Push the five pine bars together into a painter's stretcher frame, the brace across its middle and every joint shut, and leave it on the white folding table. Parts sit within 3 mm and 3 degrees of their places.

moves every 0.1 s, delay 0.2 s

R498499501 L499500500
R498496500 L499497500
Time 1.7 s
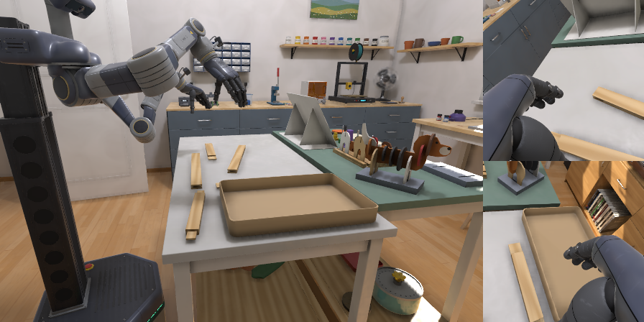C518 R489518481507597523585507447096t515488623i521606624m504606625r487607622l472604602e447495412 L450538579529595492438512423096t515512623i521394624m504394625r487393622l472396602e396553523

R499489500e500491501 L498490501e501490501
R499481500e500482501 L498482501e500482501
R498477501e501478501 L498477500e501478500
R498477501e501479502 L498476500e502478501
R499479501e501481501 L499479501e500480501
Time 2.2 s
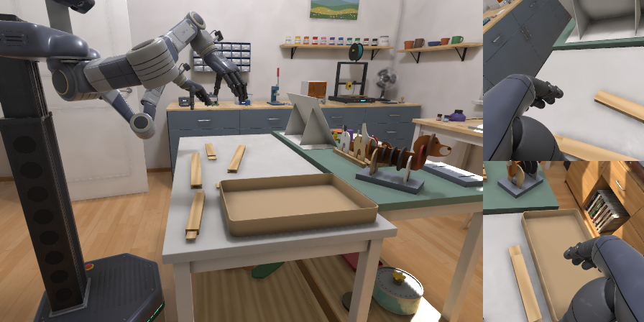C518 R489511480507597523585507447096t515488623i521606624m504606625r487607622l472604602e447489412 L450531579529595492438512423096t515512623i521394624m504394625r487393622l472396602e396546523

R499486501e500484500 L499486501e497485500
Le497494499
R498499500
hold
hold
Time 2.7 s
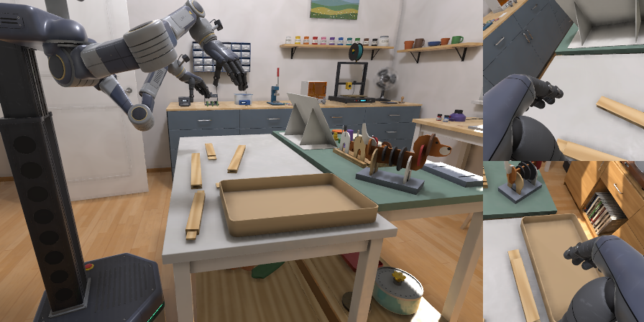C518 R489505481507597523585507447096t515488623i521606624m504606625r487607622l472604602e447482412 L450525579529595492438512423096t515512623i521394624m504394625r487393622l472396602e395540523

hold
hold
Re505512507
Re507519509
Re506517509
hold
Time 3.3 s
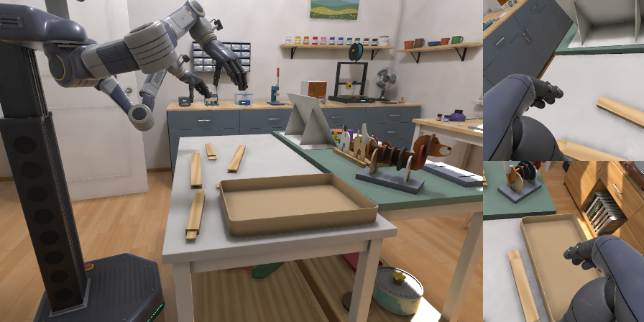C518 R489505480507597523585507447096t515488623i521606624m504606625r487607622l472604602e449487414 L450524579529595492438512423096t515512623i521394624m504394625r487393622l472396602e396540523

hold
hold
B500503496
B502513485
B504525469
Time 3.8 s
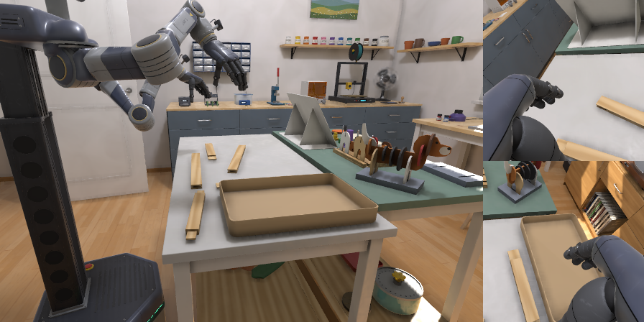C518 R489505480507597523585507447096t515488623i521606624m504606625r487607622l472604602e449489415 L450524579529595492438512423096t515512623i521394624m504394625r487393622l472396602e396540523

B506536455
B508545445
B510552437
B511556431
B511557429
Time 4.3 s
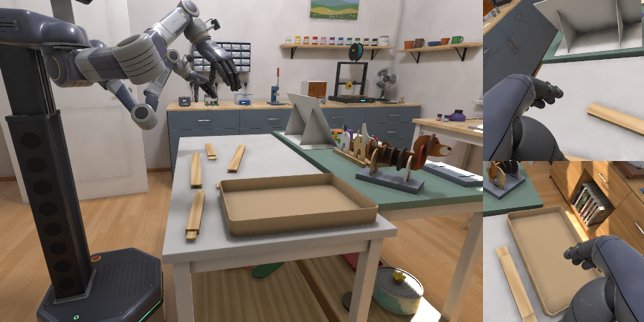C518 R482505476510597522575507435096t515488623i521606624m504606625r487607622l472604602e431488418 L459524580527595488427512433096t515512623i521394624m504394625r487393622l472396602e397540534

B511556431
B510551437
B508544445
B506534457
L499499498 B504524471
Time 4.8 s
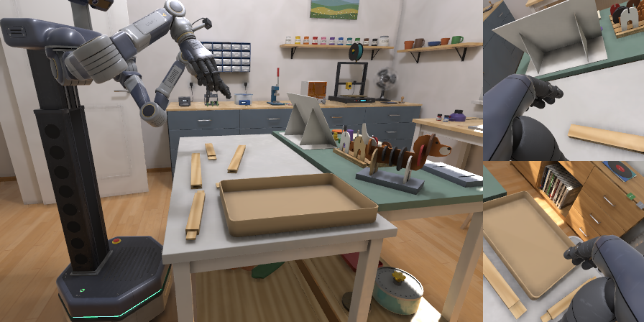C518 R471505471515597518556507418096t515488623i521606624m504606625r487607622l472604602e406489428 L474525578523595481412512454096t515512623i521394624m504394625r487393622l472396602e403540548

B502511486
hold
hold
hold
hold
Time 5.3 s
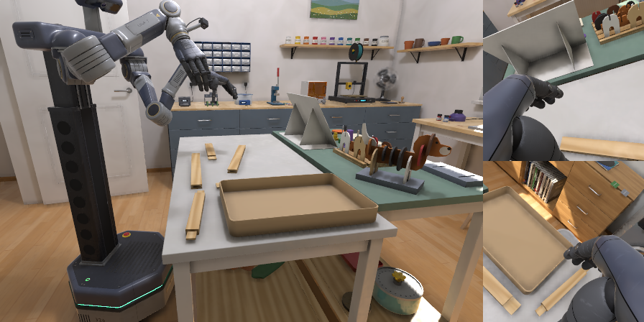C518 R467505470517597517550507414096t515488623i521606624m504606625r487607622l472604602e401489430 L479525576522595479409512461096t515512623i521394624m504394625r487393622l472396602e405540551

hold
hold
L502499500500501499500
L508498496501504498500e504504508
L515498493502507496500e508507516
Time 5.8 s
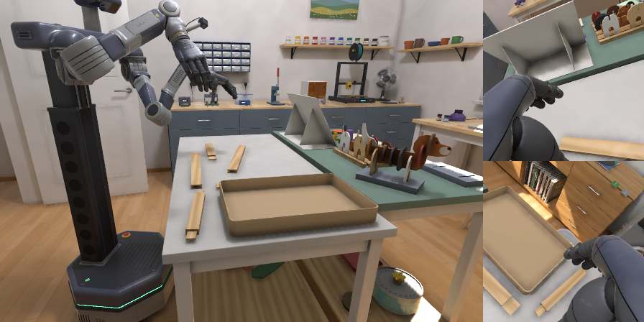C518 R467505470516597517550507414096t515488623i521606624m504606625r487607622l472604602e401489430 L479525576522595479409513461096t515512623i521394624m504394625r487393622l472396602e405540551

L521500491502510495500e509510522
L525505488502512496500e510512527
L526512486501514497500e509514532
L523520484499516498500e507515536
L519528483497516501500e504516538
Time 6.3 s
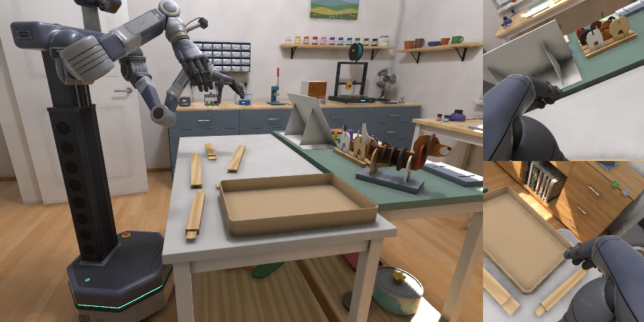C518 R467505470517597517550507414096t515488623i521606624m504606625r487607622l472604602e401489430 L490526570524595479404519478096t515512623i521394624m504394625r487393622l472396602e410546564

L514536485495515504500e501515539
L509542488492514506500e497514537
L503544491490511508500e493513534
L498542493490508508500e492511530
L495537496490506508500e492509524
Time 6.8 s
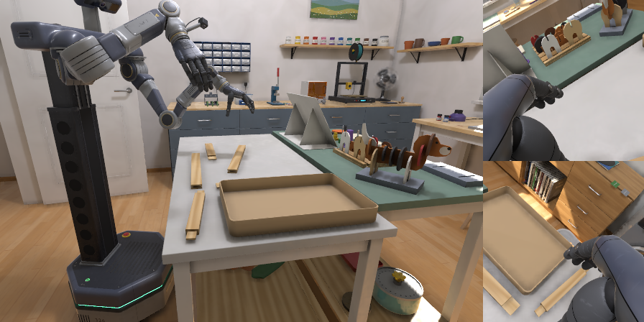C518 R467505470517597517550507414096t515488623i521606624m504606625r487607622l472604602e401489430 L498545561510594466401512504096t515512623i521394624m504394625r487393622l472396602e409553584

L494529498491504507500e493507518
L494519499494502505500e495504512
L496510500497501503500e498502506
Le500500502
hold
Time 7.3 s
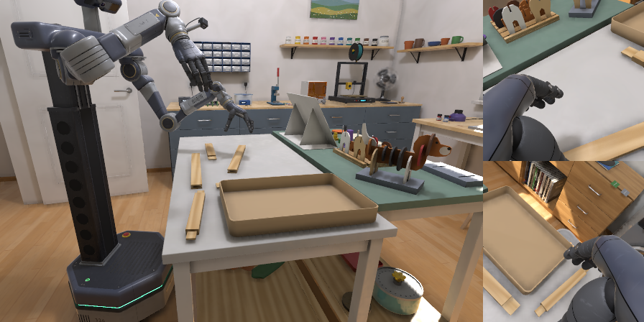C518 R467505470517597517550507414096t515488623i521606624m504606625r487607622l472604602e401489430 L495560558495588453401500511096t515512623i521394624m504394625r487393622l472396602e406557592

hold
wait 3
L498499501
hold
L499499500
hold
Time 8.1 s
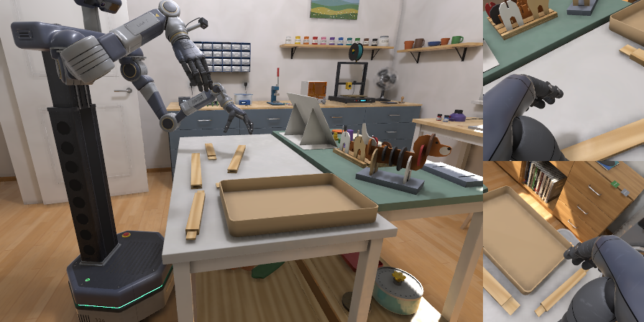C518 R467505470517597517550507414096t515488623i521606624m504606625r487607622l472604602e401489430 L495561558494588452401500512096t515512623i521394624m504394625r487393622l472396602e406557592

hold
L499499501
Lr500504501
Li501500500m501500500r500524499l501512505
Li502500500m502500500r501558481l504543504
Li502500500r502559455l507563480
Lr503538450l506550456
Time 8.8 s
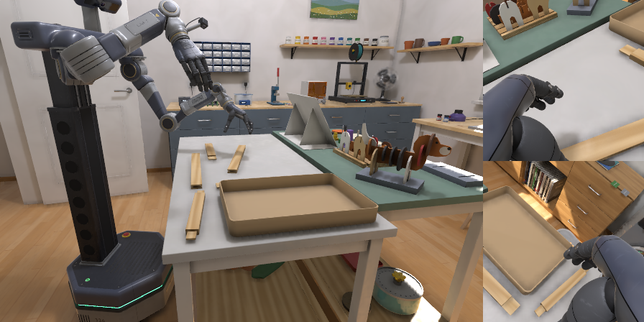C518 R467505470517597517550507414096t515488623i521606624m504606625r487607622l472604602e401489430 L495561558494588452401500512096t515512623i522395624m505394625r487410622l473403606e406557592

Lr502511468l503522458
Ll500502476
Ll500499494
L499501501t500495501i501509501m500506500r500499495l500499496
L499506501t500488501i501515501m500512500
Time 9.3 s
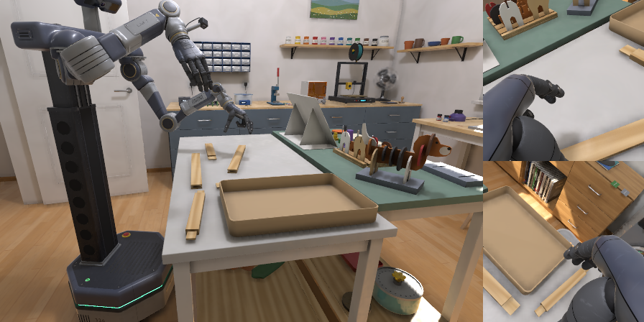C518 R467505470517597517550507414096t515488623i521606624m504606625r487607622l472604602e401489430 L495561558494588452401500512096t515512623i523394624m506394625r490461571l478462562e406557592

L499512500t500488501i500514500m500512500
L499519500t500487500i500510500m500512500
L499524500t500495500m500505500
L499528501t500494500m500505500
L499529501m500501500
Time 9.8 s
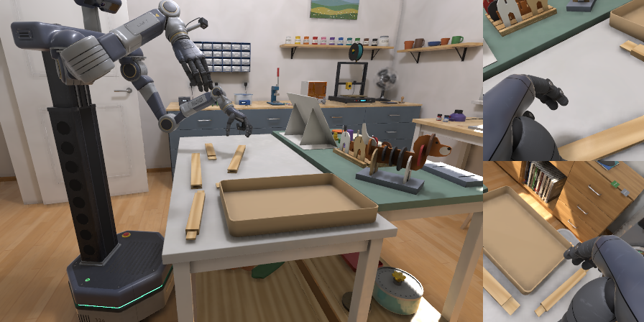C518 R467505470517597517550507414096t515488623i521606624m504606625r487607622l472604602e401489430 L495567558494588452401500512072t515497624i524412625m506409625r490460566l478461560e402559593

L499526501t500489500i500505500m500505500r500500498l501500499
L499521500t500499500i499500500m501500500r499500500l501500500
L499516500t500501500i500499500m500502500
L499511501i500498500m500501500r500500501
hold
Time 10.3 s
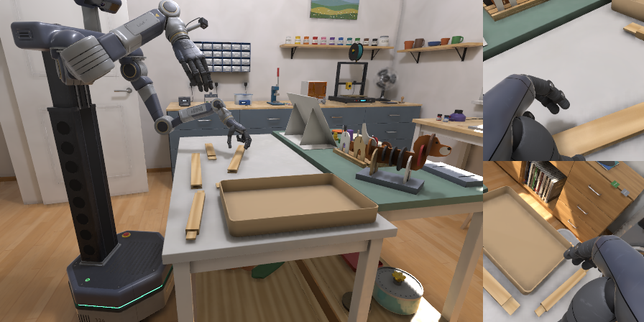C518 R467505470517597517550507414096t515488623i521606624m504606625r487607622l472604602e401489430 L495582558494588452401499512061t515490624i523415626m506413625r490460565l479461559e398561593

hold
L499499500
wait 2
Lt500498500i500501500m500502500
L499501501t500496500
L500503500t500499500m500501500
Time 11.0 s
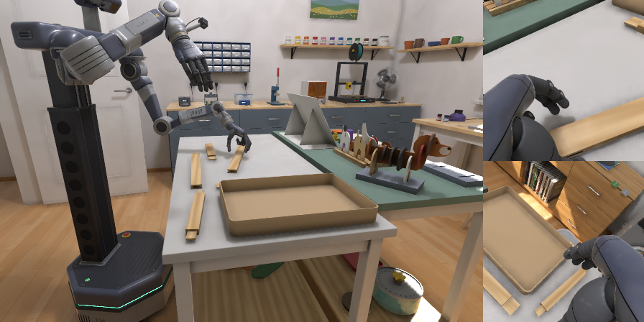C518 R467505470517597517550507414096t515488623i521606624m504606625r487607622l472604602e401489430 L495584558494588452401500512063t515492624i524414626m506414625r490460566l479461560e397561593

L500505500t500495500i500502500m500503500
L500505500t499500500m500501500
L499505500t499500500
L500505499t500502500
L500505499
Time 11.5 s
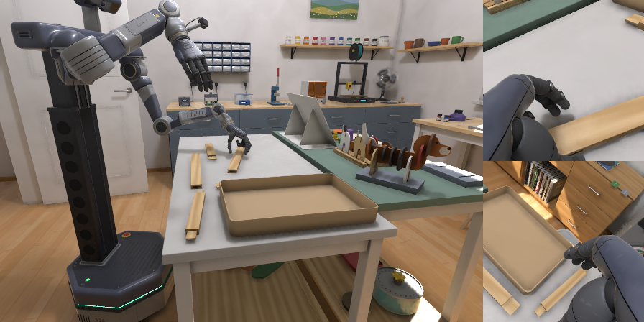C518 R467505470517597517550507414096t515488623i521606624m504606625r487607622l472604602e401489430 L495586558494588452401500512058t515489624i524416626m506417625r490460566l479461560e397561593

L500504500
L499504500
L499504500
L499504500
L499504501
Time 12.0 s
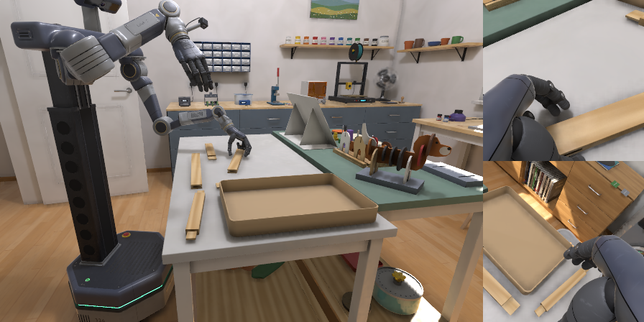C518 R467505470517597517550507414096t515488623i521606624m504606625r487607622l472604602e401489430 L495589558494588452401500512059t515490624i524416626m506417625r490460566l479461560e397562593

L499504501
L499504501
L499504500
L499505500m500499500
L499507500
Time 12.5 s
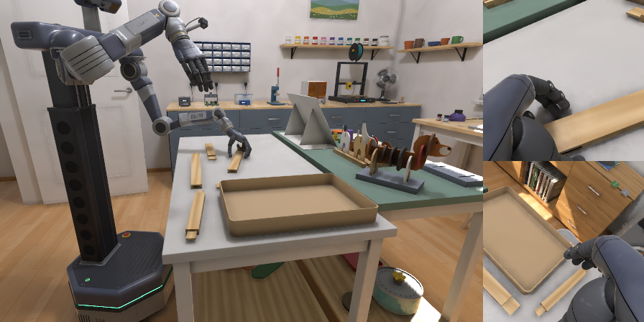C518 R467505470517597517550507414096t515488623i521606624m504606625r487607622l472604602e401489430 L496591558495588452401500511059t515490624i524416626m506417625r490460566l479461560e396562593

L498508501
L499499500500500501500
L498499500m499497502
L499500500m499497502
hold
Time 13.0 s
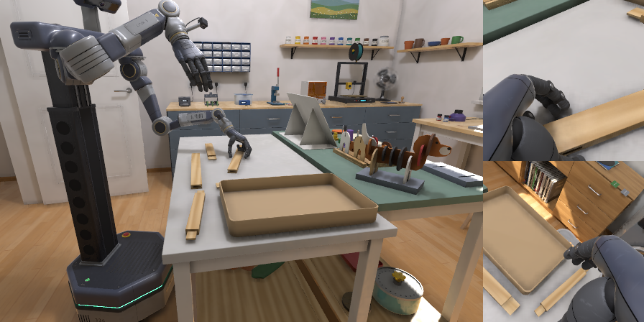C518 R467505470516597517550507414096t515488623i521606624m504606625r487607622l472604602e401489430 L496591558495588452401501511059t515490624i524416626m507417625r490460566l479461560e396562593

hold
hold
L498501500t500495500i500505500m500505500
L497501500499500502500
Lt500495500i500505500
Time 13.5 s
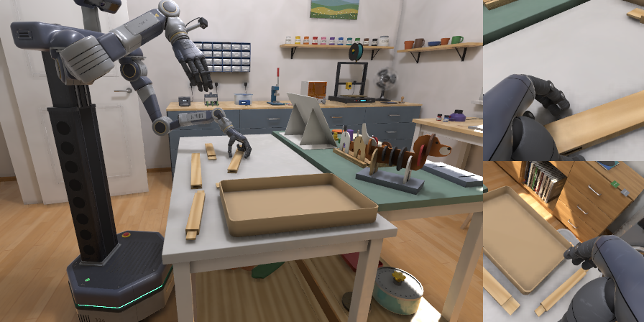C518 R467505470517597517550507414096t515488623i521606624m504606625r487607622l472604602e401489430 L496591558495588452401501511058t515490624i524417626m506417626r490460566l479461560e396562593

Lt500496500i500505500m500506500
Lt500496500i500505500m500506500
Lt500496500i500505500m500506500
Lt500496500i500506500m499506500
Lt500496500i500506500m499506500
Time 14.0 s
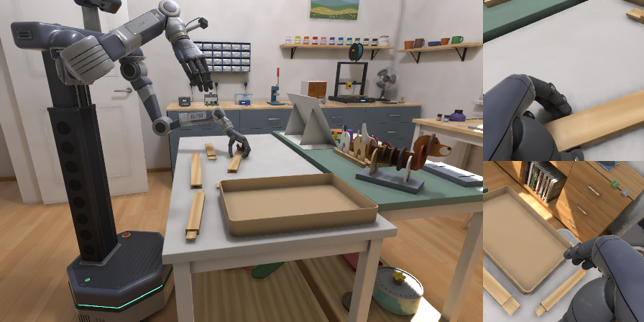C518 R467505470517597517550507414096t515488623i521606624m504606625r487607622l472604602e401489430 L495591558494587451401500511043t515482624i524426626m507424626r490460566l479461560e396562593

Lt500496500i500501500m499506500
Lt500501500m500506500
Lm500506500
Lt500493499i500506499m500503499
Lt501480496i499511498m499507497r500500497l500500498
Lt502470492i499514496m499511495l500500497
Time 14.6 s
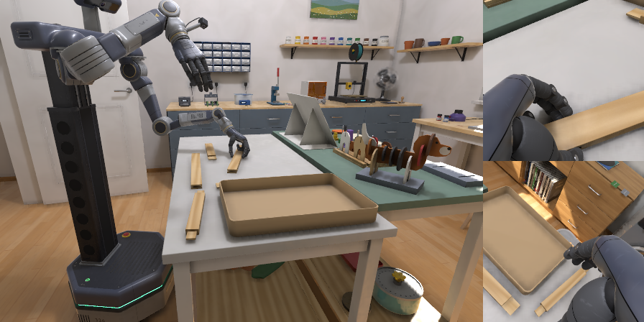C518 R467505470517597517550507414096t515488623i521606624m504606625r487607622l472604602e401489430 L495591558494587451401500511039t515482625i524428626m507430626r490460566l479461560e396562593

Lt503469491i498515496m499513495r500500497
L499501501r500500497l501499497
L499500501i498515496r500500497
L499496501r500500497l501499498
L499490501r500500497l500500498
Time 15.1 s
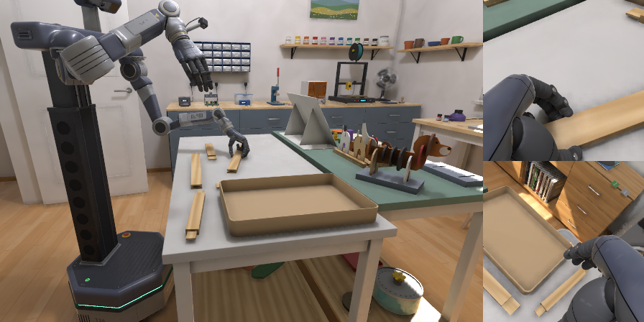C518 R467505470517597517550507414096t515488623i521606624m504606625r487607622l472604602e401489430 L495591558494587451401499511034t515479624i524430625m506431625r490460562l479460556e396562593

L500481502500498500500t502478494i499512497m500509497l500500498
L501476504500496499500t502479495i499511498r500499497l500500498
L503480508500491499500t502477494i499512497l500499498
L506487511500486500500t502474493i498513497m499511497
L507493512500483500500t503471492i498515496m499512496r499499499
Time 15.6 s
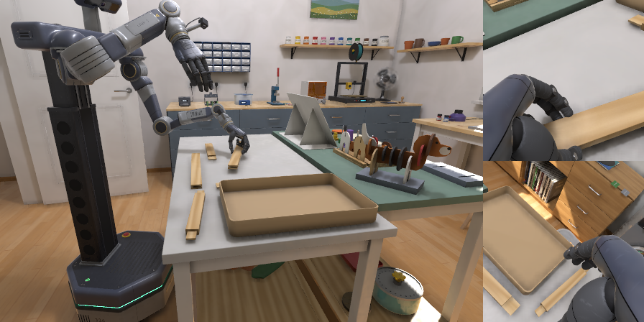C518 R467505470516597517550507414096t515488623i521606624m504606625r487607622l472604602e401489430 L496584559497587451400500507035t515479624i524430626m507430625r490459558l479460553e397562592

L507496513500483500500t503470491m499513495l500499499
L506498514500483500500i498516496r499499499
L507498514500482500500r500498499
L507499513500482500500
L507499513500482499500
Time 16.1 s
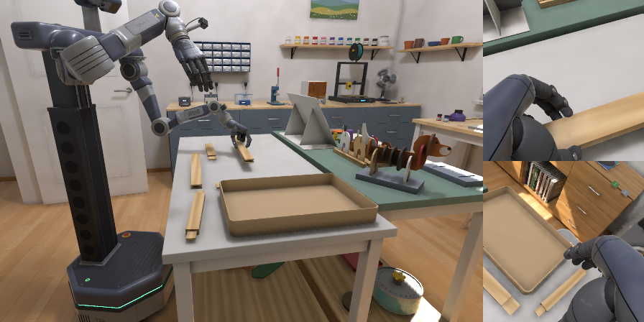C518 R467505470516597517550507414096t515488623i521606624m504606625r487607622l472604602e401489430 L500581566512587453403499475034t515479624i523430626m506430625r490458556l478458551e395562591

L506499513500482499500
L506499513500482500500
L507499513500483500500
L507499513500483500500
L507499513500482500500
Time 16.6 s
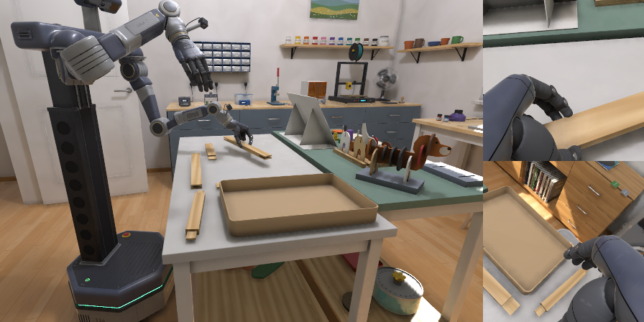C518 R467505470517597517550507414096t515488623i521606624m504606625r487607622l472604602e401489430 L505581573527587459417499444034t515479624i523430626m506430625r490457556l478458551e395562588

L507498513500482500500
L507499512500482500500
L507500512500482500500
L507501512500483500500
L507504512501484500500
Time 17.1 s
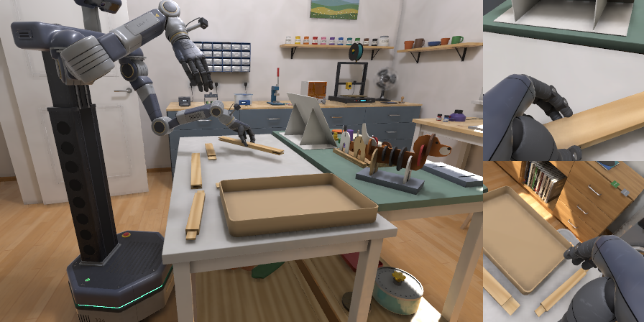C518 R467505470517597517550507414096t515488623i521606624m504606625r487607622l472604602e401489430 L510581580539587470441499419034t515479624i523430626m506430625r490457556l478458551e400559585

L506508510500486500500
L504511508500488500500
L502515505500493500500
L500517502500497500500
L499515502
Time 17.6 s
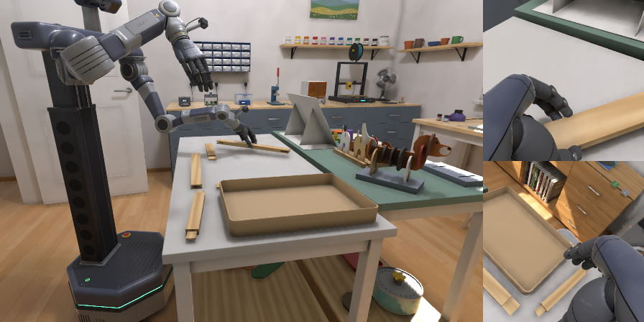C518 R467505470517597517550507414096t515488623i521606624m504606625r487607622l472604602e401489430 L514586586545587482464499407034t515479624i523430626m506430625r490457556l478458551e404557582

L499509501
L499504501
hold
hold
hold
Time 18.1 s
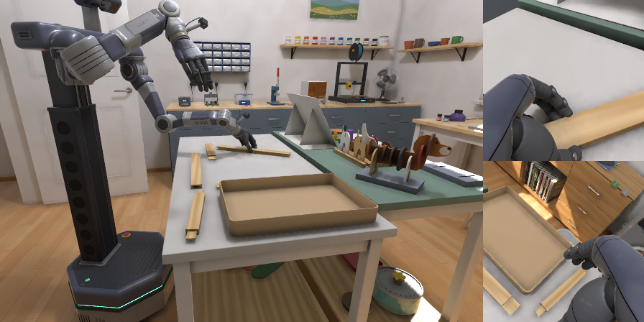C518 R467505470517597517550507414096t515488623i521606624m504606625r487607622l472604602e401489430 L514591586546587483466499406034t515479624i523430626m506430625r490457556l478458551e404557583

hold
Ri501500500r500492501l500499501
Ri502500500m501500500r500462496l502480507
Rm502500500r502437471l505448498
Ri502500500m502500500r502447450l507438471
Rr502474451l505459452
Rr501495473l502486462
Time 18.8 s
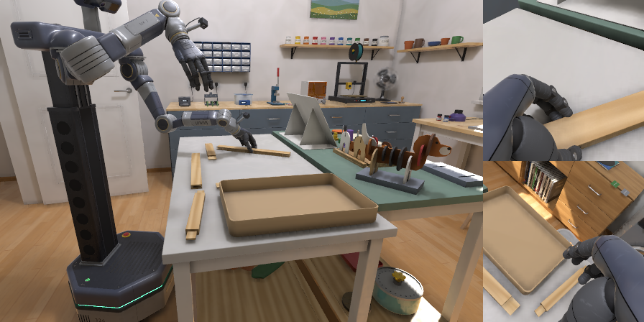C518 R467505470517597517550507414096t515488623i523605624m505606625r488553606l475566607e401489430 L514591586546587483465499406034t515479624i523430626m506430625r490457556l478458551e404557583

Rl500500482
hold
R499501500499499499500t500508501i500489501m500492500r500501498 Lt501485497i500508498m500506498
R498505498498498498500t500512501i500485501m500488500e493499495 Lt501500500i500501500m500501500
R498510494497496497500t500512501i500487500m500488500e487501491 L499500500t500501500i500498500m500499500
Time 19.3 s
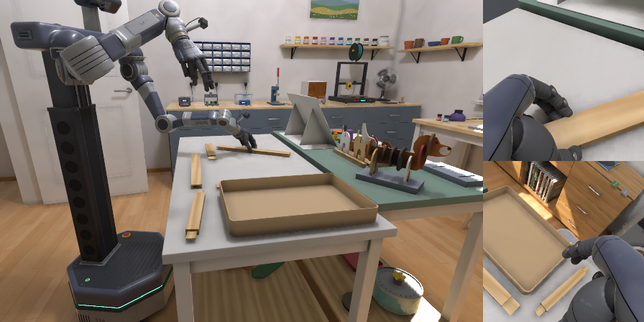C518 R467505470517597517550507414096t515488623i524605624m506606625r490540567l478539560e401489430 L514591586546587483465499406034t515479624i523430626m506430625r490457556l478458551e404557583

R498514490496494495500t500512500i500489500m500488500 Lt500502500i499497500m500497500
R498520487495493494500t500511500i500495500m500488500 L499497500t500503500i500496500m500496500
R498524484495491492500t500506500i500495500m500495500 L499491501t500507500i500492500m500491500r500501502l500501501
R497526481495489491500t500505500i500497500m500495500 L499482501t500512500i500487500m500486500r500504504l501503503
R496527479496488491500t500508500i500495500l501501499e458530486 L497474502501500500500t500509500i500489500r500501505l500501504
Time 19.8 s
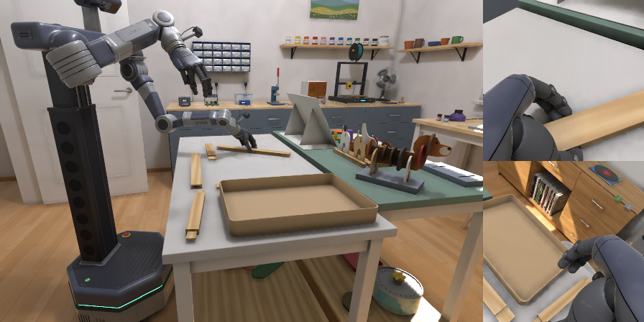C518 R467513464523597512559496419064t515507624i524586625m506586625r490541566l478539560e390496423 L514591586545588483465499406042t515483625i523426626m506427625r490457556l478458551e404557583

R496527479497487492500t500502500i500499500e454531489 L492469504505501500500r500501503l500501503
R497527478499486493500t500507500i500496500m500496500e452533494 L487469508509502499500t500501500m500498500r500499505l500501505
R497527478501486494500t500497500i500501500m501500500e453532499 L482473512512503499500
R498527478502486496500m500501500e457528502 L478479514514505500500l501500504
R498527478503485498500t500496500e465522505 L475485517515506500500r500500502
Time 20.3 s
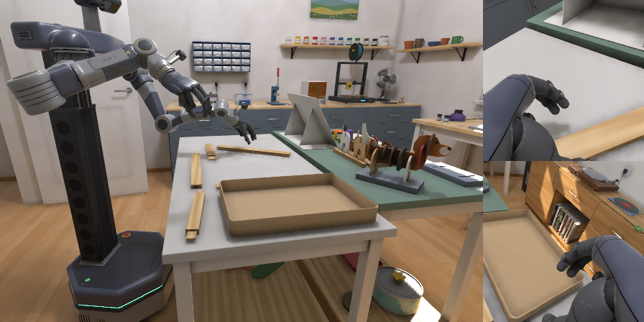C518 R466528452534593515575482437052t515514624i524581625m506582625r490541566l479539559e365513418 L510576589546588490464509407064t515493625i523414626m506414625r490459563l478461557e402558583

R499527479504485499500e472516505 L473489518514508499500
R499527480504485500500e480509504 L471491519513510499500r500501501
R499527480504485502500 L470491521513511500500r500501501
R500527480504486503500 L471492521512511500500
R500527481504486503500 L473493519511511499500
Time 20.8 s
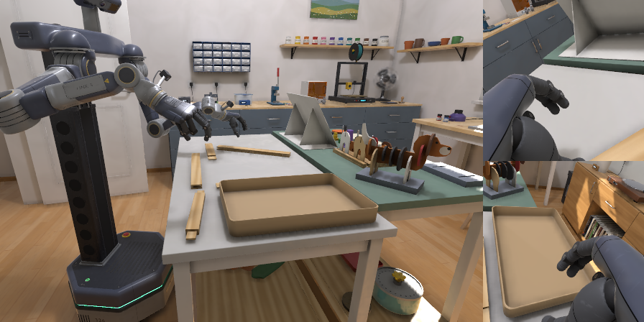C518 R466544441529591530590484459058t515510624i524583625m506583625r490541566l479539559e351520421 L496568599547588507450533420064t515493625i523414626m506414625r490459566l479461560e386565590

R500527483504486503500 L476494517510510498500
R500527483503486504500 L480495514508508498500
R500529483503486505500 L484496511506506498500
R501531484503486504500 L488497509505504498500
R500532486502487503500 L492499506503503498500
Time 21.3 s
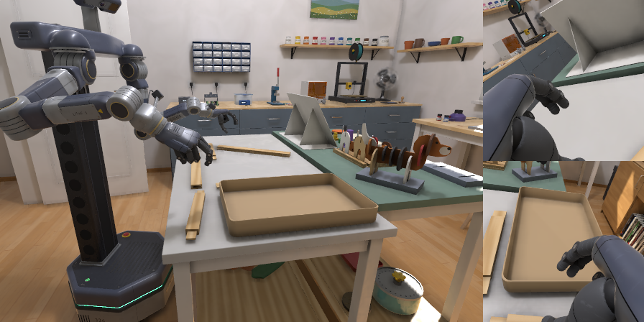C518 R465559431513589543598494484058t515510624i524583625m506583625r490541566l479539559e358526423 L483565608551585514438548438064t515493625i523414626m506414625r490460566l479461560e369568594

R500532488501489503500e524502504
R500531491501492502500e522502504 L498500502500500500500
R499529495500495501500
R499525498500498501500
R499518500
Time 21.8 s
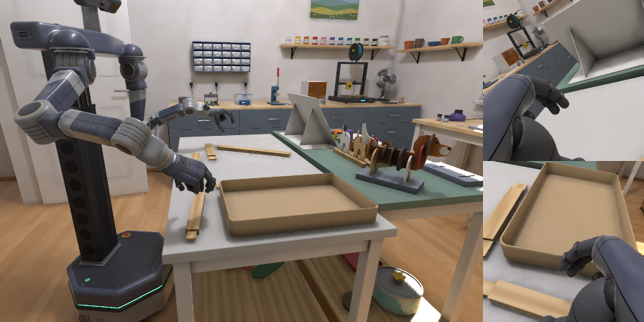C518 R465577424499587548600499504058t515510624i524583625m506583625r490541566l479539559e369529426 L481564610553583516437551442064t515493625i523414626m506414625r490460566l479461560e365568595

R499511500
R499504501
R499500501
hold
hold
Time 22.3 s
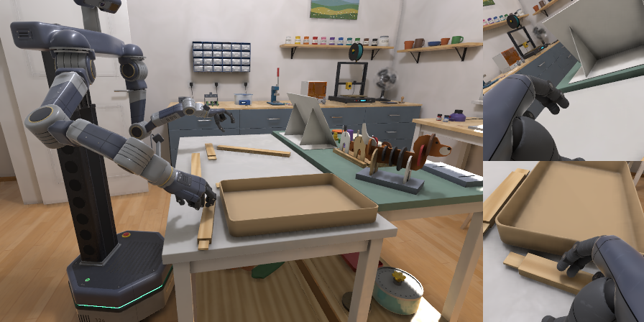C518 R465585424498587549600500505058t515510624i524583625m506583625r490541566l479539559e371531427 L481564610553583516437551442064t515493625i523414626m506414625r490460566l479461560e365568595

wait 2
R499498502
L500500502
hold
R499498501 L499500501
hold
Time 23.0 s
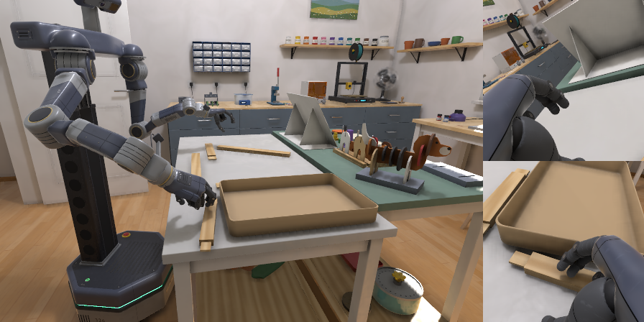C518 R465585424498587548600500505058t515510624i524583625m506583625r490541566l479539559e371531427 L481564610553583516437551442064t515493625i523414626m506414625r490460566l479461560e365568595

R499498501
R499493501
R499486501
R498478504
R497473509e492490493
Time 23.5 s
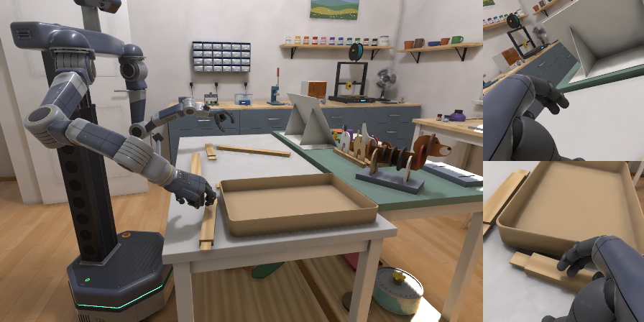C518 R465583424498588548600500505058t515510624i524583625m506583625r490541566l479539559e370530426 L481564610553583516437551442064t515493625i523414626m506414625r490460566l479461560e365568595

R495478523e485495495
R492486539e481503499
R491493546e481508502
R491497544e485508503
R492499539e489506503
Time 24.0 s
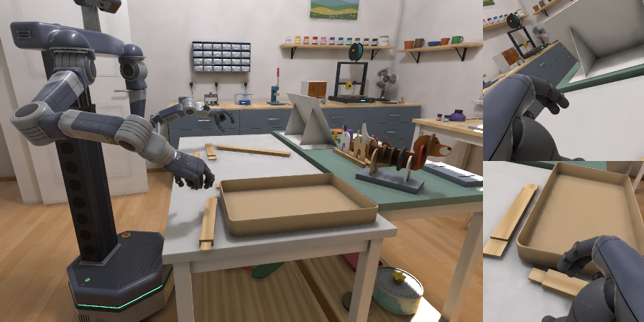C518 R463572436498588548600500505058t515510624i524583625m506583625r490541566l479539559e361529425 L481564610553583516437551442064t515493625i523414626m506414625r490460566l479461560e365568595

R493499534
R494499527
R495499520
R497499511
hold
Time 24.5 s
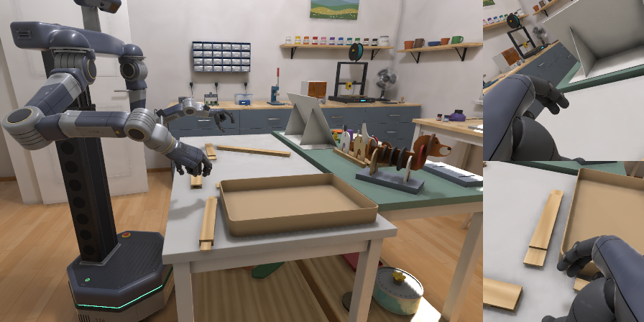C518 R459572454498588548600500505058t515510624i524583625m506583625r490541566l479539559e356532426 L481564610553583516437551442064t515493625i523414626m506414625r490460566l479461560e365568595

hold
hold
R499499501
hold
B501496500
B503490500
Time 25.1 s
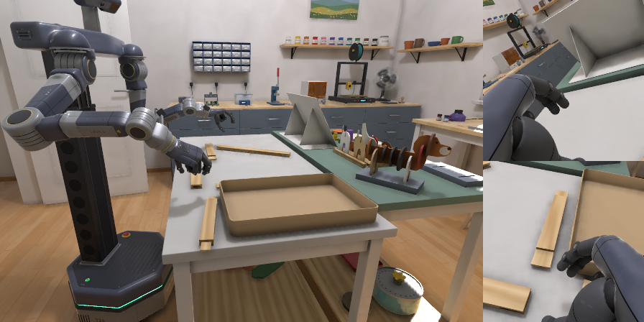C518 R459572456498588548600500505058t515510624i524583625m506583625r490541566l479539559e356533427 L481564610553583516437551442064t515493625i523414626m506414625r490460566l479461560e365568595

B505482500
B507475500
B509468499
B510462499
B512456500
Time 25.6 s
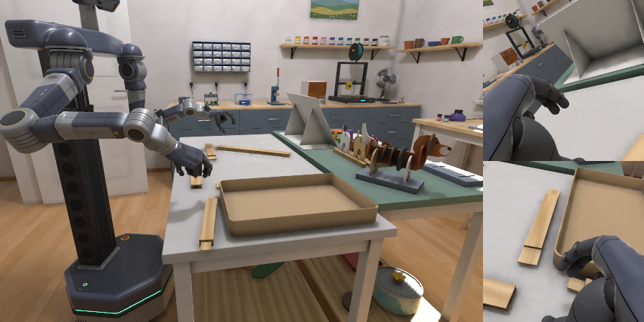C518 R461572445498588548600500505058t515510624i524583625m506583625r490541566l479539559e359533415 L483565599553584516437551442064t515493625i523414626m506414625r490460566l479461560e368568584

B514451500
B515446499
B516442499
B517438499
B517436499
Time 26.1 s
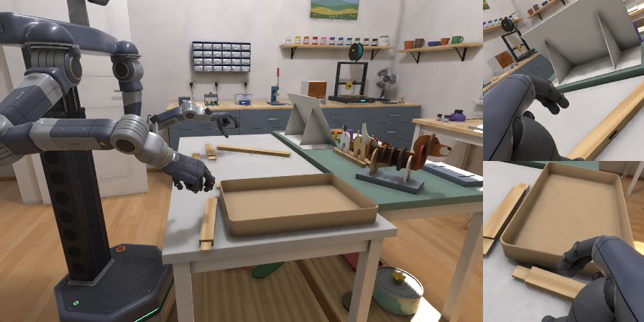C518 R466572416498588548600500504058t515510624i524583625m506583625r490541566l479539559e363533387 L488565570553584516437551442064t515493625i523414626m506414625r490460566l479461560e373568555

B518434499
B519434499
B519434499
B518434499
B517436500
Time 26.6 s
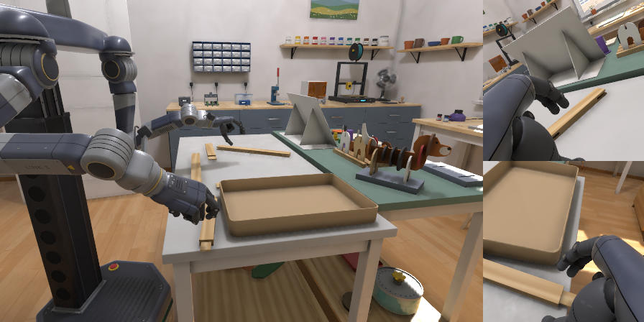C518 R472572378498587548600500504058t515510624i524583625m506583625r490541566l479539559e370533350 L495564532553583516436551442064t515493625i523414626m506414625r490460566l479461560e380568518

B517438500
B516441499
B515445499
B514450499
B512456499
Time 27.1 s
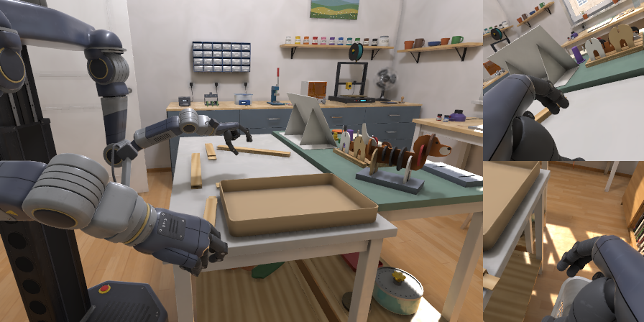C518 R478572343498587549600500504058t515510624i524583625m506583625r490541566l479539559e375533316 L501564497553583516436551442064t515493625i523414626m506414625r490460566l479461560e386568484

B511461500
B509467500
B507474500
B505481500
B503488500
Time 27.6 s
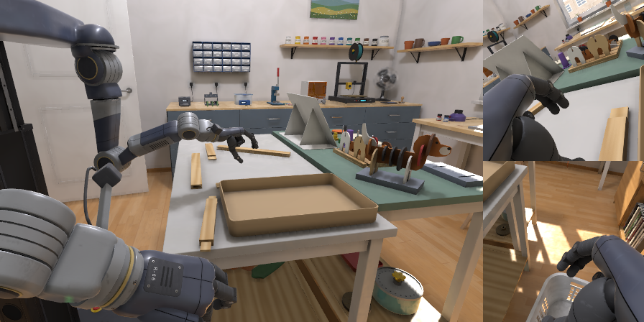C518 R482573323498587549600500504058t515510624i524583625m506583625r490541566l479539559e378533295 L505564476553583516436551442064t515493625i523414626m506414625r490460566l479461560e389568463

hold
hold
hold
hold
hold
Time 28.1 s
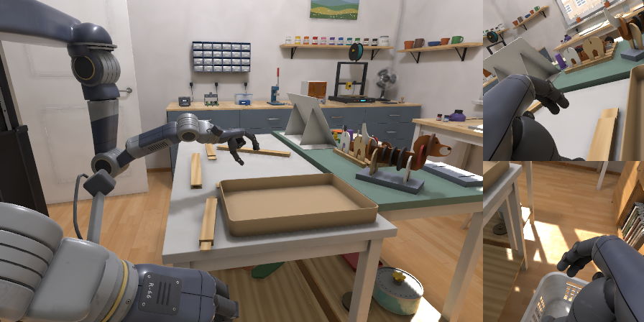C518 R482572320498588548600500504058t515510624i524583625m506583625r490541566l479539559e379533292 L505565474553583515436551442064t515493625i523414626m506414625r490460566l479461560e390568460

L497500495501502502500t500497500i501502500m500504500
L494501490502503504500t500496500i501509500m500505500
L490502483504505505500m500505500
L487503475506507506500t500496500i500504500m500505500
L484504467509509505500t500496500i500502500m500504500
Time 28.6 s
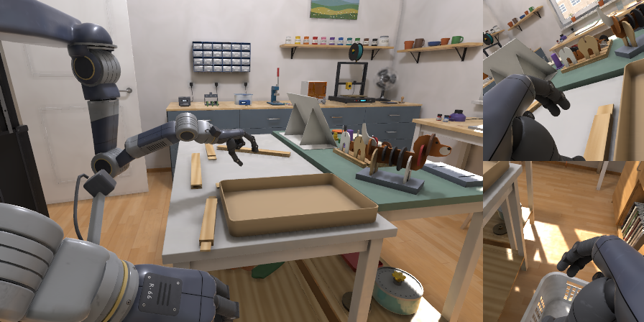C518 R482572320498587548600500504058t515510624i524583625m506583625r490541566l479539559e379533292 L503565469549585516431550447055t515490625i524421626m506418625r490460566l479461560e389568460

L481505461512511504500t500496500
R499499501 L479505458513511503500t500500499m500501500
L479505458513511503500t500495499i499503499m500503499r500500499l500500499
L479506459513511505500t500498500i500500499m500501500r499500500l500501500
L480506459511511509500r500500501
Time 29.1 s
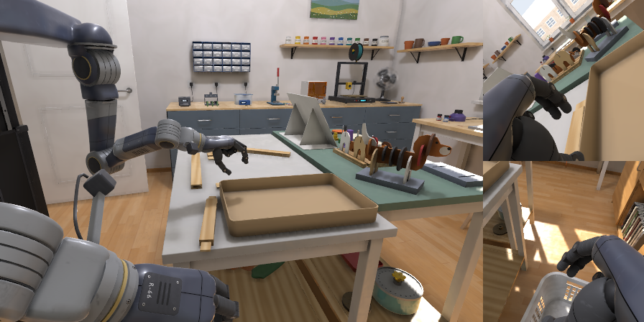C518 R482572320498587548600500504058t515510624i524583625m506583625r490541566l479539559e379533292 L493568448547584526419553473048t515486624i524423626m506423625r490460566l479461559e383568464

L482505462509509512500i500498500r500500501l500500501
L485505466508507515500m500499500
L487505470507504517500
L488505472506502517500
L489506474505501517500
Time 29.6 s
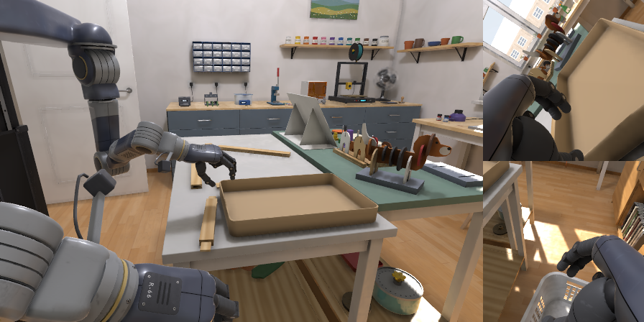C518 R482572320498588548600500504058t515510624i524583625m506583625r490541566l479539559e379533292 L483571428531588535406535495047t515484624i524422625m506422625r490460567l478461560e393568460

L490507476505500517500
L491509479505500516500
L492513481504499515500
L494517487503499511500
L497520493502500506500
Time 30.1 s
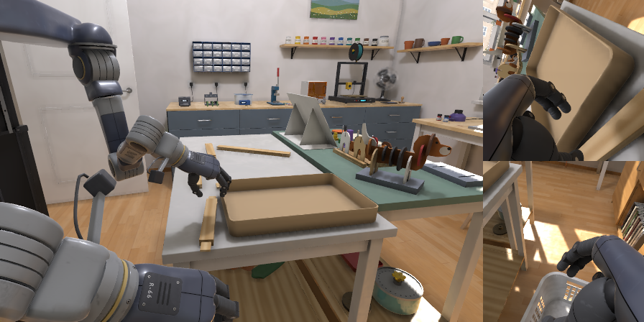C518 R482572320498588548600500504058t515510624i524583625m506583625r490541566l479539559e379533292 L477576415503590544400505497047t515484624i524422625m506422625r490460567l478461560e408565449

L498519497
L499515500
L499509501
hold
hold
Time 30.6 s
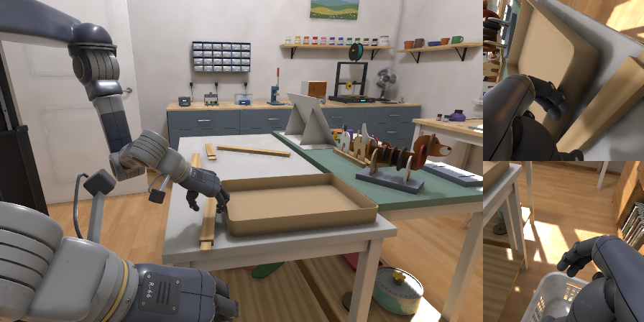C518 R482572320498588548600500504058t515510624i524583625m506583625r490541566l479539559e379533292 L476585413499589546400500497046t515484624i524422625m506424625r490460567l478461560e408565449

Lm501498501
hold
L501503502500499500500
L503507502
L502508501m500498500
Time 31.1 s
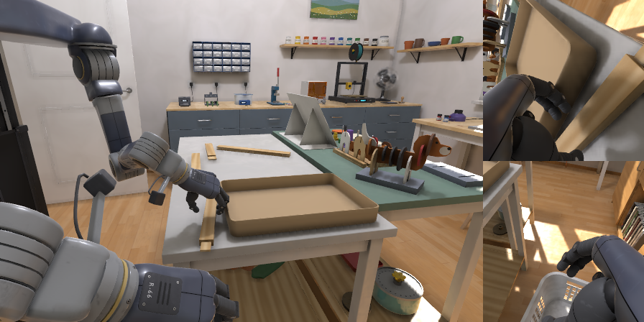C518 R482572320498587548600500504058t515510624i524583625m506583625r490541566l479539559e379533292 L476586413499589546400500496046t515484624i524422625m507423625r490460567l478461560e408565449

L500508501
L499509501
L500508501
L500505501
hold
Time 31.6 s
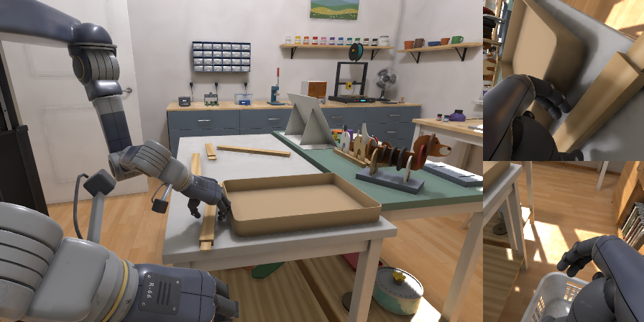C518 R482572320498588548600500504058t515510624i524583625m506583625r490541566l479539559e379533292 L477591413499589546400501496047t515484624i524422625m507422625r490460567l478461560e407566450

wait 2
Lt500495500i500504500m500505500
hold
Lt500495500i500504500m500505500
Lt500496500i500504500m500505500
Lt500496500i500504500m500505500
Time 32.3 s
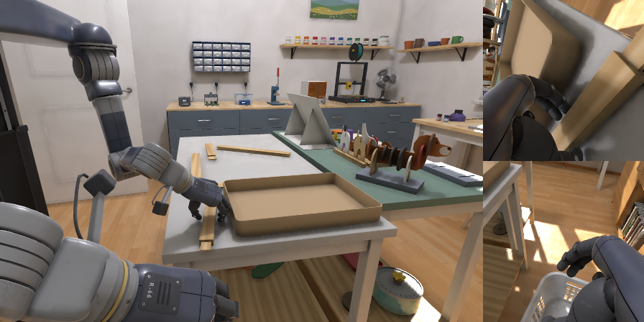C518 R482572320498588548600500504058t515510624i524583625m506583625r490541566l479539559e379533292 L477591413498589546400500496039t515480624i524426625m507426625r490460567l478461560e407566450

Lt500496500i500504500m500505500
Lt500496500i500504500m500503500
Lt500501500i500504501m500500499
Lt500494499i500501500m500504499r500500499l500500499
Lt501483496i499505498m499508497r500500497l501500497
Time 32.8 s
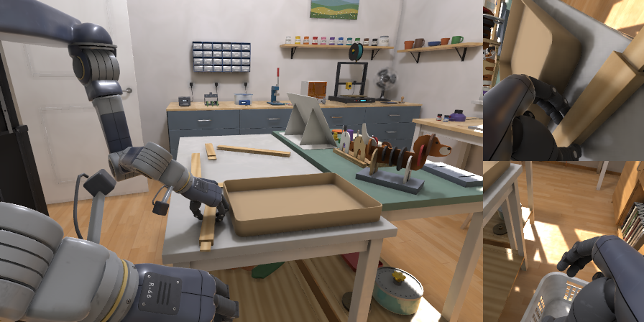C518 R482572320498588548600500504058t515510624i524583625m506583625r490541566l479539559e379533292 L477591413498589546400500496032t515478625i524431626m507430625r490460567l478461560e407566450

Lt502475493i499509497m499511496
Lt502477493r500500497l501499497
Lt502477493i499511497m500512496r500500497l501500497
Lr500500497l501500498
Lt502477493m500513496r500500497l500500498
Lt502476493r500500497l500500498
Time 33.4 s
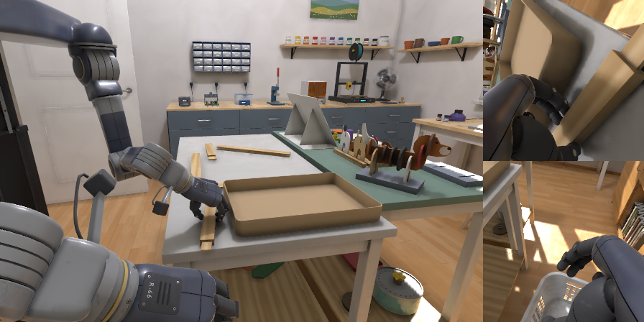C518 R482572320498588548600500504058t515510624i524583625m506583625r490541566l479539559e379533292 L477591413498589546400500496029t515475624i524431625m506431625r490460562l479461556e407566450

Lt502476492i499512497l500500498
Lt502475492r500499497l500499498
Lm499513495
hold
Lr500499499l500499499
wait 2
L499495501r499499499l500499499
L499490501
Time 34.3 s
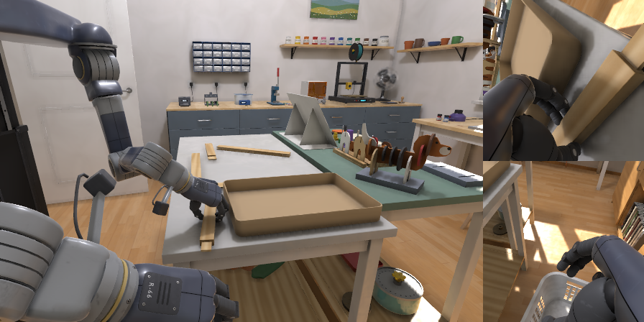C518 R482572320498588548600500504058t515510624i524583625m506583625r490541566l479539559e379533292 L477591413498589546400500496029t515475624i524431625m507431625r490458557l478459551e407566450

L499482501
L499476501
L499472501
L499470501
L500473500
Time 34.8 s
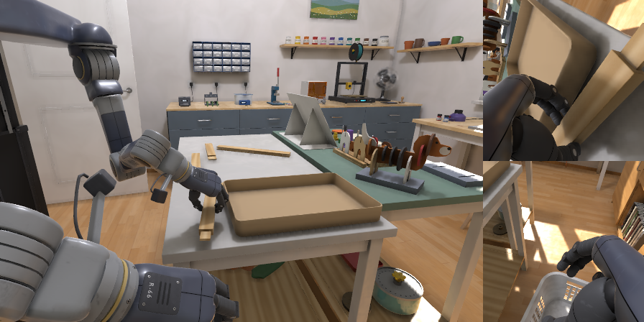C518 R482572320498587548600500504058t515510624i524583625m506583625r490541566l479539559e379533292 L477581413498589546400500496029t515475624i524431625m507431625r490458556l478458551e409565448

L500478501
L499483501
L499489501
L499494501
hold
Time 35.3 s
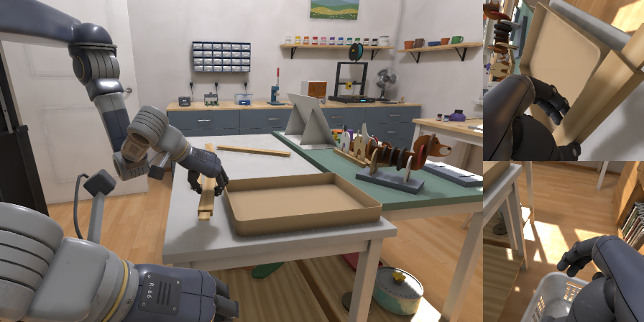C518 R482572320498587548600500504058t515510624i524583625m506583625r490541566l479539559e379533292 L477570413498589546400500496029t515475624i524431625m507431625r490458556l478458551e413563445

hold
hold
B500501503
B502503510
B504506521
B506510532
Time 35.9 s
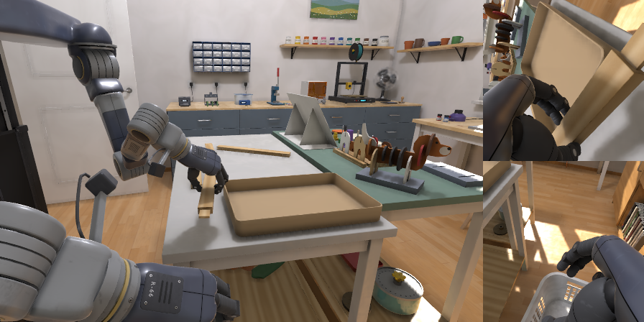C518 R483572322498587548600500505058t515510624i524583625m506583625r490541566l479539559e381533292 L477570415498589546400500495029t515475624i524431625m507431625r490458556l478458551e414563446

B508514542
B510517551
B511519559
B511521565
B512522571
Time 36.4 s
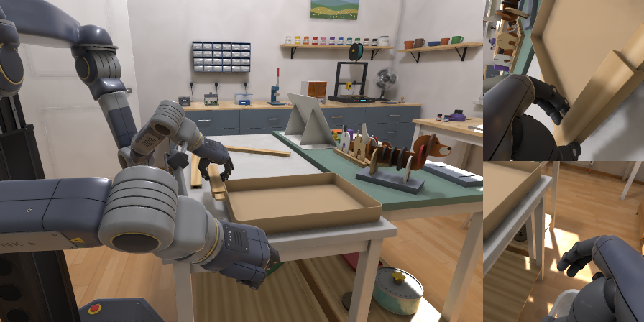C518 R502572351489587547598500522058t515510624i524583625m506583625r490541566l479539559e406533304 L480570442490589545403500478029t515475624i524431625m507431625r490458556l478458551e412563461

B513524575
B514525577
B514525578
B513524577
B512524574
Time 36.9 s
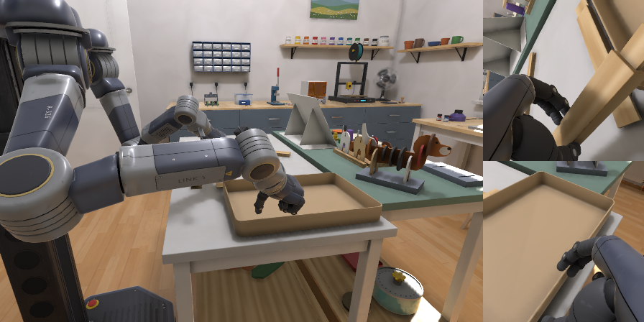C518 R521572405476587542587500549058t515510624i524583625m506583625r490541566l479539559e442533333 L473570486477589540413500451029t515475624i524431625m507431625r490458556l478458551e403563485

B512523570
B512521564
B510518557
B509515549
B507512540
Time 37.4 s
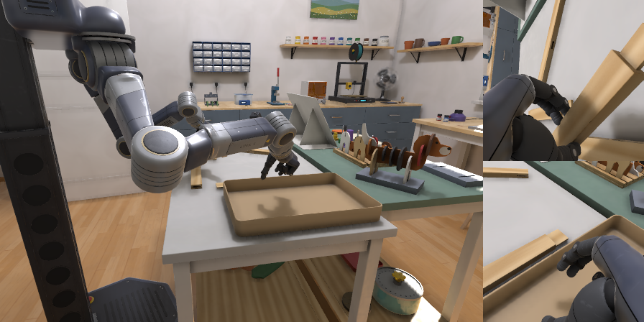C518 R523572457466588535572500569058t515510624i524583625m506583625r490541566l479539559e465532367 L457570523468589533428500430029t515475624i524431625m507431625r490458556l478458551e389563504

B505509530
B503506519
B502503508
hold
hold
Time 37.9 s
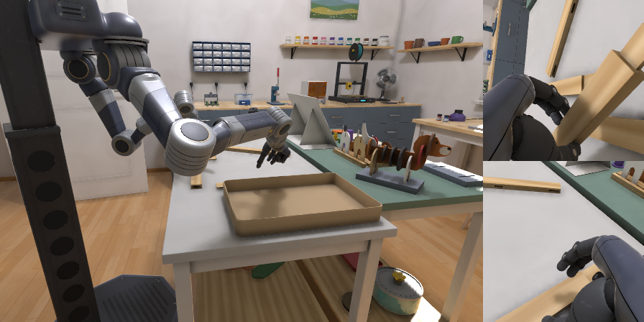C518 R520572477463588531565500576058t515510624i524583625m506583625r490541566l479539559e472533381 L448570536465589530436500424029t515475624i524431625m507431625r490458556l478458551e383563510

hold
hold
hold
L502500501500502500500
L506500500500504500500
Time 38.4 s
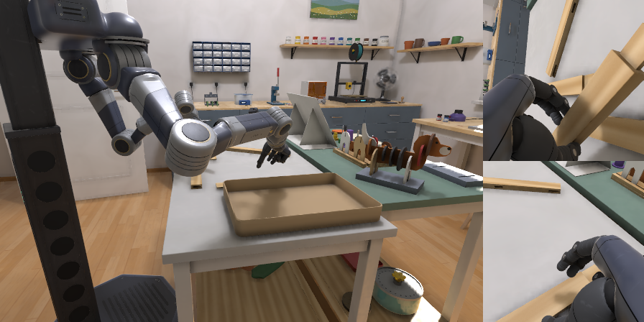C518 R521572476463587531565500576058t515510624i524583625m506583625r490541566l479539559e472533381 L448570535465589530435500424029t515475624i524431625m507431625r490458556l478458551e383563510

L510501501500507500500
L514501502500510499500
L519502503500513499500
L524503503500515500500
L526503503500516500500
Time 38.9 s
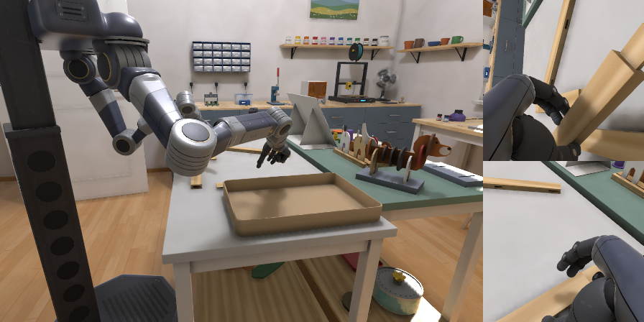C518 R521572476463588531565500576058t515510624i524583625m506583625r490541566l479539559e472533381 L456571536470589535424500435029t515475624i524431625m507431625r490458556l478458551e384562511

L527503504500517500500
L527504504500518499500
L527504504500518499500
L527503504500518499500
L527503504500518499500
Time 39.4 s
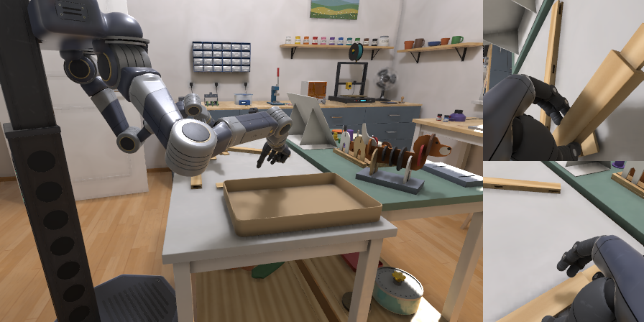C518 R521572476463588531565500576058t515510624i524583625m506583625r490541566l479539559e472533381 L472573539482588543407500462029t515475624i524431625m507431625r490458556l478458551e387561514

L527503504500517499500
L527503504500517499500
L527504504500518500500
L527506504500518500500
L526509504499517499500
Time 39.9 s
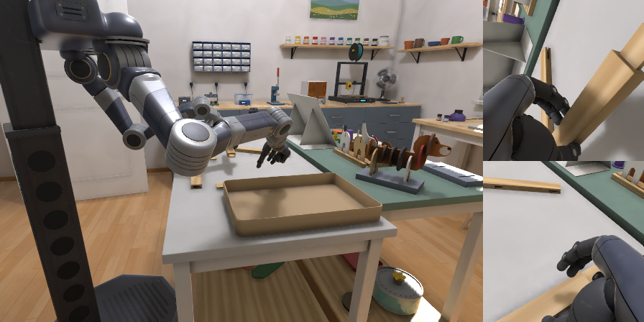C518 R521572476463588531565500576058t515510624i524583625m506583625r490541566l479539559e472533381 L488576541497588547400500494029t515475624i524431625m507431625r490458556l478458551e392557518

L524512504499516499500
L519517503500513499500
L513521503500510499500
L507522501
L501520500500502500500i498513496m499512496r500499500
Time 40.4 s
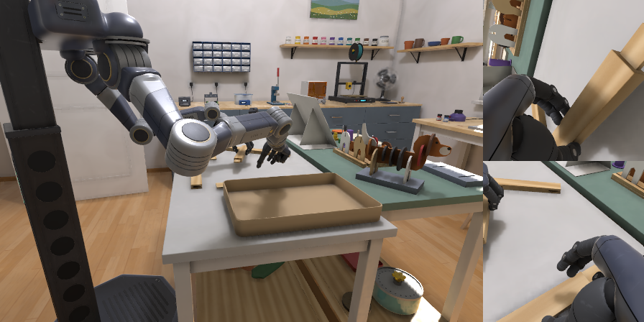C518 R521572476463588531565500576058t515510624i524583625m506583625r490541566l479539559e472533381 L501584543509589545402500521029t515475624i524431625m507431625r490458556l478458551e396554522

L499515499
L498510500
L498504499500500499500
L498501500
hold
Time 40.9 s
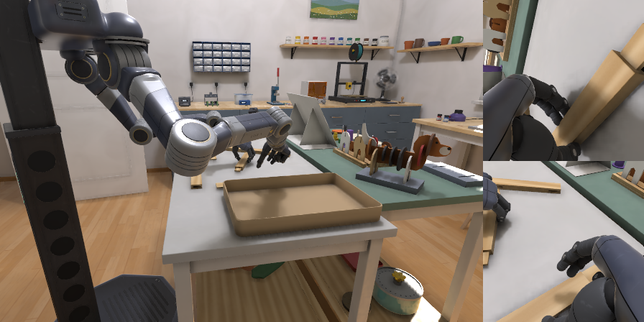C518 R521572476463588531565500576058t515510624i524583625m506583625r490541566l479539559e472533381 L502591543511589545403500522028t515475624i523431625m506432625r490457556l478458551e395554521

hold
L500501504
L501501508
L501501510
L501501509
L500501507
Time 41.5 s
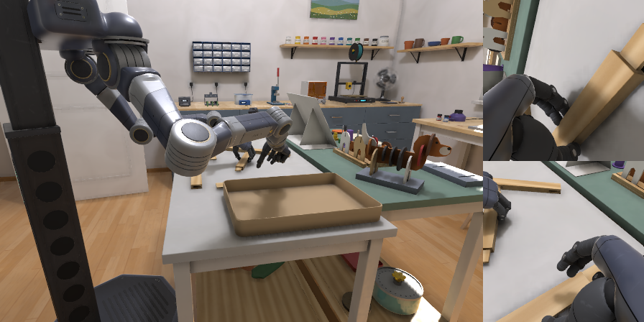C518 R521572476463587531565500576058t515510624i524583625m506583625r490541566l479539559e472533381 L503591545511589545403501522028t515475624i523431625m506432625r490457556l478458551e396554522

L500501506
L500501505
L499501504
L499501503
L499501501
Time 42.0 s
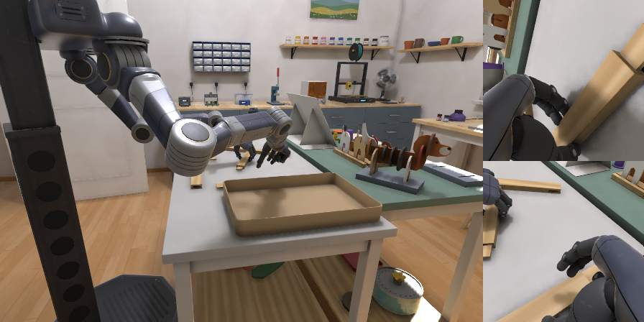C518 R521572476463588531565500576058t515510624i524583625m506583625r490541566l479539559e472533381 L504591548511589545403501522028t515475624i523431625m506432625r490457556l478458551e397553523

L501501500
L503501499
L504501498
L504501498
L503501499
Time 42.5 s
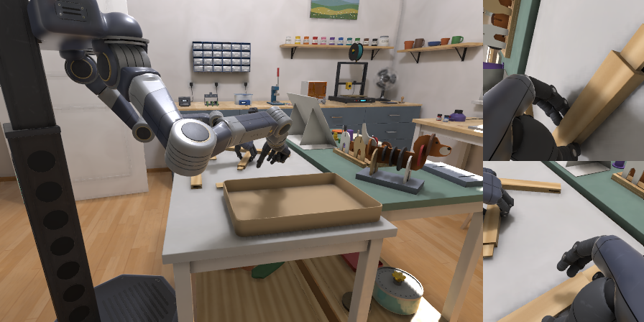C518 R521572476463588531565500576058t515510624i524583625m506583625r490541566l479539559e472533381 L505591547511588545402500522028t515475624i523432625m506432625r490457556l478458551e398552523

L502501500
L499501502500503500500
L495501504500505500500
L492501507500507500500t501474492i499512497
L490501509499508500500
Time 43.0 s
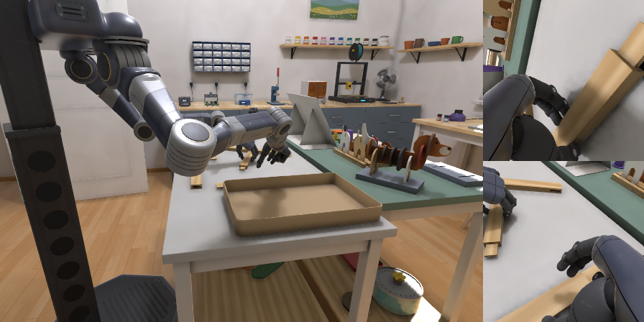C518 R521572476463587531565500576058t515510624i524583625m506583625r490541566l479539559e472533381 L506591548512588545403500526028t516475624i523431625m506432625r490457556l478458551e399551524

L490501509499508500500
L491501509500507500500
L495501509
L500501508
L502501508500499501500
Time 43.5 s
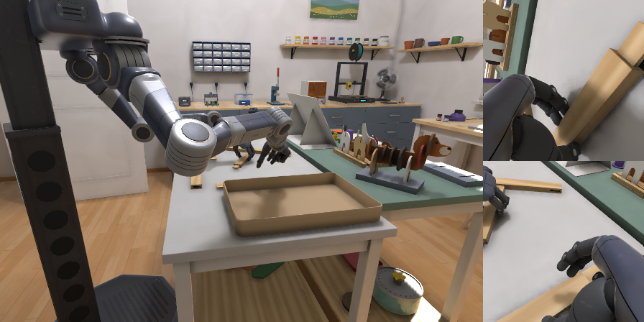C518 R521572476463588531565500576058t515510624i524583625m506583625r490541566l479539559e472533381 L503591552518588543407501537028t515475624i523431625m506432625r490457556l478458551e395552527

L502501508
L502501507
L501501506
hold
hold
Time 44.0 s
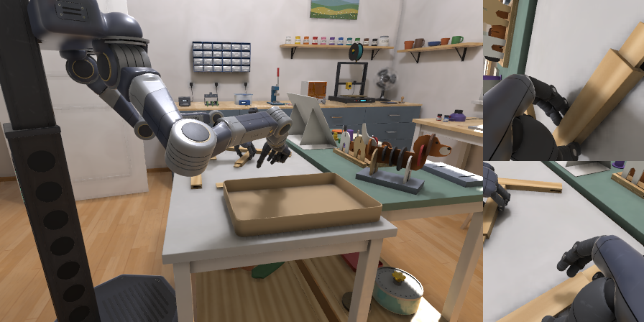C518 R521572476463588531565500576058t515510624i524583625m506583625r490541566l479539559e472533381 L505591555517589543407500536028t515475624i523431625m506432625r490457556l478458551e397550528

hold
Lt500487497i499507499m500506499
Lt499500500i500501500m500501500
L498500502t500501500i500498500m500499500
Lt500502500i500497500m500497500
L498495501t500503500i500496500m500496500
L498489500t500508499i500491500m500492499r500501502l500501501
L499481500t500513500i500487500m500488500r500500504l501503503
L499477500t500510500i500491500m500490500r500501503l500501504
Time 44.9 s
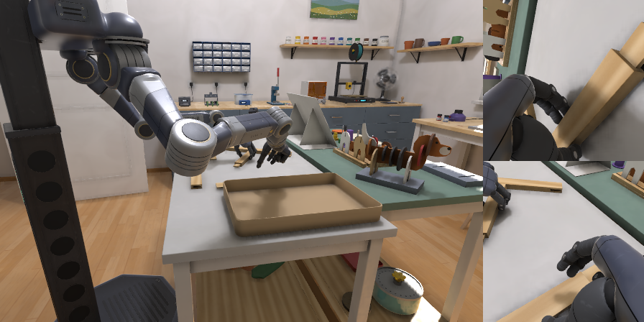C518 R521572476463587531565500576058t515510624i524583625m506583625r490541566l479539559e472533381 L504590556517589543407500536036t515479625i523427625m506428626r490457556l478458551e397550528

L499477500r500502506l501502504
L499481500l501501506
L499489500r500500503
Lr500500502
Lr500500502
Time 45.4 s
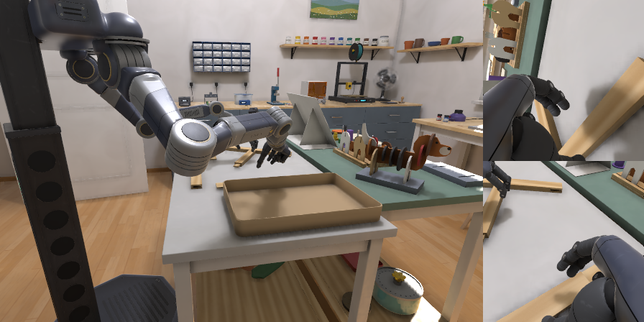C518 R521572476463588531565500576058t515510624i524583625m506583625r490541566l479539559e472533381 L505580556517589543407500536058t515490624i523417625m506417626r490460563l479461557e399549530

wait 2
Lt500502500i500497501m500499500r500500502
Lt500509501i499490502m500493501r500503512l500501504
Lt500517500i498482500m499485501r498488541l501499526
Lt500519498i498483498m498481499r496461553l497477546
Li499489497m498484499r497435540l491443540
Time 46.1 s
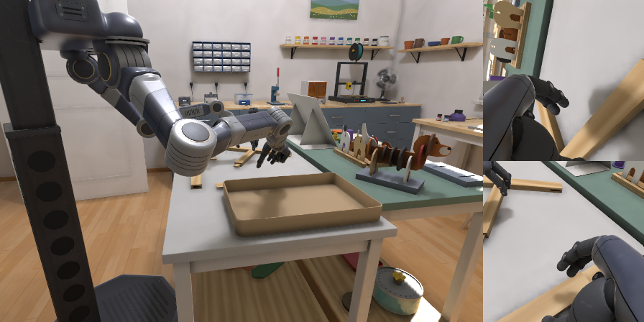C518 R521572476463588531565500576058t515510624i524583625m506583625r490541566l479539559e472533381 L505579556517589543407500536077t515499625i522405627m506409627r490462582l480463567e399548530

Lm499491499r500451517l492443519
Lr501470500l495458496
Lt500501500r501488498l501484494
Ll501493497
Lt500498501i500501501m500501500r500499499l501500500
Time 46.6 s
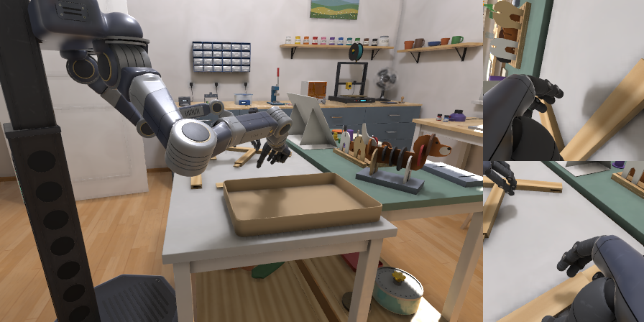C518 R521572476463588531565500576058t515510624i524583625m506583625r490541566l479539559e472533381 L505579556517589543407500536096t515512623i522395624m504394625r488396622l471399604e399548530

L497498500499499499500t500485502i499514502m500509500r500510500l500507503
L494495498498499498500t500484501i499516501m500512500r500512500l500510505
L489495496495500497500i500513500m500511500r500512500
L484498494492500495500t500492500i500502500m500512500r500511500l500505502
L480500493490500492500t500496500i500504500m500505500r500505500
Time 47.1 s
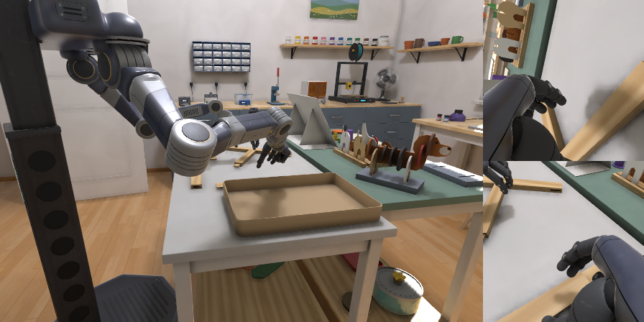C518 R521572476463587531565500576058t515510624i524583625m506583625r490541566l479539559e472533381 L503578555519590540407504535074t515497625i521410625m504405625r488406622l472408608e396550529

L477500492488500490500m500505500r500504500
L475499490487500488500t500497500i500501500m500499500
L475499490487499487500t500488499i500503500m500503499
L474500490487498488500t500497500i500502500m500501500
L473500489487497488500t501492500i500507500m500504500
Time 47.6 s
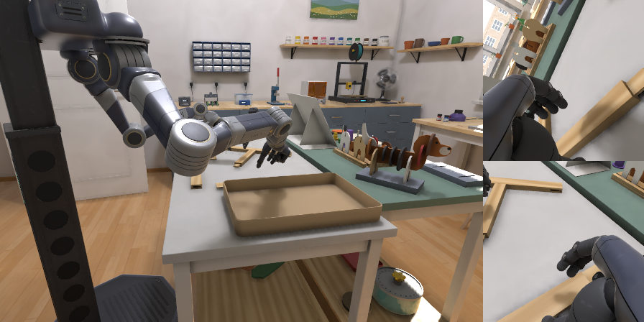C518 R521572476463587531565500576058t515510624i524583625m506583625r490541566l479539559e472533381 L491578549537591520410530531063t515489625i521413626m504411625r488413622l472411609e381561523

L470500488487495489500t500507500i500499500m500501500l500499500
L467501486486494492500
L466501484486493497500l500501500
L466500484486491502500l500500499
L469499485487491507500
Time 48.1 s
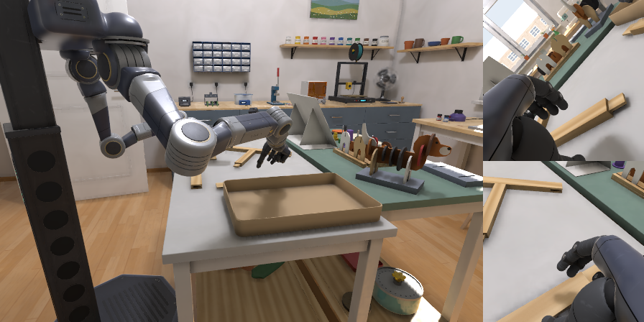C518 R521572476463587531565500576058t515510624i524583625m506583625r490541566l479539559e472533381 L475578541551586502414550511063t515492624i521414626m504414625r488413622l473412610e362568510

L473499487488493511500l500499499
L476499488489494514500
L478500489490495515500l500499500
L480500490490497515500l500499500
L481499491490498515500l499498499
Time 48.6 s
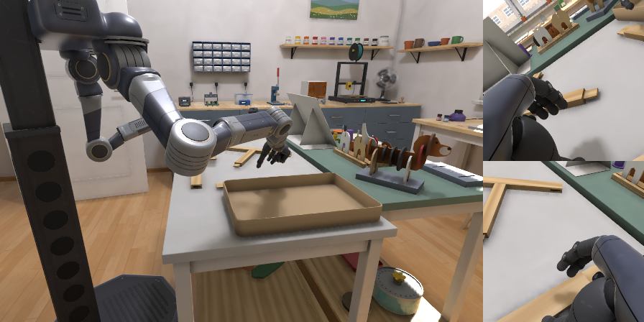C518 R521572476463587531565500576058t515510624i524583625m506583625r490541566l479539559e472533381 L460578533533594488406531489064t515492624i521414626m504414625r488413622l474416611e356568505

L481499492491498515500l499497499
L483501492491499513500l499498499
L486504494493499510500l499495498
L489508496494500508500
L493512497496500505500
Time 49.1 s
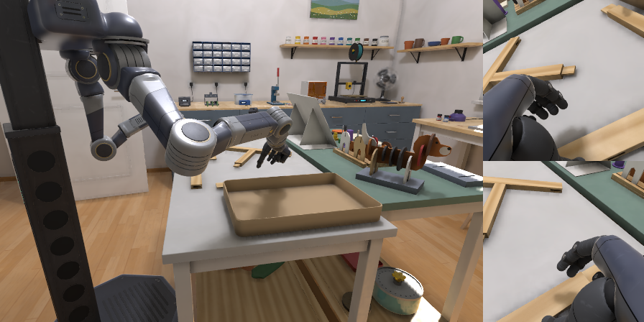C518 R521572476463588531565500576058t515510624i524583625m506583625r490541566l479539559e472533381 L450579528510596473402505483064t515492624i521414626m504414625r488413622l473417611e359568507

L497514499
L498510500
L499504500
hold
hold
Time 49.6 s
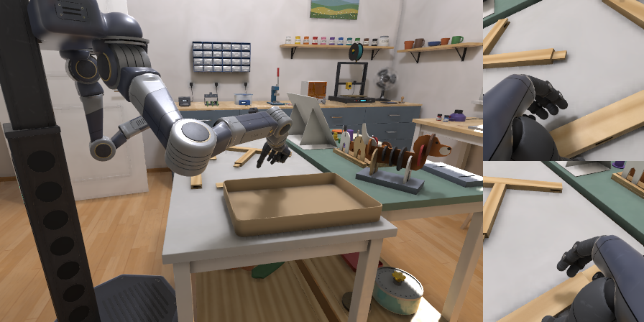C518 R521572476463588531565500576058t515510624i524583625m506583625r490541566l479539559e472533381 L449585527505595469402500483064t515492624i521414626m504414625r488413622l473415610e358568507

L499501500t500499500m500501500r500501500l499495499
L499507500t500494500i500504500m500505500r500505500l499499499
L499514500l499500499
L499514500t500495500i500504500m500505500r500505500l500500499
L498510500t500496500i500505500m500505500r500505500
Lt500496500i500505500m500505500r500505500l499497498
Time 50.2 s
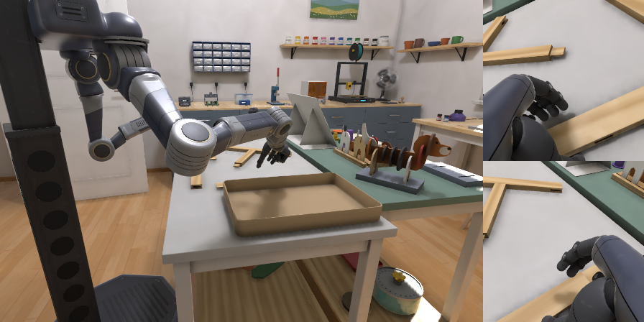C518 R521572476463588531565500576058t515510624i524583625m506583625r490541566l479539559e472533381 L449589527505595469401500483055t515488624i521417626m504418625r488417622l473417611e357568506

L499501500t500496500i500505500m500505500r500505500l499494498
Lt500496500i500505500m500505500r500505500l499492498
Lt500496500i500505500m500505500r500505500
Lt500496500i500506500m500505500r500505500
Lt500496500i500506500m499500500r500505500
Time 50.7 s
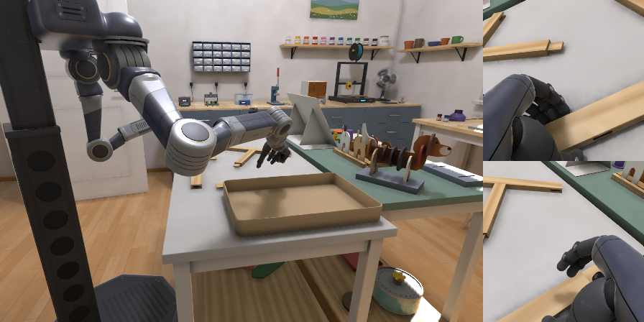C518 R521572476463588531565500576058t515510624i524583625m506583625r490541566l479539559e472533381 L449591527505595469401500483042t515482624i521425626m504426625r488425622l473413610e356568505

Lt500501500i500506500m500499500r500505500
Lt501489498i500506499m500503499r500503500
Lt502476494i500511497m500507498l500501500
Lt503465489i500515495m500509497r500504499
Lt503467490m500507498l500502501
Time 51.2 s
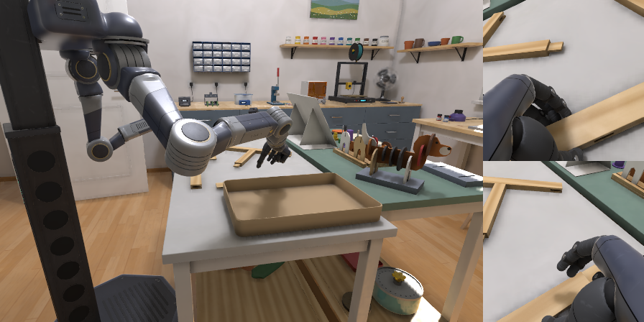C518 R521572476463588531565500576058t515510624i524583625m506583625r490541566l479539559e472533381 L449591527505595469401500483037t515481624i521430626m504428625r488430622l473410609e356568505

Li499518495m500509498l500502501
Lt502469490
Ll500501500
L499499500t501468489l500499500
L499494500
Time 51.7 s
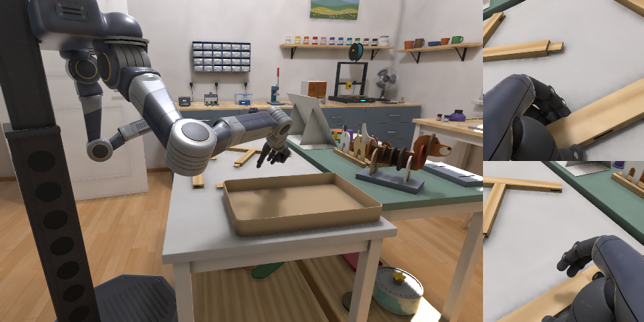C518 R521572476463587531565500576058t515510624i524583625m506583625r490541566l479539559e472533381 L449591527505595469401500483034t516478624i520429625m504429625r488430622l473413610e356568505

L499488500
L501481499500498500500
L504478498500494500500
L510482496500489500500
L514489495500485500500
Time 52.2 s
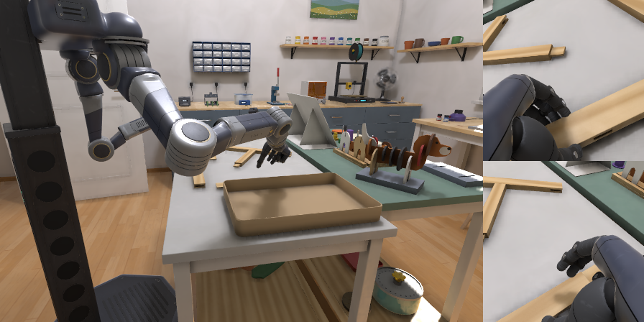C518 R521572476463588531565500576058t515510624i524583625m506583625r490541566l479539559e472533381 L449585527506595470402500480034t516478624i520429626m503429625r488430622l473412610e358568507

L517493494500483499500
L518496493500482499500t500469490r500505499
L517498493500481500500
L517499494500481500500
L517499493500481499500
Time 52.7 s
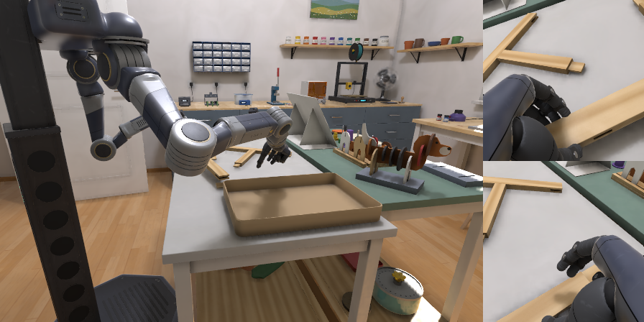C518 R521572476463588531565500576058t515510624i524583625m506583625r490541566l479539559e472533381 L459581524515595473412500452034t516478624i520429626m503429625r487430622l473412610e361568508

L518498493500481499500
L518499493499482499500
L517499493499482499500
L517499493500481500500
L518499493500481500500
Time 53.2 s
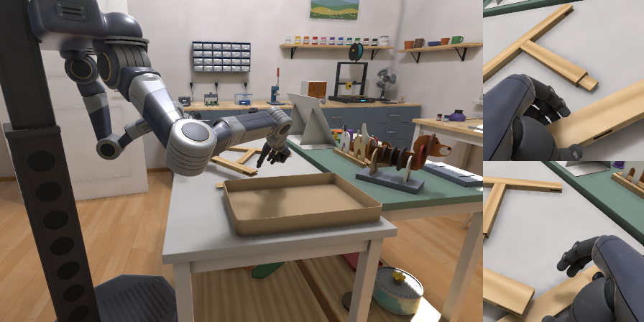C518 R521572476463588531565500576058t515510624i524583625m506583625r490541566l479539559e472533381 L469581521523595479434500425034t516478624i520429626m503429625r487430622l473412610e370567510

L518501493500482500500t499469490m501510497
L517503493500482500500
L514506494500484499500
L511509495500487499500
L507515497500492500500
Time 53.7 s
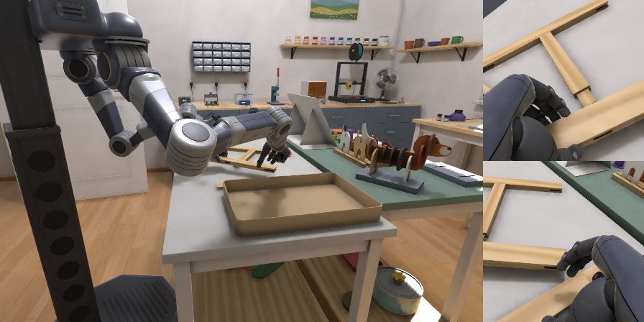C518 R521572476463588531565500576058t515510624i524583625m506583625r490541566l479539559e472533381 L480582517529595489464500407034t515478624i520429626m504429625r487430622l473412610e384562509

L502518499
L499515500500499499500
L499510500
L499505500
hold
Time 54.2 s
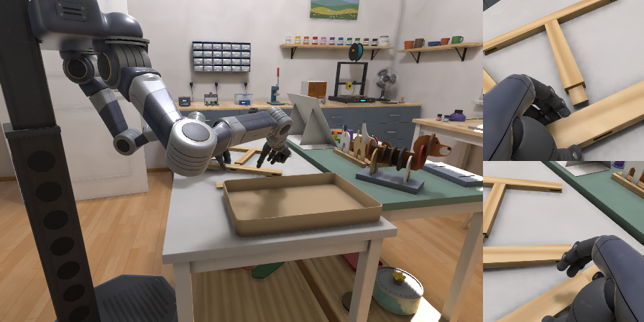C518 R521572476463588531565500576058t515510624i524583625m506583625r490541566l479539559e472533381 L483590516530595492474500403034t515478624i520429626m504429625r487429622l473412610e385562508

hold
L499500503
L500500507
L501500508
L501500507
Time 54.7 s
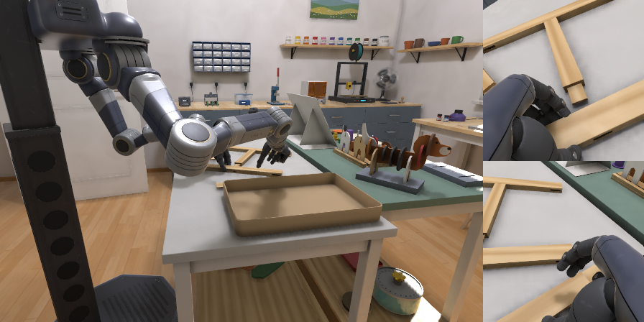C518 R521572476463587531565500576058t515510624i524583625m506583625r490541566l479539559e472533381 L483591517530595492474501403034t515478624i520429625m504429625r487430622l473412610e385562509

L500500506
L500500506
L500500504
L499500503
hold
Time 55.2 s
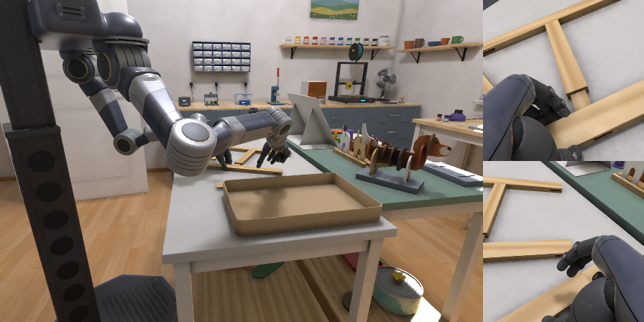C518 R521572476463587531565500576058t515510624i524583625m506583625r490541566l479539559e472533381 L484591520530595492474500403034t515478624i520429625m504429625r487430622l473412610e385562509

L498500501
L496500501
L494500502
L493500502
L493500501
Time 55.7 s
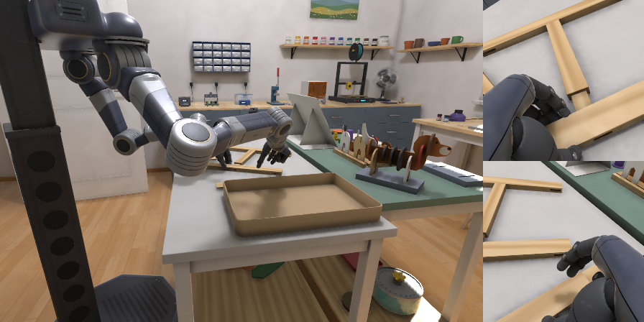C518 R521572476463587531565500576058t515510624i524583625m506583625r490541566l479539559e472533381 L483591521530595492474500403034t515478624i520429625m504429625r487430622l473412610e384562510

L494500501
L497500502
L498500504499502500500
L499500506499504500500
L500500507500505500500
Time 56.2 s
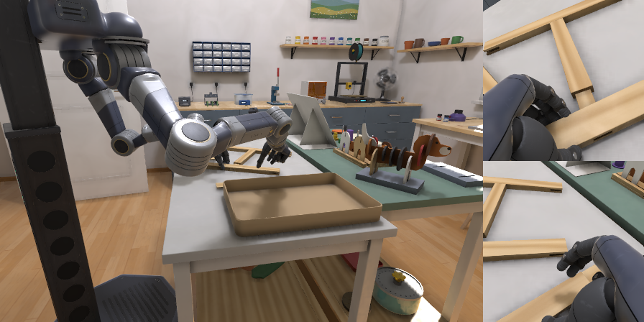C518 R521572476463587531565500576058t515510624i524583625m506583625r490541566l479539559e472533381 L481591522530595492473500404034t515478624i520429625m504429625r487430622l473412610e382563510

L500500507500505500500
L501500507500506500500
L502500506500506499500
L503500504
L503500503
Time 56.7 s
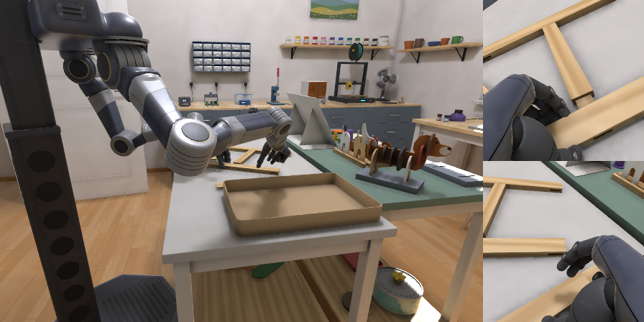C518 R521572476463588531565500576058t515510624i524583625m506583625r490541566l479539559e472533381 L482591526529595489464500407034t515479624i520429625m504430625r487431622l473412610e381563511

L503500502500501500500
L502500502
L501500501
L500500501
hold
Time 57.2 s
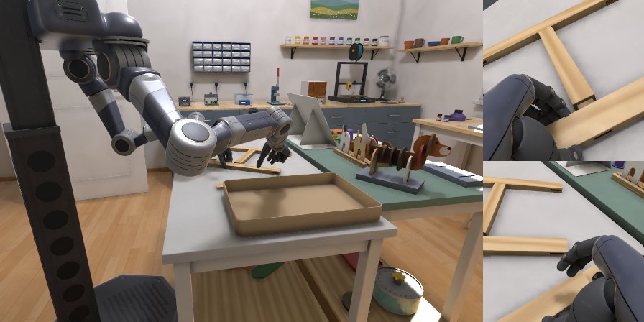C518 R521572476463587531565500576058t515510624i524583625m506583625r490541566l479539559e472533381 L484591527529595489462500407034t515479624i520429625m504430625r487430622l473412610e382563511

hold
R499499500t500497500i500503500m500503500 Lt499483496i500509498m500504499r501502499
R499498500 L499499500t501500500i500501500m500501500r500501500l500499500
Ri500503500 Lt500501500i500498500m500499500r500499500
L499498500t500502500i500497500m500497500r500497500l500497499
L499493499t499503500i500496500m500496500r500496500l500496499
L499485500t499507500i500493500m500492500r500491500l500493497
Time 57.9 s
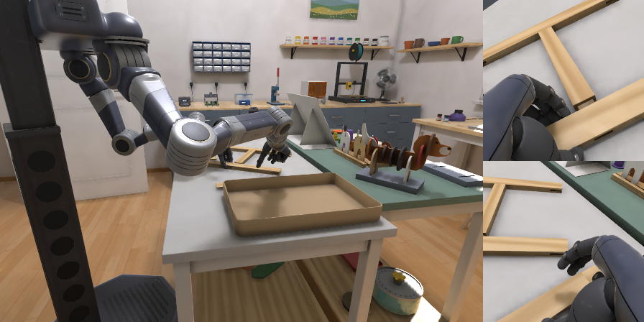C518 R521572476463587531565500576063t515508624i524586625m506586625r490541566l479539559e472532381 L484591527529595488462500407039t516481625i520427626m504428625r487429622l472411609e382563512

L496476502501500500500t499512500i500488500m500487500r500486500l500489495
R498499501 L493469505503499499500t500509500i501490500l500492497
R495500506501502499500 L485469512508497497500
R491501512502504498500 L477474519513496496500l499500500
R486501519503506497500 L470481525515495496500l500502501
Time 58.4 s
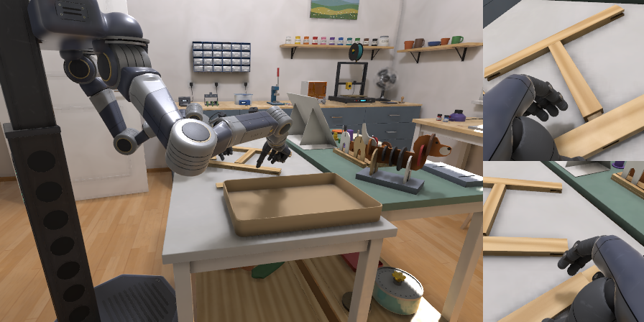C518 R520572477464587532566499575063t515508624i524586625m506586625r490541566l479539559e472533381 L481578530531595495464507407063t515492625i521415626m504414625r487414622l473401605e382563512

R481501527504508496500 L466487529516495496500l500504502
R477502534504510496500 L463493532516495496500l500505502
R474502539505511495500 L462496534515495496500l500506502
R472501543505511495500 L461496535513496497500l500506502
R472501544505511495500 L461496536511497498500
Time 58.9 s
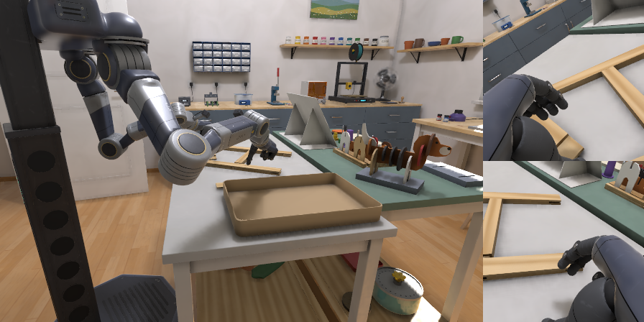C518 R511574493476587543576489564064t515508624i524586625m506586625r490541566l479539559e467541385 L463571547537589525474536410064t515493625i521414626m504414625r487414622l472407608e364568509

R472501544504512495500 L462497536508498499500
R473501543503511496500e474535544 L462497536506499500500
R473501543502510497500e479527545 L461496536505499501500
R473503543502510497500e484520545 L461495537503499502500
R473503543501510498500e495511543 L462495537
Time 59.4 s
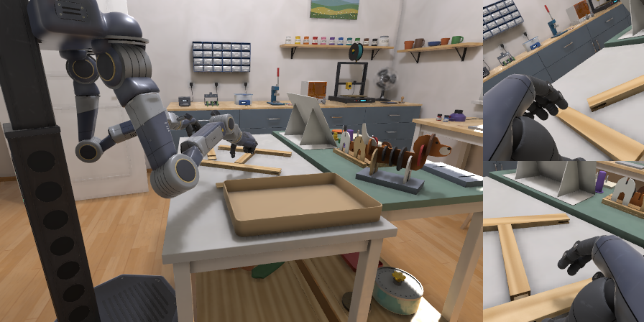C518 R496574518491585553586480546064t515508624i524586625m506586625r490541566l479539559e456559407 L442569568537584539477549416064t515493625i521414626m504414625r487414622l472411609e348568500

R474503543500509499500e508501542 L463495536501500502500
R475502544500508500500e517494544 L462496536500500503500
R474501544500507501500e520490547 L462496537500500503500
R473501545499506503500e518486550 L462495537500500502500
R473501545499505504500e513482553 L463495536500500502500
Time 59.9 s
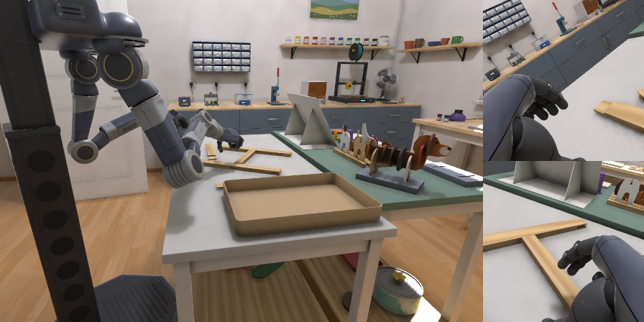C518 R483576543500585553593480532064t515508624i524586625m506586625r490541566l479539559e460560430 L421567589533586540475548416064t515493625i521414626m504414625r487414622l472411609e347567495

R473501544499505505500e507480553 L464495534502500502500
R473501543498505505500e500479553 L466496532503500502500
R474500544498504506500e494478552 L470496528503500501500
R474501543499503506500e488477549 L474496523503500501500
R476502540499503506500e484477544 L480497517503499501500
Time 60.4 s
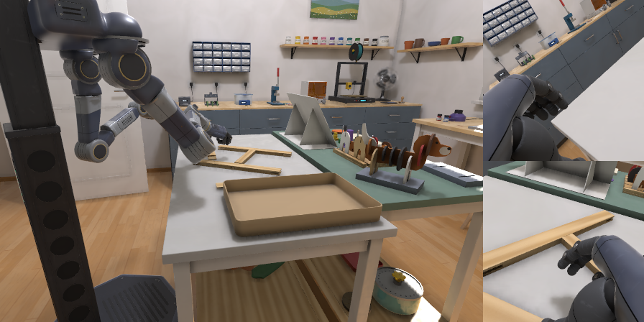C518 R469577568497586550597490523064t515508624i524586625m506586625r490541566l479539559e463549460 L402565608531585542474550417064t515493625i521414626m504414625r487414622l472411609e354568499

R479503535499503506500e482478538 L486498512502499500500
R484506526500502505500e483483528 L492499506
R489510517500501503500 L498499501501500500500
R495513507
R499512501
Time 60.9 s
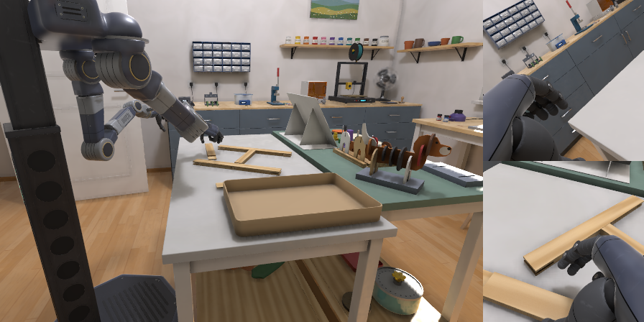C518 R458581585491587549598500518064t515508624i524586625m506586625r490541566l479539559e454538478 L396564614530584545474552419064t515493625i521414626m504414625r487414622l472411609e357568502

R501508498
hold
R500499499
hold
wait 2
R500499498 L501498498
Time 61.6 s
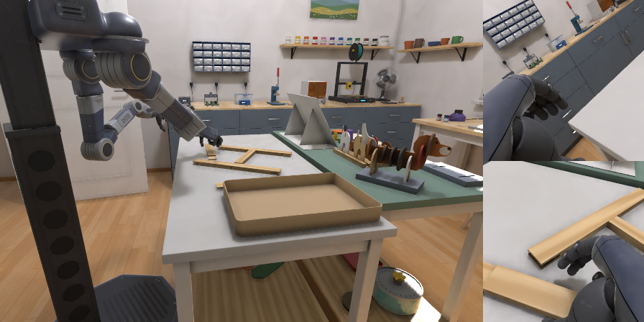C518 R458585586491587549598500518064t515508624i524586625m506586625r490541566l479539559e452539478 L396564614530584545474553419064t515493625i521414626m504414625r487414622l472411609e357568502

R501499497 L501498497
hold
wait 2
R499508498t500505500i500495500m500495500
R499516497
R500515497t500505500i500495500m500495500
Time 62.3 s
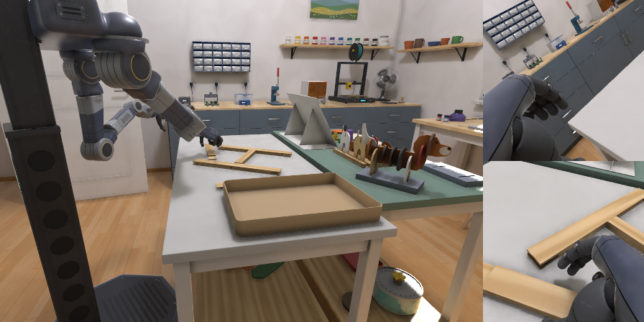C518 R458585585491587549598500519063t515508624i524586625m506586625r490541566l479539559e452539478 L396564613530584545474553419064t515493625i521414626m504414625r487414622l472411609e356568502

R500509498t500504500i500495500m500495500
R500504499t500504500i500495500m500495500
Rt500504500i500495500m500495500
Rt500504500i500495500m500495500
Rt500504500i500495500m500495500
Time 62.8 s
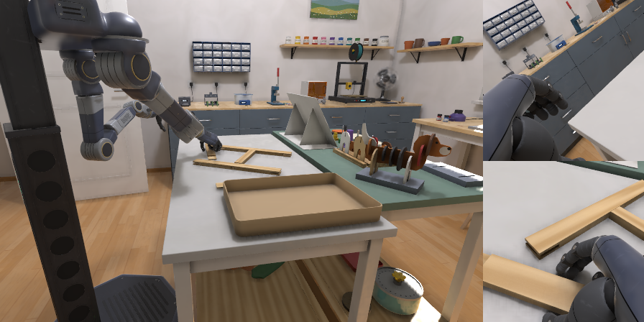C518 R458591585491587549598499519048t515515624i524577625m506578625r490541566l479539559e451540478 L396564613530584545474553419064t515493625i521414626m504414625r487414622l472411609e356568502

Rt500504500i500495500m500495500
Rt500504500i500495500m500495500
Rt500501500i500499500m500495500
Rt500504499i500497499m500498499
Rt501515497i499493498m500494498r500500498l500500498
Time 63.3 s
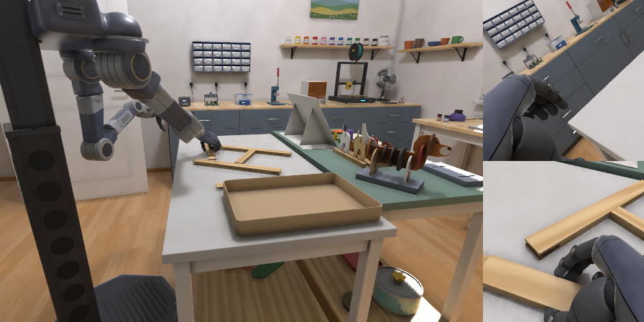C518 R458591585491587549598499518038t515518625i524571626m506571626r490541566l479539559e451540478 L396564613530584545474553419064t515493625i521414626m504414625r487414622l472411609e356568502

Rt502525494i498489497m500490496r500500497
Rt502527493i498488497m500489496l500500497
Rt501518496i499491498m500492497r500500497
Rr500500497l501501498
Rl501501498
R500498499r500500497l501501498
R500493499
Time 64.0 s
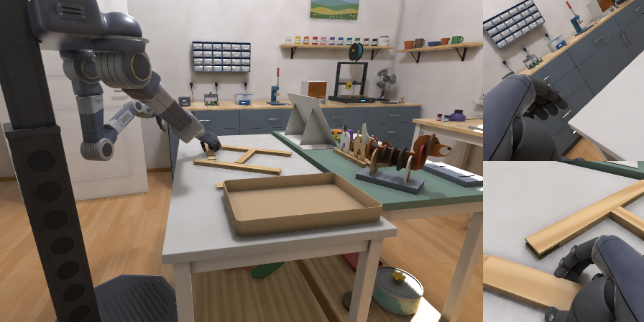C518 R458591585491587549598500518035t515521624i524570625m507571625r490541561l479540555e451540478 L396564613530584545474553419064t515493625i521414626m504414625r487414622l472411609e356568502

R501487498r500501497l500500498
R506481495500501501500
R513478492500502501500t502517496r500501498l500500498
R525482486500504500500t502520495i499490498m499491497l500501498
R537489481500506499500t503523495i499489498m499490497r500501499e519503486
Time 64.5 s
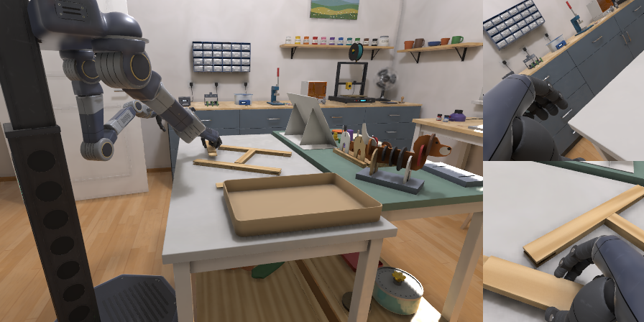C518 R461584584491587549599501517035t515521624i524570625m507571625r490541557l479541552e454540476 L396564613530584545474553419064t515493625i521414626m504414625r487414622l472411609e356568502

R543494478500506500500t503525493i499488497m499489496e520504483
R545496476500506500500r499501499e518505481
R545498475500507500500e515505481
R545499476500507500500e513504483
R546499477500507500500e512503484
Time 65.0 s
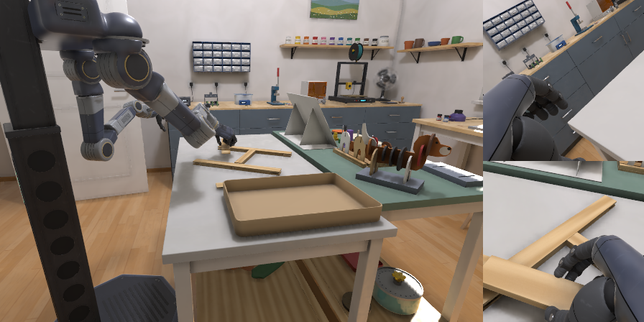C518 R484581572497587549600500505034t515521624i524571625m506571625r490543556l478542551e464543466 L396564613530584545474553419064t515493625i521414626m504414625r487414622l472411609e356568502

R546499476501507500500e512502485
R545499476500507500500e512500486
R545499476500507499500e511498488
R545499476500508499500
R545499476500508500500
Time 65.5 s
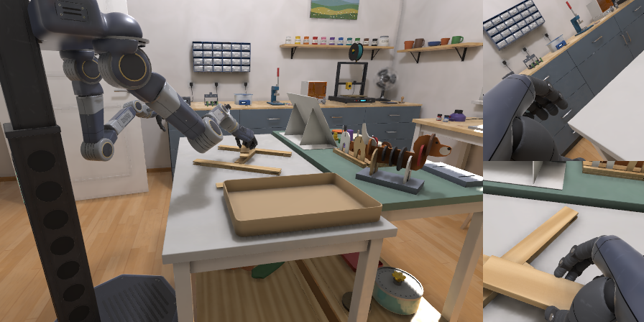C518 R510581559504587549600500492034t515521624i524571625m506571625r490543556l478542551e470544458 L396564613530584545474553419064t515493625i521414626m504414625r487414622l472411609e356568502

R546498477500507500500
R545499477500507500500
R545499477501507500500
R545500476500507499500e513490496
R544501476500507499500
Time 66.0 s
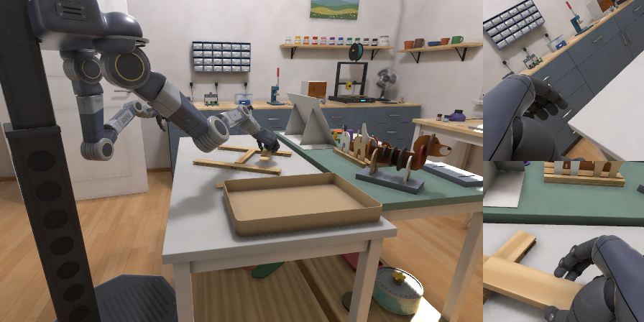C518 R535581547510587549598500478034t515521624i524571625m506571625r490543556l478542551e475542454 L396564613530584545474553419064t515493625i521414626m504414625r487414622l472411609e356568502

R542503478500507500500
R537507481500506500500
R529510484500504499500
R517515490500503499500
R507518495
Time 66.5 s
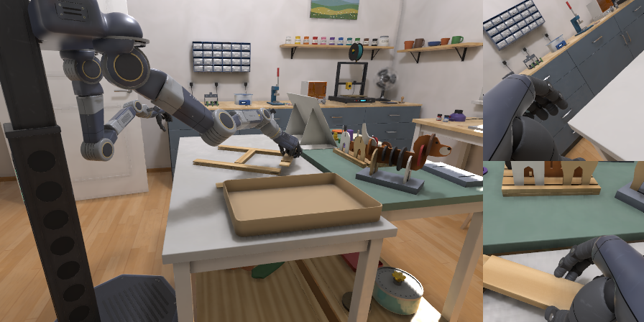C518 R557584536516587547595500468034t515521624i524571625m506571625r490543556l478542551e480536454 L396564613530584545474553419064t515493625i521414626m504414625r487414622l472411609e356568502

R501515498
R499509499
R498504500
hold
R499500499
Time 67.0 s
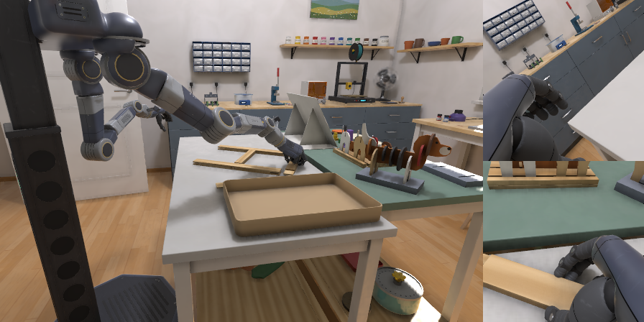C518 R559591535517587547594499466034t515521624i524571625m506571625r490543556l478542551e479535457 L396564613530584545474553419064t515493625i521414626m504414625r487414622l472411609e356568502

hold
R498500499
R495500500
R492500502
R492501502
R493501501
R494500501
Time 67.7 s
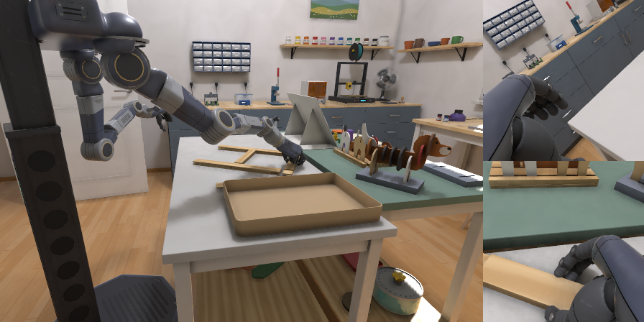C518 R557591536517587547594499466034t516522624i524571625m506571625r490543556l478542551e478537456 L396564613530584545474553419064t515493625i521414626m504414625r487414622l472411609e356568502

R494500501
R493500502t501524494i498487497
R491500502
R489500503
R488501503
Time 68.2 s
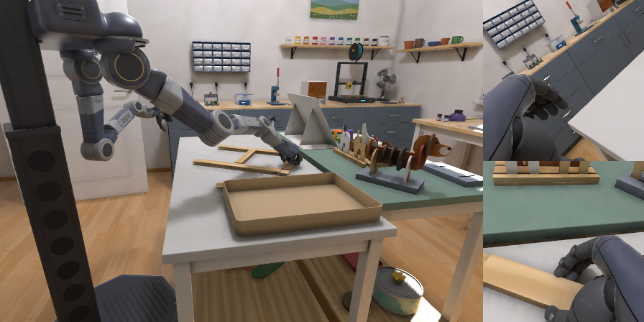C518 R554591537517587547594499466034t515522624i524571625m506571625r490543556l478542551e478538456 L396564613530584545474553419064t515493625i521414626m504414625r487414622l472411609e356568502

R487501503
R487501503
R489501503
R491501502
R493501502
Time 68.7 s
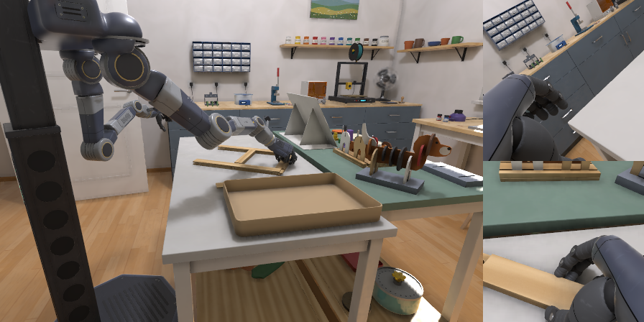C518 R548591539517587547594499466034t515522624i524571625m506571625r490543556l478542551e476540455 L396564613530584545474553419064t515493625i521414626m504414625r487414622l472411609e356568502

R495501501
hold
hold
R498500500500499501500t501518496i499490498m500491498
Rt500506499i500496499m500497499
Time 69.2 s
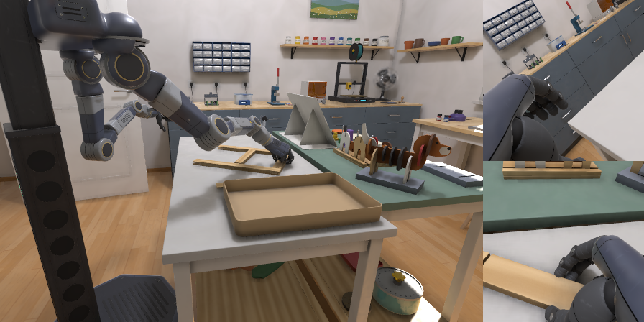C518 R546591540517587547594499466034t515522624i524571625m506571625r490543556l478542551e475541455 L396564613530584545474553419064t515493625i521414626m504414625r487414622l472411609e356568502

Rt500499500i500501500m500501500
R499499500t500498500i500502500m500502500
R499495500t500497500i500503500m500503500e504496499
R499489500t500496500i500504500m500504500
R500480499t500489500i500512500m500512500r500500503l500499504
R500475498t500489500m500512500r500499504l500499503
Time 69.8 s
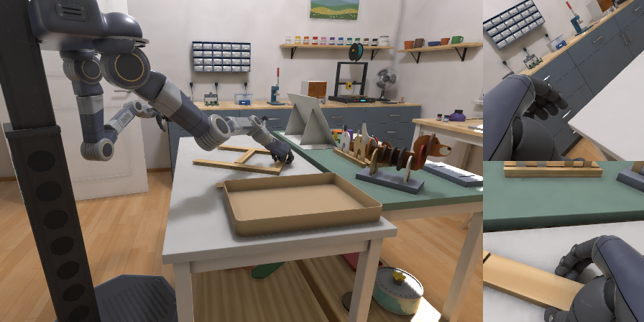C518 R546590540516587547594500467041t515519624i524575625m506575625r490543556l478542551e476540454 L396564613530584545474553419064t515493625i521414626m504414625r487414622l472411609e356568502

R500472499m500508500r500498507l501498506
R500472499r500499504l500499503
R500476499t500499500r500501503l500500503
R499482499r500500502l500500502
R499490500r500500502
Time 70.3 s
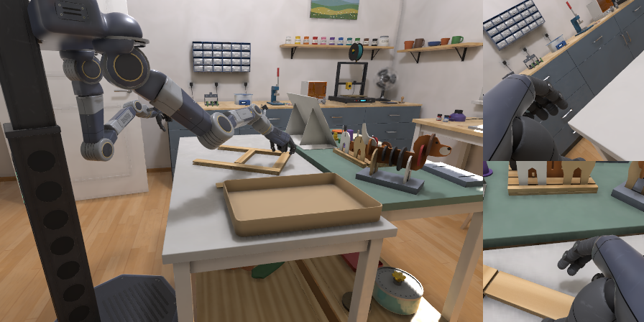C518 R546576540516587547594500467064t515507624i524586625m506586625r490541563l478540557e479538453 L396564613530584545474553419064t515493625i521414626m504414625r487414622l472411609e356568502

hold
Rr500500501l501500501
Rr500499501
hold
Rr500499501
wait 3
B499499497
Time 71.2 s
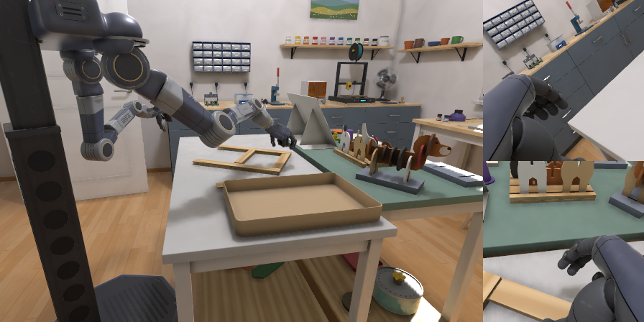C518 R546573540516587547594500467064t515507624i524586625m506586625r490540566l479540559e479538453 L396564613530584545474553419064t515493625i521414626m504414625r487414622l472411609e356568502

B496495487
B491490473
B486485459
B482481448
B479477439
B477475432
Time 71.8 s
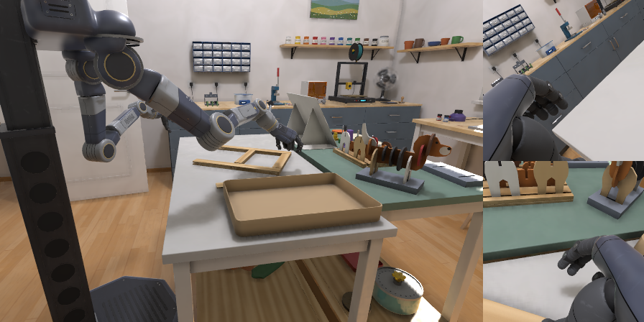C518 R553573517521587545591500458064t515507624i524586625m506586625r490540566l479540559e478538432 L412564604534584542466552422064t515493625i521414626m504414625r487414622l472411609e362568495

B476474428
B475474427
B476475430
B478477435
R498499501 B481480443
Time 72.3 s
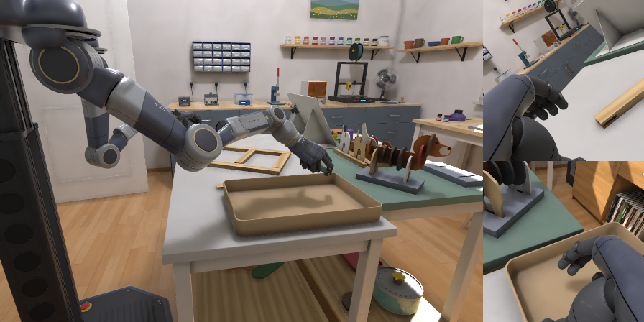C518 R563573448532587538577500436064t515507624i524586625m506586625r490540566l479540559e468538386 L449564570544584532447553433064t515493625i521414626m504414625r487414622l472411609e373568478

B484483453
B489488466
B493493480
hold
hold
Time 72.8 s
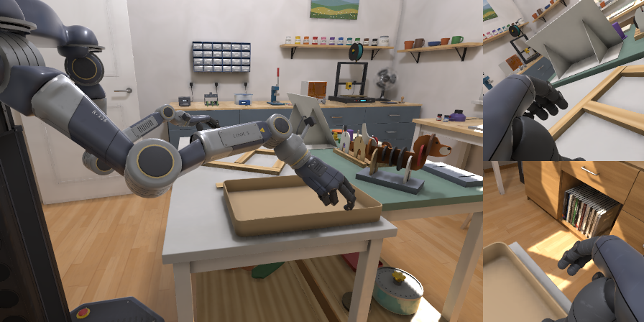C518 R558573401538587532564500423064t515507624i524586625m506586625r490540566l479540559e456538362 L468563542549584523436553444064t515493625i521414626m504414625r487414622l472411609e377568467

hold
hold
hold
hold
R499499500 Lt500501500i500498500
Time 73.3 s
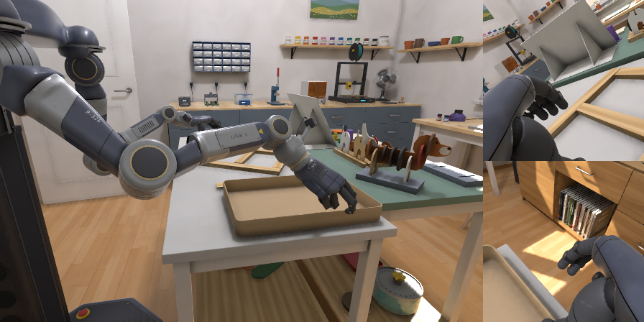C518 R558573401538587531563500423064t515507624i524586625m506586625r490540566l479540559e456538362 L469564542549584523436553444064t515493625i521414626m504414625r487414622l472411609e376568467

Lt500505501i501492501m501496501r500510498l501504501
Lt500512500i502487500m502489501r501529487l503523500
Lt500516498i502487499m502483500r502543464l507546483
Lt500514498i502488498m502484499r502534451l506545459
Lr501516461l501525453
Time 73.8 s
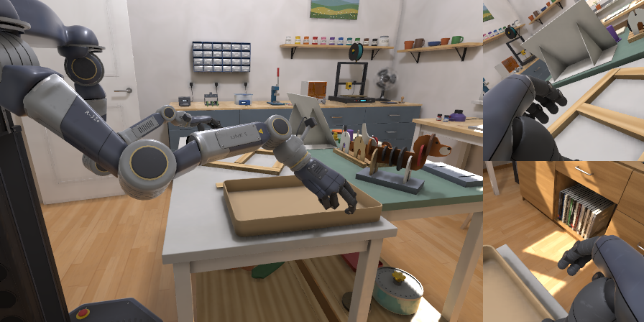C518 R558573401538587531563500423064t515507624i524586625m506586625r490540566l479540559e456538362 L469564541549584523436553444081t515501625i522404626m505406626r488435614l475427610e376568467

Ll501503469
Lr501500494l501498490
Lt500495501i500502500m500502500r501500497l501499497
L502500497499499500500t500485501i500510501m500511500
L505500492498497500500t500484501i500513501m500513500
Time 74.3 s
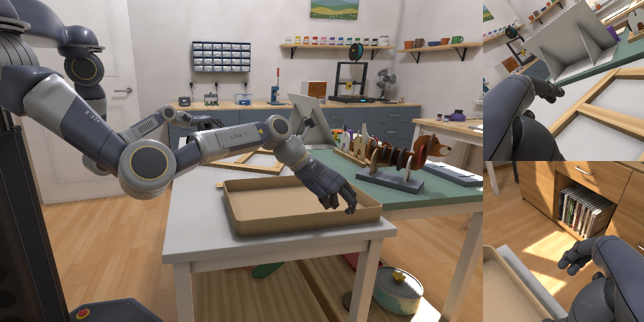C518 R558573401538587531563500423064t515507624i524586625m506586625r490540566l479540559e456538362 L469564541549584523436553444096t515512623i524394624m506394625r490460567l478462562e376568467

L508501486497493501500t500487500i500513500m500512500
L512502481496490501500t500487500i500512500m500512500
L517503475495488499500t500493500i500512500m500512500
L520504470495486498500t500493500i500506500m500511500
L521504468495484497500t500496500i500505500m500505500
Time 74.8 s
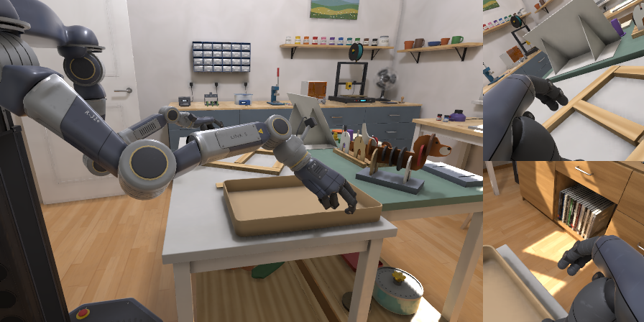C518 R558573401538587531563500423064t515507624i524586625m506586625r490540566l479540559e456538362 L473565535546586524442549434064t515491624i524413625m506412625r490460566l479461560e376568467

L521503467496482495500t500499500i500501500m500500501
L522503467497482495500t500491499i500506499m500504499r500499499l500499498
L522504467497483495500t500499500i500501500m500501500r500499500l500500499
L522504467496483495500t500490499i500506500m500506499r500500499l500500499
L523504466495483495500t500503501i500499501m500500501r500500501l500500501
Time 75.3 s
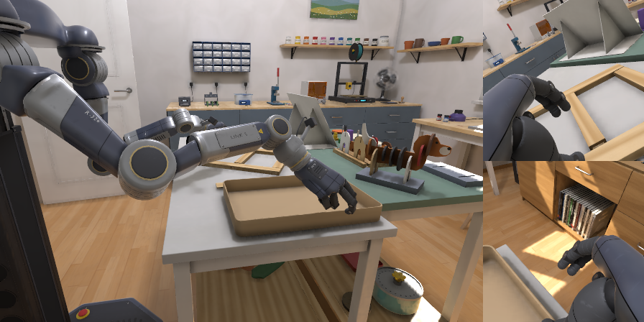C518 R558573401538587531563500423064t515507624i524586625m506586625r490540566l479540559e456538362 L486568517543585530469546417047t515483624i524422625m506420625r490460565l479461559e384568469

L523503466493484496500i500499500
L523504466490486496500m500498500
L522504468488487496500
L521504469487489496500
L519504471486491496500
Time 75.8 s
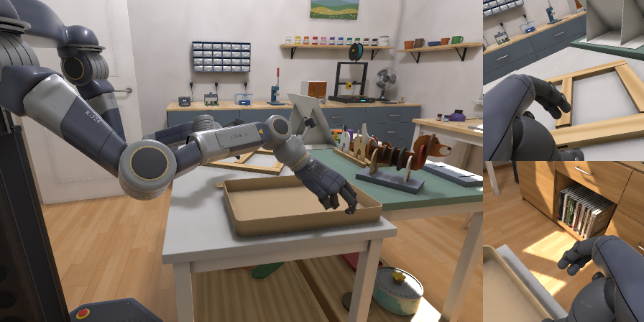C518 R558573401538587531563500423064t515507624i524586625m506586625r490540566l479540559e456538362 L499570498541586532499535406049t515485625i524421625m506421625r490460566l479461560e405562463

L518506473485492495500
L517509475485493495500
L515511478487495495500
L511515484490497496500
L506520491494498497500
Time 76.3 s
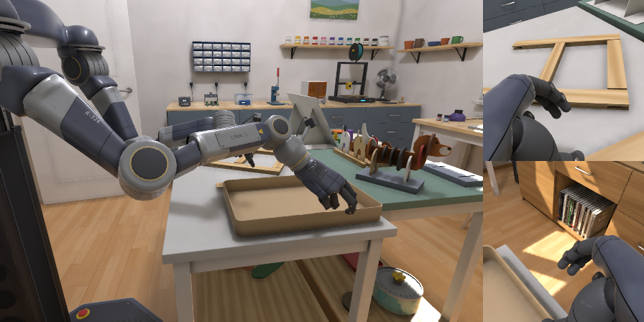C518 R558573401538587531563500423064t515507624i524586625m506586625r490540566l479540559e456538362 L509574482544588516517509402049t515485625i524421625m506421625r490460566l479461560e417555457

L502519495497499498500
L500516498
L499510500
hold
hold
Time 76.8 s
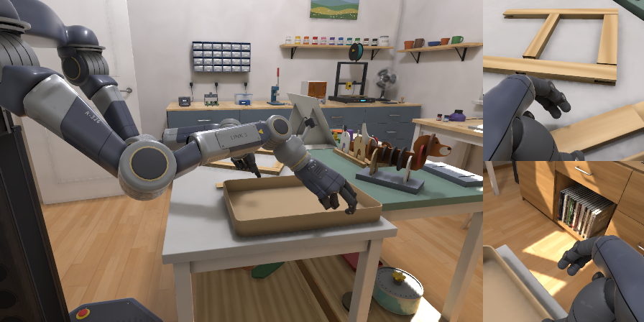C518 R558573401538587532563500423064t515507624i524586625m506586625r490540566l479540559e456538362 L512584478547587510520500402049t515485625i524421625m506421625r490460566l479461560e417555456

hold
hold
hold
L498499502
hold
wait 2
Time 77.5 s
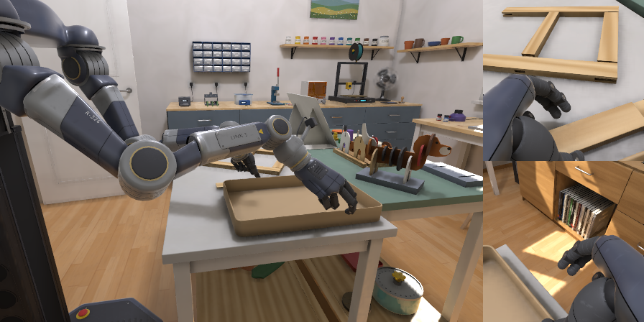C518 R558573401538587532563500423064t515507624i524586625m506586625r490540566l479540559e456538362 L512584478547587510520500402049t515485625i524421625m506421625r490460566l479461560e417555456

L500505501
L500509501
L499510500
L499509500
L499508500
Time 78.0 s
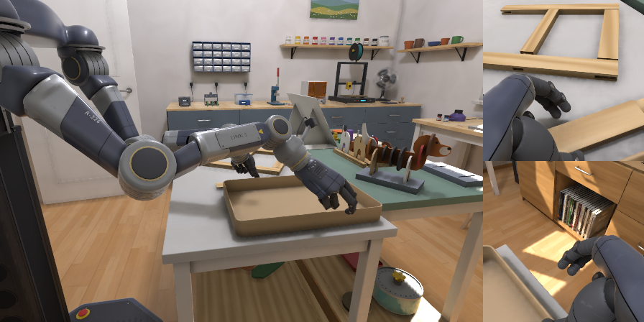C518 R558573401538587532563500423064t515507624i524586625m506586625r490540566l479540559e456538362 L512588478547588510520500402049t515485625i524421625m506421625r490460566l479461560e416556457

L499507500
L499504500
hold
hold
Lt500494499i500504500m500504500
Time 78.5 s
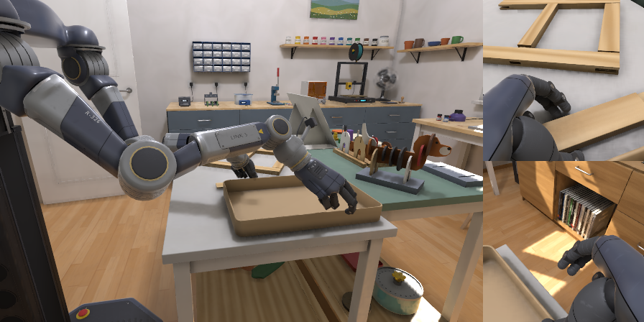C518 R558573401538587532563500423064t515507624i524586625m506586625r490540566l479540559e456538362 L512591478547587510520500402049t515485625i524421625m506421625r490460566l479461560e416556457

Li500505500m500505500
Lt500494500i500505500
Li500505500m500505500
Lt500497500i500505500m500505500
Lt500500499i499500500m500500501
Lt500490498i499503499m500503499r500500499l500500499
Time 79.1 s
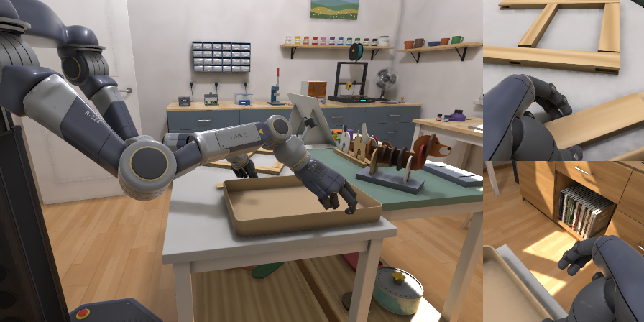C518 R558573401538587532563500423064t515507624i524586625m506586625r490540566l479540559e456538362 L512591478547587510520500402038t515480625i524427625m506427625r490460566l479461560e416556457

L499500500t501480495i499507498m500507497r500500497l501500497
Lt502474493i499512498m499511496
Lr500500497
Li499513497m499512496r499500497l500500498
Ll500500498
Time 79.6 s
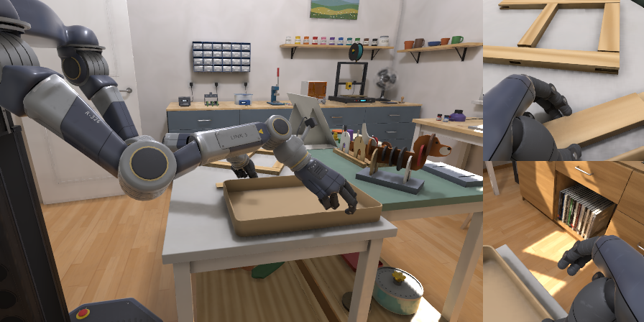C518 R558573401538587532563500423064t515507624i524586625m506586625r490540566l479540559e456538362 L512591478547587510520500402035t515477624i523428625m506427625r491460563l479461557e416556457

Lt502476493m500512496r500500497l500500498
Lr500499497l501499498
hold
Lr500499497l500499498
hold
hold
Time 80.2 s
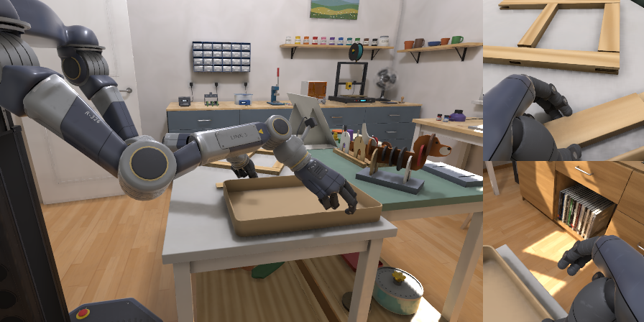C518 R558573401538587532563500423064t515507624i524586625m506586625r490540566l479540559e456538362 L512591478547587510520500402035t515477624i524428625m506428625r490459558l479459553e416556457

L499494501r500499499l500499498
L498487502
L495480506500499500500
L490478512500496500500i499510498r499499499
L483482524500492500500t502476493i499509498m500515495
L476489536500489500500
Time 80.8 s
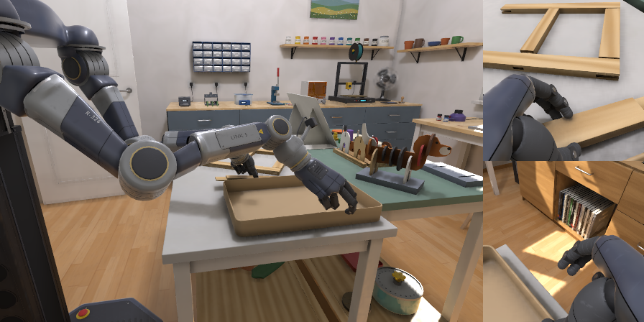C518 R558573401538587532563500423064t515507624i524586625m506586625r490540566l479540559e456538362 L511585480547588511522500402032t515476624i523431624m506427625r490458556l478458551e416556457

L471494542500487500500
L470497542500487500500
L470498543500487500500
L470499543500486500500
L471499543501486500500
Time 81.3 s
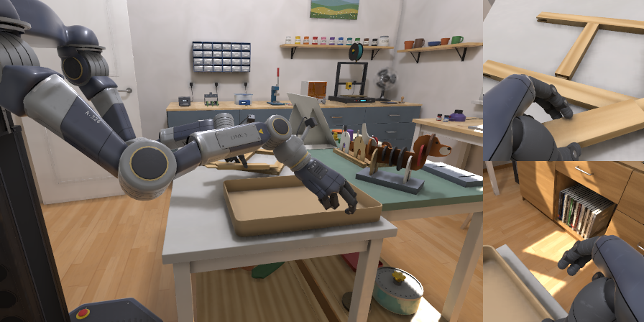C518 R558573401538587532563500423064t515507624i524586625m506586625r490540566l479540559e456538362 L497581501544588520542500409032t515476624i524431625m506427625r490457556l478458551e411560462

L471499542501486500500
L470499542500486500500
L471499543500487500500
L471500543500487500500
L471500542500486500500
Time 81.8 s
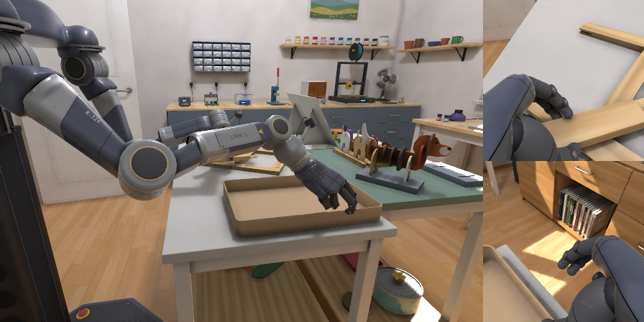C518 R558573401538587532563500423064t515507624i524586625m506586625r490540566l479540559e456538362 L481580525537588531564500423032t515476624i524431625m506427625r490457556l478458551e409561467

L471499542501486500500
L471499543501486500500
L471499542500487500500
L471499542500487500500
L471501542501487500500
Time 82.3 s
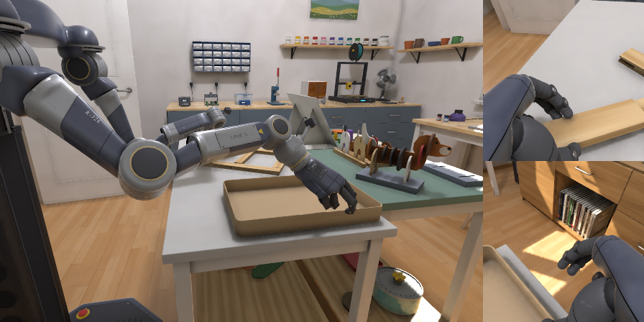C518 R558573401538587531563500423064t515507624i524586625m506586625r490540566l479540559e456538362 L465581549528588540582500443032t515476624i524431625m506427625r490457556l478458551e411560473

L472503540501487500500
L475506535500488500500
L480510529500491500500
L487515518501494500500
L494518507
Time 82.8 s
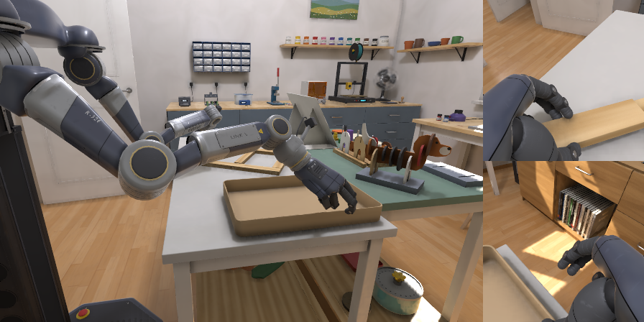C518 R558573401538587531563500423064t515507624i524586625m506586625r490540566l479540559e456538362 L451583571518588545593500463032t515476624i524431625m506427625r490457556l478458551e415556483

L498515501
L499510499m499516494
hold
L499504499
hold
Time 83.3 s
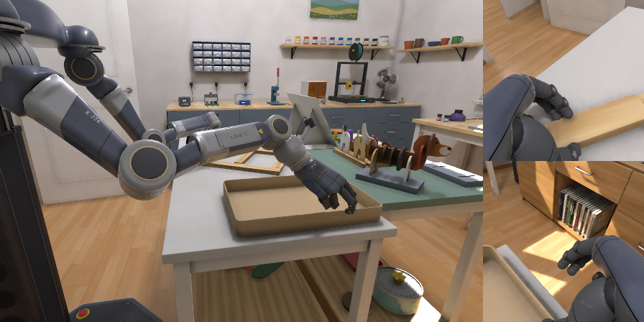C518 R558573401538587532563500423064t515507624i524586625m506586625r490540566l479540559e456538362 L449590575516587547594501467032t515476624i524431625m506427625r490457556l478458551e415556484

hold
L503502496
L506501493
L507501494
L506501495
L506501496
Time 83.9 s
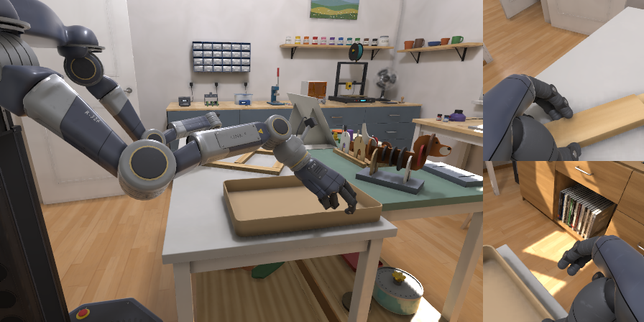C518 R558573401538587531563500423064t515507624i524586625m506586625r490540566l479540559e456538362 L450590574515587547594501467032t515476624i524431625m506427625r490457556l478458551e415556483

L506501497
L507501497
L508501496
L511501495
L513501494
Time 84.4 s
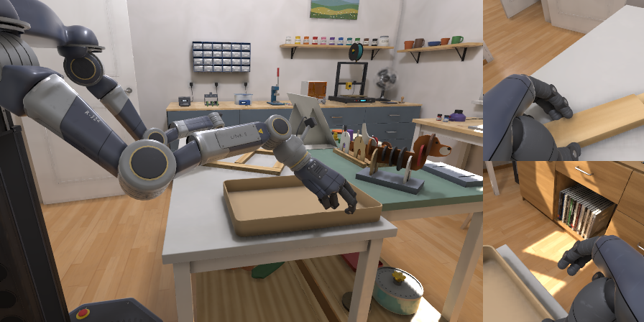C518 R558573401538587531563500423064t515507624i524586625m506586625r490540566l479540559e456538362 L453590573515587547594501467032t515476624i524431625m505427625r490457556l478458551e417555483

L513501494
L512501494
L511501495
L509501496
L506501496
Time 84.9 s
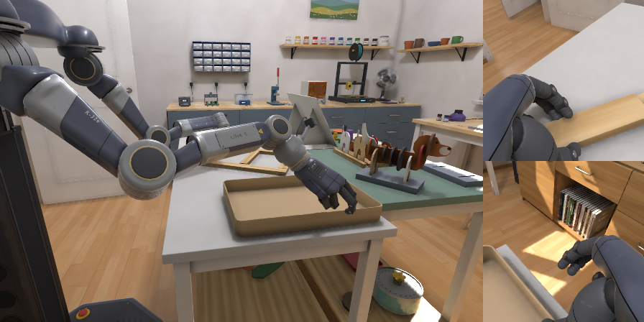C518 R558573401538587531563500423064t515507624i524586625m506586625r490540566l479540559e456538362 L459590570515587547594501467032t515476624i524431625m505427625r490457556l478458551e420552484

L505501497
hold
hold
L501501498
hold
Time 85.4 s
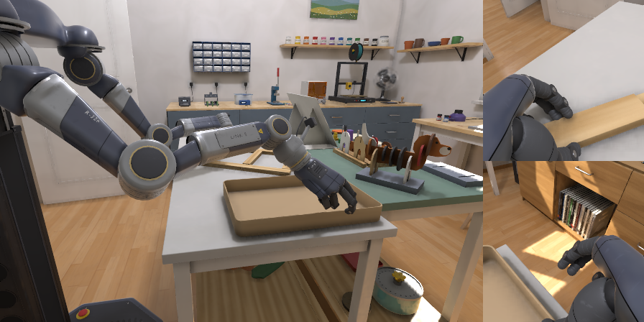C518 R558573401538587531563500423064t515507624i524586625m506586625r490540566l479540559e456538362 L461590570515587547594501467032t515476624i524431625m505427625r490457556l478458551e421551484

hold
L499501499t501477493i499509498m500517493
L497501500
L493501501
L491501501
L493501501
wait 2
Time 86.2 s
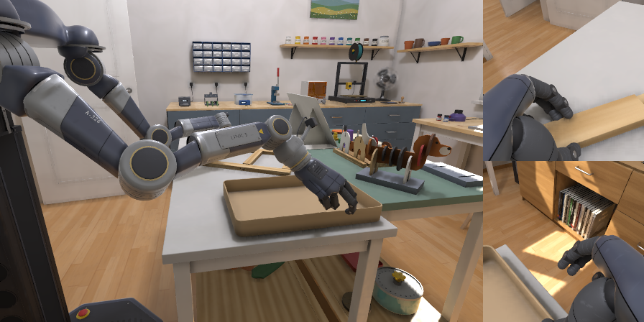C518 R558573401538587531563500423064t515507624i524586625m506586625r490540566l479540559e456538362 L460590570516587547594501466032t515476624i524431624m506427625r490457556l478458551e420553484

hold
L498501500499499500500
L498502500
L499502499
L501502498
L503502498
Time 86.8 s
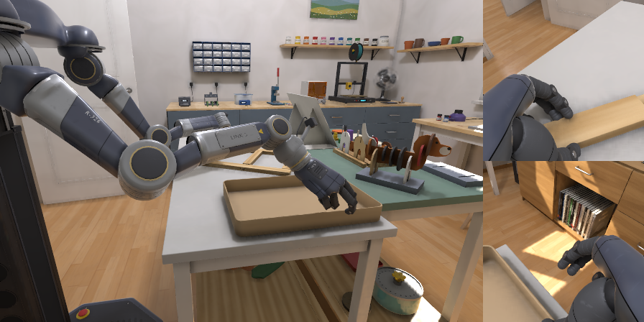C518 R558573401538587531563500423064t515507624i524586625m506586625r490540566l479540559e456538362 L459590570516587547594500467032t515476624i524432624m506427625r490457556l478458551e420552484

L504502498
L504502497
L505502497
L505502497
L504502497
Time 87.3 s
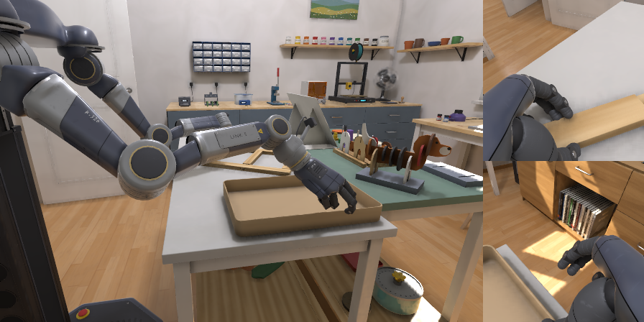C518 R558573401538587532563500423064t515507624i524586625m506586625r490540566l479540559e456538362 L461590570515587547595501468032t515476624i524431624m506427625r490457556l478458551e421551484

L504502497
L505502497
L504502497
hold
hold
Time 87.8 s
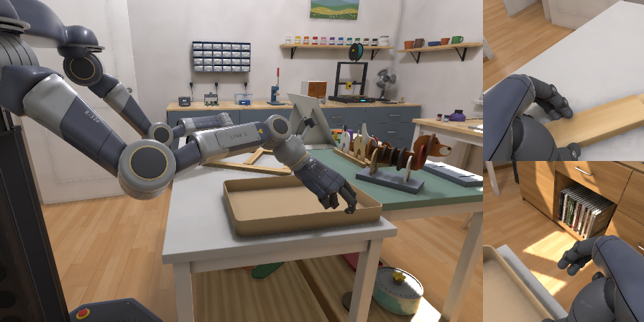C518 R558573401538587531563500423064t515507624i524586625m506586625r490540566l479540559e456538362 L463590569515587547595501468032t515476624i524431624m506427625r490457556l478458551e423550485

hold
L499502498
L497502499
L494502500
L491502501
L492502501
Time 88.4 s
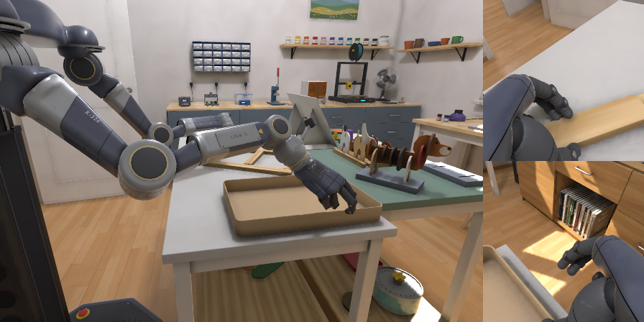C518 R558573401538587531563500423064t515507624i524586625m506586625r490540566l479540559e456538362 L463590569515587547594501467032t515476624i524431624m506427625r490457556l478458551e422551484

hold
hold
hold
L497502500499499500500
hold
L498503500
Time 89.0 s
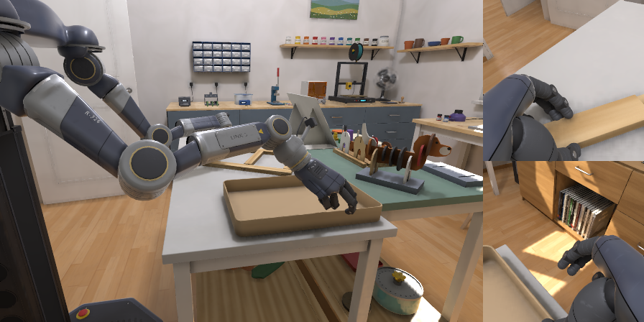C518 R558573401538587531563500423064t515507624i524586625m506586625r490540566l479540559e456538362 L461590570516587547594500467032t515476624i524432624m506427625r490457556l478458551e421552484

L500503499
L502503498
L503503498
L504503497
L505503497
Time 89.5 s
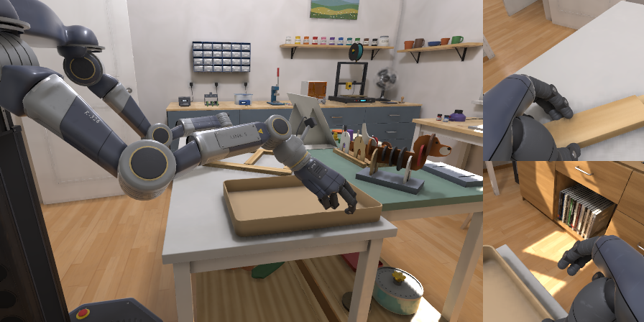C518 R558573401538587532563500423064t515507624i524586625m506586625r490540566l479540559e456538362 L461590570515587547595501468032t514476624i524431624m506427625r490457556l478458551e422551485

L505503497
L505503497
L505502497
L505502497
hold
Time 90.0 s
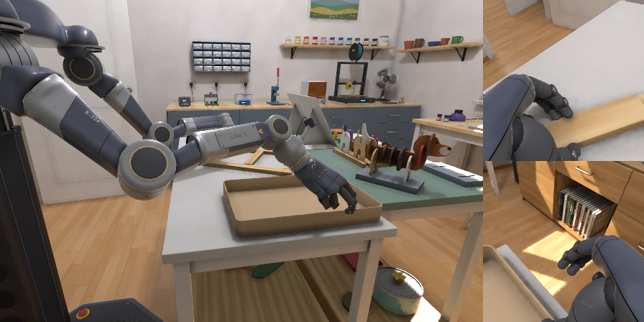C518 R558573401538587532563500423064t515507624i524586625m506586625r490540566l479540559e456538362 L463590569515587547595501468032t515476624i524431624m506427625r490457556l478458551e423550485

hold
Lt503477494m500518493
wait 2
L500502498
L497502499
L494502500
L492502501
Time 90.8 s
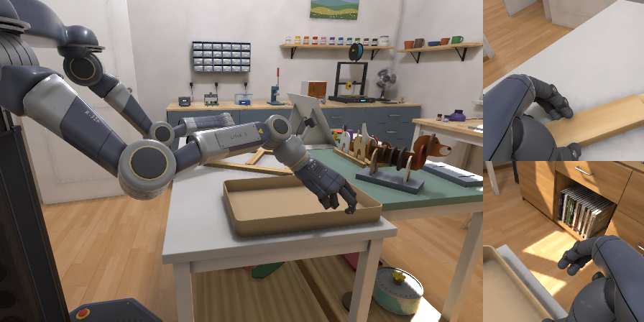C518 R558573401538587531563500423064t515507624i524586625m506586625r490540566l479540559e456538362 L464590569515587547595501468032t515476624i524432624m507427625r490457556l478458551e423550485

L492502501t502475493i498507499
hold
hold
hold
L497504500
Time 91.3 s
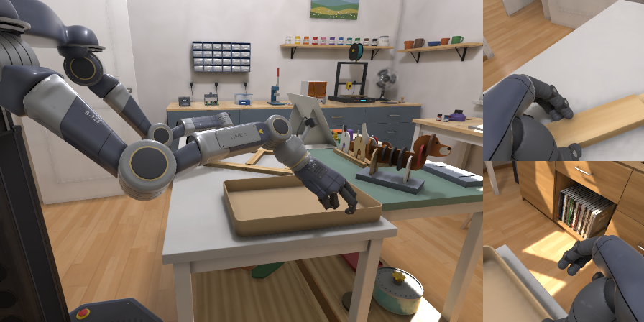C518 R558573401538587531563500423064t515507624i524586625m506586625r490540566l479540559e456538362 L462590569516587547595500467032t515477624i524432625m507428625r490457556l478458551e422551484

L496504500499501500500
L497504499
L500504499
L502504498
L503504498
L504504497
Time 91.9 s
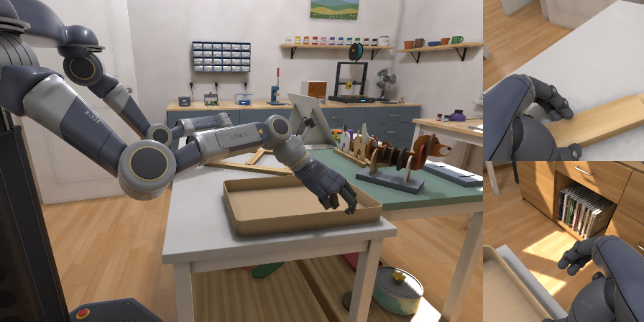C518 R558573401538587532563500423064t515507624i524586625m506586625r490540566l479540559e456538362 L462590569516587547594500467032t515477624i523432625m507428625r490457556l478458551e422551484

L505504497
L505504497
L505504497
L505504497
L505504497
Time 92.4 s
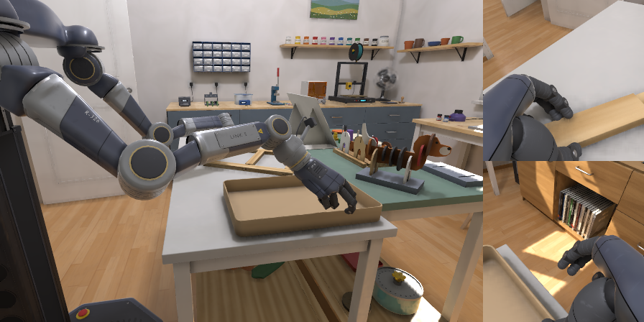C518 R558573401538587532563500423064t515507624i524586625m506586625r490540566l479540559e456538362 L464590569515587547594501467032t515476624i524431625m507427625r490457556l478458551e423550485

L504504497
hold
hold
L498503500
L494502501
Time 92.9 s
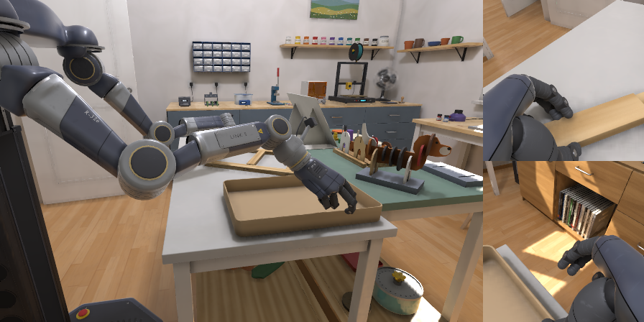C518 R558573401538587532563500423064t515507624i524586625m506586625r490540566l479540559e456538362 L465590568515587547594501467032t516475624i524431625m507427625r490457556l478458551e424549485

L491501502
L490501503
hold
hold
hold
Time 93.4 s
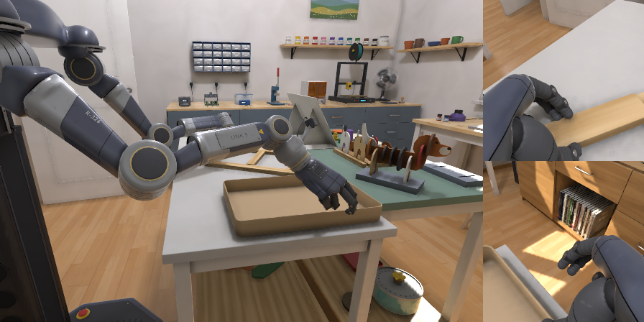C518 R558573401538587531563500423064t515507624i524586625m506586625r490540566l479540559e456538362 L463590569516587546594500467032t516476624i523431625m506427625r490457556l478458551e422551484

hold
L498501500t501482495i499506499m500513495
Lt500494499i500502500m500505499
L498500500t500501500i500499500m500499500
Lt500502500i500497500m500498500
Lt500502500i500495500m500496500
Lt500503500i500494500m500496500
L499501500497500501500t500513499i500485500m500489500r500500503l500501504
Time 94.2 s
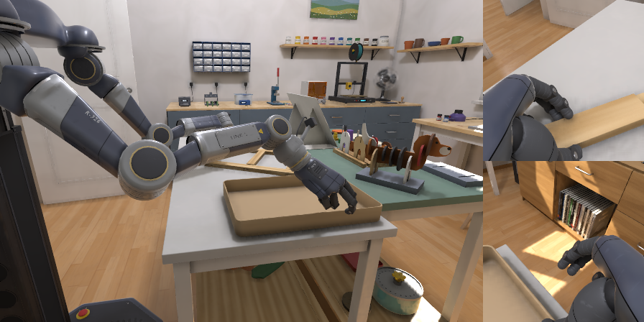C518 R558573401538587531563500423064t515507624i524586625m506586625r490540566l479540559e456538362 L462590570516587546594500467036t515479625i523431625m507425625r490457556l478458551e422551485

L499500501494500502500t500513499i500487500m500491500r500501504l500501503
L500500502494499502500t500509500m500495500r500502507l501502506
L500501502494499502500i500498500r500501504l500500503
Lr500499503l500500503
L499499500t500499500r500500502l500500502
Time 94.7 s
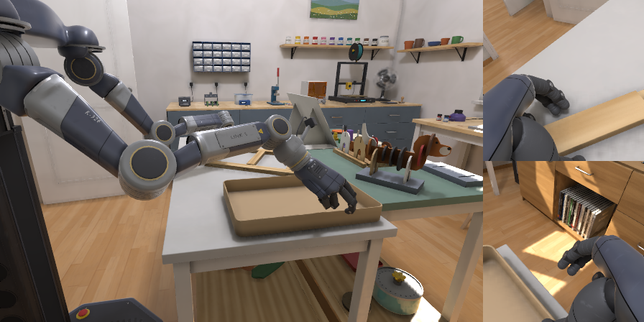C518 R558573401538587531563500423064t515507624i524586625m506586625r490540566l479540559e456538362 L462591570513591539595500467062t515492624i524415625m507415625r490459562l478460556e425547488

Lr500500502
L499498499500500500500
L500499499t500496500i500505500m500504500r500501502l501501502
Lt500495500m500505500
Lt500495500i500506500m500505500
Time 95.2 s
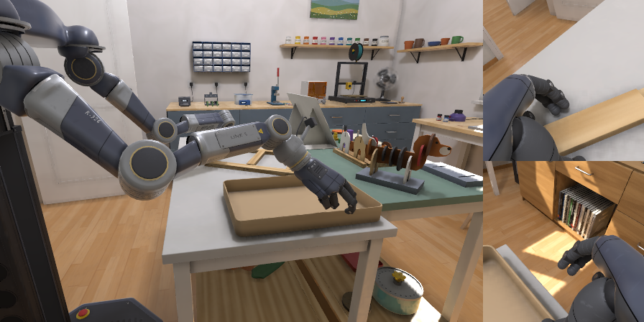C518 R558573401538587531563500423064t515507624i524586625m506586625r490540566l479540559e456538362 L463591570512592537595500468059t515491624i524417625m507416625r490459565l478461559e425547488

L499500499t500496500i500505500m500505500
Lt500496500i500505500m500505500
Lt500496500i500504500m500505500
Lt500496500i500504500m500505500
Lt499496500i500504500m500505500
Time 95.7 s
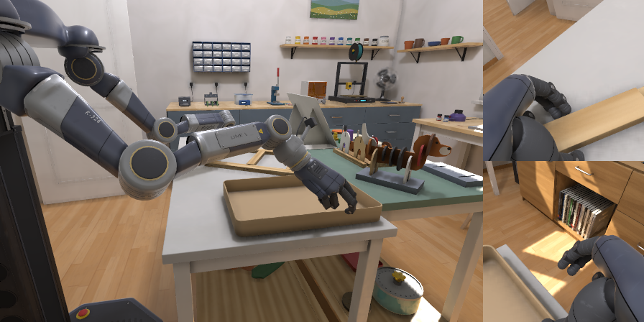C518 R558573401538587531563500423064t515507624i524586625m506586625r490540566l479540559e456538362 L463591570512592537595500468044t516484624i524425625m507425625r490460566l479461560e425547488

Lt499496500i500504500m500505500
Lt500496500i500504500m500505500
Lt500495499i500501500m500502499
Lt501485497i499505499m499506498r500500498l500499498
Lt502476494i499509498m499510496r500500497l501500497
Lt502475493i499511497m499512495l501500497
Lt502474493i499513497m500514495r500500497l501500497
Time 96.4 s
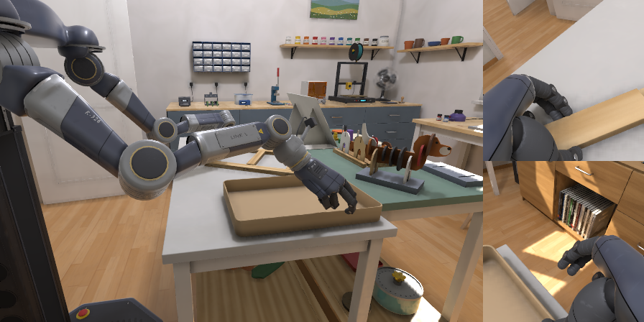C518 R558573401538587531563500423064t515507624i524586625m506586625r490540566l479540559e456538362 L463591570512592537595500468035t515479624i523429625m506429625r490460564l479461558e425547488

Lr500500497
Ll500500498
Lm499513496r500500497l500500498
hold
Lr500499497l500499498
hold
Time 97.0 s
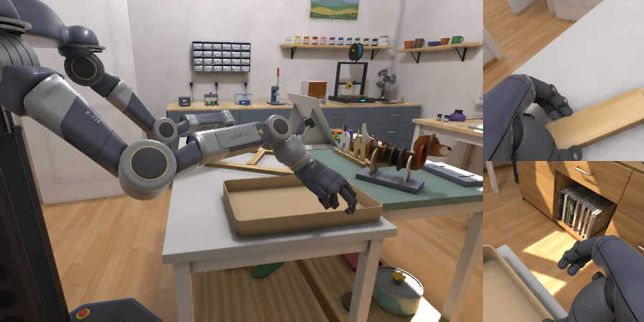C518 R558573401538587531563500423064t515507624i524586625m506586625r490540566l479540559e456538362 L463591570512592537595500468035t515479624i524430625m506430625r490460559l479461554e425547488

hold
L499498498r500499498l500499499
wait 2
Lr500498499l500499499
hold
L500499499
L502500499500499500500
L503500498
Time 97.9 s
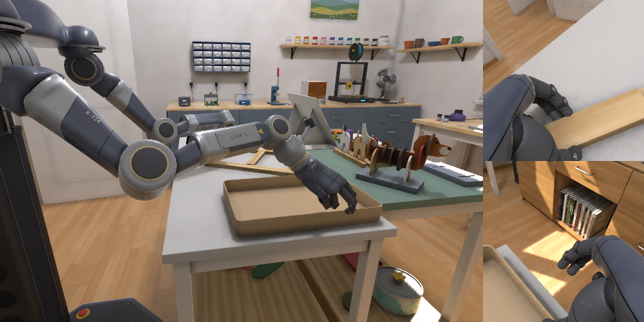C518 R558573401538587531563500423064t515507624i524586625m506586625r490540566l479540559e456538362 L463591570512592537595500468035t515479624i524430625m506430625r490457556l478458551e425547488

L503499498
L503499498
L504500498
L504499497
L505499497
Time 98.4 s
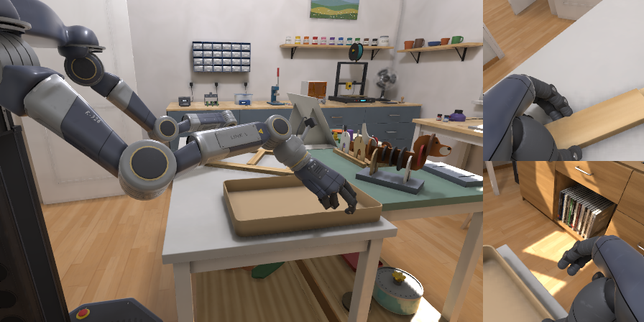C518 R558573401538587531563500423064t515507624i524586625m506586625r490540566l479540559e456538362 L465591569512592537595501469035t515479624i524430625m506430625r490457556l478458551e427545489

L505500497
L504499498
L504499497
L504499497
L505499497
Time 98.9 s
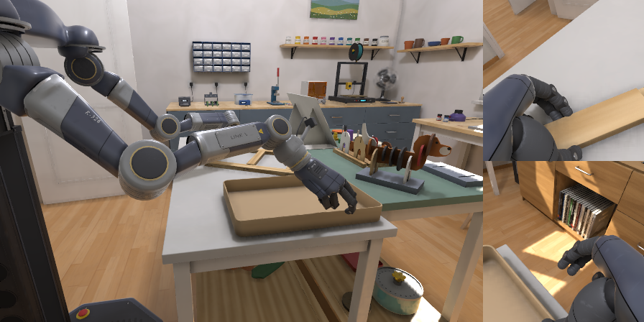C518 R558573401538587531563500423064t515507624i524586625m506586625r490540566l479540559e456538362 L468591568512592537595501469035t515479624i524429625m506430625r490457556l478458551e428543489

L505499498
L504499498
L504499498
L504499497
L504499497
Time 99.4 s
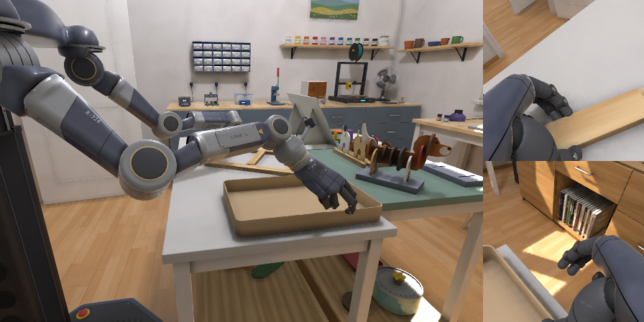C518 R558573401538587531563500423064t515507624i524586625m506586625r490540566l479540559e456538362 L471591567512592537595501469035t515479624i524429625m506430625r490457556l478458551e430541490

L504499497
L504499498
L504499498
L504499498
L502499498
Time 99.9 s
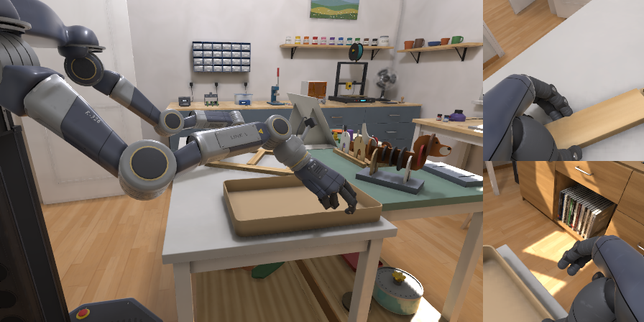C518 R558573401538587531563500423064t515507624i524586625m506586625r490540566l479540559e456538362 L474591566512592537595500469035t515479624i524430625m506430625r490457556l478458551e432539491

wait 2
Lt501487498i499507499m500507498
Lt500501500i500501500m500501500
L500498499t500502500i500499500m500499500
Lt500503500i500497500m500497500
L499494499t500503500i500496500m500496500
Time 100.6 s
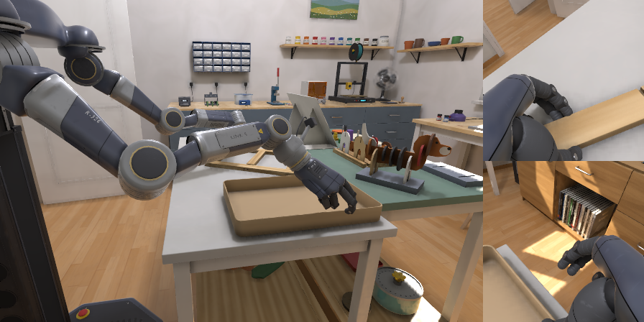C518 R558573401538587531563500423064t515507624i524586625m506586625r490540566l479540559e456538362 L475591566512592537595500468038t515481624i524428625m506428626r490457556l478458551e432538491

L498488499t500507500i500492500m500492500r500501502l500501501
L498481499t500511500i500488500m500488500r500504504l500500503
L498475499r500501505l500501503
L499472499r500501503l501502506
L499473499r499499505e506493497
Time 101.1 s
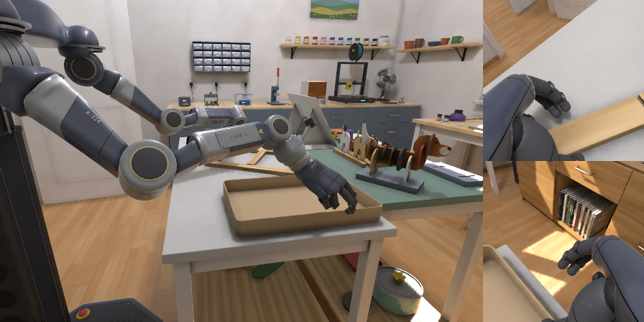C518 R558573401538587531563500423064t515507624i524586625m506586625r490540566l479540559e456538362 L475584566512592537595500468061t515491624i524416626m506416626r490460559l478459553e433538490

L499477500l500500503
L499482499l500500502
L498489499r500500502
Lt500499500
hold
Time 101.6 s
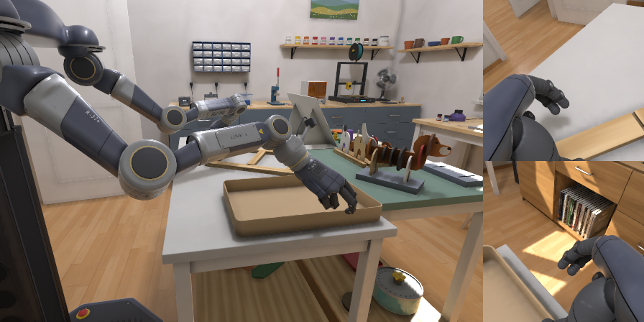C518 R558573401538587531563500423064t515507624i524586625m506586625r490540566l479540559e456538362 L475573566512592537595500468064t515493624i524414625m506414626r490459564l478460559e434536489

L499500500r500501501l501500501
hold
B500501499
B501507495
B504519486
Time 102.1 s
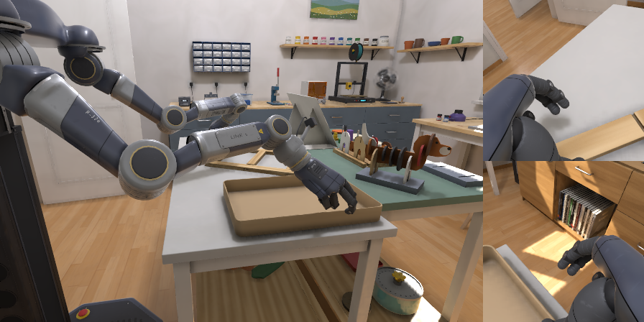C518 R558573401538587531563500423064t515507624i524586625m506586625r490540566l479540559e456538362 L475573566512592537595501468064t515493624i524414625m506414626r490460566l479461560e435536489

B507532476
B510544467
B512552462
B513557458
B513558456
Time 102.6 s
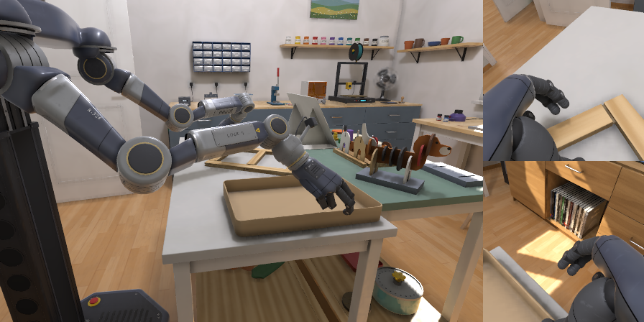C518 R557573402541587528555500417064t515507624i524586625m506586625r490540566l479540559e451538373 L490573574516592536591500459064t515493624i524414625m506414626r490460566l479461560e443536501

B513556457
B512551461
B510543467
B507533475
B504521484
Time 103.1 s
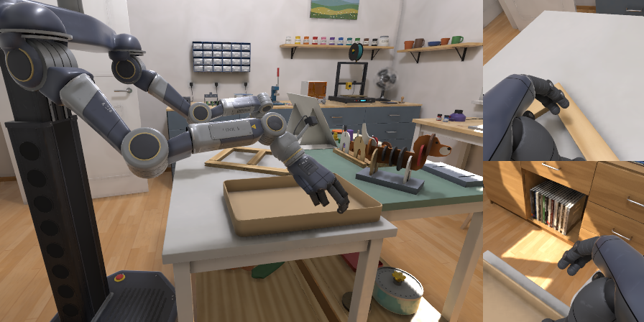C518 R555573403545587521542500409064t515507624i524586625m506586625r490540566l479540559e446538390 L516573583521592533584500446064t515493624i524414625m506414626r490460566l479461560e458536518

hold
hold
hold
hold
hold
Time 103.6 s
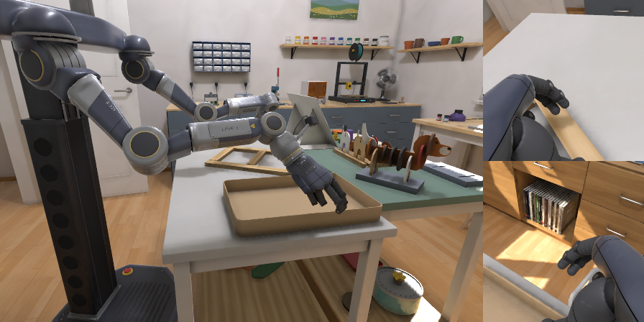C518 R554573402546587520539500408064t515507624i524586625m506586625r490540566l479540559e445538393 L520572583522592533582501443064t515493624i524414625m506414626r490460566l479461560e460536521

hold
hold
hold
hold
hold
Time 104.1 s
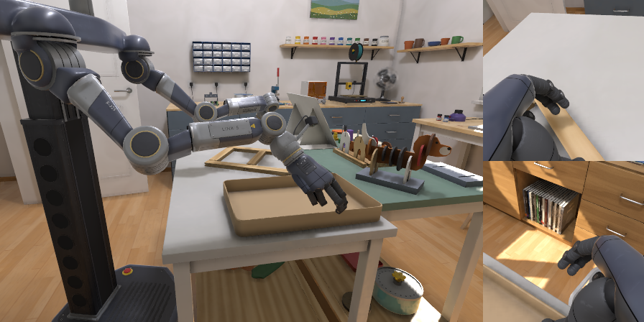C518 R555573403545587520540500408064t515507624i524586625m506586625r490540566l479540559e446538393 L521573584522592532582500443064t515493624i524414625m506414626r490460566l479461560e460536521

L499499500500502501500t500501500i500498500m500498500
L500500501500505502500
L501500501501508503500i500499500
L502500501501511504500t500501500
L503499501502514505500
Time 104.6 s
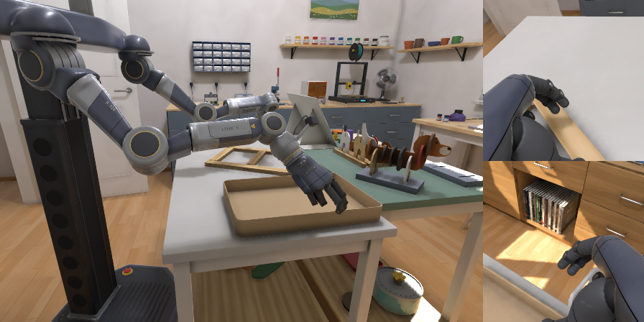C518 R555573402545587520539500408064t515507624i524586625m506586625r490540566l479540559e445538393 L521573584521593531578503438066t515493624i524413625m506412626r490460566l479461560e460537521

L503499501502516505500
L503501501502518505500
L503501501503518505500
L503500502504517505500
L504500502504517505500
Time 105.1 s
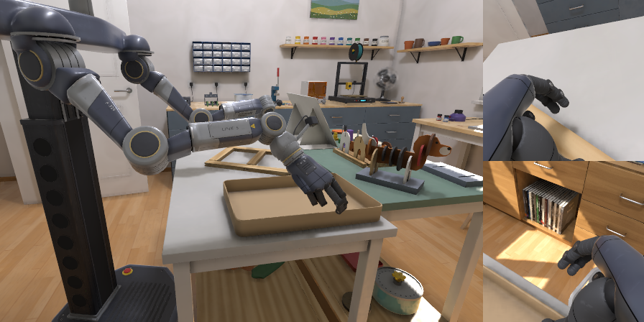C518 R555573402545587520539500408064t515507624i524586625m506586625r490540566l479540559e445538393 L523574585521594528555513417066t515494624i524413625m506412626r490460566l479461560e455544520

L503501501503518504500
L503501501503518504500
L503500502504518503500
L503500502504517503500
L503500502504517503500
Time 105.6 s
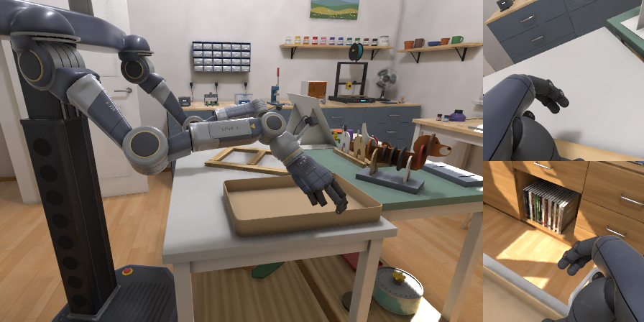C518 R555573402545587520539500408064t515507624i524586625m506586625r490540566l479540559e446538393 L526574586523593527523522405066t515494624i524413625m506412626r490460566l479461560e447551520

L503500501504518502500
L502501502505518502500
L502501502505518502500
L503501501504518502500
L503500502504518501500
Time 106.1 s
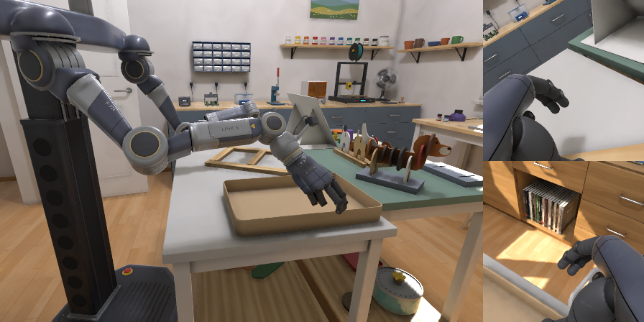C518 R555573402545587520539500408064t515507624i524586625m506586625r490540566l479540559e446538393 L528575587527593527489531405066t515494624i524413625m506412626r490460566l479461560e439557521

L503500502504518501500
L502501502504518501500
L502501502504518500500
L503500502504518500500
L503501502505518500500
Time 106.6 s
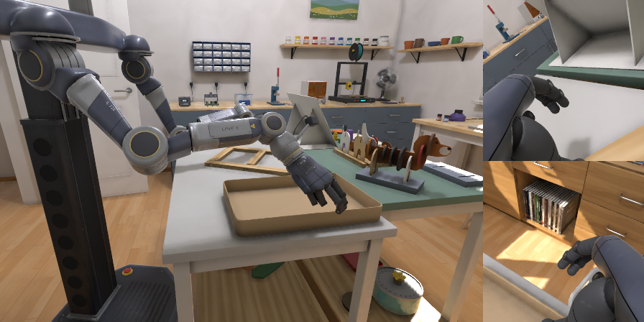C518 R555573402545587520540500408064t515507624i524586625m506586625r490540566l479540559e446538393 L531576588534591523457537418066t515494624i524413625m506412626r490460566l479461560e432560524

L503501502505518500500
L502501502504518500500
L502500502504518499500
L502500502504518498500
L503501501504519499500
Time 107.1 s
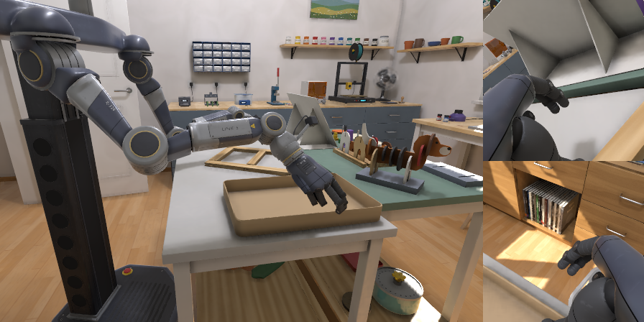C518 R555573402545587520540500408064t515507624i524586625m506586625r490540566l479540559e446538393 L533576589541590518432543440066t515494624i524413625m506412626r490460566l479461560e427562529

L503501501503519499500
L503501502503518498500
L503500502504518497500
L503500502504519497500
L503500502503519497500
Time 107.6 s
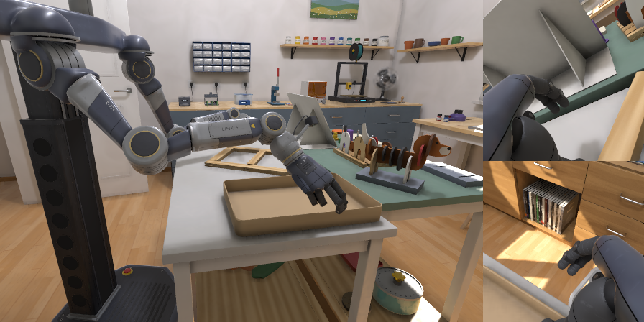C518 R555573402545587520540500408064t515507624i524586625m506586625r490540566l479540559e446538393 L536577590548587509418548470066t515494624i524413625m506412626r490460566l479461560e425561538

L502500502503518497500
L502500502503517496500
L503500501502516496500
L502500501502514496500
L501500501502512497500
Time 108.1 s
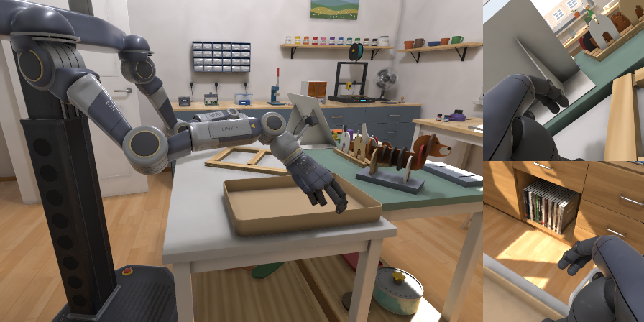C518 R555573403545587520540500408064t515507624i524586625m506586625r490540566l479540559e446538393 L538578591554584497416554501066t515494624i524413625m506412626r490460566l479461560e428556548

L501502501501509498500
L500503500500505499500
L499502499
hold
hold
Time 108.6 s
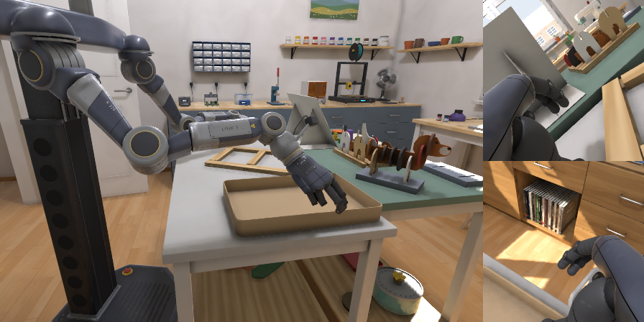C518 R555573403545587520539500408064t515507624i524586625m506586625r490540566l479540559e446538393 L539579591556582490419557513066t515494624i524413625m506412626r490460566l479461560e432552552

L499506499
L498514499
L498514497
L498510495
L497504493
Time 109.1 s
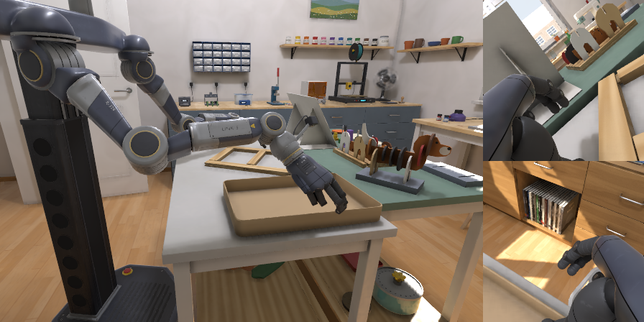C518 R555573403545587520539500408064t515507624i524586625m506586625r490540566l479540559e446538393 L538584591556582490419557513066t515494624i524413625m506412626r490460566l479461560e432552551

L496500492
L496499491
L496499490
L496499489
L496499490t501501500
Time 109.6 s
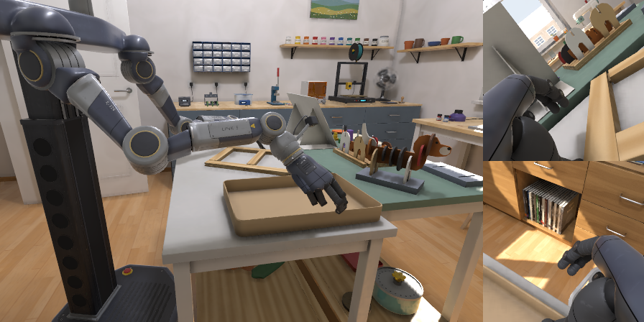C518 R555573403545587520539500408064t515507624i524586625m506586625r490540566l479540559e446538393 L537586587556582491419557513066t514494624i524413625m506412626r490460566l479461560e429555548

L496499490t502501500
L496499490
L495499490t503501500
L496499490
L496499490t503501500
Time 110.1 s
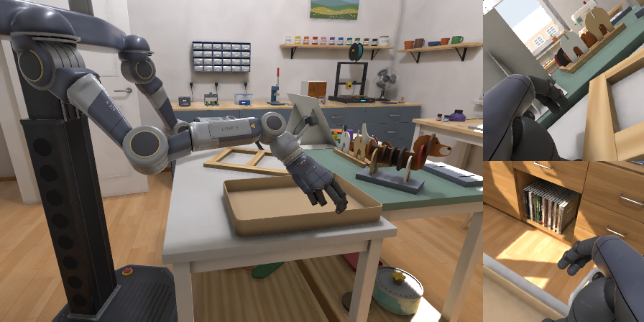C518 R555573403545587520539500408064t515507624i524586625m506586625r490540566l479540559e446538393 L535586582556582491419557513067t513494624i524413625m506412626r490460566l479461560e426558545

L496499490t503500500
L496499490
L496499491t503500500
L497499494
hold
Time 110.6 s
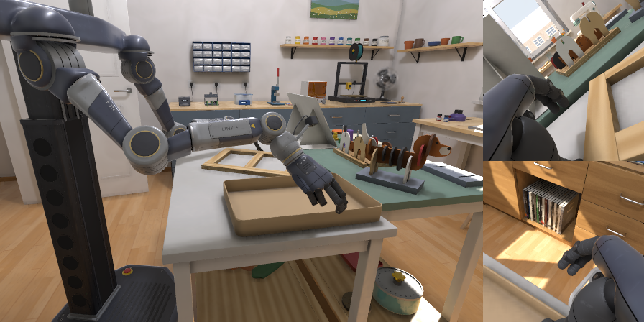C518 R555573403545587520539500408064t515507624i524586625m506586625r490540566l479540559e446538393 L533586577556582491419557513067t515494624i524413625m506412626r490460566l479461560e424560541

hold
hold
L500498502t502506501i500495500m500496500
L501496504t502515500i500488500m500488500
L500488504t502516499
L499478501t499507499
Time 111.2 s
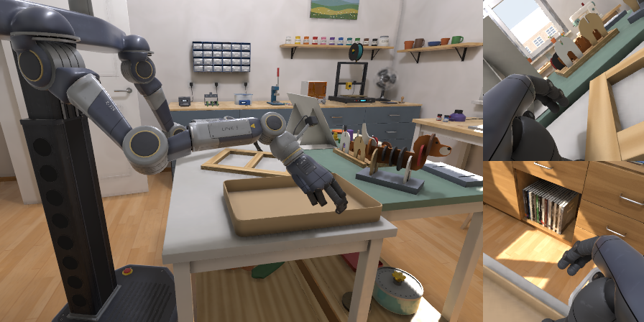C518 R555573402545587520539500408064t515507624i524586625m506586625r490540566l479540559e446538393 L534585578556582490419557513078t517500625i524407626m506408626r490460566l479461560e424560542

L499468500t498499500
L497461499
L491457497
L483458495
L473470492
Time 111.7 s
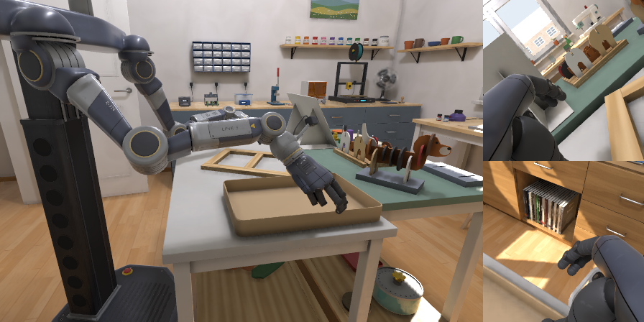C518 R555573403545587520539500408064t515507624i524586625m506586625r490540566l479540559e446538393 L532568578556582491419557513091t515506624i524401625m506400626r490460566l479461560e424559543

L465483490
L465493490
L470498491
L476500493
L482500495
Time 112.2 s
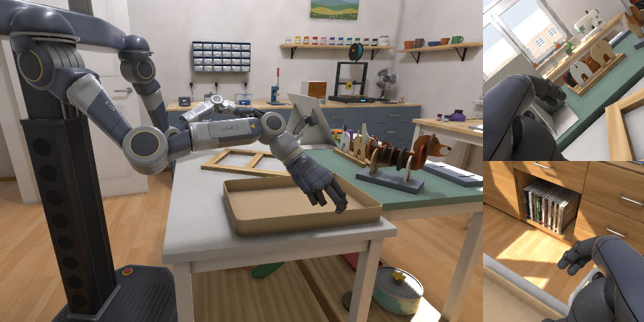C518 R555573402545587520539500408064t515507624i524586625m506586625r490540566l479540559e446538393 L516559573556582491419557513091t515506624i524401625m506400626r490460566l479461560e415564537

L490500497
hold
hold
L499499500
hold
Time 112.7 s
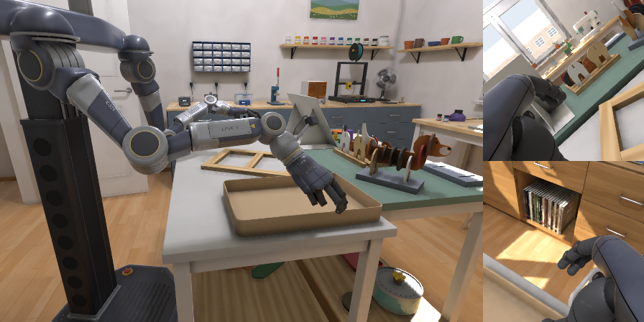C518 R555573402545587520540500408064t515507624i524586625m506586625r490540566l479540559e446538393 L511559572556582491419557513091t515506624i524401625m506400626r490460566l479461560e413565535

hold
hold
hold
hold
hold
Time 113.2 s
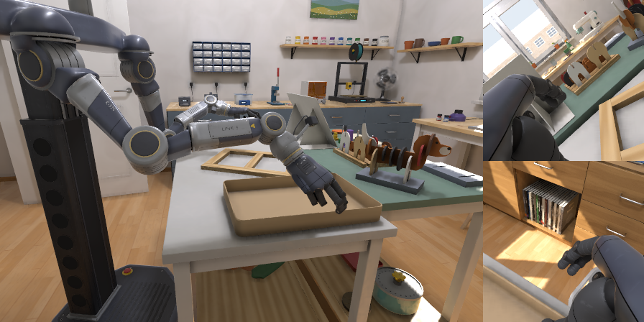C518 R555573402545587520539500408064t515507624i524586625m506586625r490540566l479540559e446538393 L511559572556582491419557513091t515506624i524401625m506400626r490460566l479461560e413565535

done
